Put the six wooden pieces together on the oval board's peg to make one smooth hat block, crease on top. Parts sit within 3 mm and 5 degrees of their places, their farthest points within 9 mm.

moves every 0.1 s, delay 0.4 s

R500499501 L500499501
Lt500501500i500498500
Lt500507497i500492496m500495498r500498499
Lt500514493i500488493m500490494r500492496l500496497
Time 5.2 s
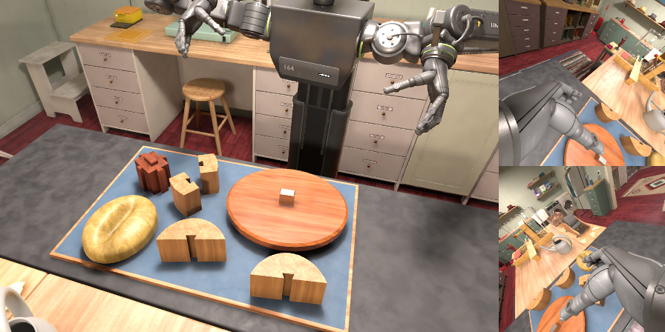C540 R468575454543545422410529468081t513490603i518589604m503590605r489590602l476588586e426575551 L572588398417549473451462579081t513510603i518411604m503411605r489410602l476412586e663575461

R501500502 L501500502t499517489i500483489m500483488r500486492l499491493
Lt500515489i500484489r500485490l498485486
Lt500508493i500488491m500491493l498487488
Lt501504496i500492493m500494496r500494495
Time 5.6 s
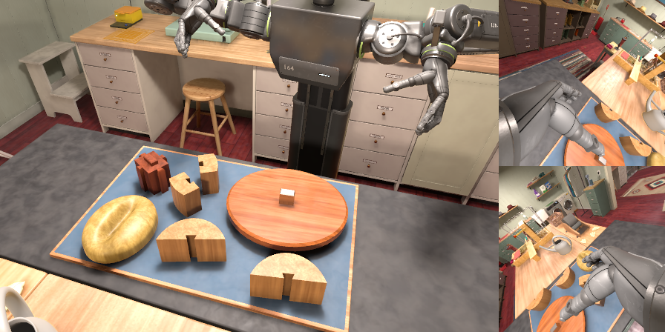C540 R468575454543546422410529468081t513490603i518589604m503590605r489590602l476588586e426575551 L572587398417549473452462579081t513514602i518408603m503408604r489409602l476412586e663575460

Lt500501497i500498496m500496497r500495495
Li500497495
Li500498496l499497497
hold
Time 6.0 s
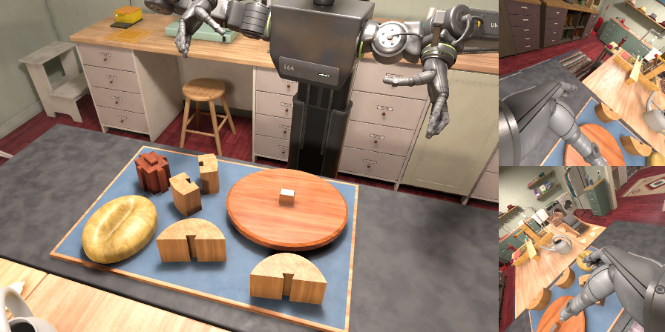C540 R468575454543546422410529468081t513490603i518589604m503590605r489590602l476588586e426575551 L572588398417549473451462579081t512530591i517394595m503393593r489393592l475400576e663575461

Rt500499500i500502500 Li500499499l499497496
Rt500493497i500508496m500505498r500502499 Ll500497497
Rt500486493i500514492m500511494r500508496l500504497
Rt499483489i500518488m500516489r500512493l499510493
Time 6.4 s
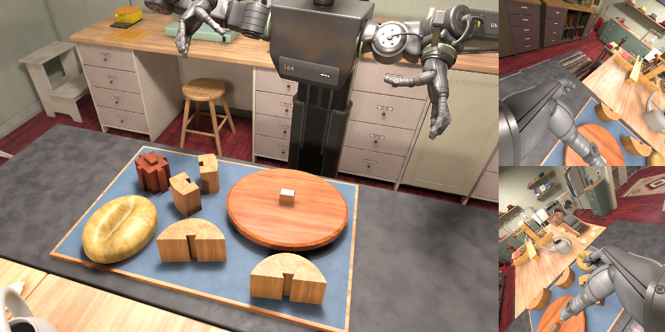C540 R468575454543546422410529468081t513490603i518589604m503590605r489590602l476588586e426575551 L572588398417549473451462579081t513531589i517390590m503389591r489389587l475398573e663575461

Rt500486489i500515489m500516488r500518487l498515486 Ll500499499
Ri500511490m500511491r500513490l498513488
Rt500496495i500505494r500509493l499508492
Rt500498498
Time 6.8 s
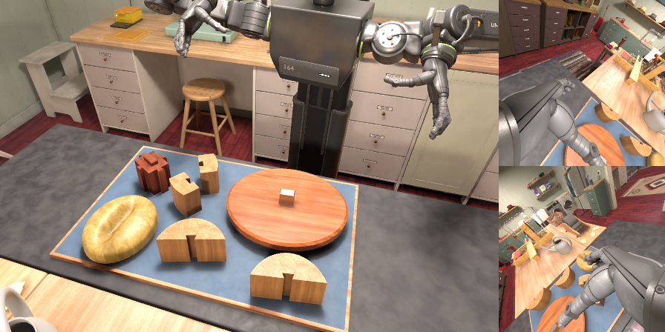C540 R468575454543546422410529468081t512480599i518596601m503597602r489595600l477589585e426575551 L572588398417549473452462579081t512531588i517390590m503389591r489389587l474395570e663575461

Rl499503496
R500497501l499503496 L500497501
R500490501e500491500 L500490501e500492499
R500481501e500482500 L500481501e500483499
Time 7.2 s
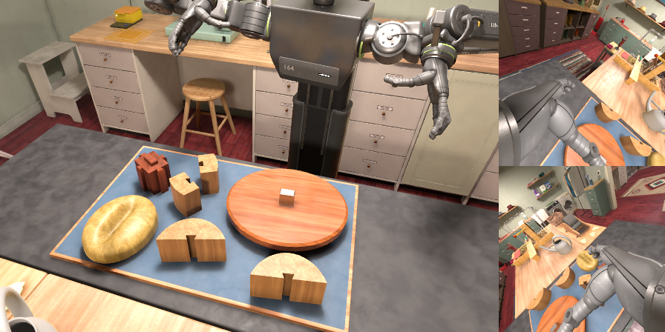C540 R468575454543546422410529468081t512469589i518610590m503610591r489610589l475602574e426575551 L572588398417549473452462579081t512531588i517390590m503389591r489389587l474394569e663575461

R500473501e500475499 L501473501e500476499
R501470502e500473499 L501469502e499476498
R501472502e500475499 L501472501e499477498
R500475501l500501499e500476499 L500475501e500478498
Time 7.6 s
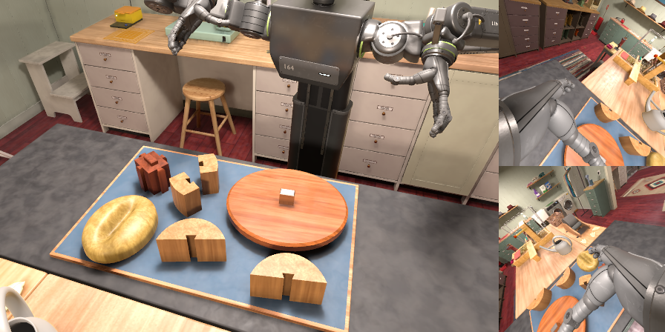C540 R468573454543546422410529468081t512469589i518610590m503611591r489611588l474604571e427574551 L572586398417549473452462579081t512531588i517390590m503389591r489389587l474394569e663575460

R500475501e500476500 L500476501e500476499
R500477501e500476501 L500477501e500475500
R500483502e500480502 L500483501e501476503
Le501485502
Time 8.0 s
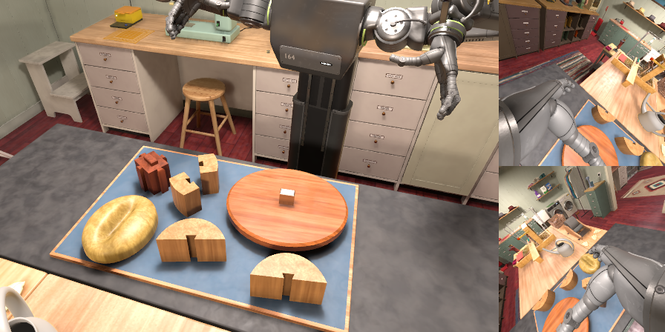C540 R468564454543546422410529468081t512469589i518610590m503611591r489611588l474605570e427565550 L572577398417549473451462579081t512531588i517390590m503389591r489389587l474394569e663566460

L501497502
hold
hold
hold
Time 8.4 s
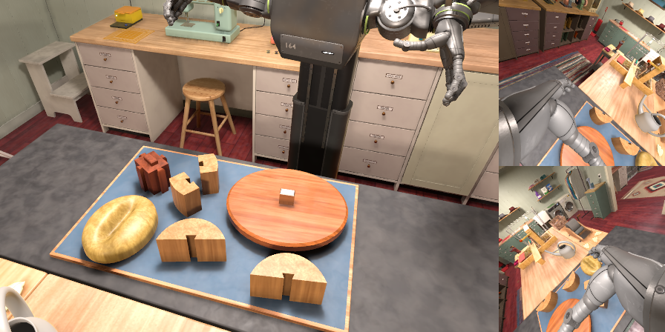C540 R468556454543546422410529468081t512469589i518610590m503611591r489611588l474605569e427557551 L572569398417549473451462579081t512531588i517390590m503389591r489389587l474394569e663557460

R501499501
hold
R504500500500499497500
R509502498501497490500
R516504496502496482500
R523504495504494472500
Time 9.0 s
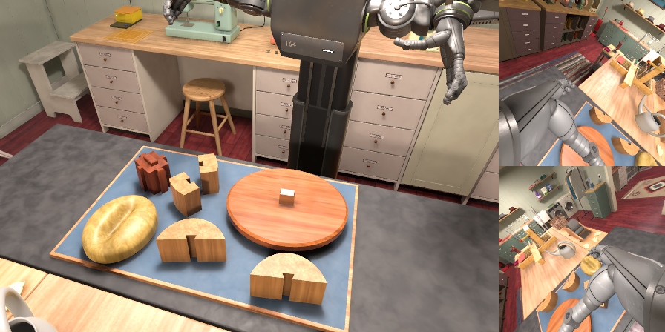C540 R468556454543546422410529468081t512469589i518610590m503611591r489611588l474605569e427555551 L572568398417549473451462579081t512531588i517390590m503389591r489389587l474394569e663556461

R530502493505493463500
R535497492507493453500
R537488492508494443500
R536478491511495434500
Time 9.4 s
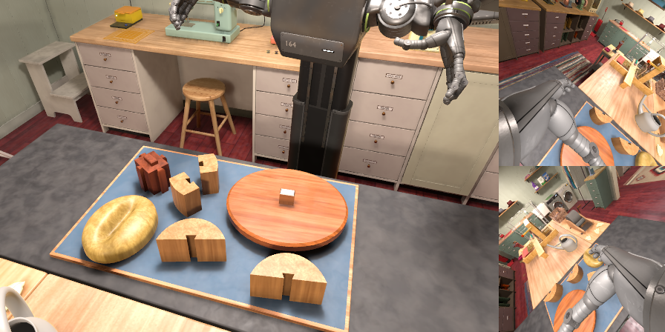C540 R472557453551540424416542466081t512469589i518610590m503611591r489611588l474605569e426556550 L572568398417549473451462579081t512531588i517390590m503389591r489389587l474394569e663556461

R529466488513497425500e496517485
R515455483516500417500
R496447477520503409500
R472446470524506404500
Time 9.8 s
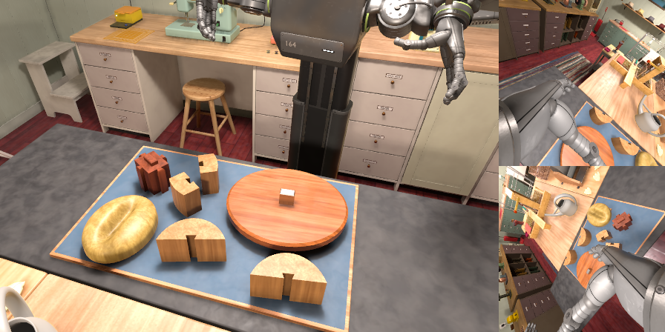C540 R485554450572509431457584466081t512469589i518610590m503611591r489611588l474605569e426557547 L572568398417549473451462579081t512531588i517390590m503389591r489389587l474394569e663556461

R446453462528509399500
R422470456530511396500
R403494452533513394500
R392524452534515394500
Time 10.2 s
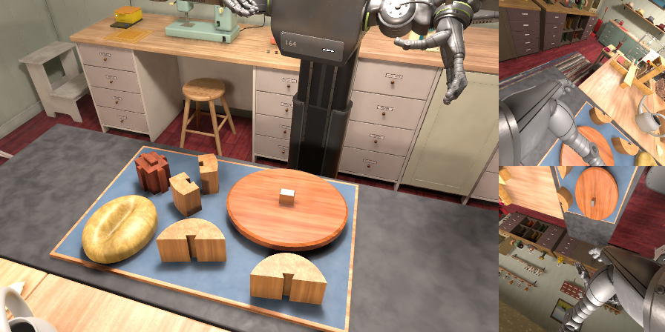C540 R489537443551456426551584485081t512469589i518610590m503611591r489611588l474605569e425563541 L572568398417549473452462579081t512531588i517390590m503389591r489389587l474394569e663555461

R390555458535516395500e502531492
R398583467536518398500e503533494
R414605479536518402500e505536493
R435617492536519407500e505532496
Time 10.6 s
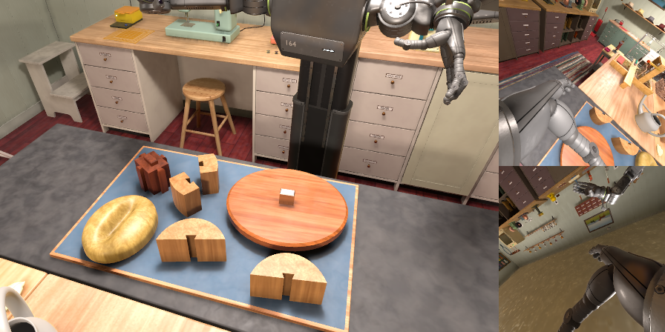C540 R460528426482469407597480488081t512469589i518610590m503611591r489611588l474605569e424572536 L572568398417549473452462579081t512531588i517390590m503389591r489389587l474394569e663555461

R458620504535519414500e506531498
R478614515534518422500e506528500
R495602522532516430500e506524501
R507587525529514439500e506522501
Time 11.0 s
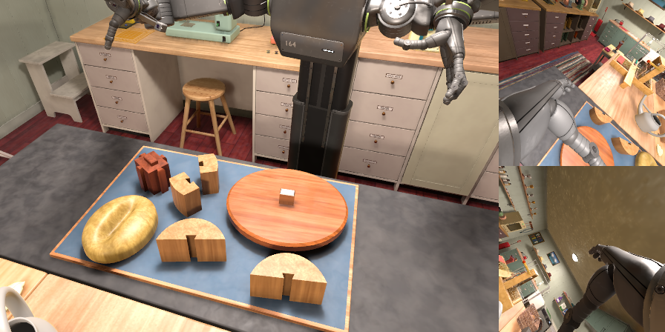C540 R428554415469538413528416453081t512469589i518610590m503611591r489611588l474605569e425582534 L572568398417549473451462579081t512531588i517390590m503389591r489389587l474394569e663555461

R513569525526511449500e506518501
R516553524522509459500e505515501
R515538520517506469500e504511501
R511525515512504478500e503508500
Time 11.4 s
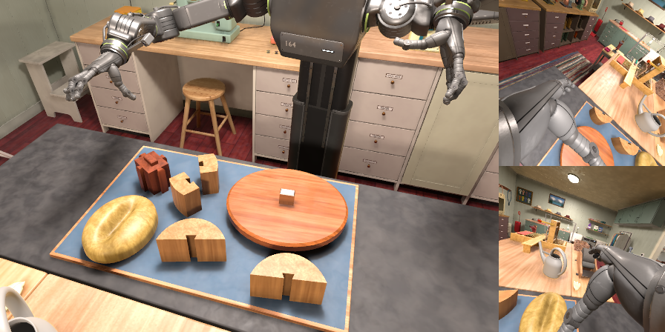C540 R419600420523580445439468428081t512469589i518610590m503611591r489611588l474605569e427592534 L572568398417549473451462579081t512531588i517390590m503389591r489389587l474394569e663555461

R507513509507502488500
R503504504503501495500
R501501502
hold
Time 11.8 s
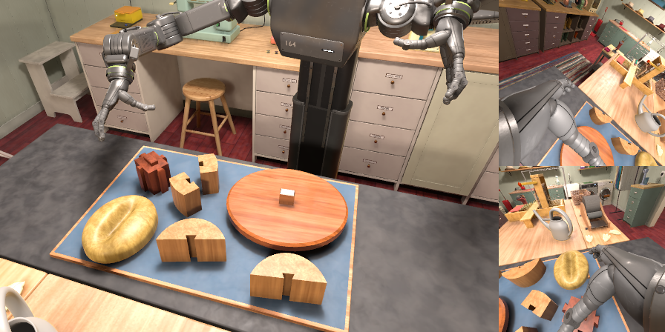C540 R425618429557572460428520433081t512469589i518610590m503611591r489611588l474605569e429598535 L572568398417549473452462579081t512531588i517390590m503389591r489389587l474394569e663555461

hold
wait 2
R501498502
hold
hold
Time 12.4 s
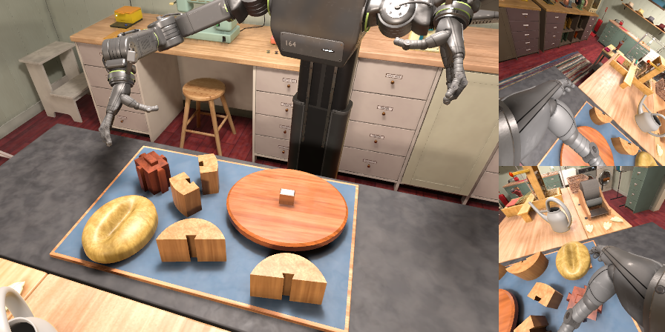C540 R426621430562569462429528435081t512469589i518610590m503611591r489611588l474605569e429599535 L572568398417549473452462579081t512531588i517390590m503389591r489389587l474394569e663555461

hold
R500509501t500502501i500497502m500498501r500497502l501498502
R500520500t500507506i500492506m500493506r500492506l502494507
R500530500t500511509i500487509m500488509r500487509l502491510
R501533500t500510508i500488509m500489509r500488509l501491509
R501531500t500507505i500489508m500488508r500488508l501490509
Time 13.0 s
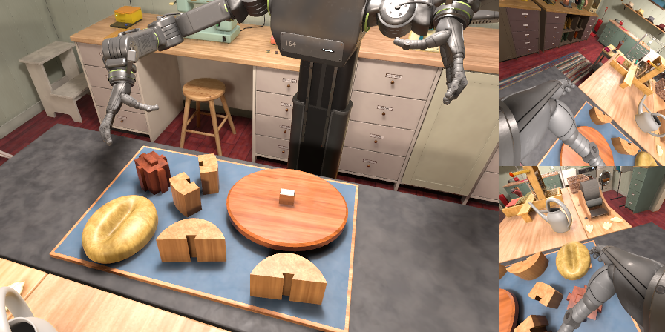C540 R426620430561569462429528435081t512469589i518610590m503611591r489611588l474605569e429599536 L572568398417549473452462579081t512531588i517390590m503389591r489389587l474394569e663555461

R501526500t501504502i500489506m500488506r500488506l500490508
R501516500t500505502i500486505m500487504r500487503l501491506
R501508501t500506503i500493503m500489502r500494501
Rt500508504i500498501m500497501r500495500l500496502
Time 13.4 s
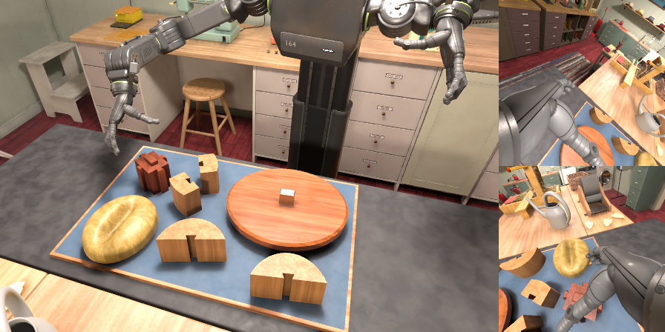C540 R426628430562569462429528435081t512476596i518601597m503602598r489601595l476599577e430602536 L572568398417549473452462579081t512531588i517390590m503389591r489389587l474394569e663555461

Rt500507503i500497500m500497500l500498501
R500499501t500506502
hold
Rt500503501
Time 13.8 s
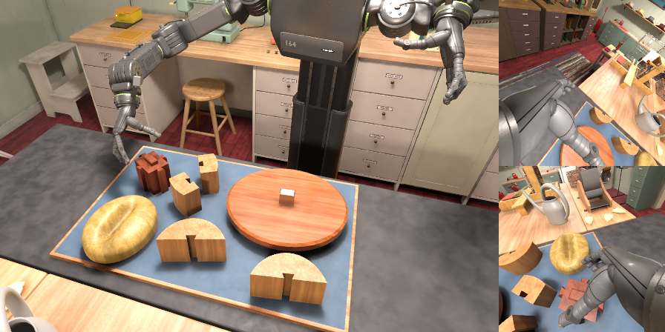C540 R426636430562569462429528435081t512485601i517585605m503586605r489585602l477585587e432605536 L572568398417549473452462579081t512531588i517390590m503389591r489389587l474394569e663555461

R500501501t500504501
R500508501
R500516501
R501525501
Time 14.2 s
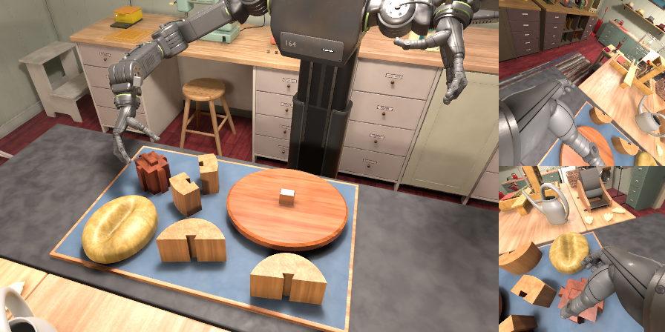C540 R426637430561569462429528435078t512492604i517582605m503583605r490583602l477582589e432605536 L572568398417549473451462579081t512531588i517390590m503389591r489389587l474394569e663555461

R501529501t500502500i500496500m500496500r500496500l500497501
R500526501t500508500i500495500m500495500r500491500l500495502
R500519501t500510500i500495500m500495500r500495500l500495502
R501510501t500503499i500495500m500495500r500495500l499497501
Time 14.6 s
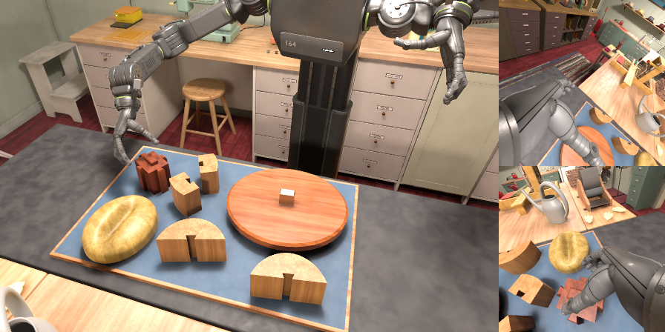C540 R426638430562569462429528435074t513496605i517582605m503583605r490583602l477582589e432606536 L572568398417549473452462579081t512531588i517390590m503389591r489389587l474394569e663555461

R501504501t500502499i500495500m500495500r500496500
Rt499501500i500499500m500499500
Rt499511500i500495500m500497500r500494500l500498499
R500500501t500523498i500489500m500494500r500495500l500498499
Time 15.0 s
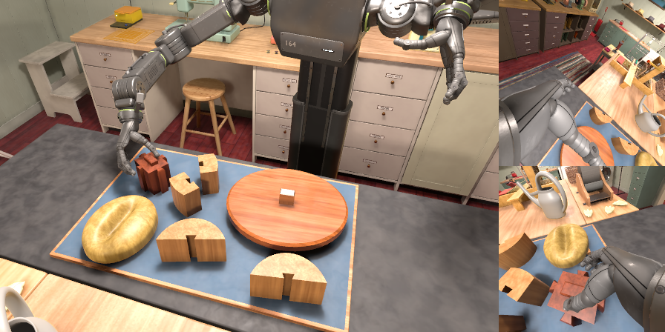C540 R426648430562569462429528435063t513503605i517577605m503578605r490577602l478576591e434609535 L572568398417549473451462579081t512531588i517390590m503389591r489389587l474394569e663555461

Rt501535493i500482498m500490499
Rt500536491i500482498m500489499r500495500l499499500
Rt500536490i500480497m500487498r500494500l500498500
Rt500536489i499479496m500486497l500496500
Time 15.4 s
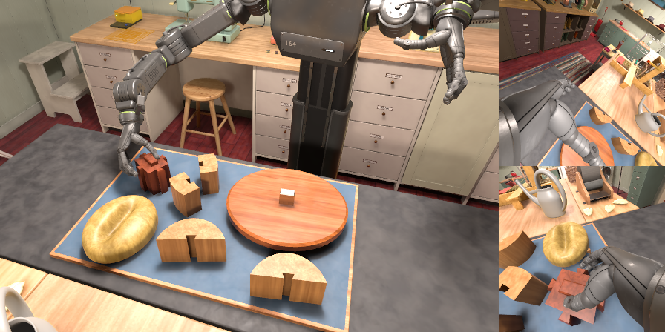C540 R426649430562569462429528435057t514504604i517573605m503575605r490572602l477572593e434610535 L572568398417549473452462579081t512531588i517390590m503389591r489389587l474394569e663555461

Rt500536489r500495499l500496500
Rr500495499
Rm500486498
hold
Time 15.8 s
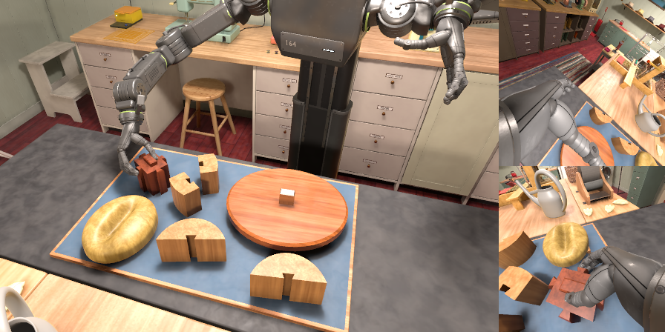C540 R426649430562569462429528435049t516510605i518570605m503573605r490566602l477569592e434610535 L572568398417549473452462579081t512531588i517390590m503389591r489389587l474394569e663555461

R500499501
R501489501
R502476500500499500500
R508460498500498500500
R517452496500496500500t503536488i500480496m501481496r500496500l500498500
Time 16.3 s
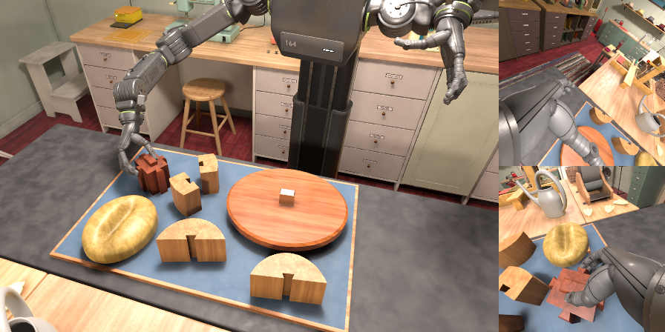C540 R426649430562569462429527435048t516510605i517569605m503572605r489563602l477565592e434610535 L572568398417549473452462579081t512531588i517390590m503389591r489389587l474394569e663555461

R530450491500494499500t501517494i500493499m500487498r501497500l500492500
R541458487500492499500t500505500i500494500m500492500r500497500l500490500
R548471484500490500500t498483509i501506503m500503503r500498501l500499500e501496479
R536486488500492500500t498487508i501502503m500499503r500496500l500497500e501498484
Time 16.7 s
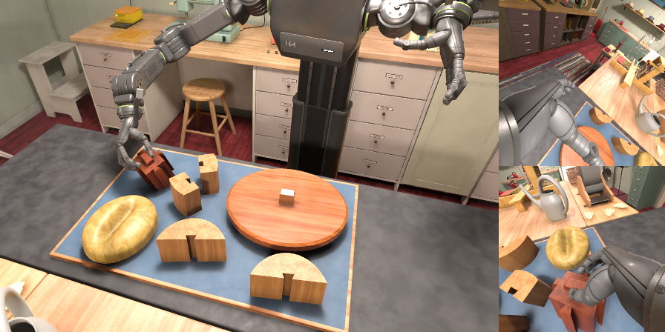C540 R427643429562569463430527434021t514527602i517553603m503567605r489565602l477565592e433608535 L572568398417549473451462579081t512531588i517390590m503389591r489389587l474394569e663555461

Rt498491506i501500502m500498502r500496500l500494500
R505498500t499500501i500496500r500495500l500495500
Rt500504500i500494500m500494500r500496500l501494500
Rt500505500i500494500m500494500r500496500l500494500
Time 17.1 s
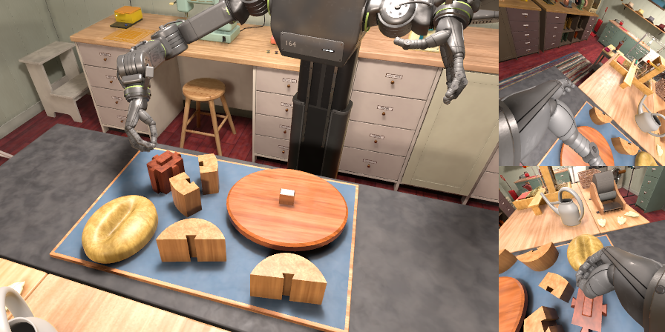C540 R440627425565569468436527429000t514540599i517550604m503554604r489559602l477558592e432605531 L572568398417549473451462579081t512531588i517390590m503389591r489389587l474394569e663555461

R500500501i500495500m500494500r500495500l500494500
Rt500499500i500498500m500500499l500499500
R499501502501499502500t500490500i500509500m500507500r500503500l500508500
R498502503502499504500t500484500i500514501m500513500r500508500l500514500
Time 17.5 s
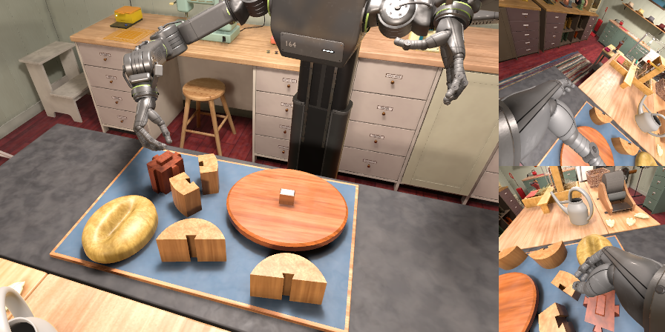C540 R444626424566569471438528426006t513532604i518549605m503551606r490554602l477553592e432604529 L572568398417549473451462579081t512531588i517390590m503389591r489389587l474394569e663555461

R496502504503498506500t500481500i499516500m500513500r500514500l500515500
R496502504503498506500t500481500i500518500m500514500r500516500l499516500
R495503505504497507500t500481500i500519499m500518500r500519500l500515499
R495504506504497509500t500481500i500520499m500520500r500516501l501514497
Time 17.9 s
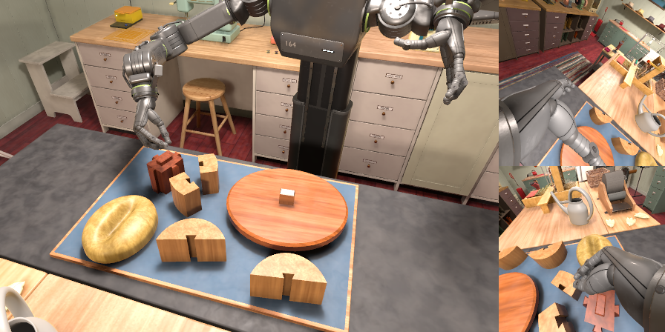C540 R444626424566569471439528426003t513532605i518546606m503549605r489550602l477550592e432604529 L572568398417549473451462579081t512531588i517390590m503389591r489389587l474394569e663555461

R494505506505496510500t500482499i500519499m500520500r500520500l501513496
R494504506505496510500t500485498i500513499m500517499r500515499l501511496
R494505506505497509500t500491498i500509498r500511498l500510495
R494505506505497509500r500505499
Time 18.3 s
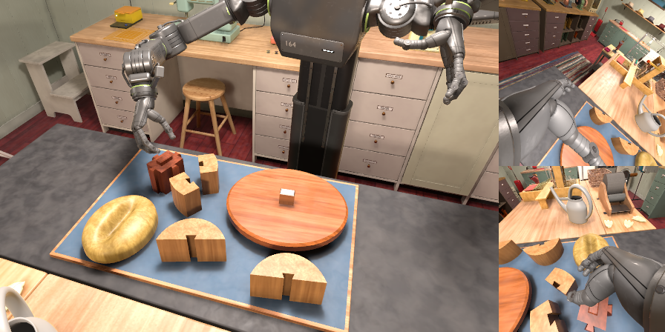C540 R443628425561575475438526426046t513510605i518569606m503567606r489569602l476571592e432603528 L572568398417549473452462579081t512531588i517390590m503389591r489389587l474394569e663555461

R494505506505497509500t500498499i500502499
R495505506505497509500
R496506505504497508500
R497508504503497507500
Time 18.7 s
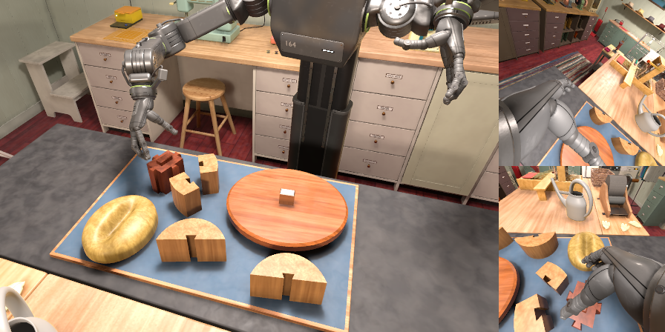C540 R440630427553583483439523424081t512490603i518588605m503589605r489589602l477585587e431602527 L572568398417549473452462579081t512531588i517390590m503389591r489389587l474394569e663555461

R497509504502498506500
R497510503502498505500
R498507503
hold
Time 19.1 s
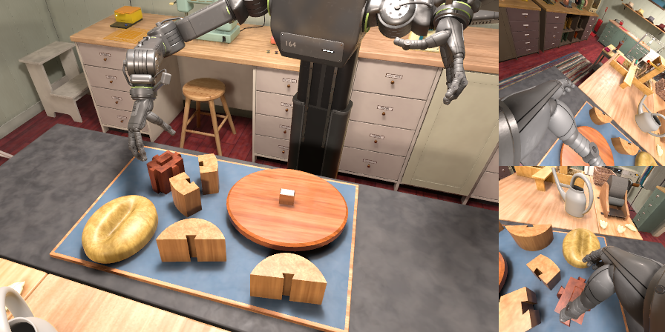C540 R438632429544589490439521423081t513488603i518590604m503591605r489591602l477588586e431601527 L572568398417549473452462579081t512531588i517390590m503389591r489389587l474394569e663555461

hold
hold
hold
hold
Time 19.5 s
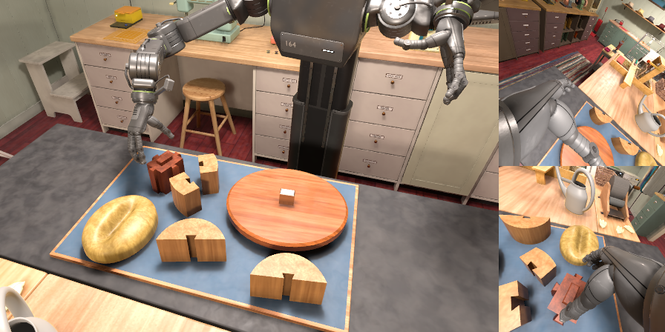C540 R437636430539592493440519422081t512488603i518590604m503591605r489591602l477588586e431601527 L572568398417549473452462579081t512531588i517390590m503389591r489389587l474394569e663555461

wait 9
R500501501
R500507500
R500516500501500501500
R500524500
R500529501t500509502i500498501m500497500r500497501l500498501
R500526501i500493502m500495501r500495501l500496502
R500520502i500491502r500495500l500496502
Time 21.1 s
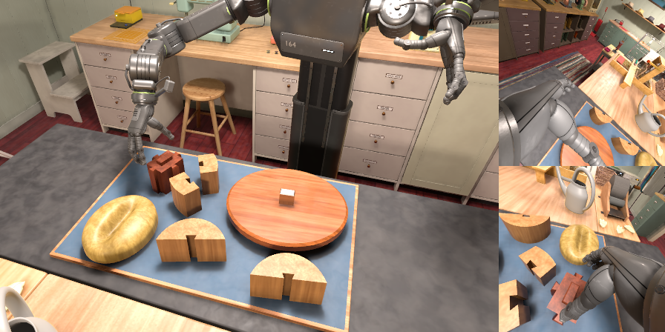C540 R437637430539592493440519422081t512488602i518590604m503591605r489591602l477588586e431601527 L572568398417549473452462579081t512531588i517390590m503389591r489389587l474394569e663555461

R500511502i500498501m500494501r500496500l499498501
Ri500497500m500496500r500496500l499500500
Rm500496499r500496500
Rt500505500i500499500m500501499r500495500l499500500
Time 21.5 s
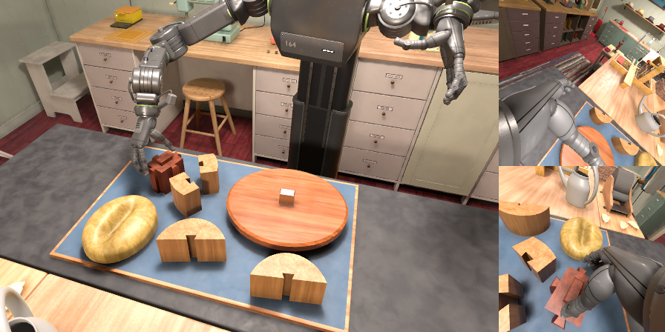C540 R436646429538592494440520423081t513494604i518588605m503588605r489589602l477584588e433605526 L572568398417549473452462579081t512531588i517390590m503389591r489389587l474394569e663555461

Rt500518501i500494501m500498500r500495500l500499500
Rt500532498i499486501m500493500
R500501500t501541495i499480501m500489500
hold
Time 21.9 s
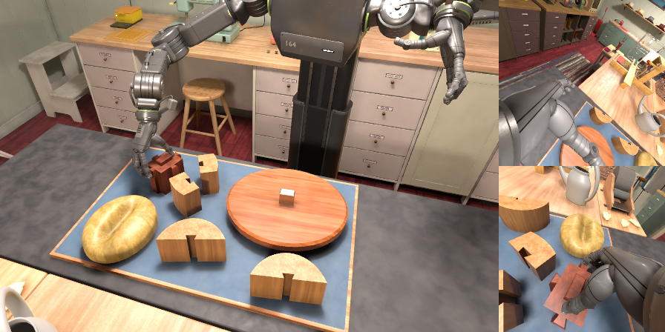C540 R436649430538592494440520423073t513496604i518581606m503583605r489583602l477580590e433606527 L572568398417549473452462579081t512531588i517390590m503389591r489389587l474394569e663555461

Rt501538494i500479500m500489500r500498500l499501500
Rm500488500
Rt500537493
hold
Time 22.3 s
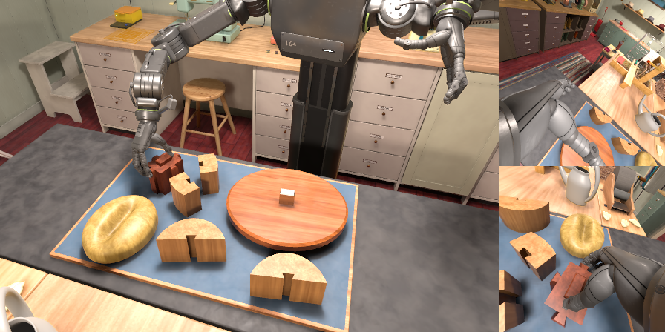C540 R436648430538592495440520423066t514502605i517580606m503582605r489578602l478576591e433606526 L572568399417549473452462579081t512531588i517390590m503389591r489389587l474394569e663555461

hold
R501494501
R501485502
R500473502
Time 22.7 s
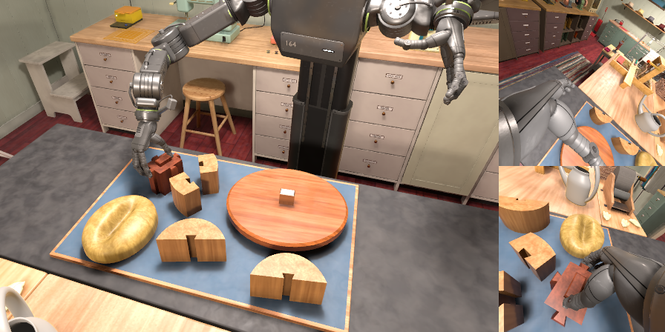C540 R436648430538592494440520423066t515503605i518581606m503582605r489577602l477577591e433606526 L572568398417549473452462579081t512531588i517390590m503389591r489389587l474394569e663555461

R500463502
R500454501e493482497
R501450501t503534494i499477500m501486499e491475496
R501452500e490470496
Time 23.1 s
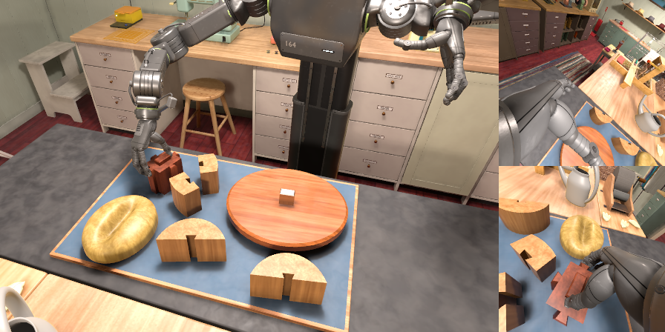C540 R436646429538592494440520423065t513504605i518581606m503583605r489577602l477577591e433605526 L572569398417549473451462579081t512531588i517390590m503389591r489389587l474394569e663556461

R501458501e491470497
R500472501e494478498
hold
hold
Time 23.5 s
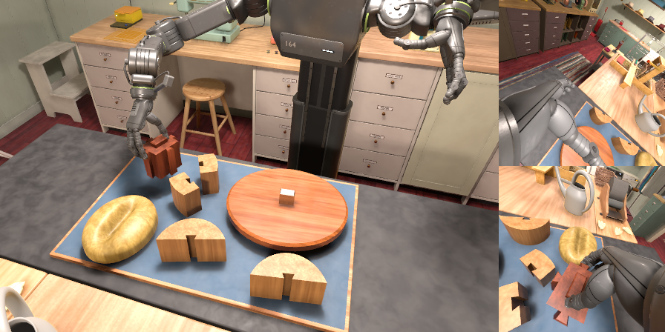C540 R437631429538592494440519423065t512504605i518581606m503583605r489577602l477577591e431599526 L572568398417549473451462579081t512531588i517390590m503389591r489389587l474394569e663555461

Rt504535494m500486499
hold
B500499501
B503494509
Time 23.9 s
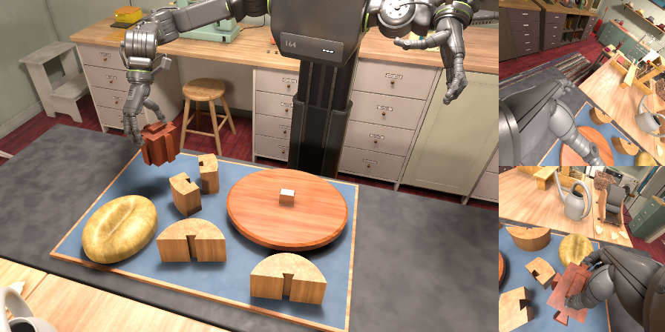C540 R437622429538592494440520423065t512504605i518581605m504583605r489577602l477577591e428591525 L572568398417549473452462579081t512531588i517390590m503389591r489389587l474394569e663555461

B507485524
B512474541
B516466555
B520460564
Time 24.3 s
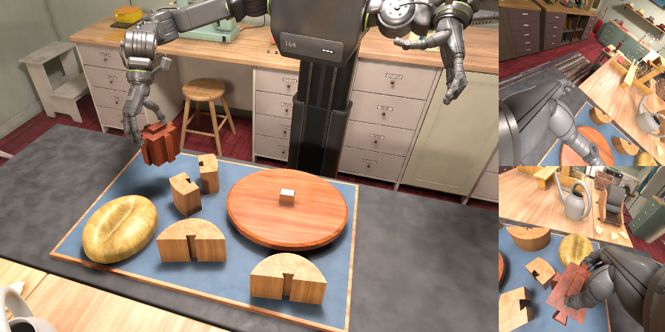C540 R437622429538592494440520422065t514504605i517581605m503583605r489577602l477577591e428591525 L572568398417549473451462579081t512531588i517390590m503389591r489389587l474394569e663555461

B521458568
B521459567
B518463560
B515469549
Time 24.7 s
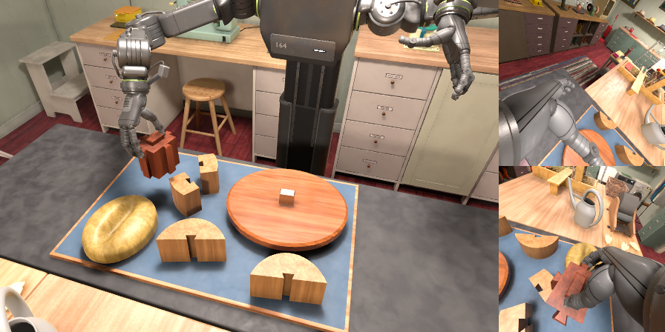C540 R438622414538592499451520415065t514504605i517581605m503583605r489577602l477577591e419591511 L577568402422549462441462572081t512531588i517390590m503389591r489389587l474394569e659556473

B510479535
R502497503 B505490518
hold
hold
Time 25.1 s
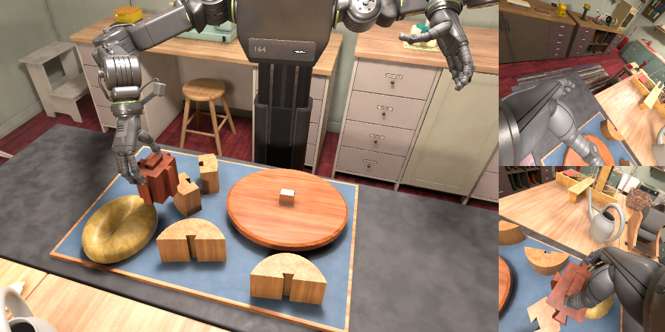C540 R442622396538592506466520408065t514504605i517581605m503583605r489577602l477577591e406591485 L581568407429550449430462560081t512531588i517390590m503389591r489389587l474394569e649555494

hold
hold
hold
hold
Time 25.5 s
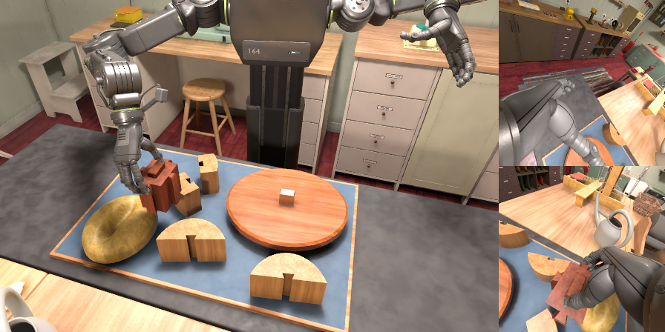C540 R445622389537592508472520406065t514504605i517581605m503583605r489577602l477577591e403591475 L583568409433549445426462556081t512531588i517390590m503389591r489389587l474394569e645555501

hold
hold
R507498502500496500500e501496497
R514499503500491500500e502495495
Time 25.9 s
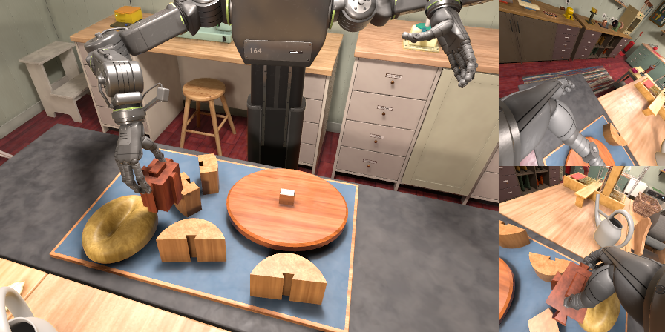C540 R446622389537592508472520406065t514504605i517581605m503583605r489577602l477577591e403591475 L583568409433549445426462556081t512531588i517390590m503389591r489389587l474394569e645555501

R523499503500486500500e505496491
R529499504500482500500e508499488
R534499505500479500500e510500486
R537499506500478500500
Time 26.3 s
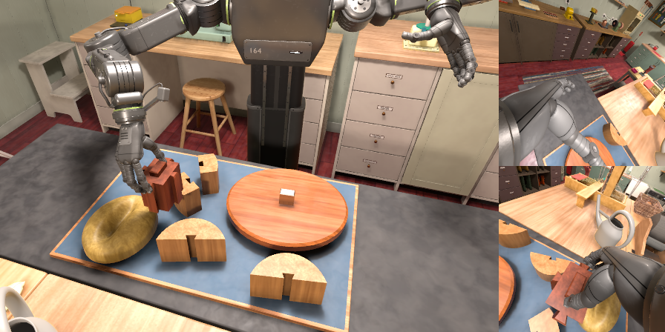C540 R447622389537592509474520405065t514504605i517581605m503583605r489577602l477577591e403591475 L583568409433549445426462556081t512531588i517390590m503389591r489389587l474394569e645555501

R537499506501477500500
R537499505501477499500e515499482
R537499505500477499500i499476500e515495481
R538499506500477500500e516496482
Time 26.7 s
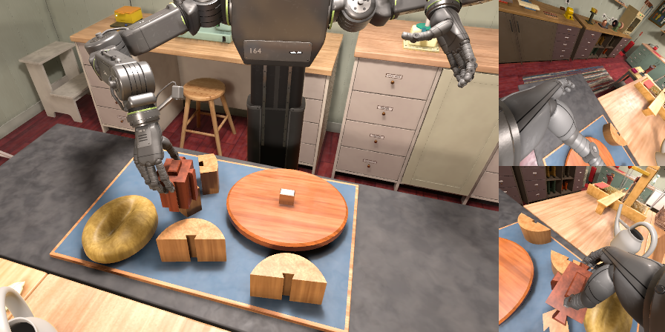C540 R457622391534593517496520402065t514504605i517581605m503583605r489577602l477577591e405590472 L583568409433549445426462556081t512531588i517390590m503389591r489389587l474394569e645555501

R537499507500477500500e518497481
R537499507500477500500e520496480
R537499507500477500500e521492479
R538499507500478500500e523493479
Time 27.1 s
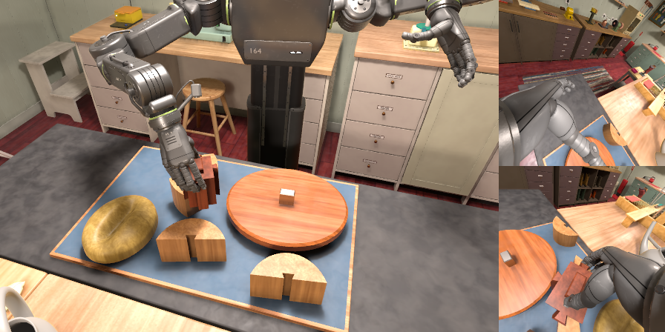C540 R469622392529592526520520404065t514504605i517581605m503583605r489577602l477577591e410589466 L583568409433549445426462556081t512531588i517390590m503389591r489389587l474394569e645555501

R538499507500478499500e524491479
R538499507500477499500e526492480
R537499508500477500500e527488480
R537499508500477500500e530489480
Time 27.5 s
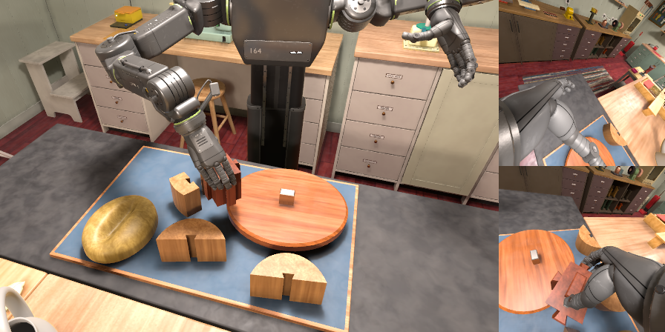C540 R483623395519592533549521415065t514504605i517581605m503583605r489577602l477577591e416588459 L583568409433549445426462556081t512531588i517390590m503389591r489389587l474394569e645555501

R536499508500477500500e531488481
R536499508500477500500e533488482
R536499509500477500500e535487483
R536500509500478500500e537484484
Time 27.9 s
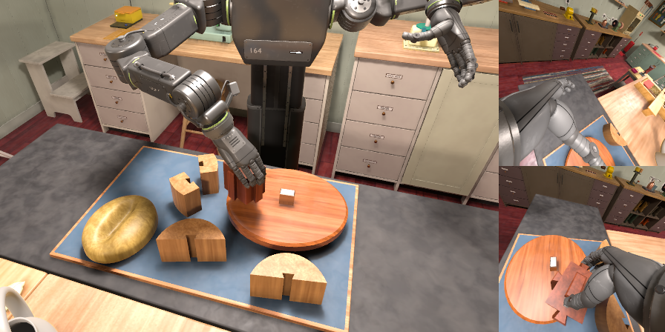C540 R497623397509592538571521433065t514504605i517581605m503582605r489577602l477577591e425585452 L583568409433549445426462556081t512531588i517390590m503389591r489389587l474394569e645555501

R535500509500479500500e538486486
R532501508500480500500e539489488
R525505507500484500500e533493491
R518508505500488500500e527499494
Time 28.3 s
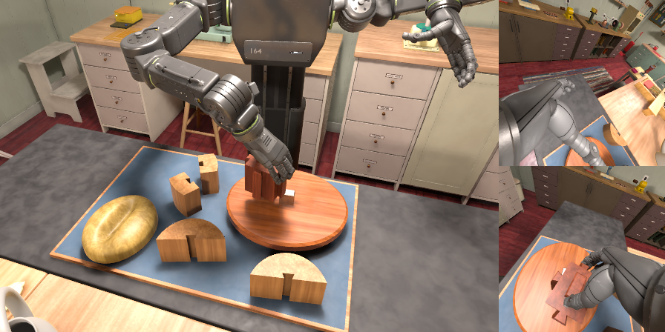C540 R510623399498592539587521456065t514504605i517581605m503582605r489577602l477577591e436580446 L584568409433549445426462556081t512531588i517390590m503389591r489389587l474394569e645556501

R510507503500493500500e516502498
R504503502e509502499
Re503499500
hold
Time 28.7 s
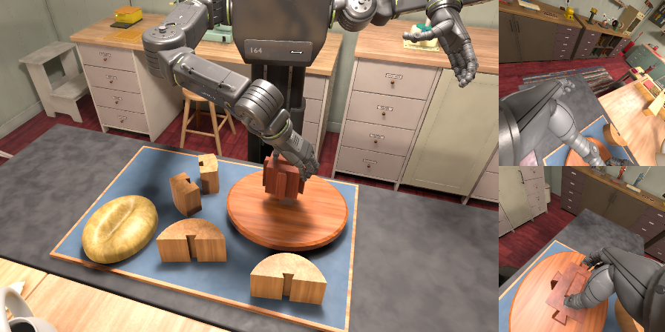C540 R520624401489592538594521475065t514504605i517581605m503582605r489577602l477577591e449576441 L584568409433549445426462556081t512531588i517390590m503389591r489389587l474394569e645555501

R499498502
hold
hold
R499499502499500499500
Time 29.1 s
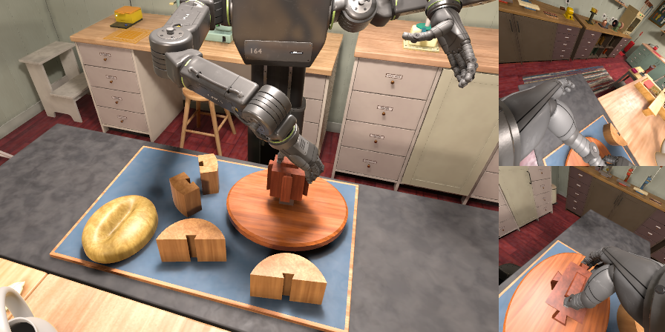C540 R522627402487592537596521481065t514504605i517581605m503582605r489577602l477577591e453576441 L583568409433549445426462556081t512531588i517390590m503389591r489389587l474394569e645556501

R499500502498500498500
R499501503
R499503502t502534494i500475500m500487500
R499506502
R499509501
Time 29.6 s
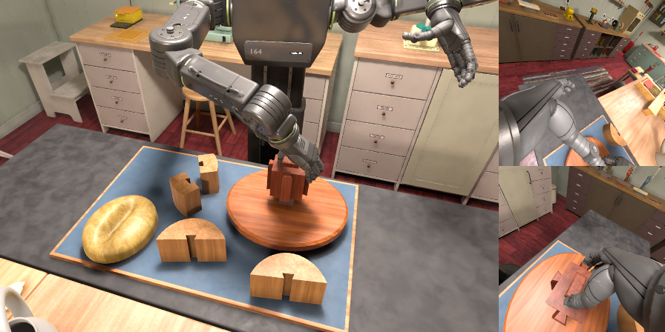C540 R522626402487592537596521481065t514504605i517581605m503582605r489577602l477577591e453576441 L584568409433549445426462556081t512531588i517390590m503389591r489389587l474394569e645556501

R499507501
hold
hold
R499500502
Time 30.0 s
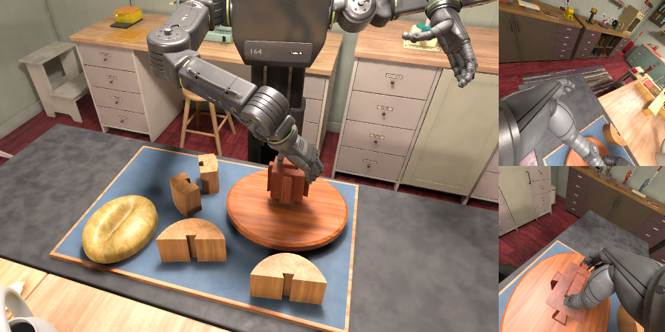C540 R522628402489593536596519481065t514504605i517581605m503583605r489577602l477577591e452577441 L583568409433549445426462556081t512531588i517390590m503389591r489389587l474394569e645556501

hold
hold
R499504501
R499510501
R499513502
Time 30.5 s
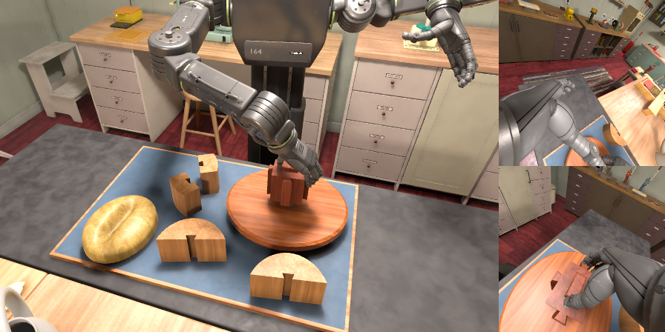C540 R522630402488593536596520481065t514504605i517581605m503583605r489577602l477577591e452578441 L584568409433549445426462556081t512531588i517390590m503389591r489389587l474394569e645556501

R499513502
R499513502
R499512501
R499510501
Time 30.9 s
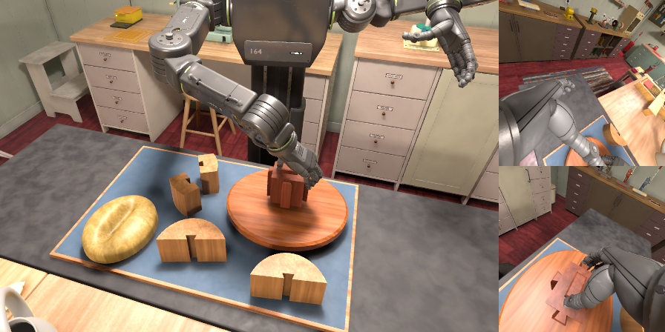C540 R522632402488593536596520481065t514504605i517581605m503583605r489577602l477577591e452579441 L584568409433549445426462556081t512531588i517390590m503389591r489389587l474394569e645556501

R499508502
hold
hold
R498506502
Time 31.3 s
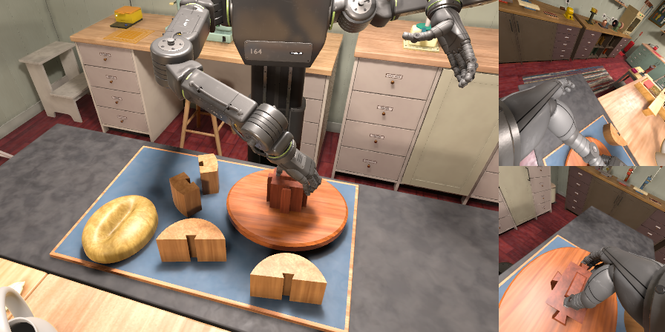C540 R522637402489593536596519481065t514504605i517581605m503582605r489577602l477577591e452582441 L584568409433549445426462556081t512531588i517390590m503389591r489389587l474394569e645556501

hold
Rt500536494
Rt499527497i500482501m500491500
R498504502t500509500i500494501m500497500
R498501502t500499500i500501500m500501500r500501500
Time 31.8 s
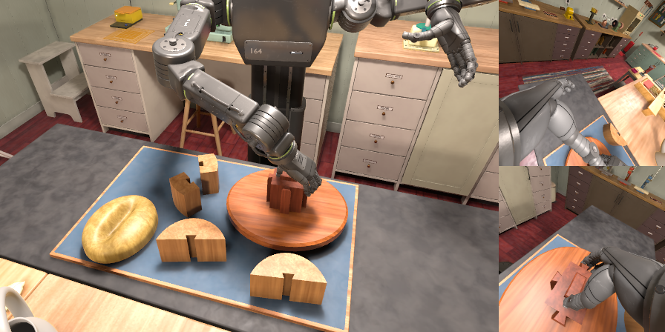C540 R523637402488593536596520481065t515503605i518581606m503582605r489577602l477577591e453582441 L584568410433549445426462556081t512531588i517390590m503389591r489389587l474394569e645556500

R498497502t500499500i500501500m500501500r500502500l500501499
R498492502t500499500i500502500m500502500r500503500l500502499
R498480502t500498500i500502500m500502500r500503500l500503499
R496471504500501500500t500497500i500503500m500504500r500504500l499505498
R485471509500507499500t499489499i500508497m500509498r500509500l499510496e475483504
R472479515499515498500t498485496i500512494m500513495r500514498l500513493e451484513
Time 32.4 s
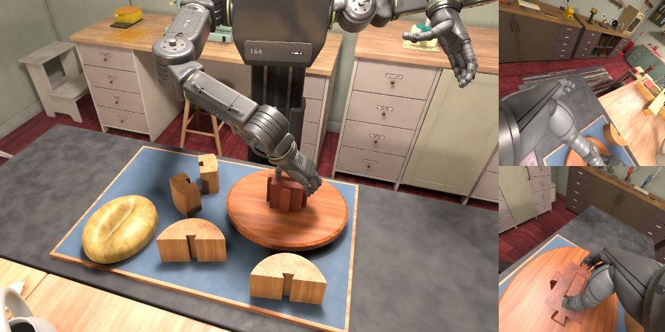C540 R522637402488593536596520481069t515501604i518582605m503583605r489577602l477577591e453583441 L584569409433549445426462556081t512531588i517390590m503389591r489389587l474394569e645556500

R461489520499520496500t498488496m500509496l500512493e438488520
R457495523499523496500i500507497m500503499r500506498
R456499524499523496500t499498499i500502498m500498501
R457502524499523496500t501500500
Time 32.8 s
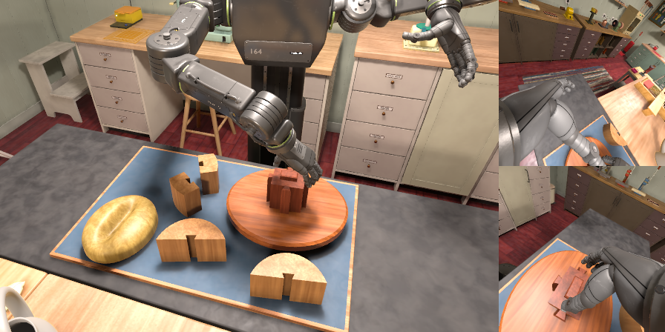C540 R521629403489593536596520478079t515496604i518588605m503588605r489583602l476581590e449578441 L584568409433549445426462556081t512531588i517390590m503389591r489389587l474394569e645556501

R458505524499523496500t500501500i500499500
R458507524499523497500
R458509524498522497500t499500500e458497541
R458510524498522497500
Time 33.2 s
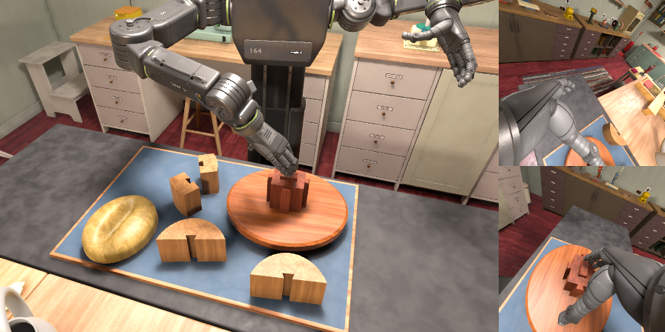C540 R507627410503594535587515454081t513485601i518595602m503596602r489594600l476592583e427574450 L583568409433549445426462556081t512531588i517390590m503389591r489389587l474394569e645556501

R458511524498522497500
R458511525498522498500
R460512524497522498500
R462512523497521498500
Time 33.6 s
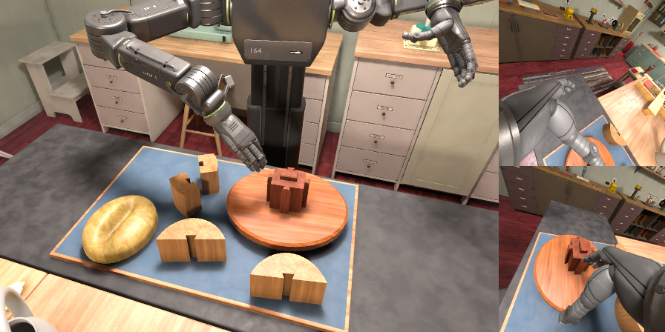C540 R493629418516594530571510431081t513486601i517590604m503595602r489594600l476592583e409574464 L583568409433549445426462556081t512531588i517390590m503389591r489389587l474394569e645556501

R468515519497518498500
R476516515498513499500
R486513509499508500500
hold
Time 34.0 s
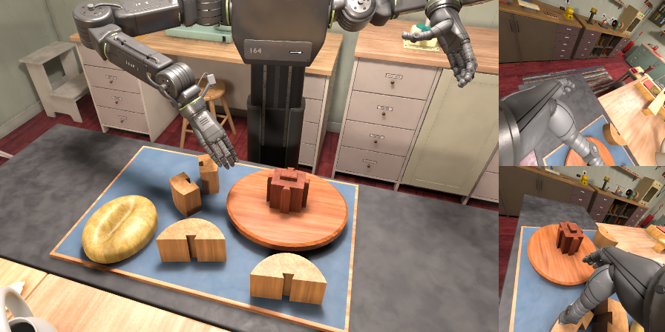C540 R479633426526594521550505413081t513485601i517590604m503594602r489594600l476592583e397575482 L583568409433549445426462556081t512531588i517390590m503389591r489389587l474394569e645556501

hold
R500500501
hold
R500501502
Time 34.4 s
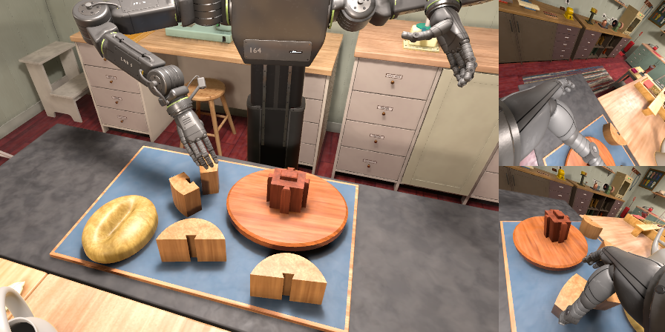C540 R470638431531594513534502406081t513485601i517590604m503594602r489594600l476592583e392577494 L583568410433549445426462556081t512531588i517390590m503389591r489389587l474394569e645556501

R499507501
R499514501500499499500
R499521501
R500523501t500502501i500496501m500498501r500497502l500494504
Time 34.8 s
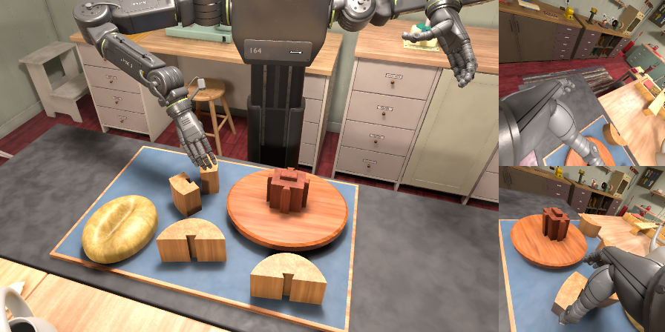C540 R469639431531594512532502405081t513485601i517590604m503594602r489594600l476592583e392577495 L583568409433549445426462556081t512531588i517390590m503389591r489389587l474394569e645556501

R499522501t500505503i500495502m500492503r500494502l500493505
R500518501i500496501m500496502
R500511501t500505502m500496502r500494500l500497502
Rt500505501i500502499m500496500r500496500
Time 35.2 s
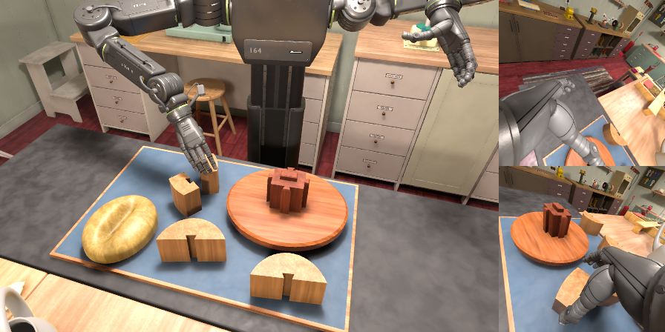C540 R469644431532594513533502406081t513485601i517590604m503594602r489594600l476592583e392579494 L583568409433549445426462556081t512531588i517390590m503389591r489389587l474394569e645556501

Rt500503501m500496500
Rm500495500r500497500l500498501
Rt500506500m500494500r500494500l500496502
Rm500494500
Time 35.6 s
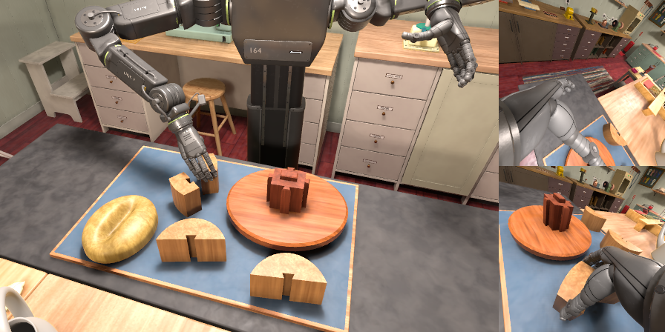C540 R469650431532594513533502406081t513491604i517585605m503589605r489587602l476585588e393582493 L583568409433549445426462556081t512531588i517390590m503389591r489389587l474394569e645556501

Rt500504500m500499500r500494500l500497501
Rt500512502i500490502m501496500r500497500l500497501
Rt500527502i500483503m501492501r500496501
Rt501539499i500478502m501488500r500494501
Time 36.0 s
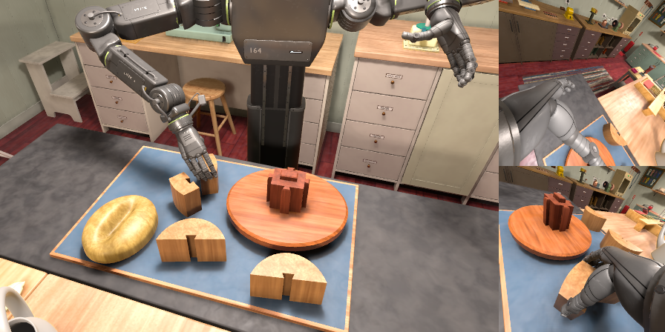C540 R469650431532594513533502406077t513495605i517587605m503583605r489581602l476582589e393582493 L583568409433549445426462556081t512531588i517390590m503389591r489389587l474394569e645556501

Ri500480502m500488500
Rt501537497i499479501m500487499l501499501
hold
hold
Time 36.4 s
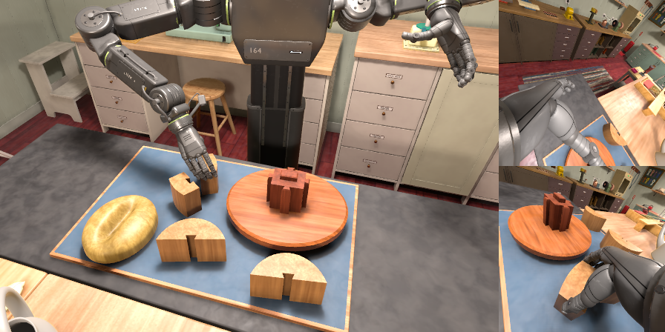C540 R469650431532594513533501406072t513498605i518584605m503582605r489580602l476579590e393582493 L583568409433549445426462556081t512531588i517390590m503389591r489389587l474394569e645556501

Rr501494500
R500498501
R500488501e500493499
R503476500500498500500
R511464498500493500500
R521459495500487500500
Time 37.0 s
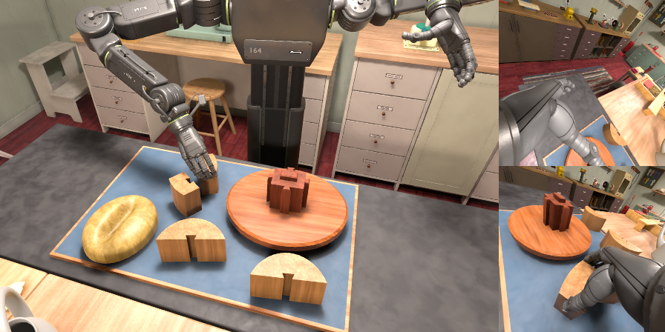C540 R469650431532594513533501406071t513499605i517583605m503582605r489580602l477578591e393582493 L583568409433549445426462556081t512531588i517390590m503389591r489389587l474394569e645556501

R531460493500482500500
R536465492500479500500
R538470492500478500500
R538472491500477499500t499536497i500479502r501493501
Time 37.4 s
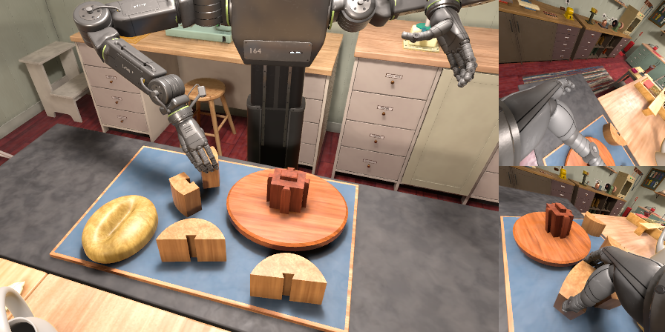C540 R471642431531594514537502407071t513499605i517583605m503582605r489580602l477578591e393579492 L583568409433549445426462556081t512531588i517390590m503389591r489389587l474394569e645556501

R538473492500477499500e524489462
R538472492500477499500
R538472492500478500500r500494500
R538472492500478500500
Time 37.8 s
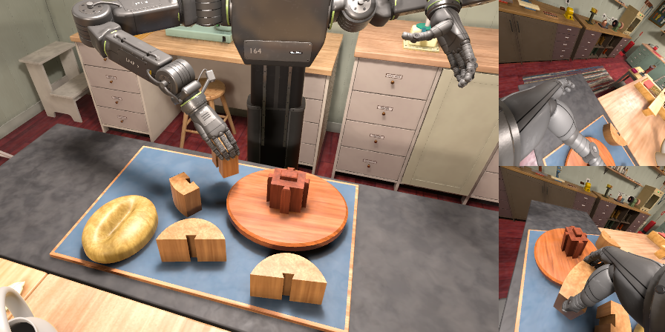C540 R483630428526594522560502420071t513499605i517583605m503582605r490580602l477578591e397574481 L583568409433549445426462556081t512531588i517390590m503389591r489389587l474394569e645556500

R538475492500477499500
R538479492500477499500
R538485492499477499500
R538490492499478499500e543502469
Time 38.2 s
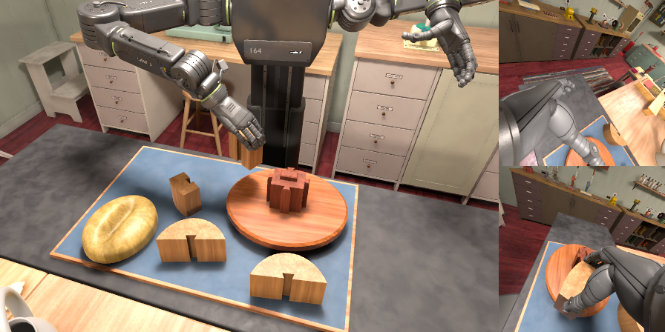C540 R496620424519594529580502439071t513499605i517583605m503582605r490580602l477578591e406570468 L583568409433549445426462556081t512531588i517390590m503389591r489389587l474394569e645556501

R536497492500479499500
R532502493500481500500
R526507495500485500500
R519510497499488499500
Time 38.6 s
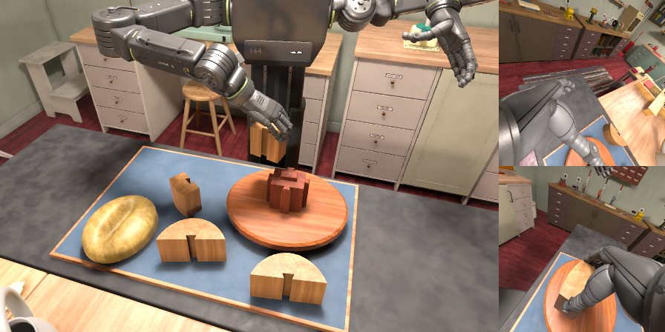C540 R510614421510594533593502465071t512499605i517583605m503582605r489580602l477578591e419570455 L583568409433549445426462556081t512531588i517390590m503389591r489389587l474394569e645556501

R510509499
hold
hold
hold
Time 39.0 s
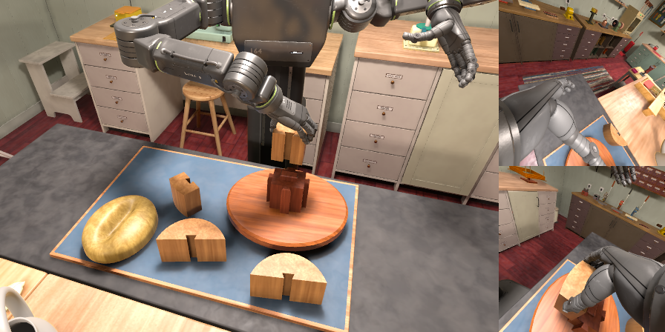C540 R521615418503594535599502486071t512499605i517583605m503582605r489580602l477578591e434573446 L584569409433549445426462556081t512531588i517390590m503389591r489389587l474394569e645556501

hold
hold
hold
hold
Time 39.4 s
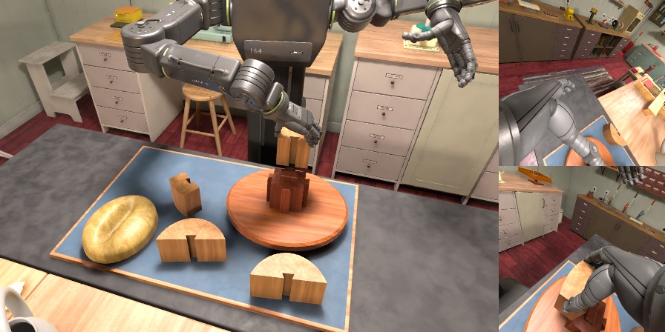C540 R523617418502594535600501490071t512499605i517583605m503582605r489580602l477578591e437575445 L583568409433549445426462556081t512531588i517390590m503389591r489389587l474394569e645556501

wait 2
R498501502
R498503502t501536497m500487500r501493501
R498505502
R498505501
R499506501
R499507501500501500500r500494500
R499506501
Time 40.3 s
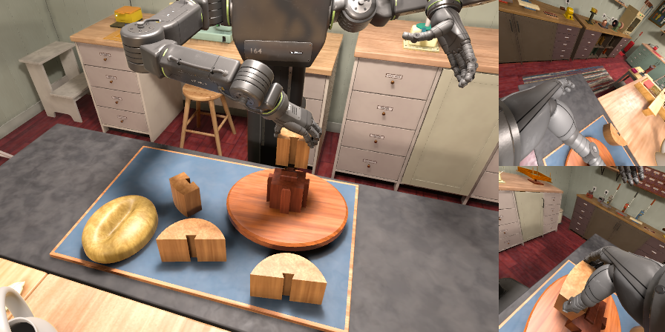C540 R523617418502594534600501490071t512499605i517583605m503582605r489580602l477578591e437575445 L584568409433549445426462556081t512531588i517390590m503389591r489389587l474394569e645556501

hold
hold
hold
hold
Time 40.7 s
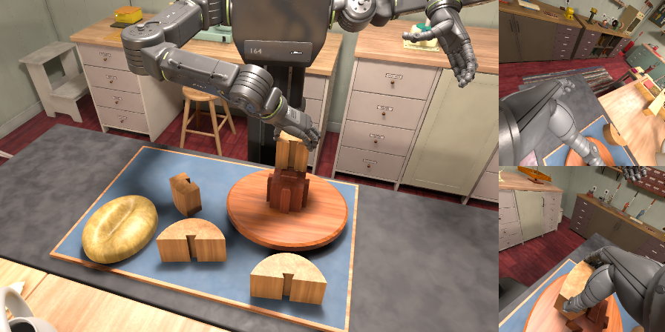C540 R523620418502594534599501490071t512499605i517583605m503582605r490580602l477578591e437576445 L584568409433549445426462556081t512531588i517390590m503389591r489389587l474394569e645556501

R499508501
R499518501e502507500
R499524501
R499524501
R499523501
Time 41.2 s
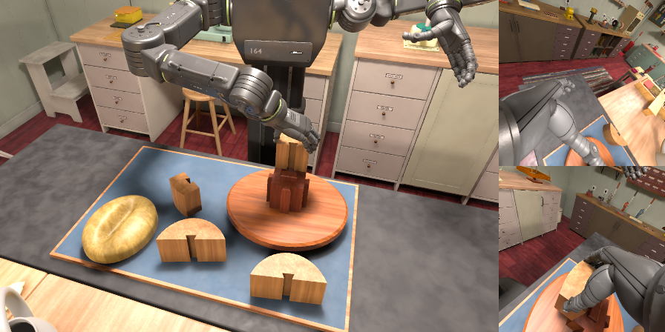C540 R522621418503594534599501489071t512499605i517583605m503582605r489580602l477578591e437577445 L584568409433549445426462556081t512531588i517390590m503389591r489389587l474394569e645556501

R499521501
R499519502
R499516502
R499515502
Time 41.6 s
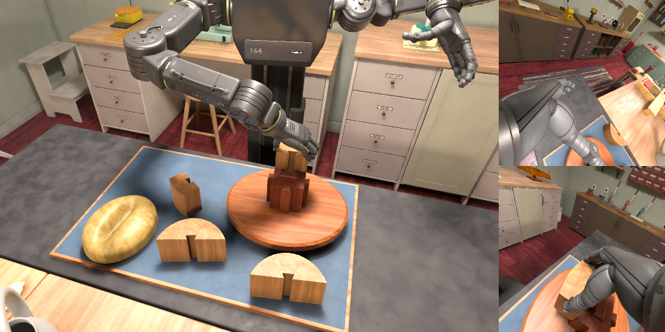C540 R522628418503594535599501489071t512499605i517583605m503582605r489580602l477578591e437580445 L584568409433549445426462556081t512531588i517390590m503389591r489389587l474394569e645556501

R499512501
R498508501t502536497r501493501
hold
hold
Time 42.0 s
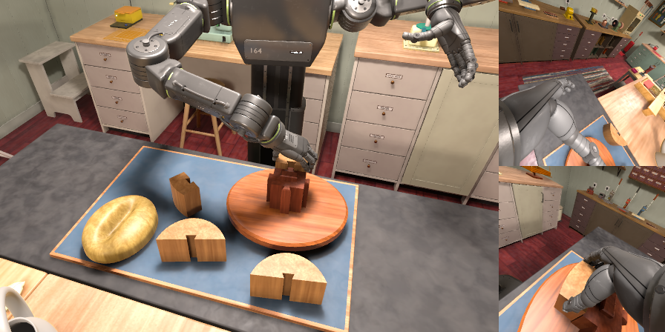C540 R522635418503594535599501489071t512499605i517583605m503582605r489580602l477578591e438584446 L584568409433549445426462556081t512531588i517390590m503389591r489389587l474394569e645556501

Ri500480501r500494500l498497501
hold
R499501502t501527500i500485502m500490500r500496500l499498501 Lt500498503i500503502m500503502r500503503l501502503
R499500501t500509501i500495501m500497500r500499500l501498501 Lt500492508i500508507m500508507r500508507l502507508
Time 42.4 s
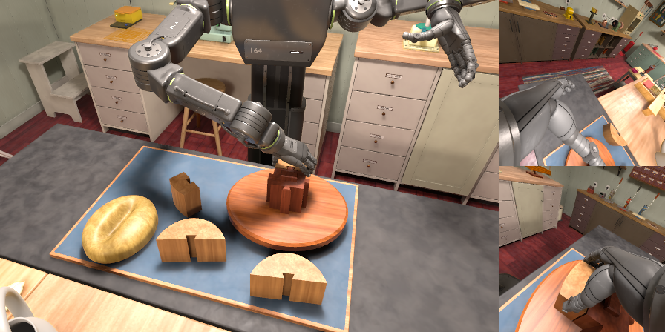C540 R522639418503594534599501490071t513499605i517583605m503582605r490580602l478581590e438586446 L584568409433549445426462556081t512531588i517390590m503389591r489389587l474394569e645556501

Rt500499500i500501500m500501500r500501500l501499500 Lt500489509i500512509m500512509r500512509l502510511
Rt500499500i500501500m500501500l501501500 Lt500490507i500512508m500512508r500512509l501510510
Rt500499500i500502500m500502500r500502500l500502499 Li500513508m500512508r500512508l501511509
Rt500499500m500503500r500503500 Lt500496502i500511506m500511506r500512506l501510507
Rt500496499i500505498m500506500r500508500l499506497 Lt500496502i500511505m500511504r500513503l501510506
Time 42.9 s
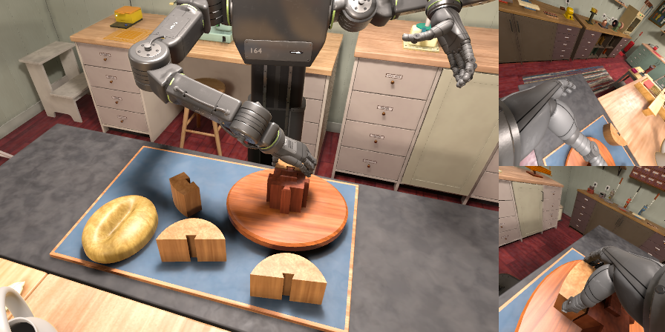C540 R522639418503594534599501490073t513498605i517584605m503582605r489581602l478581589e438587446 L584568409433549445426462556081t512527593i517395594m503394595r489394592l475399574e645556501

Rt500491497i500509496m500509498r500509499l499506496 Lt500495503i500512503m500512502r500513501l500510505
Ri500507497r500508498l499504497 Lt500493504m500511501r500511500l500506503
Ri500502499 Lt500493503i500506500m500505500r500506500
Rt499498499l499503498 Lt500491503i500504500m500505500r500503500l500502501
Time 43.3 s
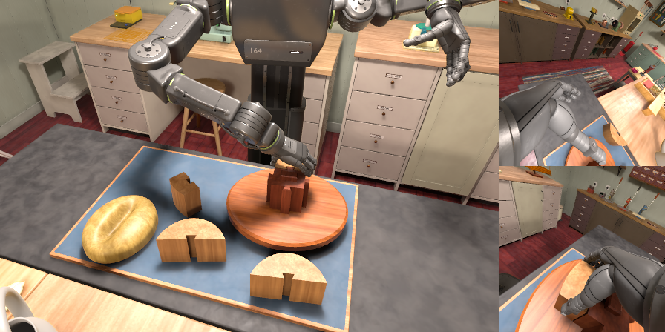C540 R522639418503594534599501489079t513495604i517587605m503585605r489583602l478583588e438587446 L583568409433549445426462556081t512518599i517410603m503409604r489409602l477412586e645556501

Rr500501500 Lt500489502i500503500l500502501
Rm501500500
hold
Rl499503498 Lt500496500
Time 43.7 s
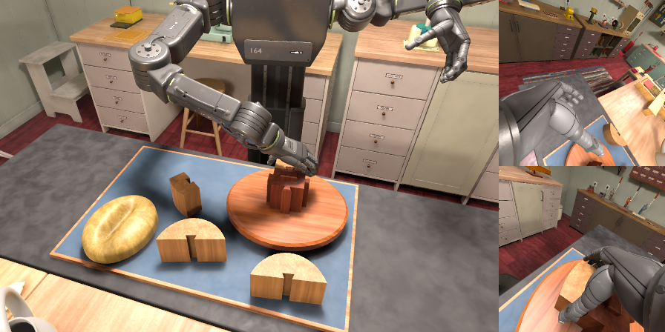C540 R522639418503594535599501489081t513486602i517593602m503593603r489593600l478586587e438587446 L584568409433549445426462556077t512510603i517421605m503420605r489422602l477419589e645556501

Lt500494501i500504501m500502500
Rl499503498 Lt500500499i501500500m500500499
Lt500497500i500502500m500501500
R499499502l499503498 Lt501490500i500505500m500503500
R499495502l499503498 Lt500501500i500499500m500499500
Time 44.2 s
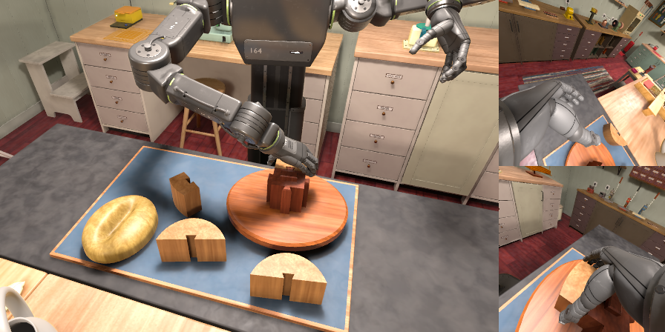C540 R522639418503594535599501489081t512486601i517592602m504593603r489593601l477587586e438587446 L584568409433549445426462556065t512500605i517423605m503423605r489422602l477421590e645556501

R499492501
R499493501l499503498e501493498 Lm500498500e502515491
Re501495498 Le504525486
Rl499503498 Le503529483
Le502523486
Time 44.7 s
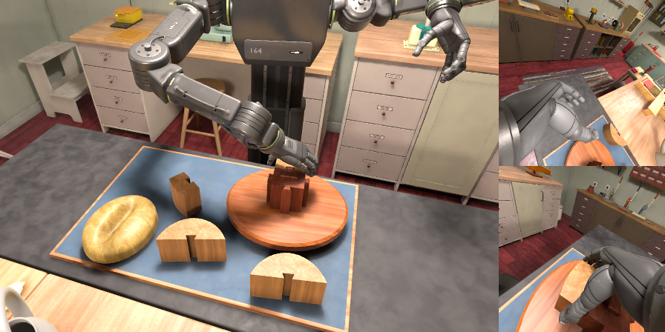C540 R522639418503594535599501489081t512486601i517592602m504593603r489593601l477588586e438586446 L584568409433549445426462556054t513492605i518427606m503425605r489422602l477421590e645556501

R499499501l499503498
Le501511492
Rl500503498
Le501508493
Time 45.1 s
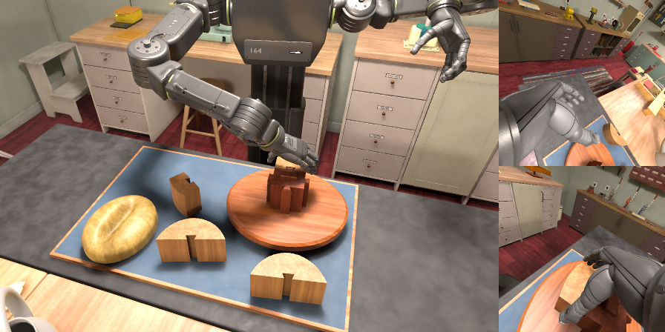C540 R522637418503594535599501489081t512486601i517592602m504593603r489593601l477589585e438585446 L584568409433549445426462556063t512498605i518423606m503423605r489422602l477421590e646562498

R499498501 L498500501
R499488501l499500500 L489505501500504499500
R498475501l500499500 L477511501500510497500
R486471500501506500500 L463517501500515496500e496509477
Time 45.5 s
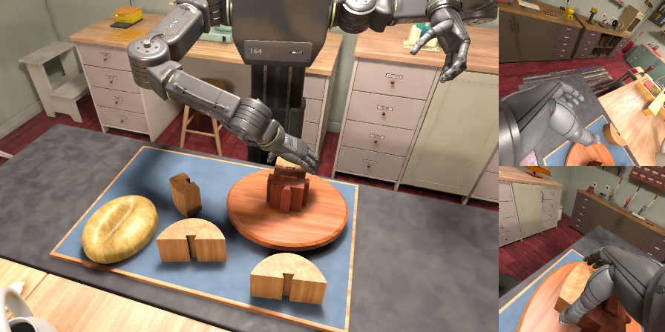C540 R522637418503594535599501489081t512486601i517592602m504593603r489593601l476590584e438585446 L584568409433549445426462556063t512499605i518423606m503423605r489422602l477421590e646566495

R472474498503514500500l500499500 L454522501500519495500
R460482497504520499500 L449525501500521495500
R456489496504522498500 L446525501500522494500
R455494496504522498500e460494525 L446526501499522494500e488509462
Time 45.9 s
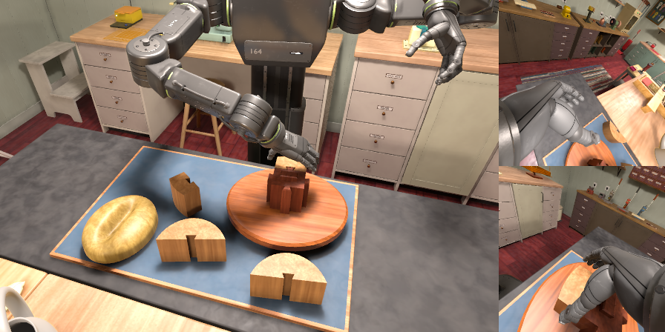C540 R522633418503594534599501489081t512486601i517592602m504593603r489593601l476592583e438583445 L580570409431550448428463559063t512499605i518423606m503423605r489422602l477421590e646568493

R456496496505522498500e463494526 L447525501499523494500
R456497497505522498500 L449525501498522495500
R456497497504522498500 L448526501498522495500
R455497497503522498500 L447526501498522495500
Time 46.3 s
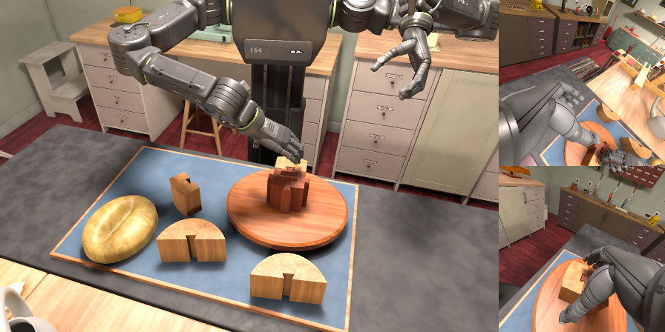C540 R511626416511593536595501470081t512486601i517592602m504593603r489593601l476591583e425579451 L563579410424555466443467575063t512499605i518423606m503423605r489422602l477421590e643574480

R455497496503522497500 L447526500498522495500
R456498497503522497500 L447526501497522495500
R456498497503522496500e477496531 L447526501496522495500e467517465
R456497497503522496500 L447526501496522496500
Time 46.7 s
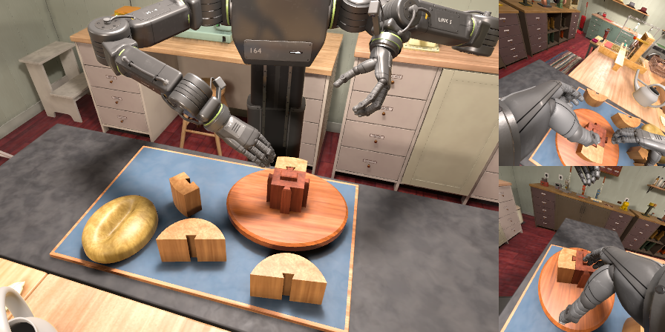C540 R496625415523590537583501445081t512486601i517592602m504593603r489593601l476591583e412577461 L545588410421560486463472588063t512499605i518423606m503423605r489422602l477421590e637577467

R457497497503522496500 L447525501496522496500
R457497498503522496500 L448526500496522496500
R457498498502522496500 L448526500496522496500
R457498498502522496500 L447526500495522497500
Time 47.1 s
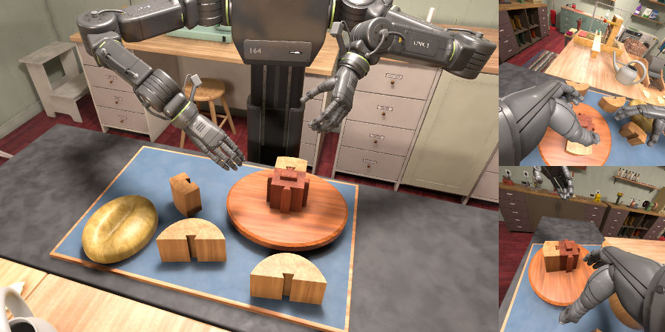C540 R483624413534588533568501427081t512486601i517592602m504593603r489593601l476591583e402576473 L528597411423564504484475596063t512499605i518423606m503423605r489422602l477421590e626584454

R457497497501522496500 L447526501495521498500e455510478
R458497497501522496500 L447526501495521498500
R458497498501522496500 L448526501495521498500
R458497498501522496500 L448526501494522498500
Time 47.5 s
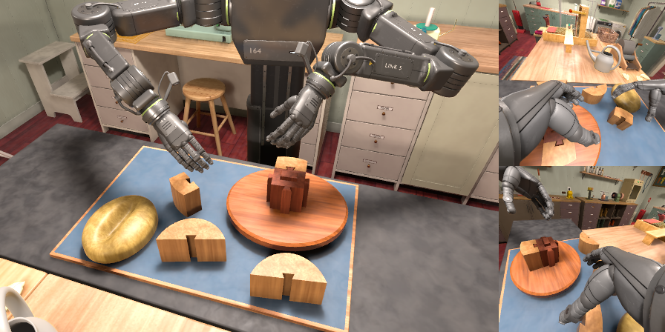C540 R465623411548584523542500409081t512486601i517592602m504593603r489593601l476591583e395575485 L507608411432569523513480597063t512499605i518423606m503423605r489422602l477421590e612590443

R458497498500522496500 L448526500494522499500
R460497498500522496500 L448525500494522499500
R462497498499521496500 L448526501494521499500e442502493
R467498499499518497500 L449525501494520500500e441502497
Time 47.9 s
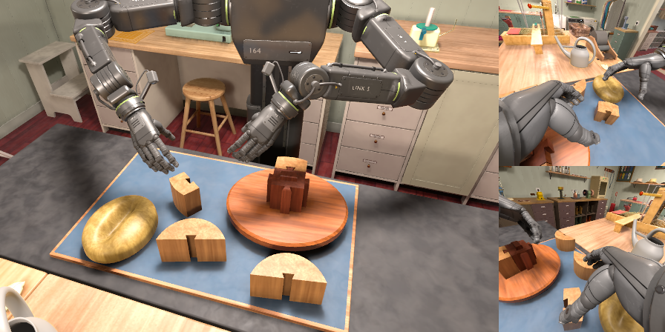C540 R450622410557581510516500401081t512486601i517592602m504593603r489593601l476591583e391575496 L488617412442573536538485591063t512499605i518423606m503423605r489422602l477421590e596593436

R473498500499514498500 L452525500494519500500
R484498500500509499500 L460525500495516501500
L470524500496512501500
L484517500498507501500
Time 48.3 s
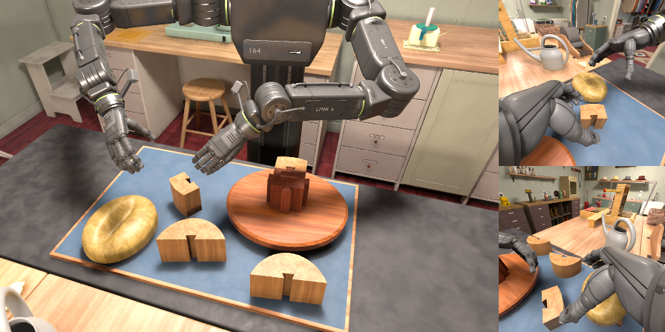C540 R436622408562578494489500401081t512486601i517592602m504593603r489593601l476591583e389574505 L469627412455577546562490578063t512499605i518423606m503423605r489422602l477421590e576596432

R502499501 L494509500
hold
hold
hold
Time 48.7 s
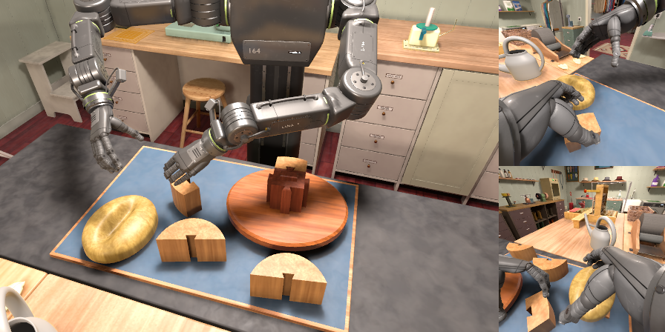C540 R428621407563577485476501403081t512486601i517592602m504593603r489593601l476591583e389574509 L454636413465579550577494563063t512499605i518423606m503423605r489422602l477421590e557599434

hold
hold
R502499501 L503498501
R504499501
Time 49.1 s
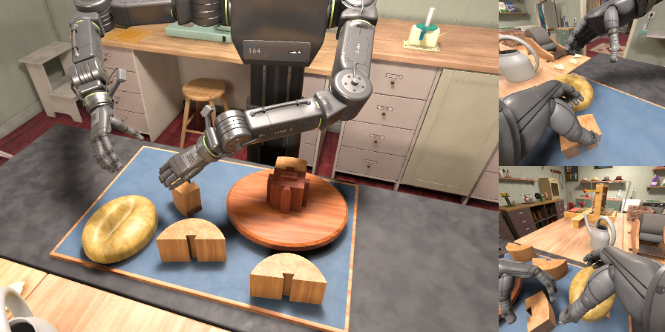C540 R428621407562577485476501403081t512486601i517592602m504593603r489593601l476591583e389574509 L452639413466580550579495561063t512499605i518423606m503423605r489422602l477421590e554600435

hold
hold
hold
L502506502499501500500
L502513502
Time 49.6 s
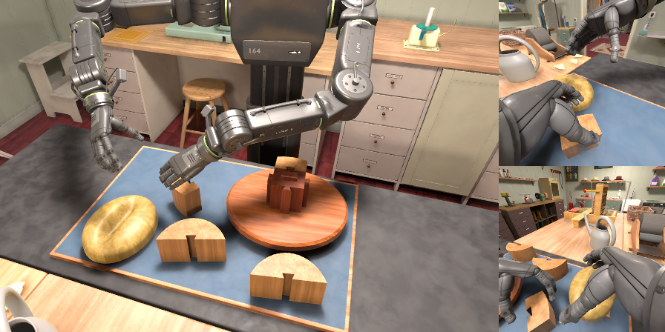C540 R428621407562577485476501403081t512486601i517592602m504593603r489593601l476591583e389574509 L452639413466580550579495561063t512499605i518423606m503423605r489422602l477421590e555600435

L502521501
L502524501t500498500i500501500m500503500r500503500l500507502
L502522501t500496500i500503500m500505500r500506500e494507504
L502518502m500505500l500505501e495503502
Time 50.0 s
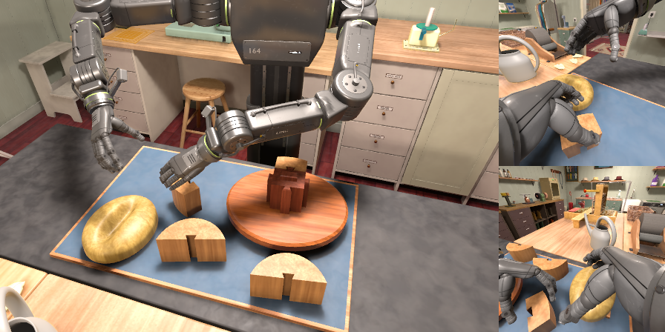C540 R428621407562577485476501403081t512486601i517592602m504593603r489593601l476591583e389574509 L453640413467580550579495561063t512499605i518423606m503423605r489422602l477421590e555600435

L501510501t500496500i500504500m500504500r500504500
L501504501t500496500i500503500
Lt500501500i500499500m500501500
Lt500492500i500503500m500503500r500505500l500504500
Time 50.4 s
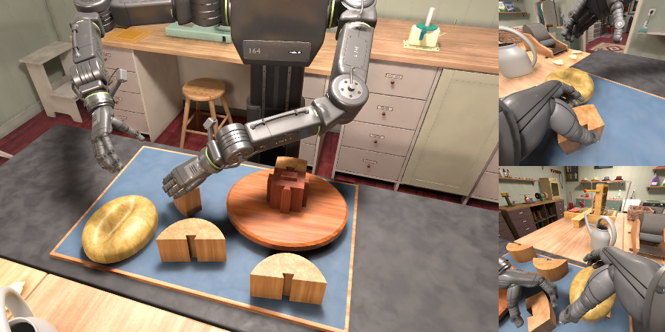C540 R428621407562577485476501403081t512486601i517592602m504593603r489593601l476591583e389574509 L453648413467580550579495561058t512496605i518425606m503426605r489426602l477427592e554604437

Lt500499500i500501500m500502500r500502500l500502500
Lt500496500i500503500m500505500r500505500l500505500
Lt500501500i500504500m500505500r500500501l500505500
Lm500502500
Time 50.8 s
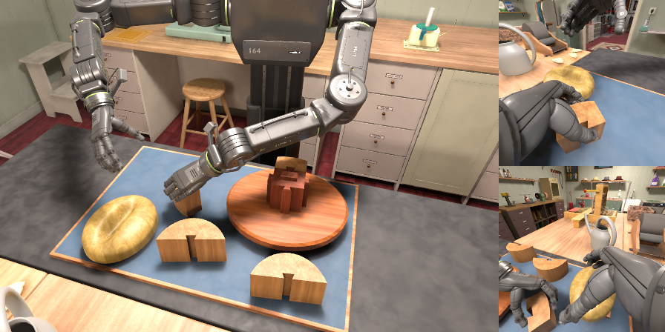C540 R428621407562577485476501403081t512486601i517592602m504593603r489593601l476591583e389574509 L453650413467580550579495561053t512494605i518427606m503429605r490429602l477428592e553604437

Lt500501500i500504500m500499500r500499500l500505500
Li500505500l500505500
Li500505500l500505500
Li500506500l500499500
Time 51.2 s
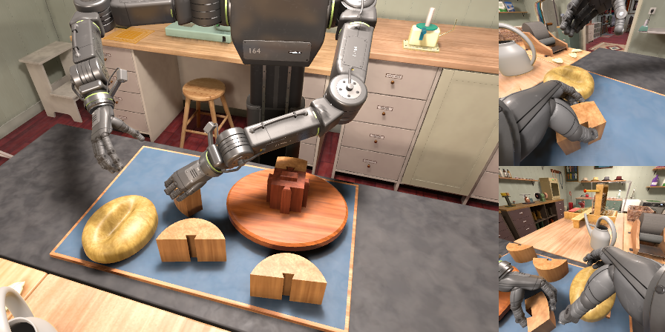C540 R428621407562577485476501403081t512486601i517592602m504593603r489593601l476591583e389574509 L453650413467580550579495561048t513493605i518431606m503433605r489432602l477434592e553604437

Lt500490499i500504499m500503499r500501500l500499500
Lt501475497i500510498m500507499r500503500
Lt503463491i499517495m500510498r500505499l500502500
Lt503464491i499520495r500505499
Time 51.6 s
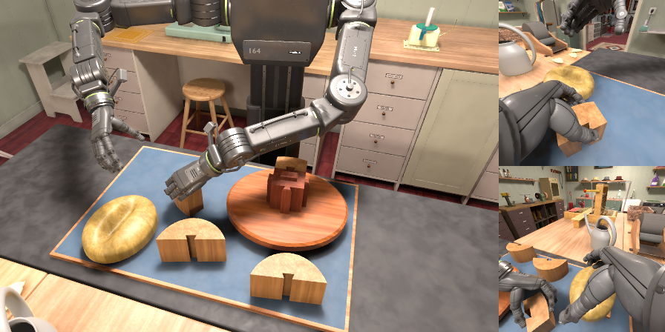C540 R428621407562577485476501403081t512486601i517592602m504593603r489593601l476591583e389574509 L453650413467580550579495561048t513494605i518436606m503432605r489431602l476439592e553604437

Lt503464489i499523493m500512497r500505499l501503500
hold
Lt502464489
Li500523494
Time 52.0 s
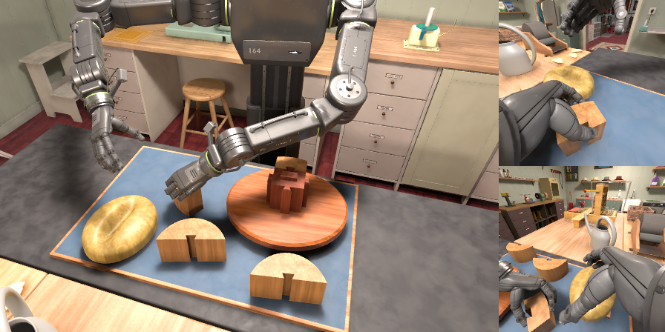C540 R428621407562577485476501403081t512486601i517592602m504593603r489593601l476591583e389574509 L453650413467580550579495561043t513490605i517436605m503434605r489434602l476437592e553604437

hold
L502498501
L502489501
L504478500500499500500t500463489r501503500l500502500
L513466497500496500500
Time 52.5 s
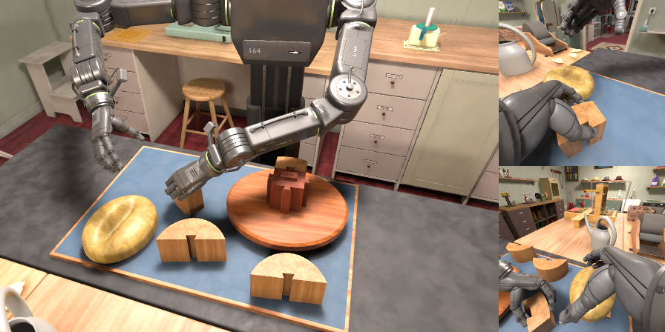C540 R428621407562577485476501403081t512486601i517592602m504593603r489593601l476591583e389574508 L453650413467580550579495561042t514490605i517436605m503435605r489435602l477438592e553604437

L523460493500494500500
L535459489500491501500
L543460486500489501500
L549463484499487501500e550477492
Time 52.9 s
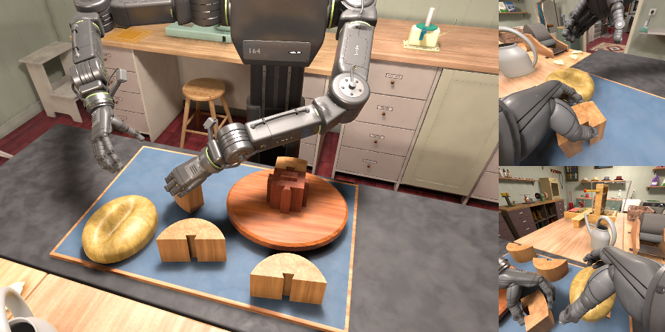C540 R428621407562577485476501403081t512486601i517592602m504593603r489593601l476591583e389574508 L453647412467580550579495561042t514490605i517436605m503435605r489435602l477439592e554603436

L550465484499486500500e550477496
L551466483500486500500
L551467483500486500500
L552468483500486501500
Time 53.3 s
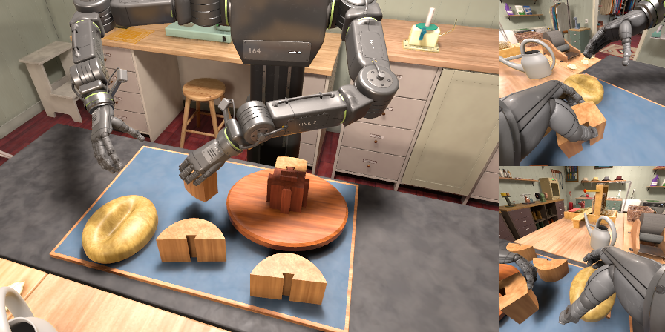C540 R429621407562577485476501403081t512486601i517592602m504593603r489593601l476591583e389574509 L465632408460580545571496570042t513490605i517436605m503435605r490435602l476439592e567596432

L553470483500486501500t499463489l501503500
L555476482499485501500
L555482481499485500500e540488514
L554492482499486500500e537493516
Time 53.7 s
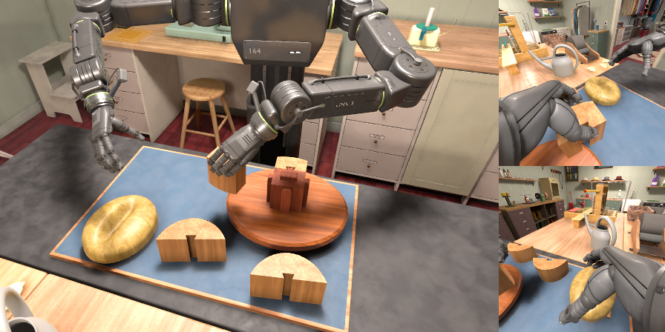C540 R429621407563577485476501403081t512486601i517592602m504593603r489593601l476591583e389574509 L482620401453580537558497582042t513490605i517436605m503435605r490435602l476439592e585589431

L549499484500487500500e532496516
L538508488500490500500e523501513
L525513492500493500500
L513512496
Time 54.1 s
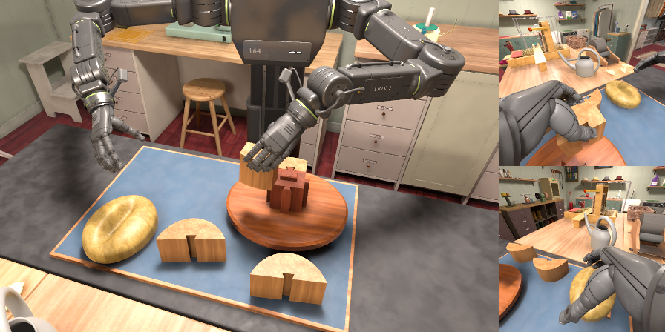C540 R429621407562577485476501403081t512486601i517592602m504593603r489593601l476591583e389574509 L498613395447580528544498590042t512491605i517436605m503435605r490435602l476438592e601585436

hold
hold
hold
hold
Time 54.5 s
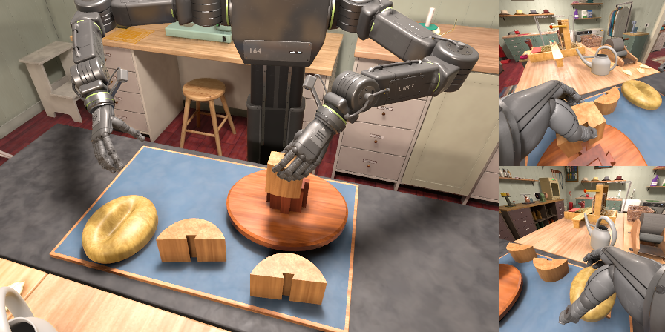C540 R429621407562577485476501403081t512486601i517592602m504593603r489593601l476591583e389574509 L513615389443580520531498595042t512491605i517436605m503435605r490435602l476438592e611584441

hold
hold
hold
L500499502
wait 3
L501501501500498498500
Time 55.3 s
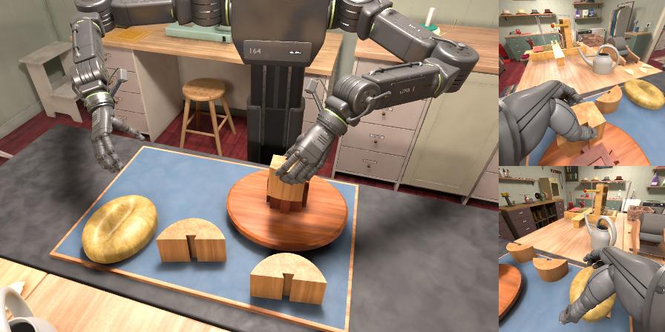C540 R429621407562577485476501403081t512486601i517592602m504593603r489593601l476591583e389574509 L514616389443580520530498595042t512491605i517436605m503435605r490435602l476438592e611585441

L501503501500497497500
L501504501
L501504501
L501506501
L502508502
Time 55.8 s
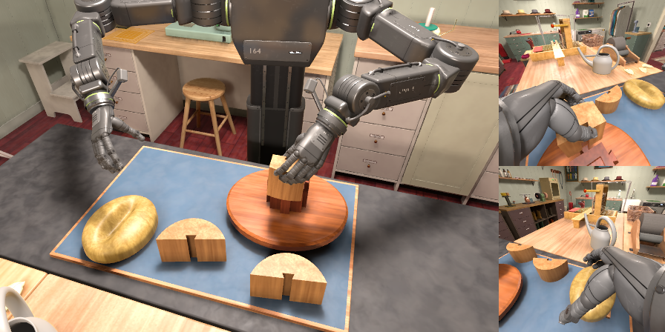C540 R429621407562577485476501403081t512486601i517592602m504593603r489593601l476591583e389574509 L513617389444580519530498595042t512491605i517436605m503435605r490435602l476438592e611585441

hold
L501503502501499500500
hold
hold
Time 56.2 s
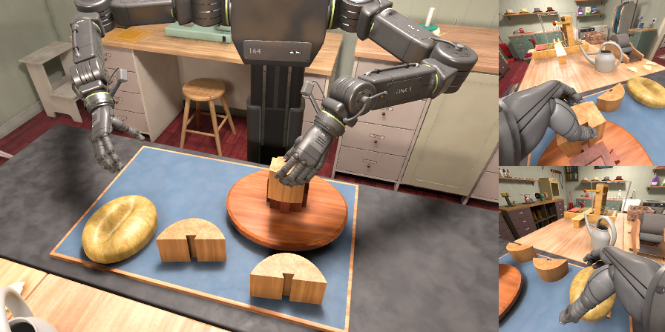C540 R429621407562577485476501403081t512486601i517592602m504593603r489593601l476591583e389574509 L513618389445582518528497596042t512491605i517436605m503435605r490435602l476438592e611585441

L501499501
L501501501
L502509501
L502518502i501522494m502511497r499503500l500502500
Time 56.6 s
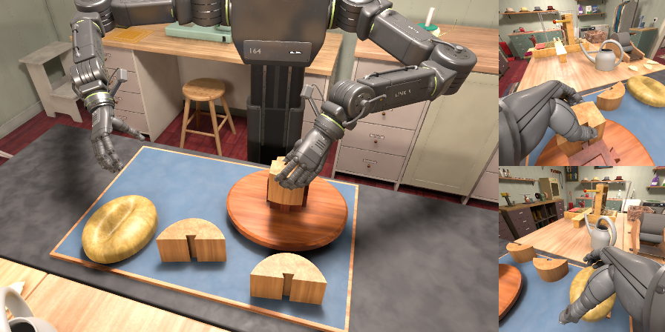C540 R429621407562577485476501403081t512486601i517592602m504593603r489593601l476591583e389574509 L514620389445581519527497596042t512491605i517436605m503435605r490435602l476438592e611586441

L501523502
L501524502
L501521501
L501519501
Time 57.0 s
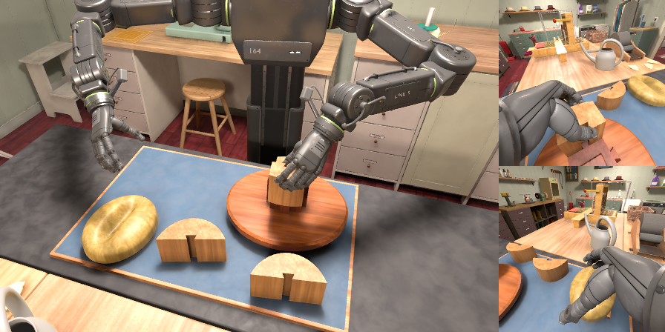C540 R429621407562577485476501403081t512486601i517592602m504593603r489593601l476591583e389574509 L514622389445581519527496596042t512491605i517436605m503435605r490435602l476438592e610587441

L501516501499500500500
L501514501
L501509501
L501504501
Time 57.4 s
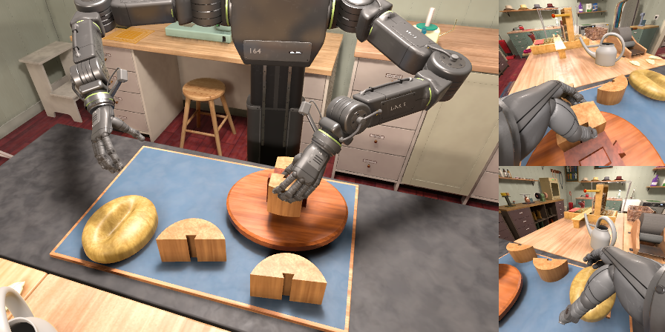C540 R429621407562577485476501403081t512486601i517592602m504593603r489593601l476591583e389574509 L514631389445581519527496596042t512491605i519437606m505435605r489434602l477438592e610591442

hold
hold
R509503494499499504500t500502501i500498501m500497501r500497502l500498502 L501501503
R518506486499498509500t500504502i500493503m500495502r500495502l500496503 L502501505t500471494i498516496m500508498l500502500
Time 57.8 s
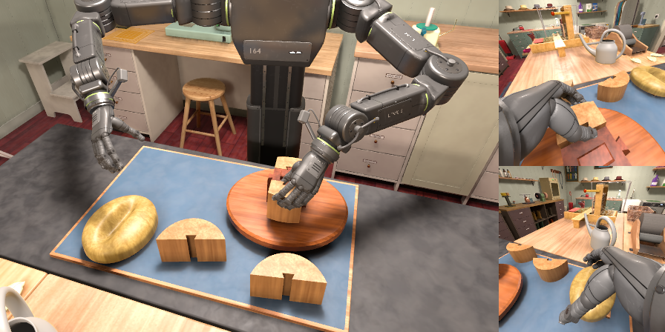C540 R429621407562577485476501403081t512486601i517592602m504593603r489593601l476591583e389574509 L514635389445582518527497596042t512491605i519437606m505435605r489435602l477438592e609593442

R528509478498497514500t500504502i500495503r500494501e506498464 Lt500490499i499505499m500503499r500501500l500501500
R533511473497496517500t500504502m500496501r500494500e509497457 Lt500501500i500499500m500499500r500499500l500499500
R537512471496496519500t500504501i500497501m500495500r500496500 L501499501t499502500i501499500m500499500r500499500l500498500
R538513471496496520500i500496500m500495500r500497500 L500497498m500499500r500498500
R538513470495496520500t500504501i500498500l500504498 L499491498t499502500i500499500m500499500r500498500l500498500e497493496
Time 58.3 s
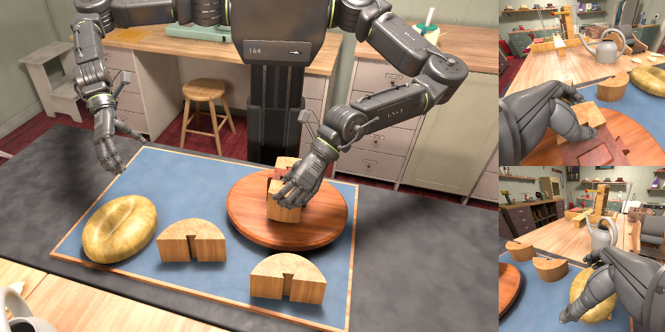C540 R430622406561578485477500403081t512487602i517591603m504592604r489592602l476590584e389575506 L514635390445582518527497596042t512491605i519437606m505435605r489434602l477438592e610593443

R538514470495496520500t500508502 L500485498t500505499i500495500m500495500r500495500l500494500
R538514470495496520500t500502500i501505498l500501500 L500477500t500507500i499490500m500490500r500491500l500490500
R538515471494496520500t500503500m500499500l501494503 L504472501t500501500i499495500m499495500r501496500
R536515472494496519500t500508501i500502499m500497500l500494504 L519476500500499501500t500503500i499493500m499493500r501493500l501494499
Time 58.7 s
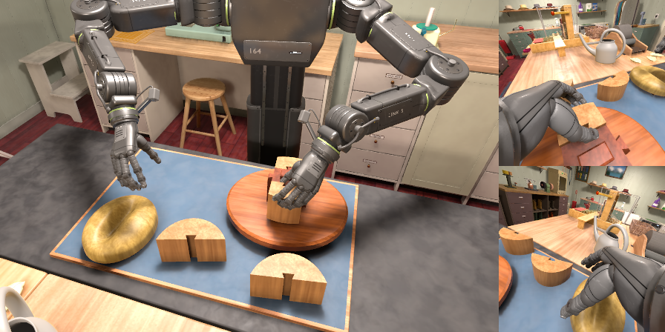C540 R442628395542590485483492402079t513493604i517583606m504585605r489585602l476587586e393574490 L514635390445582518527497596047t513493605i520434606m505433605r489433602l477436592e610593443

R534516474494496518500t500515501i500497500m500495500 L536484499500498502500t500507500i499490500m499490500r501490500l500491496
R528517479495497515500t500496499i500504498m500501500l500498501 L549491499500498503500t500512499i499487499m500486500r500488500l500490496
R522518485496497511500e526510475 L554493499499497504500m500491500r500491499
R512513492 L555494498499497504500i500495499r500495499l500494497
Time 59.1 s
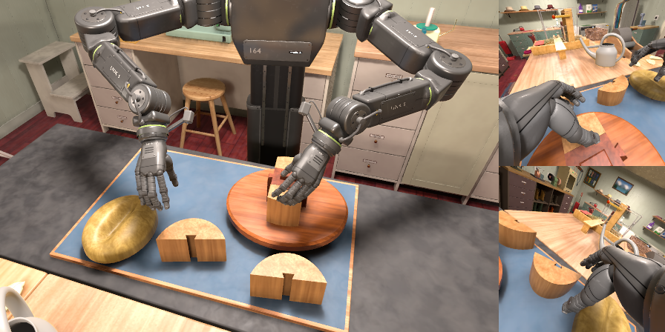C540 R453632385523596482490484402072t513497605i517581607m504583605r489584602l476589585e402577473 L514630389445582518527497596059t513498604i519428606m505426605r489426603l476427592e610590442

R505506497499499503500 L554494498499497503500m500499500l499496498
Rl500499501 L551494498500497502500
L547494499500497502500r500499500
Rl500500501 L540495499500498502500
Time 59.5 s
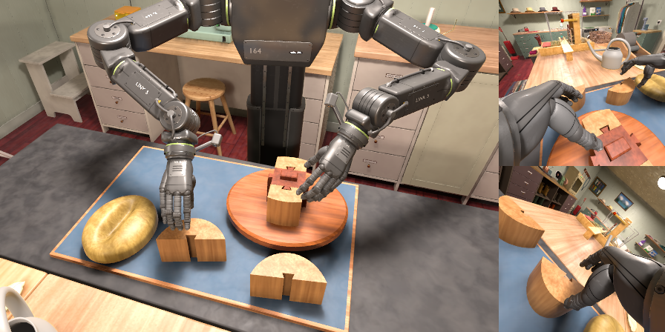C540 R464639375503597476500476403069t513500605i517580607m504582605r489584602l477583588e412581461 L528624388442580516525498597081t512508604i518415605m504413605r489414603l477417589e621587449

Rl500501500 L532496499499499502500
L519497500e507496509
Le503496503
L501499501
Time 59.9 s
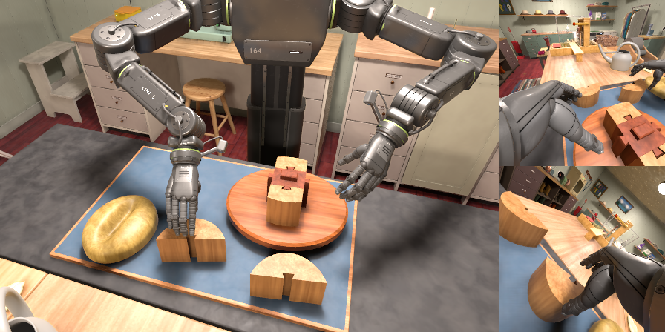C540 R466641374500597476501476403074t512495604i517582606m504583605r489584602l477583588e414581460 L545622387439578514521500598081t513509603i518413605m504412605r489412602l476414587e630585459

hold
hold
hold
hold
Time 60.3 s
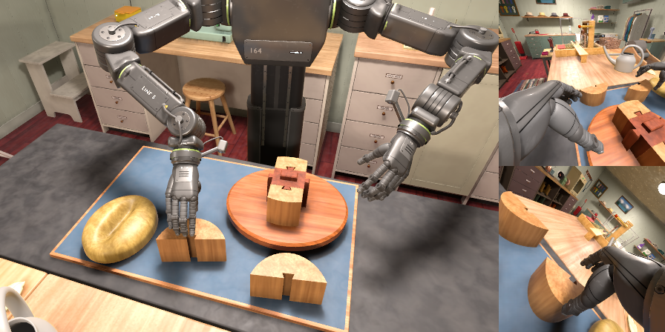C540 R466641374500597476501476403075t512495604i517582606m504583605r489584602l477583588e414581460 L555621386437577512520501598081t513509603i518413605m504412605r489411602l476413587e634583463

R499500501
R498500501 L498500501
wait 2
R499499502
hold
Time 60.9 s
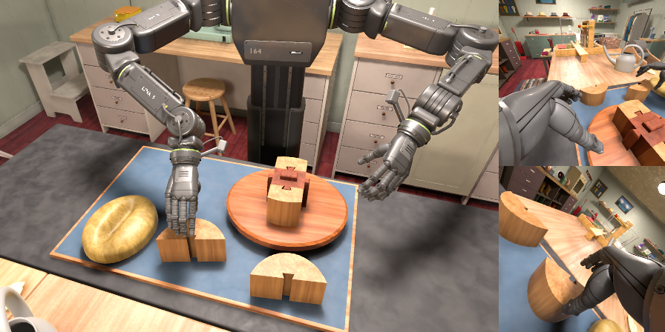C540 R466641374500597476501476403075t512495604i517582606m504583605r489584602l477584588e414581460 L555621386437577512520501598081t513509603i518413605m504412605r489411602l476413587e634583463

hold
R500506502
R500512502
R500518502
R500520502499500500500t500504500i500503499m500497500r500497500
R500520502t500507500i500498499m500495500r500495500l500498501
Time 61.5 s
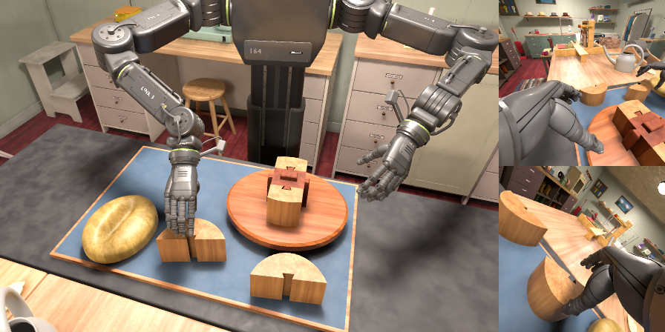C540 R465641374500597476501476403075t512495604i517582606m504583605r489584602l477584588e414581460 L555621386437577512520501598081t513509603i518413605m504412605r489411602l476413587e634583463

R500517502i500495499m500495500r500495500
R500510501t500502500i500500499m500499500l500497501
R500504501t500511500i500501499m500497500r500497500l500496502 L500499502
Rt500501500i500505499r500498500l500501500
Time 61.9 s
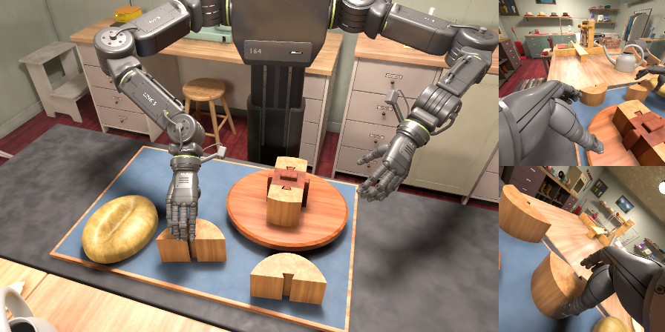C540 R465647374500597475501475403074t513496604i517582606m504583605r489583602l477584588e415585460 L555621386437577512520501598081t513509603i518413605m504412605r489411602l476413587e634583463

Rt500501500i500498499m500495500r500496500l500497501
Ri500498499m499500500r500499500
Ri500497499l500495502
Ri500495500m500501500r500501500l500495501
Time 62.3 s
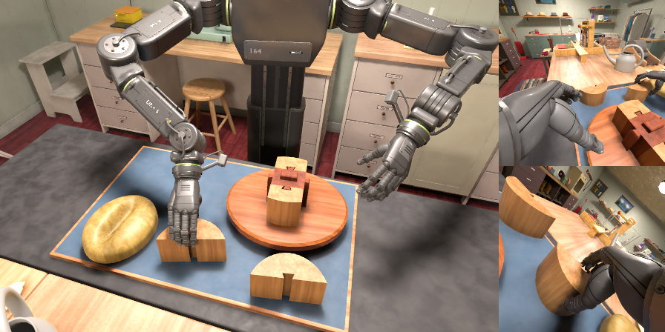C540 R465651374500597475501475403064t513503604i517579606m504579605r489578602l477580589e416588460 L555621386437577512520501598081t513509603i518413605m504412605r489411602l476413587e634583463

Ri500494500l499496500
Rt500507500i500496500m500498500r500499500l500498500
Rt501522499i500490501m500494500r500497500
Rt502535494i500484499m500491499r500496500l500501500
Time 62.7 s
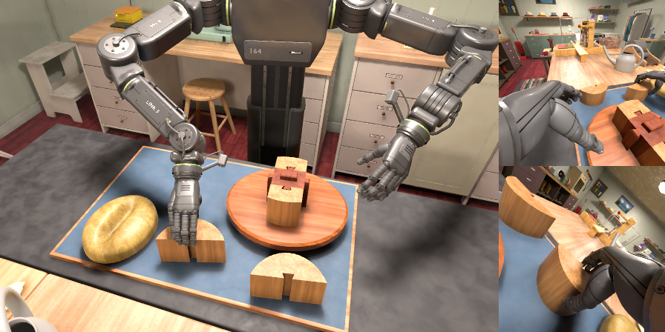C540 R465651374500597475501475403061t513503604i517578605m503577605r489577602l477575592e416588460 L555621386437577512520501598081t513509603i518413605m504412605r489411602l476413587e634583463

Rt503537492i500480499m500490499r500495500
Rt503537491i500477498m500489499r501494500l500499500
Rl500498500
Ri500476498r501494500
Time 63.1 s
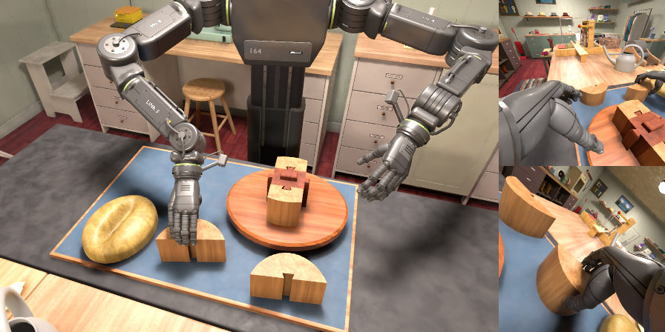C540 R465651374500597475501475403057t512505604i517575605m503575605r489576602l477572592e416588460 L555621386437577512520501598081t513509603i518413605m504412605r489411602l476413587e634583463

Ri500475497m499499499r500493500
hold
R500498501
R500489502e499491499
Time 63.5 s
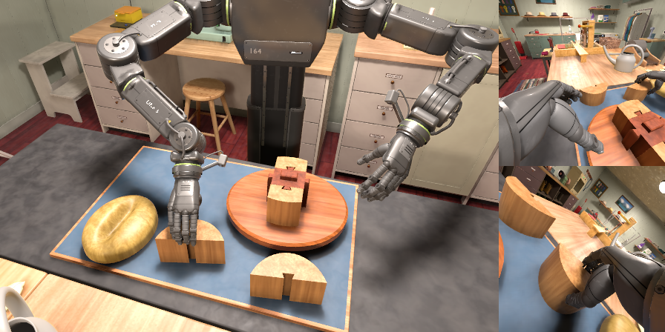C540 R465651374500597475501475403052t513508605i517576605m504570605r489576602l477571592e416588460 L555621386437577512520501598081t513509603i518413605m504412605r489411602l476413587e634583463

R501477503500498500500
R505464507500493500500
R510457513500487500500
R515460517500482500500t502536490m499501501r501493500 L499499502500499500500
R517466519500479500500
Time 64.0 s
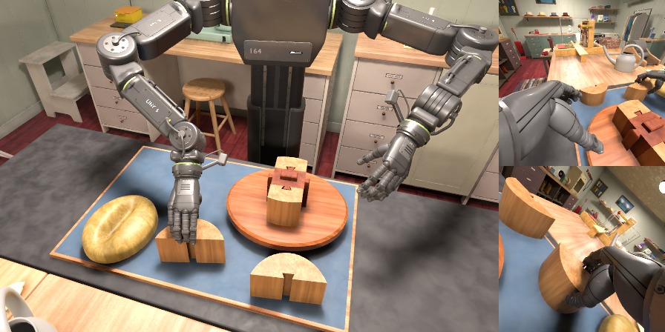C540 R465650374500597475501475403051t513508605i517576605m504567604r489576602l477570592e416587460 L555621386437577512520501598081t513509603i518413605m504412605r489411602l476413587e634583463

R519471519500478500500e492475506
R519473520500477500500e494473505 L500499501e499500498
R519473520501477500500 Le499503499
R519473520501477500500
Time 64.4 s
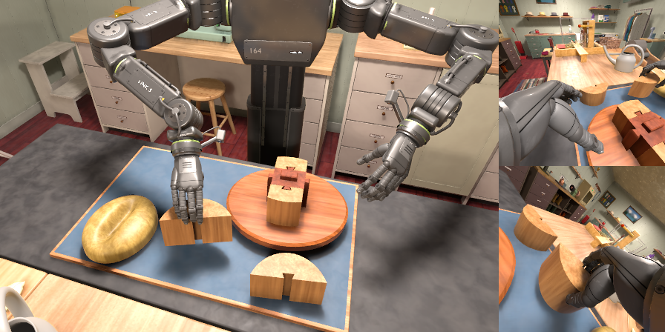C540 R469636379504597476517475404051t513509605i517576605m504568604r489576602l477570592e412579462 L555621386437577512519500598081t513509603i518413605m504412605r489411602l476413587e634583463

R519473520500477500500
R519474520500477500500
R519478519501477500500
R520481519501478500500
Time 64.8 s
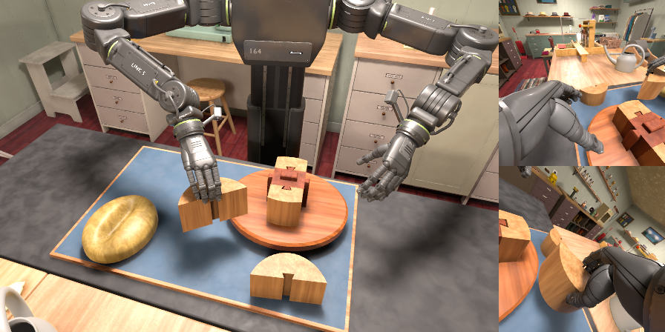C540 R476627385510597478542476412051t513509605i517576605m504568605r489576602l477570592e409570464 L555621386437577512519500598081t513509603i518413605m504412605r489411602l476413587e634583463

R520486519500478500500
R520489519500478500500
R520493519500477500500t501535490m498499500r502493500
R520495519500477500500
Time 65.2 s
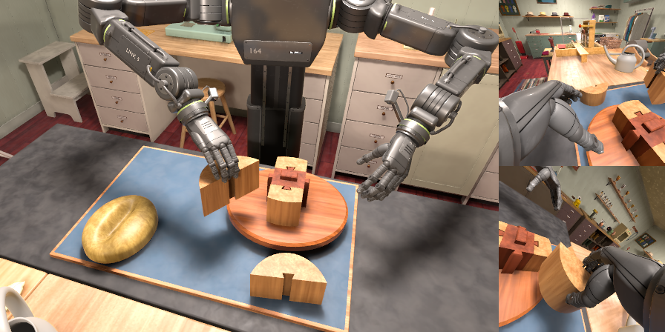C540 R483619392515597483565477427051t513509605i517576605m504568605r489576602l477570592e409560465 L555621386437577512519500598081t513509603i518413605m504412605r489411602l476413587e634583463

R520496520500477500500e504519492
R520496520500477499500e506518491
R520497519500478499500e508516490
R518500517501480500500e510514489
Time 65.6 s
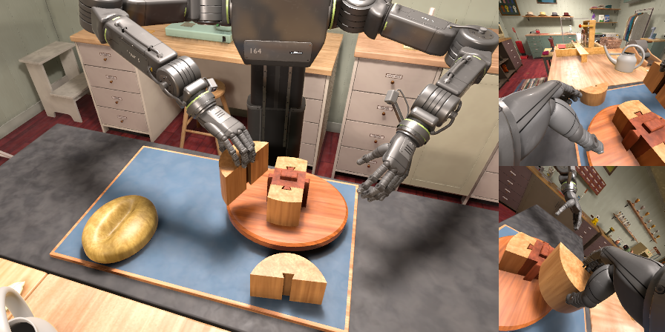C540 R490616398518598487582478447050t513509605i517576605m504568605r490576602l477570592e410560465 L555621386437577512519500598081t513509603i518413605m504412605r489411602l476413587e634583463

R514504513500484500500e511512489
R511507510500488500500 Le499499498
R506506507500493500500
hold
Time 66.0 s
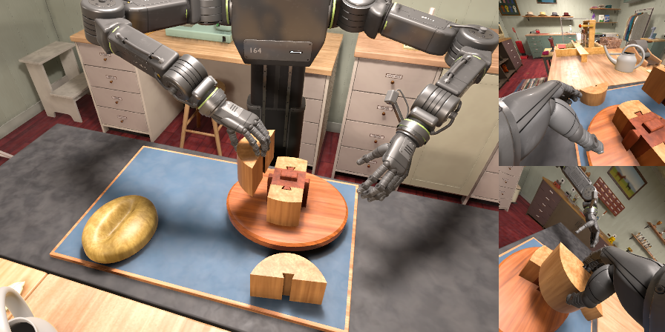C540 R498616405521597493593478471050t512509605i517576605m504568605r490576602l477570592e411566462 L555621386437577512519500598081t513509603i518413605m504412605r489411602l476413587e634583463

hold
hold
hold
R500501502500501500500
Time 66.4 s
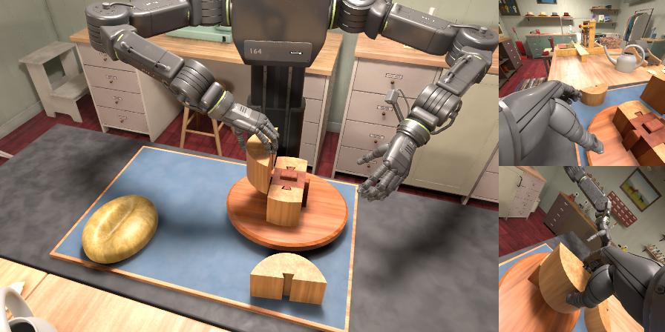C540 R501618408521598496596478484050t512509605i517576605m504568605r490576602l477570592e414569459 L555621386437577512519500598081t513509603i518413605m504412605r489411602l476413587e634583463

R500503502
R499504502500501501500
R499504502
R500506501
R500507501
R500505501
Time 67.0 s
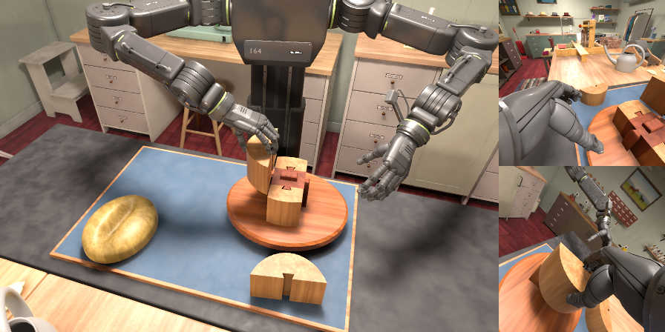C540 R501618408521598496596478484050t512509605i517576605m504568605r490576602l477570592e414569459 L555621386437577512519500598081t513509603i518413605m504412605r489411602l476413587e634583463

hold
hold
Rt503535490i501475497m498500500r500493500
hold
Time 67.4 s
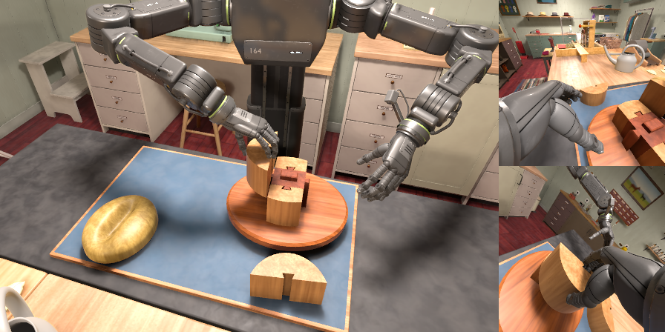C540 R501621408520598496596479483050t512509605i517576605m504568605r490576602l477570592e414570459 L555621386437577512519500598081t513509603i518413605m504412605r489411602l476413587e634583463

R500500502
R500509501
R500518501
R500523501
R500523502
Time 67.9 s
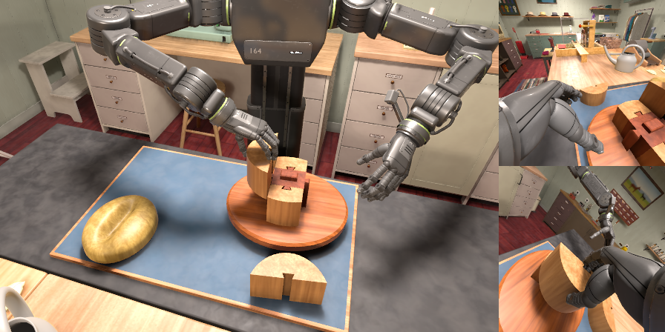C540 R501622408520598496596479483050t513509605i517576605m504568605r490576602l477570592e414570459 L555621386437577512519500598081t513509603i518413605m504412605r489411602l476413587e634583463

R500521502
R499519501
R499516501
R499513501
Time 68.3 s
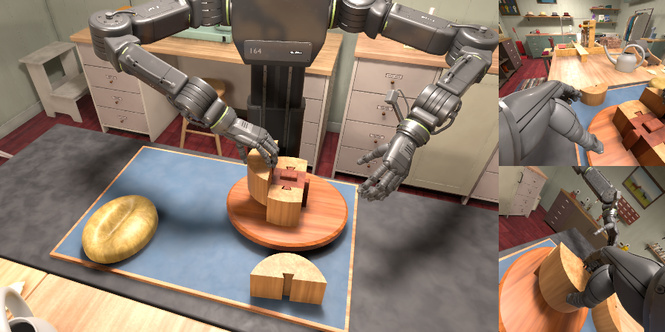C540 R502627408520598496596479483050t513509605i517576605m504568605r490576602l477570592e415573458 L555621386437577512519500598081t513509603i518413605m504412605r489411602l476413587e634583463

R500508502
hold
hold
R501501501 Lt500496501i500504501m500502500r500504500l500502501
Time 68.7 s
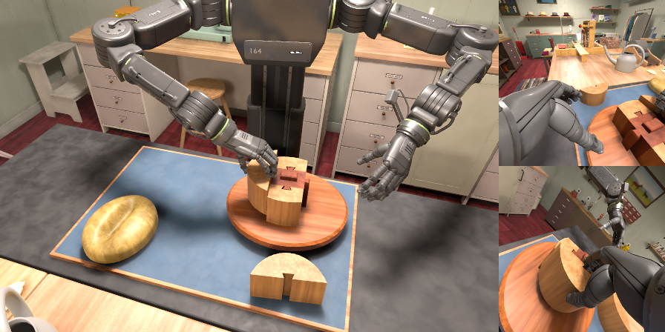C540 R502635408520598496596479483050t513509605i517576605m504568605r490577602l477570592e416578458 L555621386437577512519500598081t513509603i518413605m504412605r489411602l476413587e634583463

R503502500t502527494i501481499r500495500 Lt500494502m500501500r500505500l500503502
R504501500t500509499i501493500m499500500r500498500 Lt500487503i500507502m500502501
Rt500499500i500501500m500501500r500501500l500501500 Lt500498500i500501500m500503500
R499500501i500502500m500503501r500502500l500502500 Lt500494501i500503501m500502500
R496497502 L499500499t500487501i500506501m500504500
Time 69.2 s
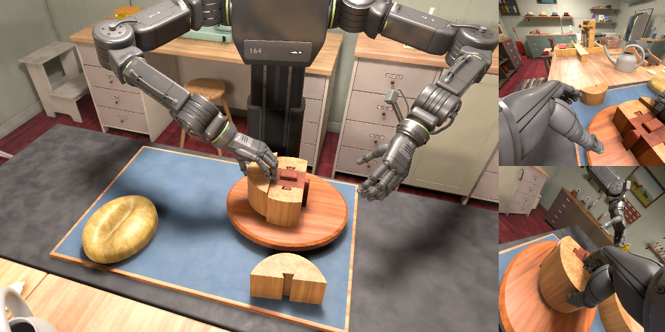C540 R502636408521598496596479483050t513509605i517576605m504568604r490576602l477570592e416579458 L555621386437577512519500598081t513509604i518413605m504412605r489412602l476414587e634583463

R495492502t500501500i500501500m500504501r500502500l500502500 L491503494498500496500t500504499i500499499m500501499
R496485502t500497500i500504500m500506501r500505500l500504499e497491502 L482506487496499492500t500501500i500499500m500501500
R498477502t500489500i500506501m500511501r500510500l500508498e496486502 L471509479493497488500t500511498i500495499
R497472502500501500500t500495500i500504500m500505500r500504500l500502500e498484501 L465512474491496485500
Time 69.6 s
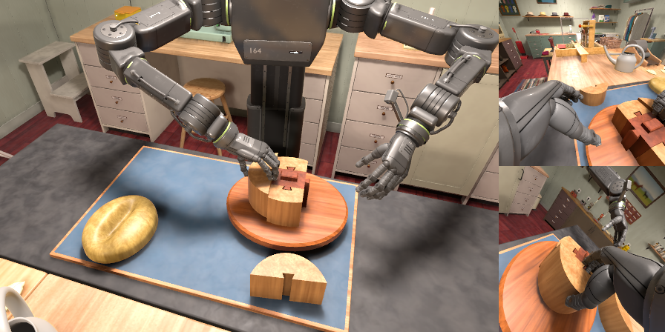C540 R503637408521598496596479484053t512506604i517577605m504566603r489577602l477571592e416579458 L555621386437577512519500598072t513501606i518418606m504415606r489416602l476417588e634583463

R491478500503506500500t500494500i500505500m500508500r500506500l500505498e495485503 L461514470490495483500i500499499
R484486497507512500500t500492499i500509496m500510500r500509497l499508496 L460513469490496482500
R479494496509517500500t500491499i500510496m500510500r500510497l500507497 L459514469490495482500
R478495495510519499500i500505498r500505498 L459514469489495482500
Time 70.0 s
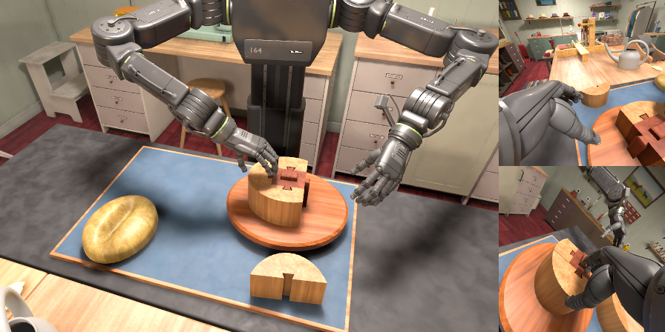C540 R501632408520598496596479483062t513503605i517582605m504574605r489583602l477576591e415576458 L550623382443582508518503598070t512500606i518418606m504417605r489416602l476417588e630583458

R477496495510519499500i500500501r500500501l499505498 L458514469489495482500
R477497495510519498500i500497502m500501500r500497502 L459515469490496482500
R477497495510519498500i500495502r500496502 L461515470490496482500
R477497495510519497500r500495501 L464516472491496483500
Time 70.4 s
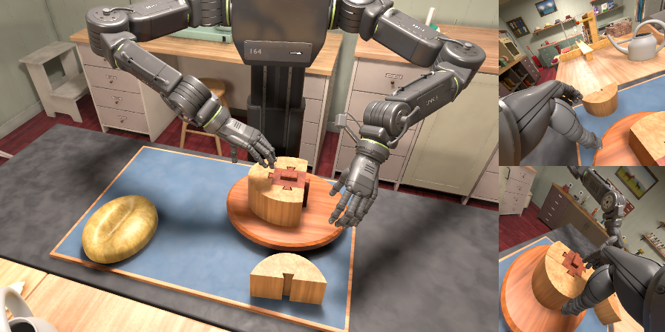C540 R497626407520598500594481471081t513493604i517591603m504586605r489593600l477582589e412571461 L537629370461592496515510598076t512505604i518417605m504417606r489416602l476417588e616586445

R477497496510519496500 L470517478492496486500
R477496496509519496500e492493511 L478518484494497490500e455505493
R477497496509519496500e493493509 L488513492
R478496496509519495500e492494511 L496506497
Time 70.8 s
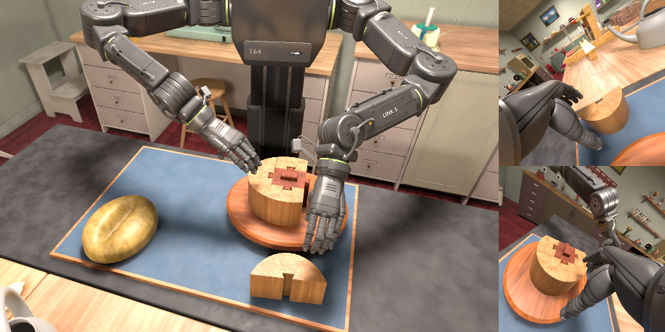C540 R490626405522597506585483450081t513491604i517591604m504588605r489593601l477585587e409569465 L525634360479597485513518598076t512505604i518417605m504417606r489416602l476417588e595589434

R478497496508519494500e492497511 L500501500499500499500
R478497496508519494500
R477496495507519493500
R477497496507519493500
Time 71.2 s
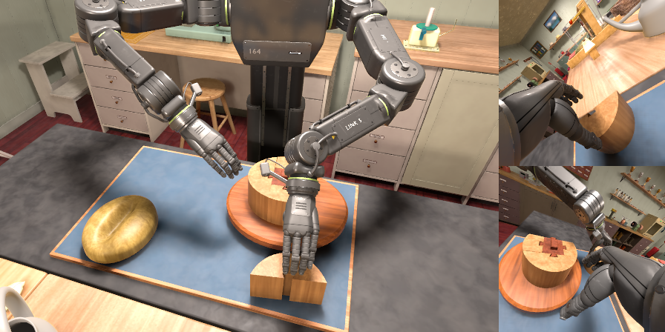C540 R480624403530595512568488428081t513491604i517588604m504588605r489588602l477586587e405566469 L515641351496597477513524596076t512505604i518417605m504417606r489416602l476417588e579591431

R477497496507519492500
R478497497507519492500
R477498497506519492500
R478497496505519492500
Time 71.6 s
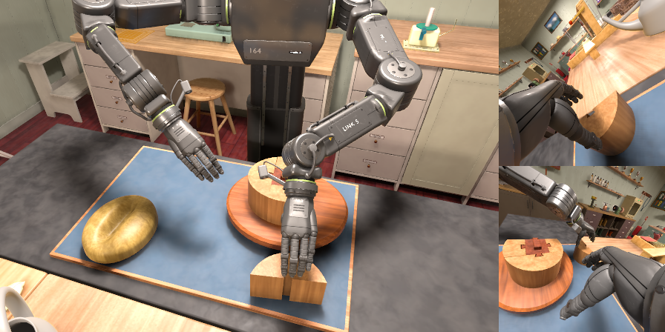C540 R472623401541590513548491413081t513491604i517588604m504588605r489588602l477586587e402565474 L515641351497597476513524596076t512505604i518417605m504417606r489416602l476417588e578591431

R478497497504518492500
R480497497503517492500
R483498498503515493500
R486498498502512494500
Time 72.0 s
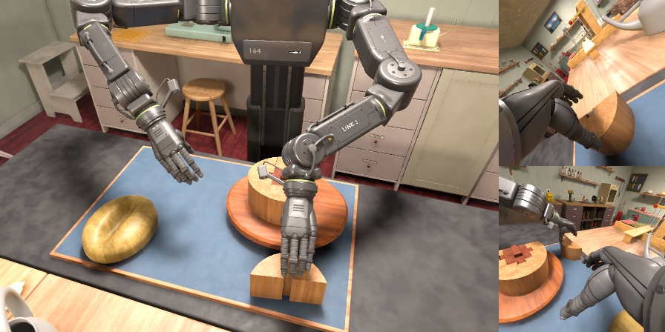C540 R464622399552585510526495403081t513491604i517588604m504588605r489588602l477586587e399565479 L515641351497597476513524596076t512505604i518417605m504417606r489416602l476417588e578591431

R492498499501507496500
hold
hold
hold
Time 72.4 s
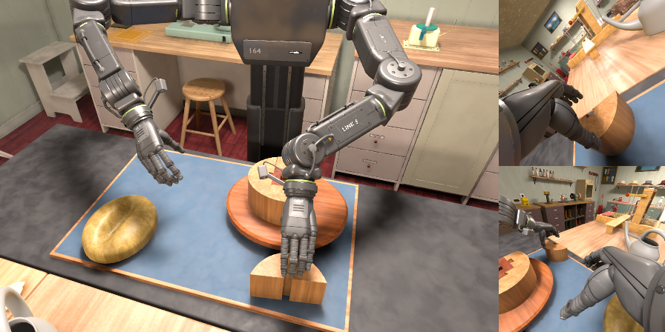C540 R458622398561579503507498400081t513491604i517588604m504588605r489588602l477586587e396564484 L515641351497597476513524596076t512505604i518417605m504417606r489416602l476417588e578591431

hold
hold
R502499502 L502499501
R503499502 L503499501
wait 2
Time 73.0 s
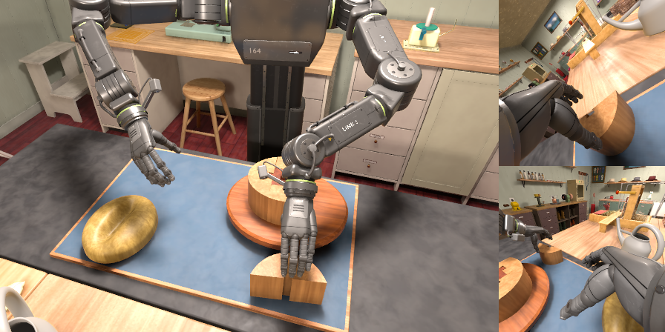C540 R455621397565576498498499400081t513491604i517588604m504588605r489588602l477586587e396565485 L515641351497597476513524596076t512505604i518417605m504417606r489416602l476417588e578591431

hold
hold
L501505501
L502512501
L502518501
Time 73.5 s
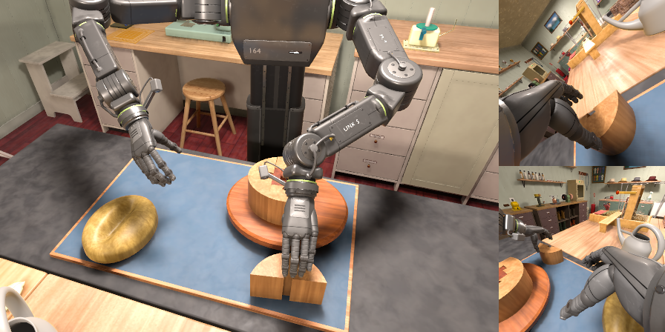C540 R455621397565576498498499400081t513491604i517588604m504588605r489588602l477586587e396564485 L515641351497597476513524596076t512505604i518417605m504417606r489416602l476417588e579591431

L502520501t500497500i500503500m500502500r500504500l500502501
L501520502t500495500i500506500m500504500r500506500l500504502
L501516502t500495500r500506500
L501510502t500495500i500504500m500504500l500503501
Lt500496500m500501499
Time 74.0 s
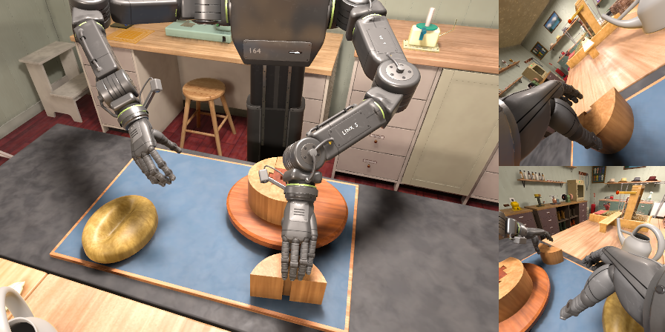C540 R455621397565576498498499400081t513491604i517588604m504588605r489588602l477586587e396564485 L515645351497597476513524596076t512505604i518417605m504417606r489416602l476417588e578593431

Lt500486500i500508500m500504499
Lt500497500i500503500m500504500r500503500l500502501
Lt500501500i499500500m500505500r500506500l500508501
Lt500499500i500502500m500501500r500501500l500506501
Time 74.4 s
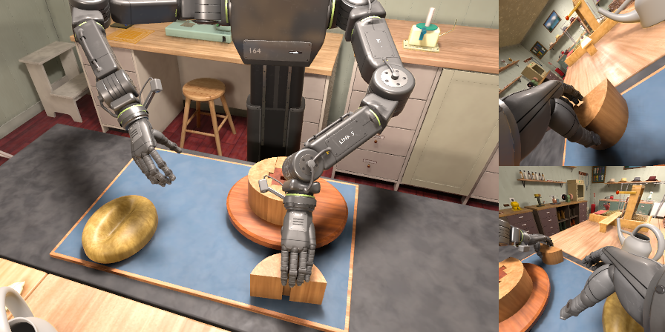C540 R455621397565576498498499400081t513491604i517588604m504588605r489588602l477586587e396564485 L515651351497597476513524596065t513500605i518423605m504421606r489422602l476421590e577596432

Lt501483499i500509500m500502500r500501500
Lt502468495i500516499m500505499r500503500
Lt502461491i499520498m500509499r500505500
Lt502463492
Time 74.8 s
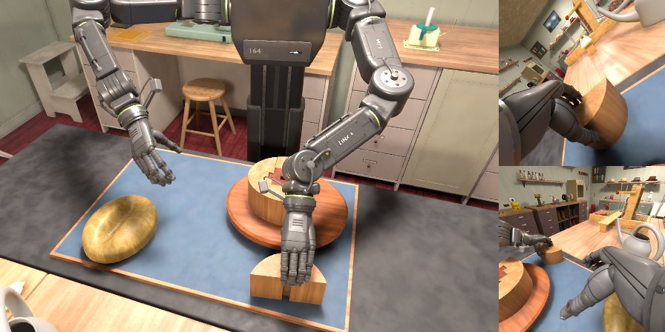C540 R455621397565576498498499400081t513491604i517588604m504588605r489588602l477586587e396564485 L515651351497597476513524596059t512496605i518425605m504424605r490423602l476423591e576596432

Lt502463491i500523498m500512499r501506500l500503500
Lm499511499
Li501524497m499508499
Li501525497m499500500r501507500
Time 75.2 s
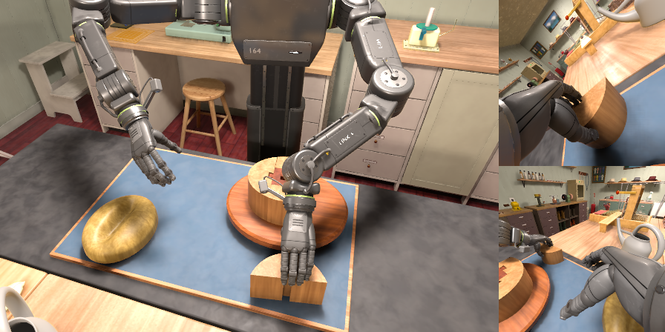C540 R455621397565576498498499400081t513491604i517588604m504588605r489588602l477586587e396564485 L515651351497597476513524596056t513493604i518425605m504425605r489424602l477428592e576596432

hold
L501498501
L502488502
L502476503500502500500
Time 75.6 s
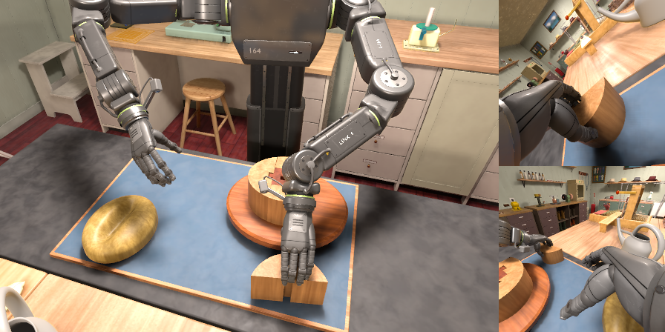C540 R455621397565576498498499400081t513491604i517588604m504588605r489588602l477586587e396564485 L515651351497597476513524596050t513492605i517425605m505434604r489424602l477431592e576596432

L505463508500507500500e521480497
L508456515500512500500e531475498
L511457520500518500500
L512462523500521500500
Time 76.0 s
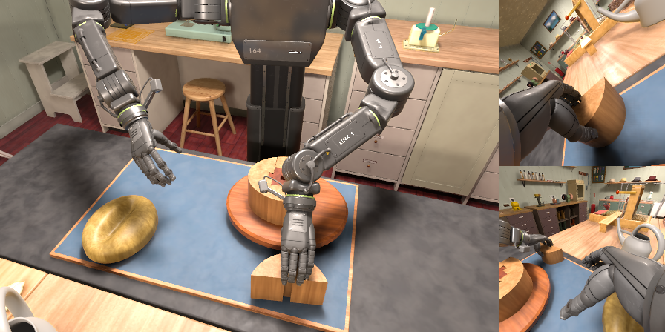C540 R455621397565576498498499400081t513491604i517588604m504588605r489588602l477586587e396564485 L515651351497597476513524596050t513492605i517425605m505433604r489424602l477431592e577596432

L513467524501522501500
L513469524501523501500
L512469524501523500500
L512470524500523500500
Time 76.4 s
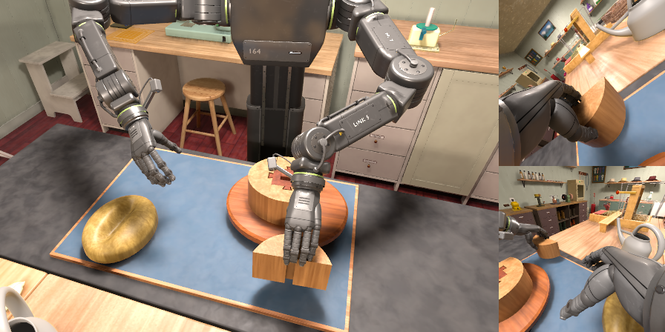C540 R455621397565576498498499400081t513491604i517588604m504588605r489588602l477586587e396565485 L517637355494597476525524594050t513492605i517425605m505433604r490424602l477431592e587588432

L512472525500523500500
L512475525501523500500
L512479524501523500500e521486511
L512483524501523500500e518490510
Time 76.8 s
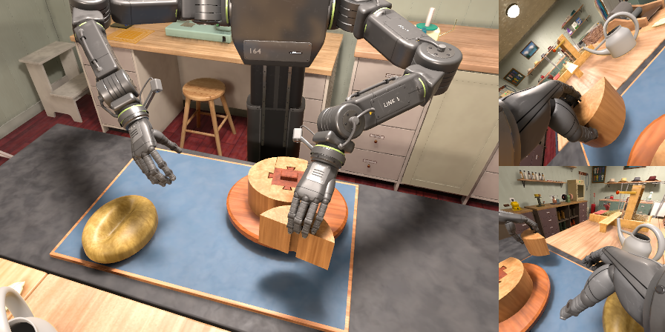C540 R455621397565576498498499400081t513491604i517588604m504588605r489588602l477586587e396565485 L521628362489597479546524585050t513492605i517425605m505433604r490424602l477431592e600582435

L512487523500523500500e516497510
L512490523500523500500e513504509
L511492524500523500500e510506507
L511494524501523500500e508508506
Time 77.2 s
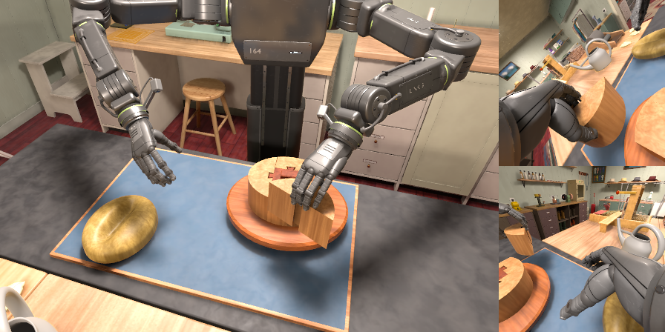C540 R455621397565576498498499400081t513491604i517588604m504588605r489588602l477586587e396565485 L525618371484597484570523567050t513492605i517425605m505433604r490424602l477431592e609576439

L511495524501523500500e506509505
L511496524501523500500e505507504
L511497524500523501500
L510498523500523501500
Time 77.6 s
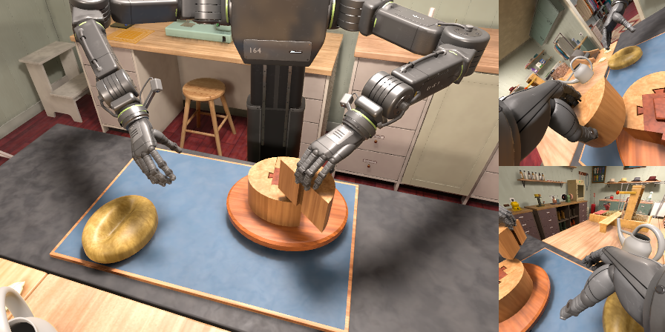C540 R455621397565576498498499400081t513491604i517588604m504588605r489588602l477586587e396564485 L529614379480597489586522545050t513492605i517425605m505433604r490424602l477431592e614576442

L510499523500523500500
L510499523500523500500
L510501522501522500500t502464490m498500500
L509503521501520500500
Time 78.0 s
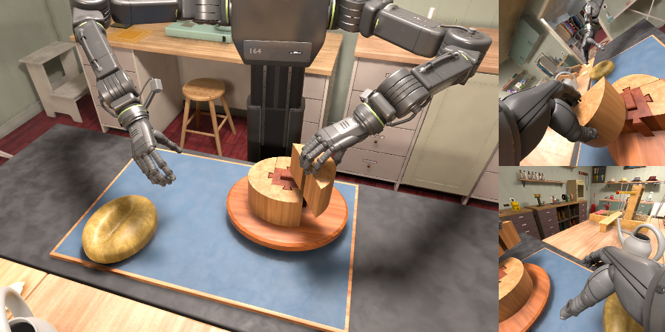C540 R455621397565576498498499400081t513491604i517588604m504588605r489588602l477586587e396565485 L532613386479598495595522523050t513492605i517425605m505433604r490424602l477431592e617578444

L508509517500516499500
L506513513500512499500
L504511508
hold
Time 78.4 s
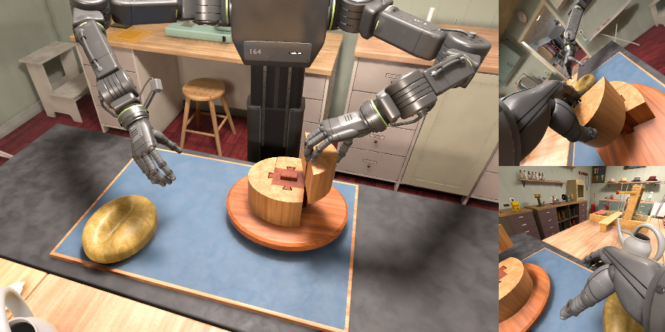C540 R455621397565576498498499400081t513491604i517588604m504588605r489588602l477586587e396565485 L536614395478598501597522493050t513492605i517425605m505433604r490424602l477431592e618580445

hold
hold
hold
L500501501
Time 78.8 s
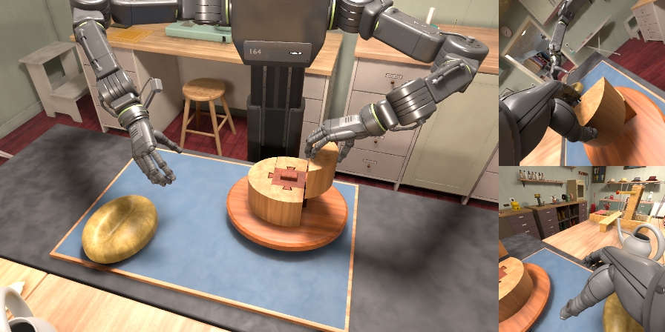C540 R455621397565576498498499400081t513491604i517588604m504588605r489588602l477586587e396565485 L538617400479598505595521478050t513492605i517425605m504433604r490424602l477431592e618583445

L500503501499499500500
L500504501
L500504501
L500505501
L500507501
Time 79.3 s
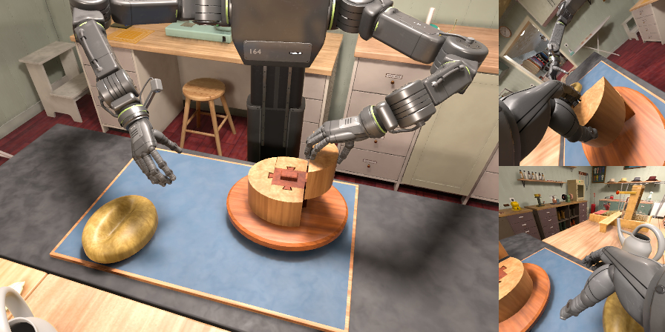C540 R455621397565576498498499400081t513491604i517588604m504588605r489588602l477586587e396565485 L538618400479598505595521477050t513492605i517425605m504433604r490424602l477431592e618583445

L500505502e499501500
Le499498499
hold
hold
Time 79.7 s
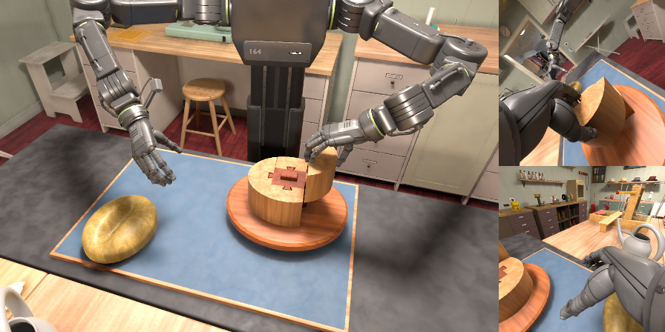C540 R455621397565576498498499400081t513491604i517588604m504588605r489588602l477586587e396565485 L538620400479598504595521478050t513492605i517425605m504433604r490424602l477431592e618584446

hold
hold
hold
L500509501
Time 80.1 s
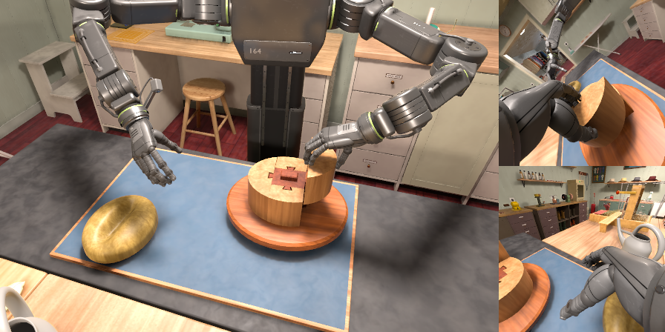C540 R455621397565576498498499400081t513491604i517588604m504588605r489588602l477586587e396565485 L538622400479598504595521478050t513492605i517425605m504433604r489424602l477431592e618584446

L499518501
L499524501
L500524501
L500522502
L500519502
L500516502
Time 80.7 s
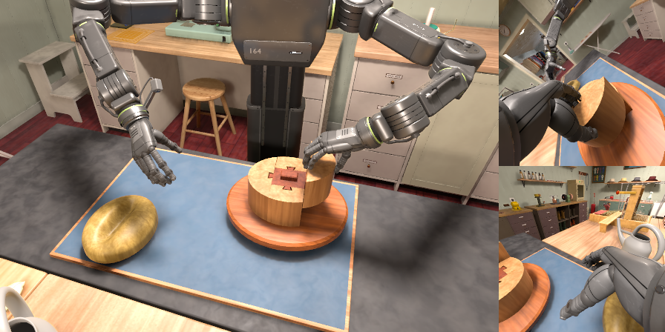C540 R455621397565576498498499400081t513491604i517588604m504588605r489588602l477586587e396565485 L537626400479598504595521478050t513492605i517425605m504433604r489424602l477431592e617585446

L501513501
L501508502
hold
hold
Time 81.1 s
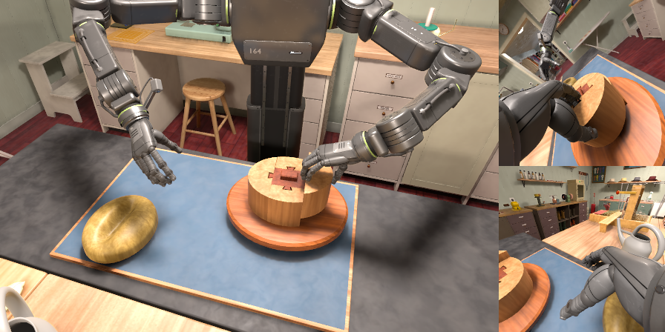C540 R455621397564576498498499400081t513491604i517588604m504588605r489588602l477586587e396565485 L537634400479598504595521478050t513492605i517425605m504433604r489424602l477431592e617589446

Lt501464490i501525497m497500501r501507500
hold
hold
L498501501
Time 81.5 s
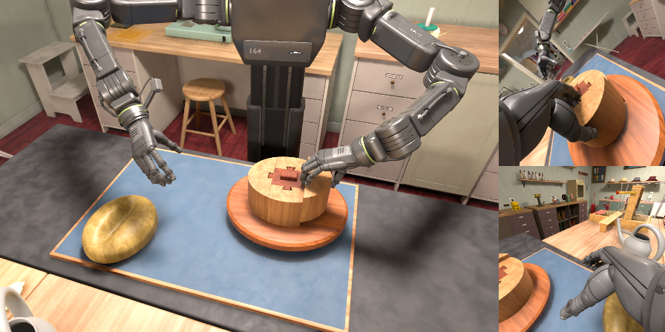C540 R455621397565576498498499400081t513491604i517588604m504588605r489588602l477586587e396565485 L537637400479598504595521478050t513492605i517425605m504433604r489424602l477431592e616591446

L497501501t502473495i500519499m499500501r501505500
L496501501t500490499i500507500m499500500r500502500
Lt500501500i500499500m500499500r500499500
L500500501i500498500m500497500r500498500l500498500
L504497500t500499500
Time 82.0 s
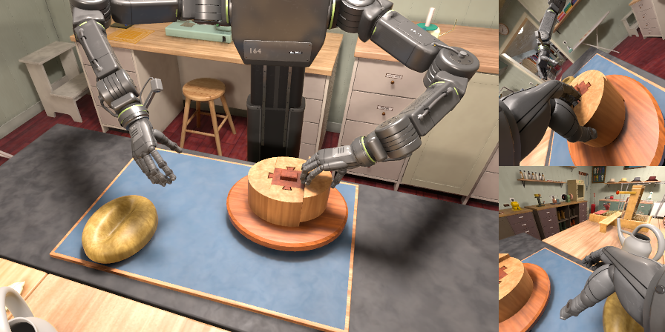C540 R455621397565576498498499400081t513491604i517588604m504588605r489588602l477586587e396565485 L537637400479598504595521478050t512491605i518425605m504432604r489424602l477431592e616591446

L505492500t500499500i500499500m500496501r500498500l500497500e502493500
L504485500t500504500i500496500m500494501r500495500l500495500
L502476501t501511500i500493501m500489501r500490500l500491498
L501471502i500491500m500490501r500493500l500491497
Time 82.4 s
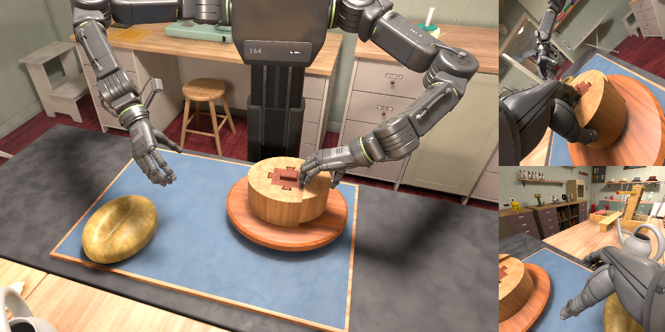C540 R455621397564576498498499400081t513491604i517588604m504588605r489588602l477586587e396565485 L537637400479598504595521478054t511495604i517423605m504434603r490423602l477431592e616591446

L500471502t501506500i500496500r500496500
L500477501t500501500i500501500m500497500r500501500l500498499
L500485501t500499500i500503500r500502500
Li500504500r500504500
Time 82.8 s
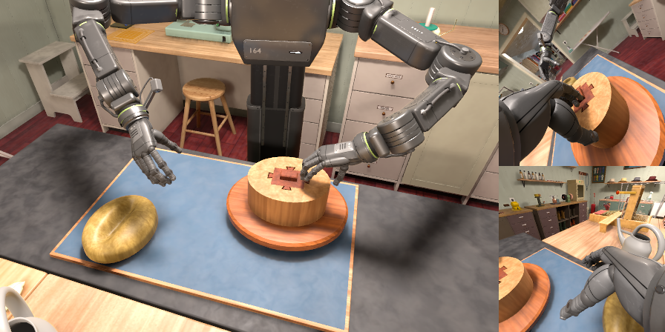C540 R455621397565576498498499400081t513491604i517588604m504588605r489588602l477586587e396564485 L538632400479598504595521478063t512498605i517418606m504426605r489417602l477424591e617588446

Lr500504500
Ll500501501
hold
Ll500499500 B500499500
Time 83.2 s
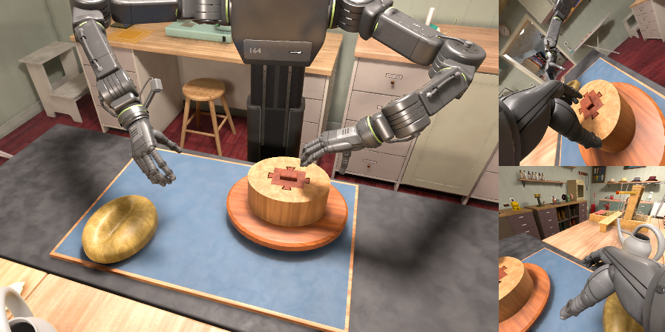C540 R455621397565576498498499400081t513491604i517588604m504588605r489588602l477586587e396564485 L538624400479598504595521478074t512504605i517415606m504419605r489414602l477419589e618585446

B498493502
B495481506
B492467511
B489455515
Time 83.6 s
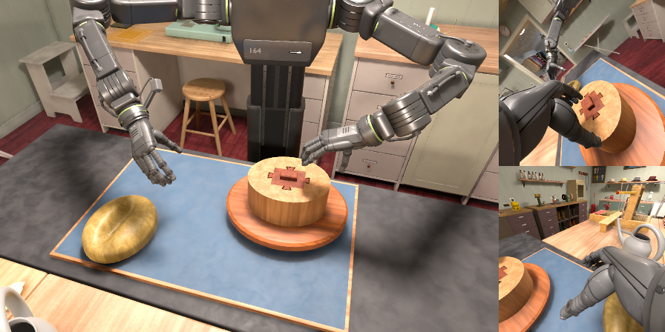C540 R455621397565576498498499400081t513491604i517588604m504588605r489588602l477586587e396564485 L538623400479598504595521478072t512503605i517418605m504419605r490418602l477419590e618585446

R494500503 B487447517
B486444517
B486445517
B488450516
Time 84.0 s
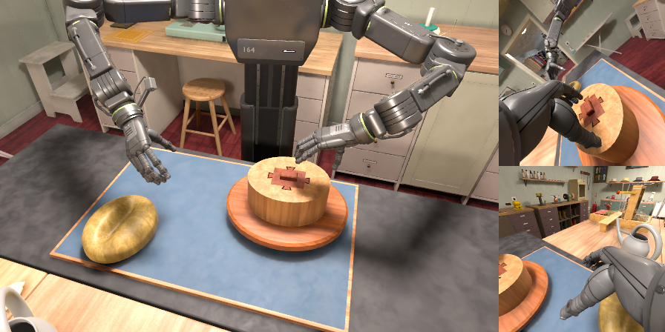C540 R450621399564577500501499400081t513491604i517588604m504588605r489588602l477586587e389564486 L533624404479598504596522480072t512503605i517418605m504419605r490418602l477418589e612585450

B490458514
B493470510
B496484506
hold
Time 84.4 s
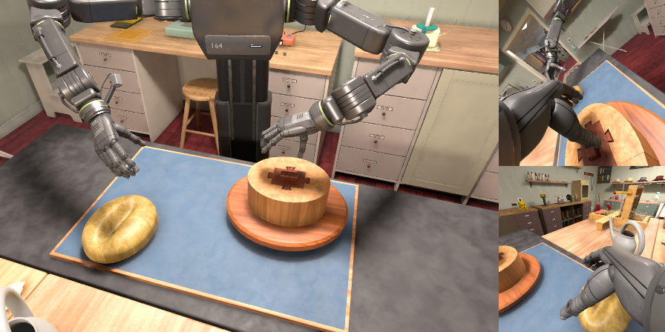C540 R432621404565576503506499400081t513491604i517588604m504588605r489588602l477586587e369564487 L514623413479598502597521485072t512503605i517418605m504419605r490418602l477418589e593585463

hold
hold
hold
hold
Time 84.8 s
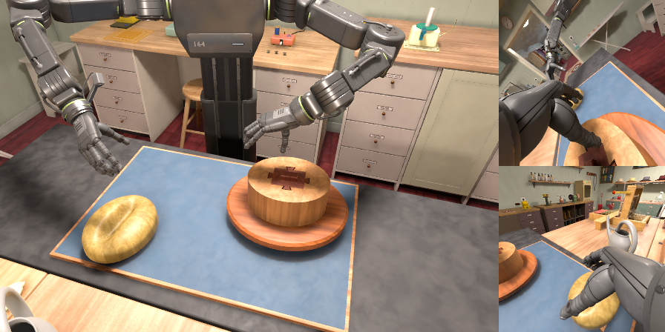C540 R424621405565576505508499400081t513491604i517588604m504588605r489588602l477586587e357564486 L506623417479598502597521488072t512503605i517418605m504419605r490418602l477418589e582585470

hold
hold
hold
hold
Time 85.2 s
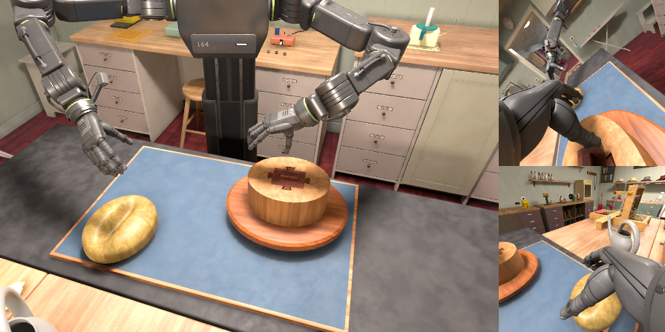C540 R426621405564577505508499400081t513491604i517588604m504588605r489588602l477586587e358564487 L508624416479598502597521488072t512503605i517418605m504419605r490418602l477418589e582585470

R493507494500500501500t500497499i500503499m500503499r500503499l500503498 L494502499502495499500t500506499i500495499m500494500r500494500l500496498
R483516486500501502500t500491496i501509496m500509496r500509496l500509494 L486504496503490499500t500511497i500489497m500488499r500490499l500493496
R473527477500501503500t502487493i500513493m500514493r500512494l499513490 L478506493505485498500t500515494i500485494m500484495r500486496l500489493
R467533471500501503500t500488493i500511493m500511493l499511491 L474507490506482498500t502516492i500484492m500488494r500485493l500487491
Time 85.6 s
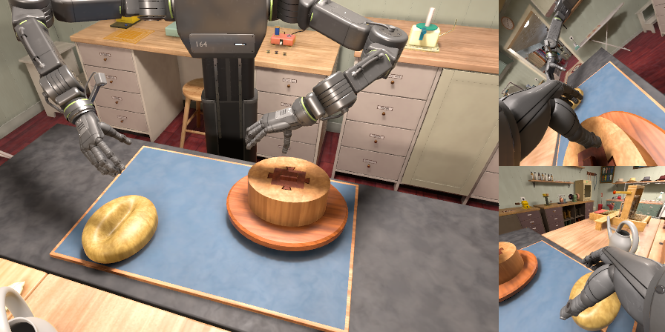C540 R425621405564576505508499400081t513491604i517588604m504588605r489588602l477586587e357564487 L507623417479598502597521488072t512503605i517418605m504419605r490418602l477418589e582585470

R464536468500501504500t498493495r500507495 L472508489507480498500t501511493m500489493
R463537468499502504500t499497498 L471508489508479499500t500506496r500493495
R465536469499502504500 L471509490508479500500l499497497
R467535472499502504500m500501500r500501500 L472508490508479500500r500499499l499497497e484496487
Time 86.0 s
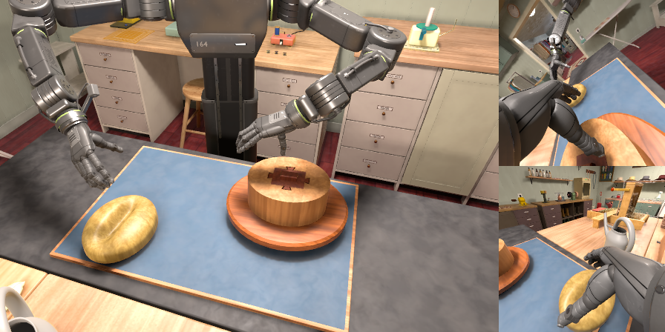C540 R419628399562578505508500400081t514481599i518597600m503599600r489598598l476595581e358568485 L502625415480598504598520501081t512515601i517406601m504405603r489406600l477410584e581585469

R474533477 L472509490507479500500e482495486
R481529484 L472508490507479501500e482493486
R490519491 L472509490507479502500e481496487
L472509490507479502500
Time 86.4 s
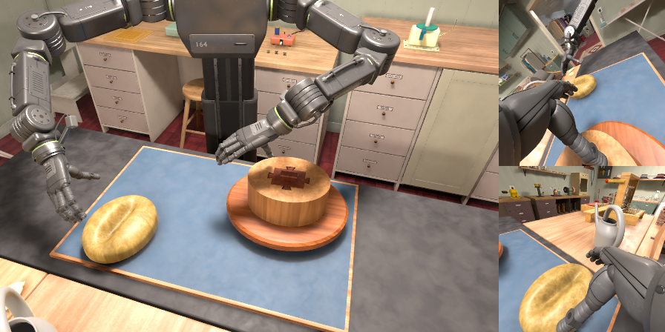C540 R406641388559580504507500400081t513476596i517602596m503602597r489603594l477597579e362580479 L492629411481598509595516527081t513524596i517398596m504397597r489397594l477403579e576585464

L472509490507479502500
L472510491507479503500
R501499502500500501500 L473510491507479504500
L473510490507479504500
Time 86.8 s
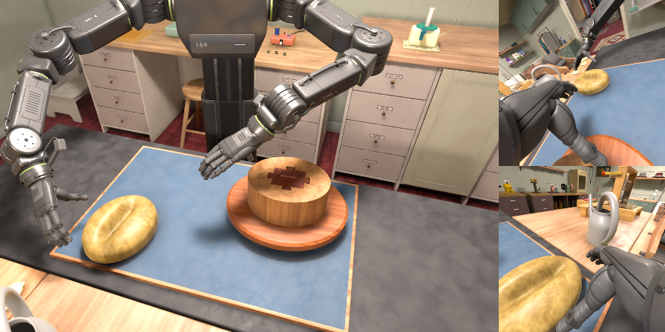C540 R400650382558581504506500400081t513476596i517602596m503603597r489603594l476597579e369589474 L483632407478597513586514549081t513524596i517398596m504397597r489397594l477403578e570583460

L473510490507478504500
L473511490506478505500
R501498501 L473511490506479505500e472506491
L473511490505479506500
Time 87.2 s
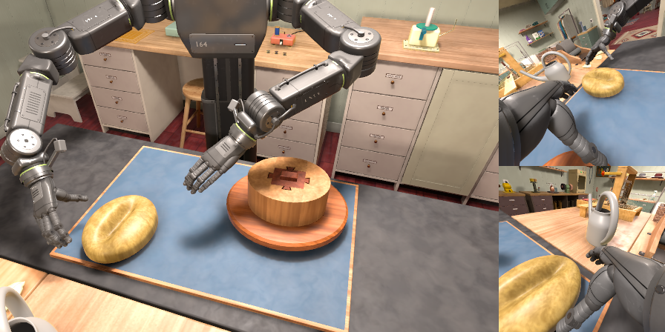C540 R399650382557582503506500400081t513476596i517602596m503603597r489603594l476597579e369589473 L471636403470594515568510573081t513524596i517398596m504397597r489397594l477403578e562582455

L473510491505478506500
L473510491505478506500
L473510491504478507500
L473511491504479507500
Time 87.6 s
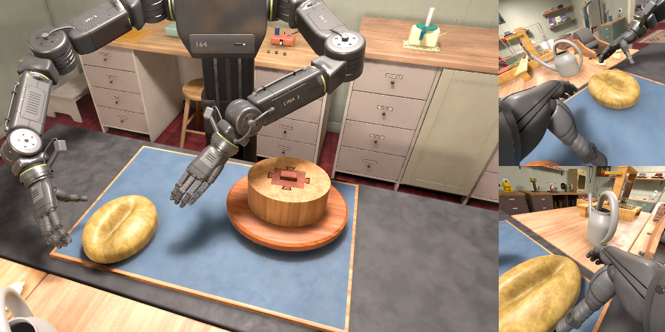C540 R399650382557582503506500400081t513476596i517602596m503603597r489603594l476597578e369589473 L462639399462591514549507587081t513524596i517398596m504397597r489397594l477403578e553583452

L474512491503479507500
L476513492503480507500
L480515494502483506500
L485516496501487505500
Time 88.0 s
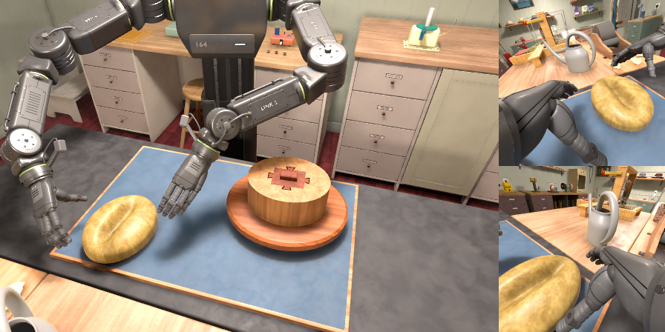C540 R399650382557582503506500400081t513476596i517602596m503603597r489603594l476597578e369589473 L451643395451587508522503598081t513524596i517398596m504397597r489397594l477403578e543589451

L492512498500492503500
L497506500
hold
hold
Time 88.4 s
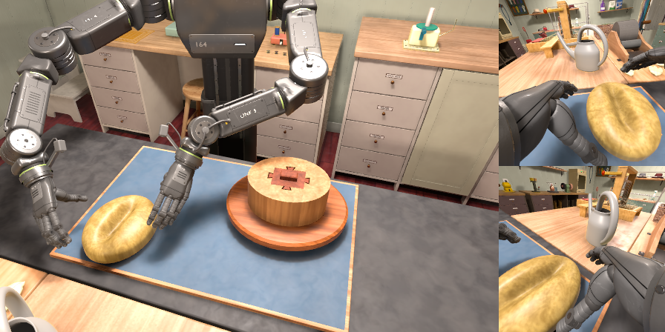C540 R399650382557582503506500400081t513476596i517602596m503603597r489603594l476597578e369589473 L442648391444583500500500600081t513524596i517397596m504397597r489397594l477403578e533597452

L501499501
R501501502 L501500501
R501508502 L500508501e494500500
R502517502 L499517501500499499500
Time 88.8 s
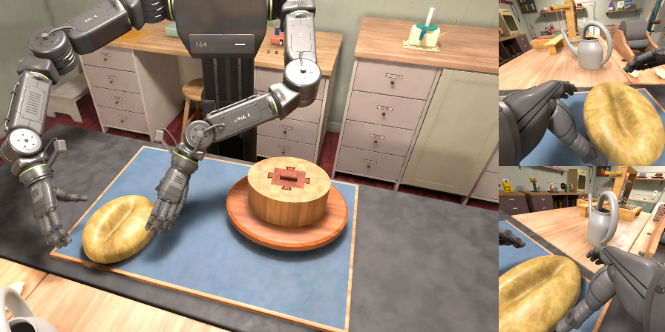C540 R399650382557582503506500400081t513476596i517602596m503603597r489603594l476597578e369589473 L440650391442582497494500600081t513524596i517397596m504397597r489397594l477403578e529601453

R502525502 L498525501
R503528502 L498527501
R505525503 L498525501500500500500
R507519503e511519498 L497519501
R510512504 L493513500
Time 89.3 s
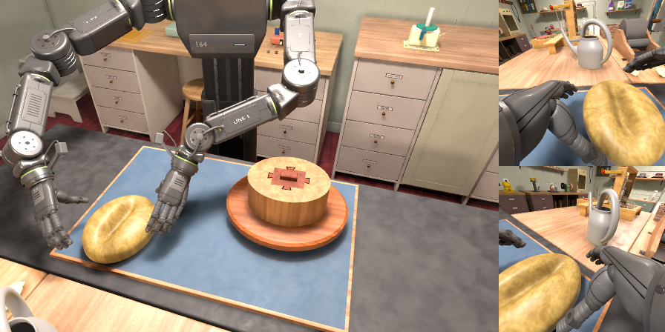C540 R399653382557582503506500400081t513476596i517602596m503603597r489603594l476597578e370590473 L440653390443582497494500600081t513524596i517397596m504397597r489397594l477403578e528601453

R513506505 L488506500
R515502505 L487502499
R515500506 L488500499
R514499505 L489499499i501501500
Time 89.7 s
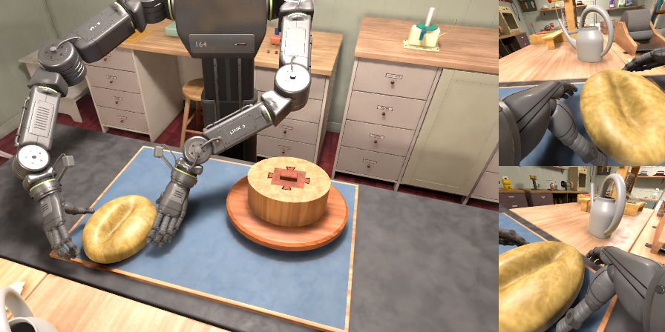C540 R400661382557582504506500400081t513476596i517602596m503603597r489603594l476597578e374597472 L439661390443582497494500600081t513524596i517397596m504397597r489397594l477403578e523606455

R513499504500500500500t503501500 L490499500i503503501
R512500503i504493504 L491499500t507499501i503505502
R510500503t508500500i505490506 Lt509499501
Rt510501501i507492505r500498501l500501499 Lt508497502i504505503m500501500r500504503l500502502
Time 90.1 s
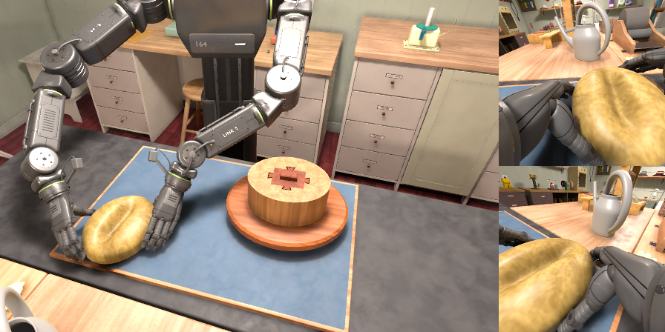C540 R404664383557582503506500400081t509476596i515606594m503603597r489603594l476597578e373598473 L434664390443582497494500600081t509524595i515395595m504397597r489397594l477403578e518606456

Rt508506504i506491506m502496502r500496503l500499501 Lt507493504i504506504m500502501r500505503
Rt508508505
R509498503 L496498503
R509489503i505491506 L496489503
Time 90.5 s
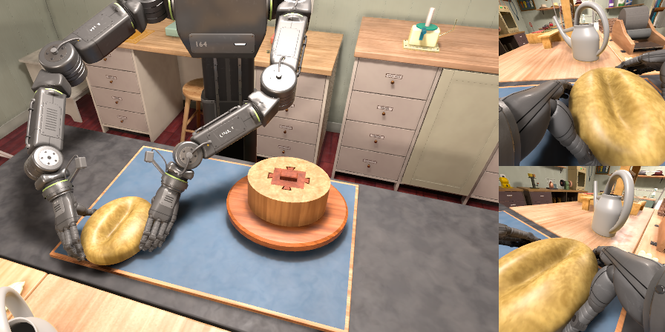C540 R405664384557582503504500400081t504476594i512610590m501606596r489603594l476597578e373597473 L433664389443582497494499600081t506525594i514394593m503397597r489397594l477402578e515606457

R509477503 L496478502t508494504e501489494
R508462503m502495502 L496461502e506481490
R508451504 L496450503e508475488
R508446504 L496445503e507473488
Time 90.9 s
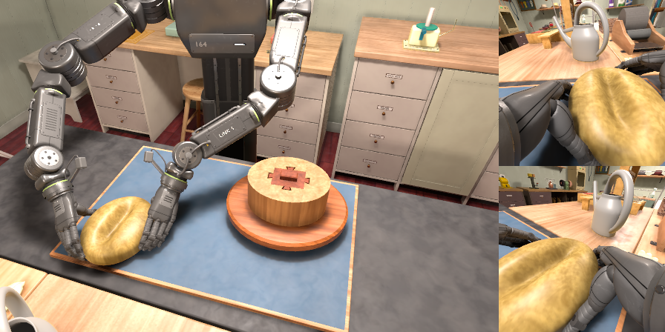C540 R405664384557582503504500400081t505475594i512610589m501607595r489599597l476597579e373597473 L433664389443582497494499600081t505524594i513393592m502397597r489402597l477404580e515606457

R508449504 L496448503
R508465503t509506504i505490507 L496463502
hold
hold
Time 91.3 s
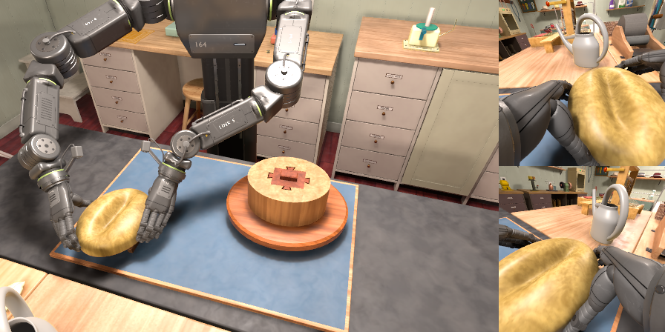C540 R406653383557582502504500400081t504476594i512611589m501607595r489599597l476596579e368590475 L433654389443582496493500600081t503523595i513393592m502397597r489402597l477404580e519601454

R508498503m502494503
hold
hold
B499503497
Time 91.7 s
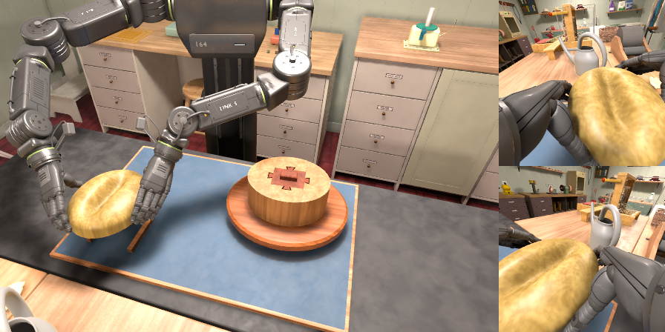C540 R406640384557582502504500400081t504476594i512611589m501607595r489599597l476596579e365583476 L433641389443582496493500600081t503523595i513393592m502397597r489402597l477404580e522595451

L496497503 B497509492
B495517487
B494524482
B492530476
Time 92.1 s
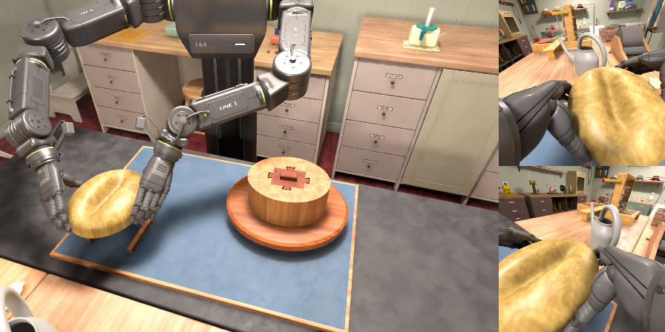C540 R406640384557582502504500400081t504476594i512611589m501607595r489599597l476596579e365583476 L432640389443582496493500600081t502523595i513393592m502397597r489402597l477404580e522595451

B491536471
B489541466
B488547462
B487552458
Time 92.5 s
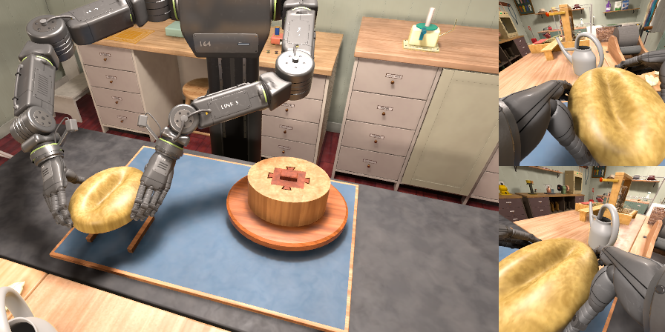C540 R406640388557582500501500400081t504476594i512611589m501607595r489599597l476596579e369582482 L433641392443582498497500600081t502523595i512393592m502397597r489402597l477404580e526595451

B487557454
B486561451
B484564448
B484567446
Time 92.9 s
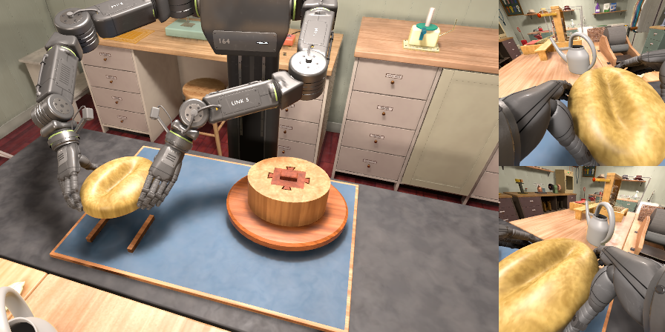C540 R408640398557582495492500400081t504476594i512611589m501607595r489599597l476596579e381582497 L436640400443582503505500600081t502523595i512393592m502397597r489402597l477404580e534595451

B484569444
B483571443
B483572443
B483572443
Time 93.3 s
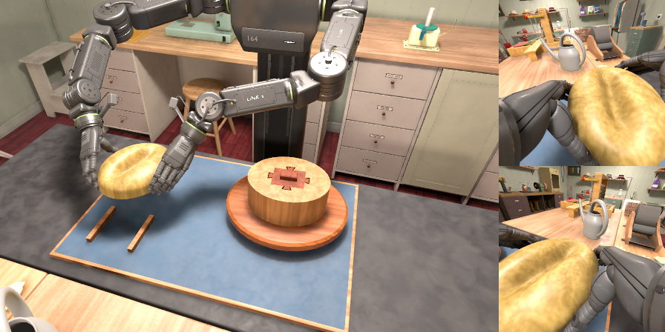C540 R415640416556582486476500403081t504476594i512611589m501607595r489599597l476596579e402582516 L442640414444582512521500598081t502523595i512393592m502397597r489402597l477404580e546595449

B484571442
B484570443
B484568445
B484566447
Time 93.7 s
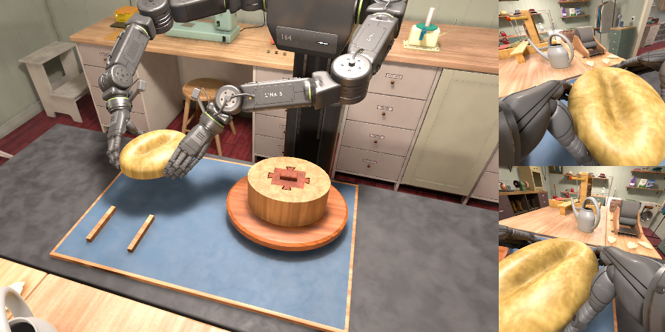C540 R425640434552582477460500408081t504476594i512611589m501607595r489599597l476596579e429583535 L452640427447582521537500593081t502523595i512393592m502397597r489402597l477404580e559595444

B485563449
B486559453
B487555456
B487550460
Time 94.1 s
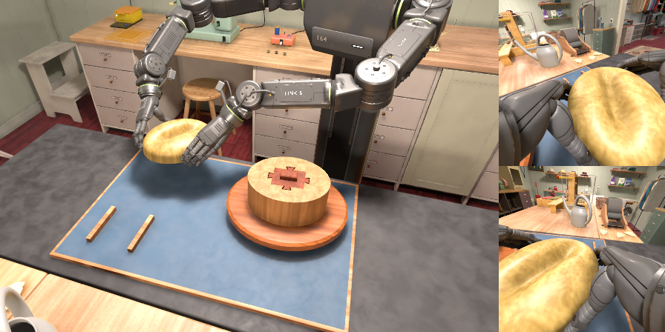C540 R438640450548582469445500416081t504476594i512611589m501607595r489599597l476596579e459583549 L463640439452582530552500585081t502523595i512393592m502397597r489402597l477404580e572595438

B488544464
B490538469
B492533473
B493527478
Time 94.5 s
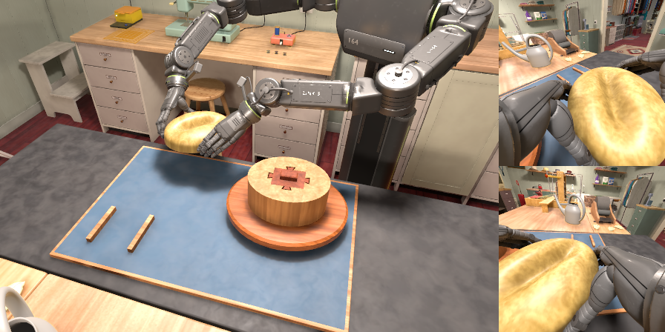C540 R451640462543582462434500425081t504476594i512611589m501607595r489599597l476596579e486583557 L474640447456582537564500577081t502523595i513393592m502397597r489402597l477404580e582595430

B494520484
B496513489
B498506495
hold
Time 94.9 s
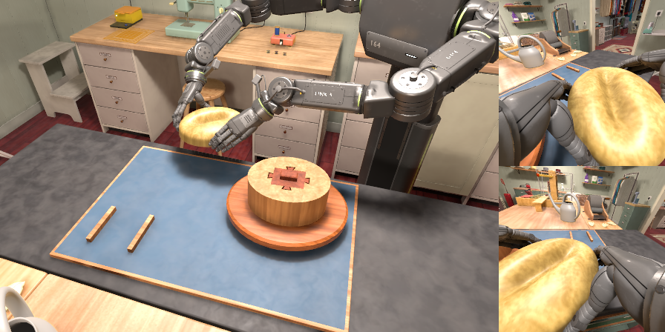C540 R461640469539582458427500432081t504476594i512611589m501607595r489599597l476596579e504583560 L482640452460582541571500570081t502523595i513393592m502397597r489402597l477404580e588595425

hold
hold
hold
hold
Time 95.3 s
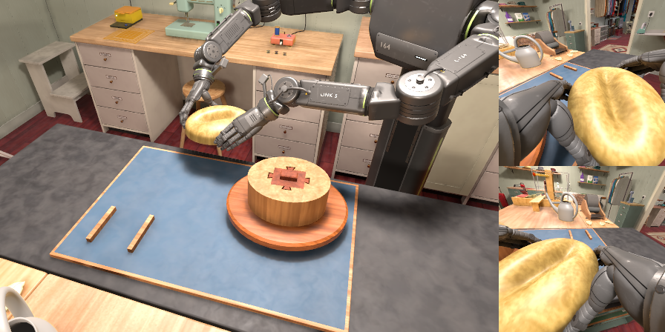C540 R465640471537582457425500434081t504476594i512611589m501607595r489599597l476596579e511583561 L486640453461582542574500568081t502523595i513393592m502397597r489402597l477404580e590595422

R516495488500501500500 L506493495500503500500
R523492480500503500500 L512491485500506500500
R533488469501507500500 L520486472500509500500
R540485461501509500500 L526483463501511500500
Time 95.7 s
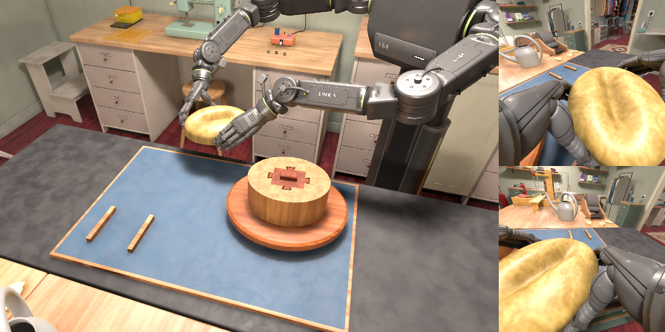C540 R464640471538582457425500434081t504476594i512611589m501607595r489599597l476596579e511583561 L485641453462582542574500568081t502523595i512393592m502397597r489402597l477404580e590595422

R542484460500509500500 L527482461501511500500e527483466
R541485462500508499500 L526483464501511500500
R540486465500508499500 L524484467500511500500
R543486461500510499500 L527485463500513500500
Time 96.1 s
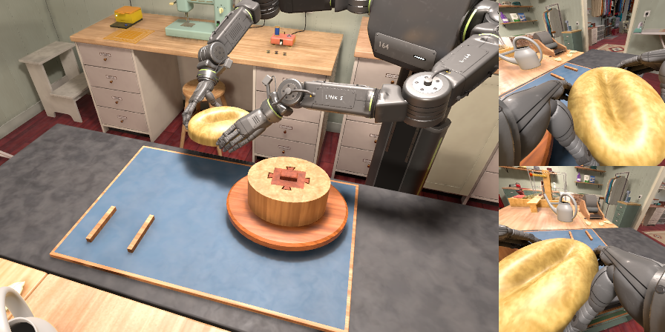C540 R469639466535582455421500438081t504476594i512611589m501607595r489599597l476596579e511579560 L489639448464583544577500564081t503523595i512393592m502397597r489402597l477404580e594593416

R547485456500512500500 L530484458500514500500
R551485451499512500500 L533485453501515500500
R552487448499512500500e500512455 L534487451501515500500
R553490447499513500500e503508446 L534489451501515500500
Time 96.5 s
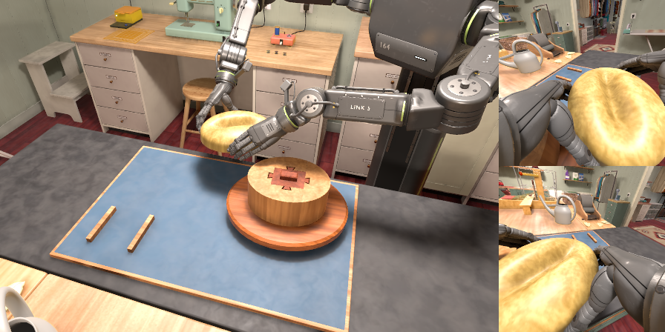C540 R479635455531582452415501447081t503476594i512610589m501606595r489599597l476596579e509565552 L497634435469582548583499556081t503523595i512393592m502397597r489402597l477404580e604588404

R551492449499513500500e507505440 L534491453500515500500
R549494452499512500500e511505439 L532493457500514500500
R544496456499511499500 L529496463500513500500
R536501464500508499500 L523501472500511500500
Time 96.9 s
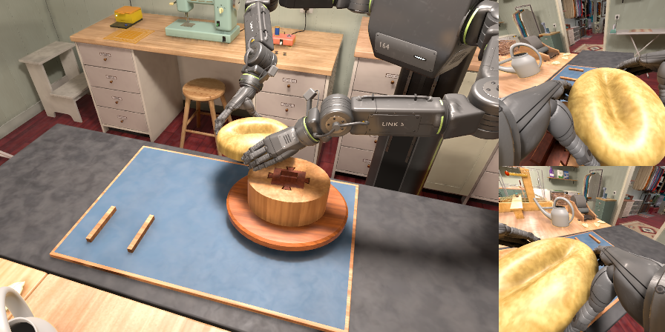C540 R495630439523582448407501462081t503476594i512610589m501606595r489599597l476596579e509571543 L509629416479582553592498540081t503523595i512392592m501397597r489402597l477404580e616586396

R528505473500506500500 L516505482500509500500
R517505484 L509505493
hold
L500499507500502500500
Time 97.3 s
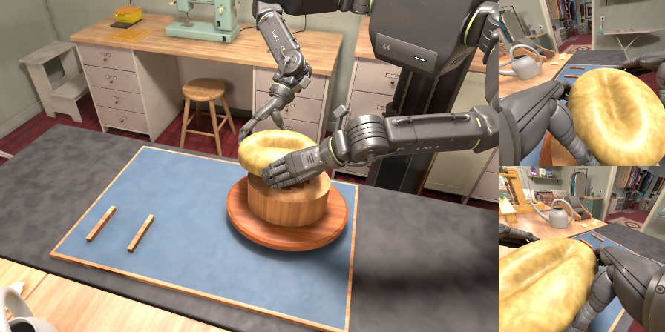C540 R510628423514582444403502477081t503476594i512610589m501606596r489599597l476596579e512573525 L521627398488582555597497526081t503523595i512392591m501396597r489402597l477404580e623588393

hold
hold
R502497497502498500500 L499500509503500500500
R500497497504497500500 L498502509505499500500
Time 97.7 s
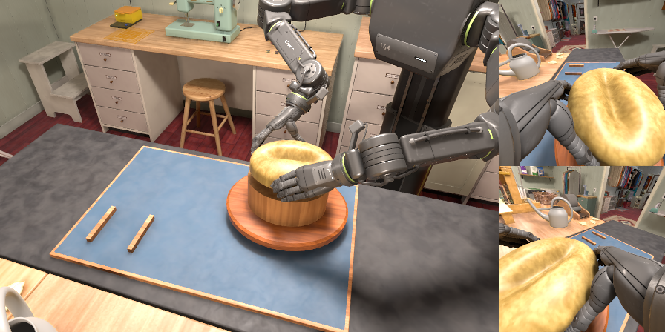C540 R517630416511582444401502483081t503476594i512610589m501606596r489599597l476596579e515575516 L526629391491582556598497519081t503523595i512392591m501396597r489402597l477404580e624590393

R498496497506495500500 L498503510507498500500
R498496498507495500500 L498503510507498500500
L498502510
L499500509502500500500
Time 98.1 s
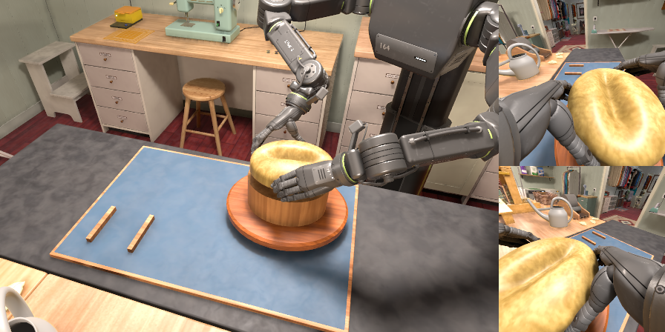C540 R517630417511582444401502483081t503476594i512610589m501606596r489599597l476596579e515575516 L526629391491582556598497519081t503523595i512392591m501396597r489402597l477404580e624590393

L499498509
hold
R503498497500499500500
hold
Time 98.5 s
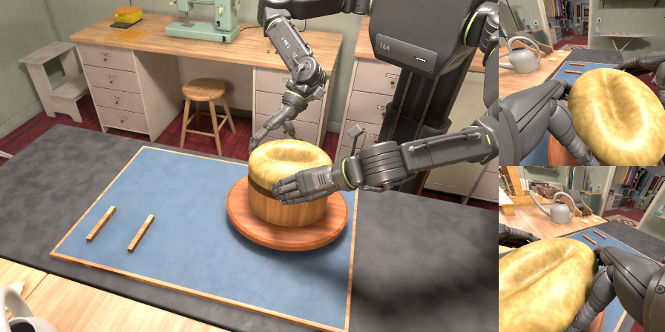C540 R515630417514586451402504479081t503476594i512610589m501606596r489599597l476596579e515573515 L525631392489577562597495523081t503523595i512392591m501396597r489402597l477404580e624592394

hold
R504503497497501501500 L497499507497504501500
R504507497494503502500e503508494 L496501507494506502500
R504509498494503502500 L496502507
R504507498497502501500 L497503508497504501500
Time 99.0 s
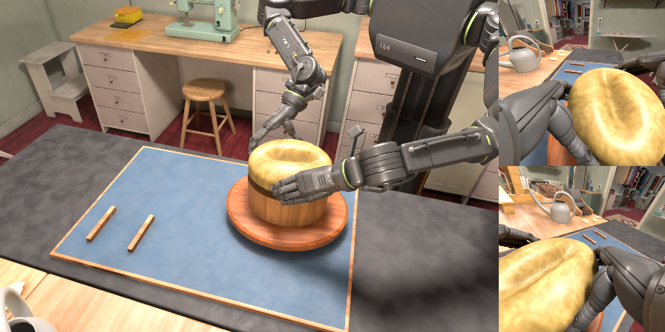C540 R515630417514586451402504479081t503476594i512610589m501606595r489599597l476596579e515573515 L525631392489577563597495523081t503523595i512392591m501396597r489402597l477404580e624592394

R504508498 L499506508
R503508497 L499507508
L499507508
L499507508
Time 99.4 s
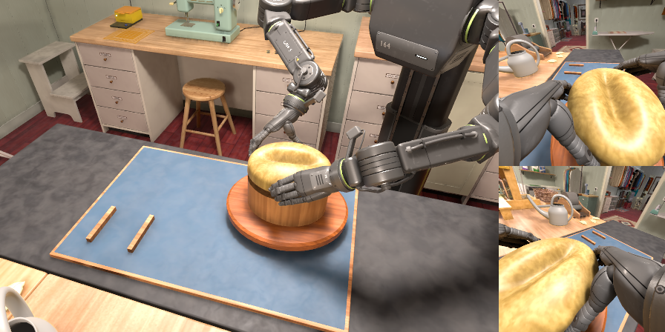C540 R515632417511584446402502482081t503476594i512610589m501606596r489599597l476596579e515574515 L525632391490580559598497520081t503523595i512392591m501396597r489402597l477404580e622591394

R503503496
hold
hold
R503495496 L498497508
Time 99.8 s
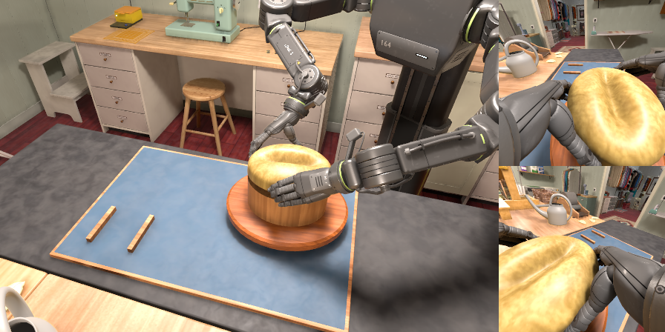C540 R515634417510584446401501483081t503476594i513611589m501606596r489599597l476596579e515576515 L525633391490580559598498519081t505523595i513390590m501397597r489402597l477404580e621592395

R503489496 L498491508
R503489496 L498490507
L500491508
hold
hold
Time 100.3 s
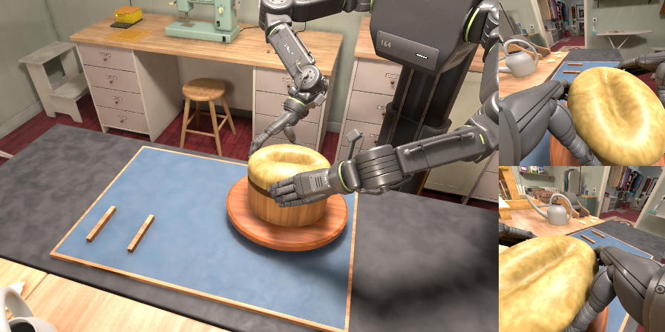C540 R515634417510584446401501483081t503476594i513611589m501606596r489599597l476596579e515576515 L525634391491580559598497519081t505523595i514390590m502398597r489402597l477404580e621592395

L499498508
hold
hold
R504500497502500499500 L499502508502501500500
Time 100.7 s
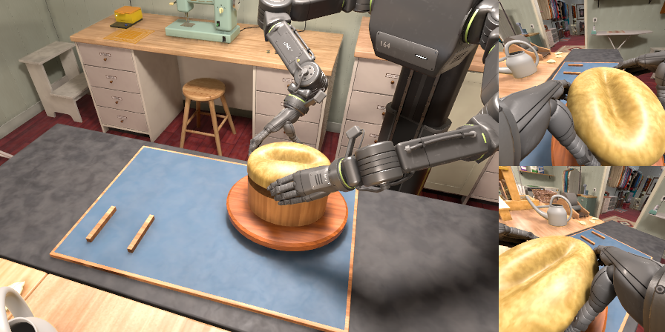C540 R515632417510584446401501483081t503476594i513611589m501606596r489599597l476596579e515575515 L525631391491580559598497519081t504523595i513390590m501398597r489402597l477404580e622591395

R504501497504500499500 L499505508505502500500
R504502497504500499500 L499507508
R503503497 L499506508
R503506498 L499506508
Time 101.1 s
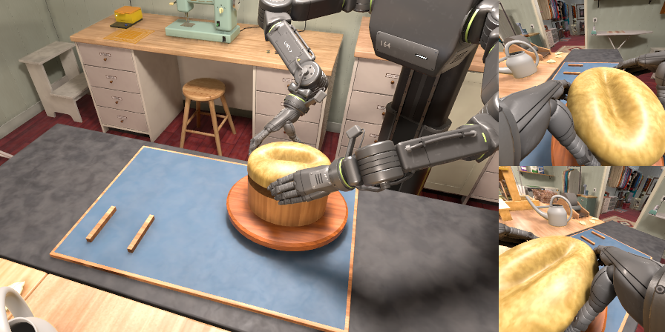C540 R515632417510584446401501483081t503476594i513611589m501606596r489599597l476596579e515575515 L525631391491580559598497519081t504523595i513390590m501398597r489402597l477404580e622591395

R504507498 L499507509
R503507498
Rt509507505i504491507m502496502
L498506508
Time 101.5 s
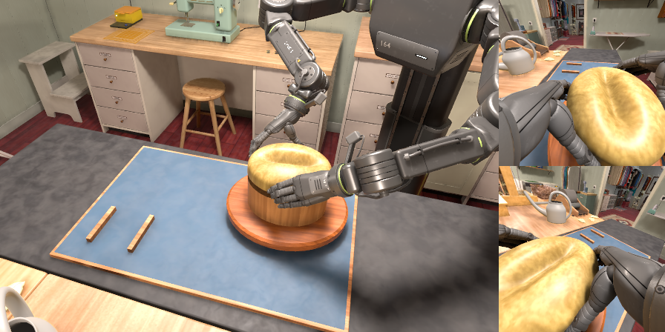C540 R515633417511586449401503484081t503476594i513611589m501606596r489599597l476596579e516575514 L525634391492578563598496518081t504523595i513390590m501398597r489402597l477404580e620593396

R503503496
hold
R503501497t508509505i503488508 L498504508
R502495497i503487509m502495502 L498497509
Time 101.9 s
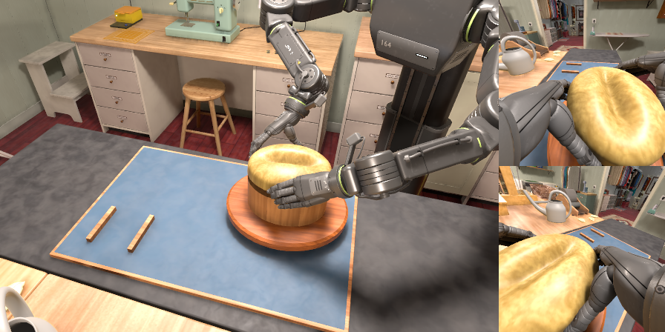C540 R515634417510586449401502484081t504476594i514611589m502606596r489599597l476596579e516576514 L525634391491578562598497518081t505523595i514389589m503398597r489401597l477404580e619593397

R502489497 L498491509
R502488497t508510506e501491497 L498490508
Rt510511507i504487509
Rt510512507i504486509m503495502
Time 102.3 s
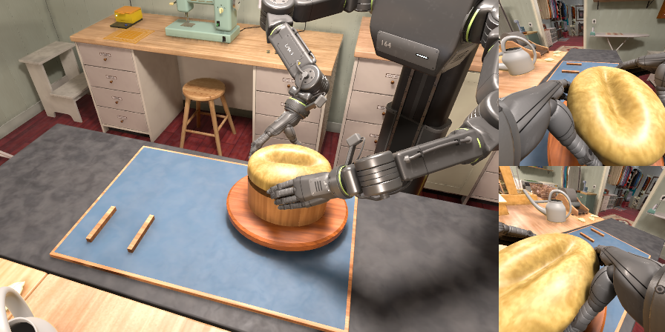C540 R516634417510586449401503484081t504476594i514612588m501606596r489599597l476596579e516576513 L525635391491578562598497518081t506524595i514389589m503398597r489402597l477404580e619593397

Rt510513507
Rt510515507i503485509m503494501
R503499497 L499499508
R504501497501500499500t510516508i503485510m503494502 L499501508500502500500
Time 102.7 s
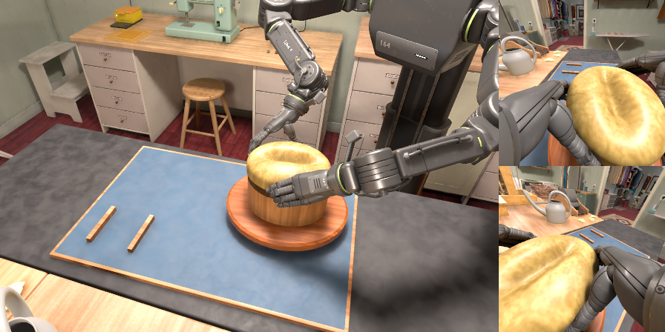C540 R515632417511586450401503484081t502476594i513612589m501606596r489599597l476596579e516574514 L524633391492578563598496518081t504523595i513389589m502398597r489402597l477404580e620592396

R506503498501501499500 L500503509501503499500
R506504498t510517508i504483510m503493503 L500504509
R505505498t511518508 L499504508t510495503m502501500
R503506498t511519508m503492502 L499506508t509495503r501500500
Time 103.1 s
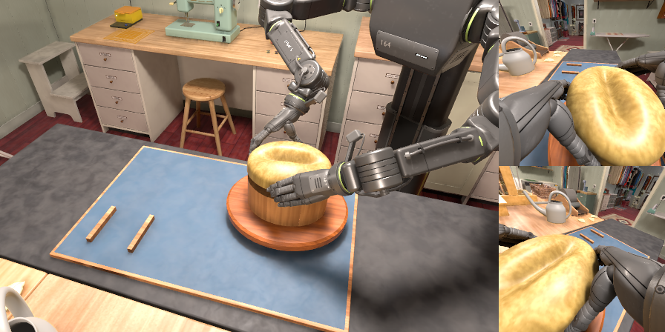C540 R515632417511586450401503484081t502478595i513611589m501605596r489599597l476596579e516574514 L524633391492578563598496518081t504523595i513389589m502398597r489402597l477404580e620592396

R503508498t512520508i503482510m503492502 L499508509
Rt510520508i504483510m502492502 L499508509
R502505496m502494502 L498508509500502499500
Rt509516507i504485510
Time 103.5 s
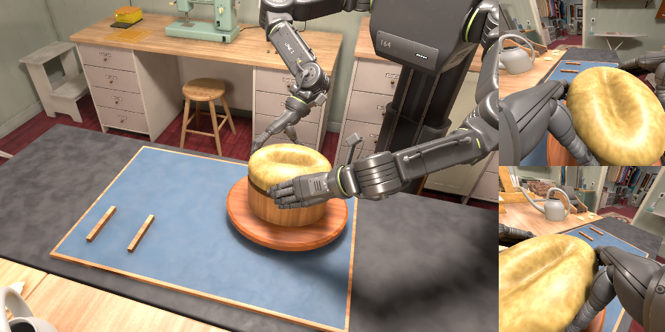C540 R516634417511586450401505486081t502479596i513610589m501605596r489599597l476596579e516575513 L525634391493577563598496517081t503523595i513389589m502398597r489401597l477404580e619593397

Rt509515506i504485509m502497501
Rt510514506
Rt510513506i504485509 L498506509
R502498496501499500500i504486509 L498502509499502498500
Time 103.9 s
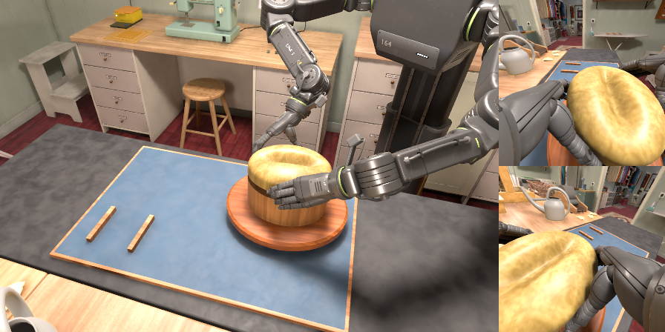C540 R516635418511586450401504486081t503482597i513610589m501601597r489599597l476596579e516576513 L525635391492577563599496517081t506523595i514388588m504397597r490400596l477404580e618593397

R502495496502499501500t510512506m502498501 L499499508497501498500
R501492497503499501500 L499496507494501498500
R501491499504499501500 L500494506492501498500
R501491501505500501500 L501493505489502498500
R502493503505500502500t510511505i504488508 L502493505488502498500
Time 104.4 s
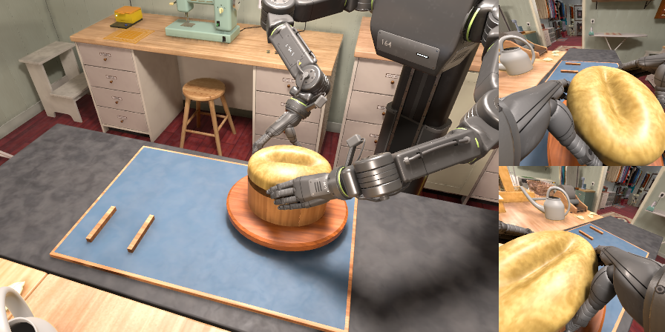C540 R516635417511586450401505486081t502482598i513610589m501601597r489599597l476596579e516576513 L525635391492577563599497516081t506523595i514388588m504398596r490401596l477404580e618593397

R502495503505500502500t509510504m502499500 L502494504489501498500
R501496502504499502500t509508504i503491506m502500500 L502496503490501498500i504510507r499500500
R500497501t508505503i503494504m501501500
Rt508502502i503496503 Lt505496503i504507505
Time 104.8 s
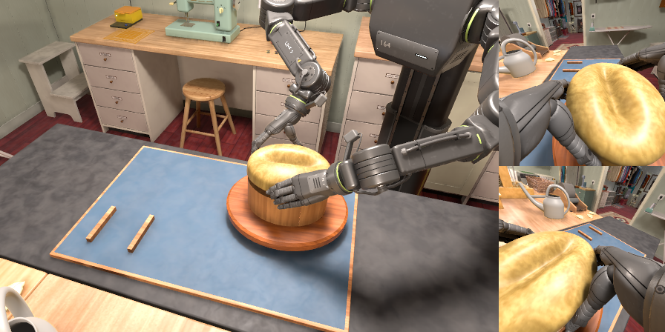C540 R516633418511588455401505486081t502482598i513609591m501600598r489599597l476596579e516574512 L525634390494583555598496517081t505522595i513388589m503399597r490401597l477404580e620591396

Rt508501501i503497502m501502500 Lt504496503
Rt508500500i503498501m501502499 Lt503496502
Rt508499500 L501497505t503495503
R501498500500501500500t507498500 Li505505504
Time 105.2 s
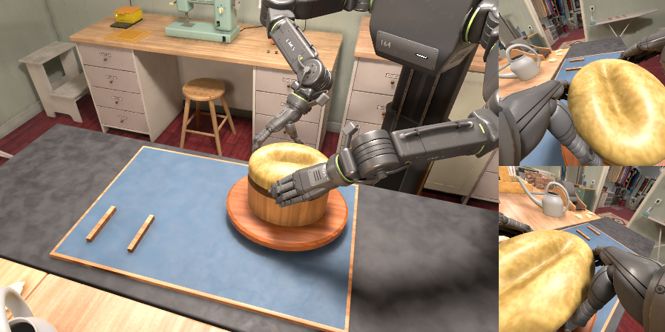C540 R516632419509591459401504486081t504483598i514607593m503600598r489599597l476596579e517572511 L525633390496589545598495517081t508522596i514391591m503399598r489401597l477404580e622589394

R502498499501504498500t507500501m500501500 L498497502500504499500
R503498499501507497500t506503502 L495498501501508498500t504496502
R503499499501507497500t505506503m500499500 Lt504497502i504504503m500499500
R502501499m500499500 L498500503500505499500t504498501
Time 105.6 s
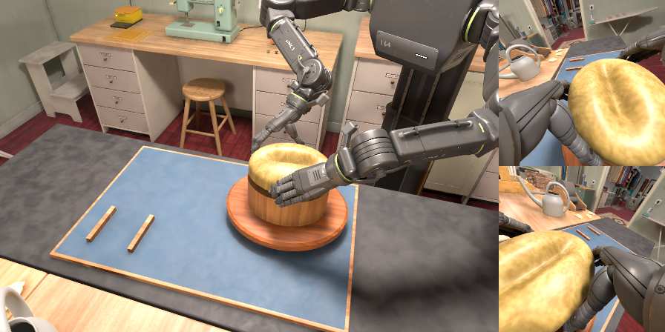C540 R516632419509591459401504486081t505480597i515607592m503602597r489599597l476596579e517572511 L525633390497589545598495517081t507522596i514392591m503399598r489401597l477404580e622589394

R501504500t505507503i503498502 L500503504t505499501i503504503m500499500
R501506500t505508504m500499500 L501506505t505500500
R501505501t505509505i502496503 L501506505t505501500m500499500
Rt505508504i501496503
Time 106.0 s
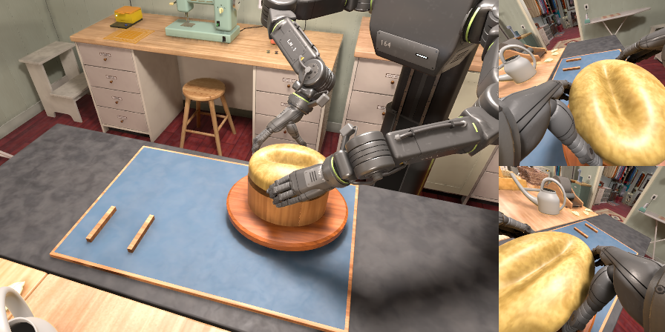C540 R516632418509591460401507492081t505479597i515607592m503603597r489599597l476596579e518573510 L524633389501589546599493511081t507522597i515392592m503399598r489401597l477404580e617588396

R500500501 Lt504501500r500499500
Rt506506503i501497502
Rt506505503 Li504505503m501500499
Rt507504502 L501499505t503500500r500501500e497504501
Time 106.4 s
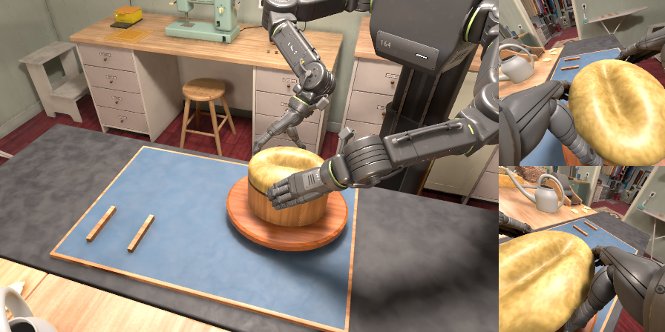C540 R517634418509591460400507493081t504482598i516609591m503602597r489599597l476596579e518574509 L524635389501589545599493510081t508522596i514391591m503398597r489401597l477404580e616589397

R500501501m501500500 L501501505t503499500
R500503501t507504502 L501503505t502495502m500501500
Lt501493503i505505504m500501501
Rt505506503 L501501505500501500500
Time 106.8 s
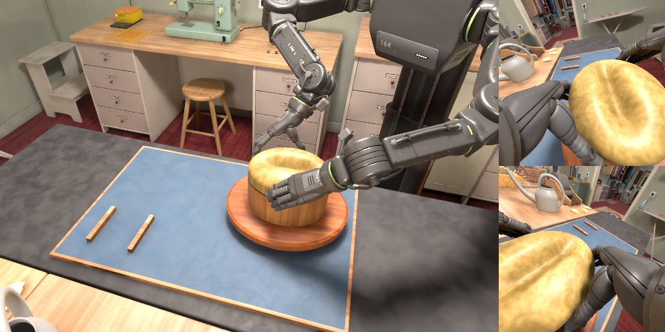C540 R517635418509591460400507493081t504482598i515609591m503601597r489599597l476596579e518574509 L524636389501589545599493510081t508523596i514392592m503397597r489400597l477404580e616589397

hold
Rt505507504m500500501 Lt502495503
Rt504507503
Rt503505503 L501499504t502497502i503504503
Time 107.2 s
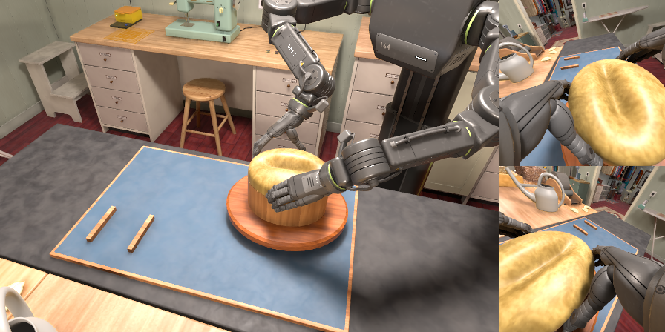C540 R517636418509591460401507493081t506481597i515608591m504601597r489599597l476596579e518576509 L524637389502589545599493510081t507522596i514391591m503398597r489401597l477404580e616591397

R499500503500500501500t501502501i500499501m500499500 L501499502t501499500i501501501
R499500507t500499500i500501500m500500499 L502499498t500500499i500499500m500499500
R498499512t500499499i500501499m500501498r500501499l500501499 L502498493t500502499i500499499m500498499r500498499l500499499
R498496517t500497499i500502498m500503498r500502498l500502498 L503494488t500502499i500498498m500497498r500497498l500498498
R500487525t503490493i501502498m500508495r500509493l498508491e490487520 L507485483t502509494i501498497m500493494r500490492l498493493
R502477534t505490493i502501498m500507495e489472526 L511476479t504508495i502499499r500490492l497491490
R505468541t506492494i502500499m500506496r500508494l498506494e491456528 L516468478t505506495i502501500m501495496
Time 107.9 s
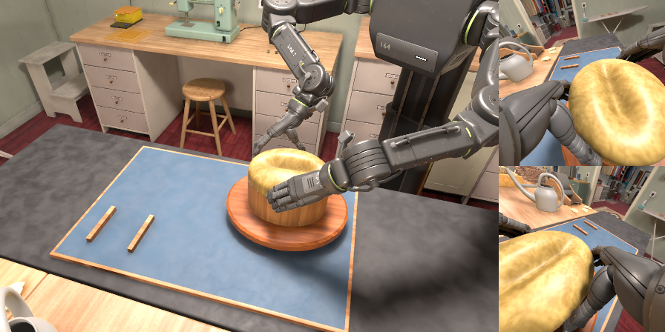C540 R516636419509591460400507493081t505481598i515608592m503601597r489599597l476596579e518576510 L524637388502589546599493510081t507521596i515390591m503398597r489401597l477404580e615591397

R507463543t504496497i501500500r500505496e494451530 L517464479t504503497i502501501r500496497
R508467537t503498498l499503496e498457525 L516467484i501501501
R506475528e500470519 L512474489l499497496
R503486516 L507486495
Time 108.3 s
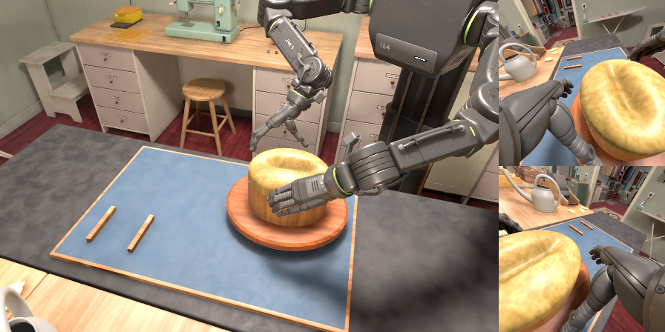C540 R516632426509591459400507493081t508473593i516610590m503608593r489606592l476601575e515572516 L526633382502589546599493509081t508528592i515388588m503391593r489393590l476400576e614589397

L503494498
hold
R501499501 L501499501
hold
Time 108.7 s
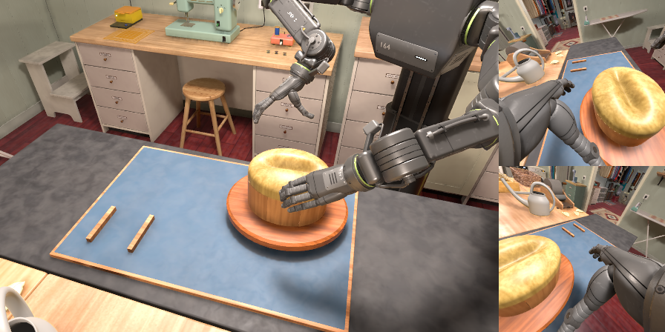C540 R519621439508591459400506493081t513469589i517610590m503610591r489611588l474605570e513556526 L531622376502589545599493509081t512531589i517389590m503389591r489389588l475397572e617583395

hold
hold
R500499502 L501499503
R499500503 L501499504
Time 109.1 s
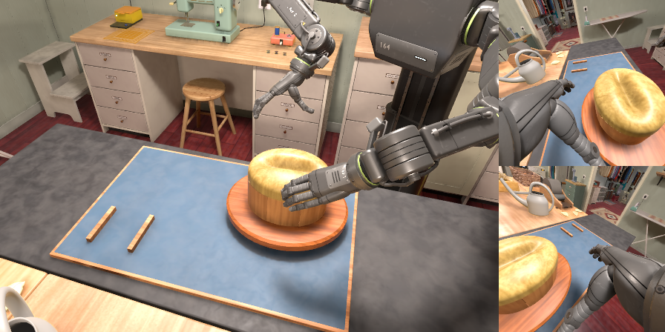C540 R518620441509591460400507493081t513469589i517610590m503610591r489611588l474605569e513555528 L531621375502589546599493509081t512531589i517389590m503389591r489389587l474396571e617582395

hold
hold
R501499501
hold
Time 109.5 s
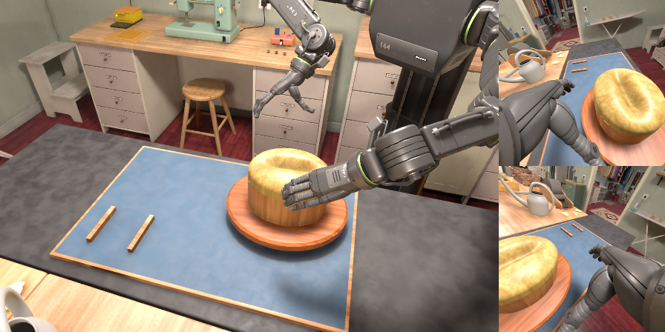C540 R519620441509591460400507493081t513469589i517610590m503610591r489611588l474605569e513555528 L531621375502589545599493509081t512531589i517389590m503389591r489389587l474396571e617582395

hold
hold
hold
hold
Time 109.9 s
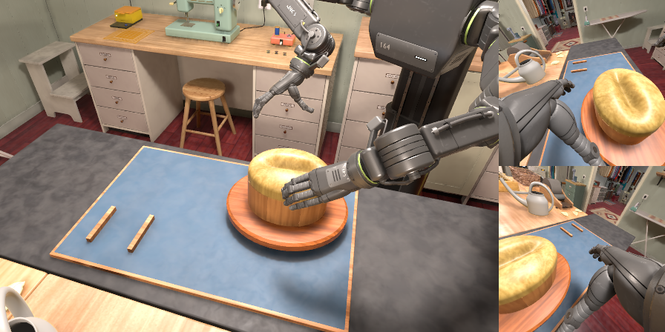C540 R518620441509591460400507493081t513469589i517610590m503610591r489611588l474605569e513555528 L531621375502589545599493509081t512531589i517389590m503389591r489389587l474396571e618582394

hold
hold
hold
hold
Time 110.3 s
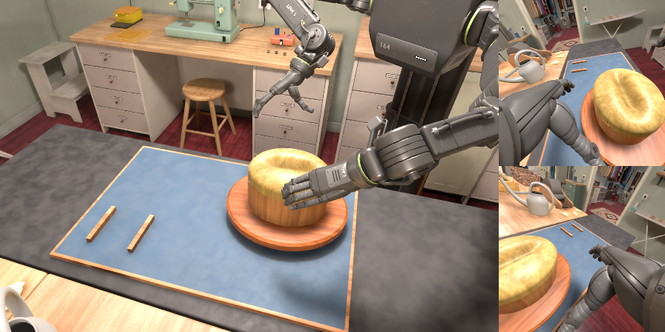C540 R518620441509591460400507493081t513469589i517610590m503610591r489611588l474605569e513555528 L531621375502589545599493509081t512531589i517389590m503389591r489389587l474396571e617582394

done
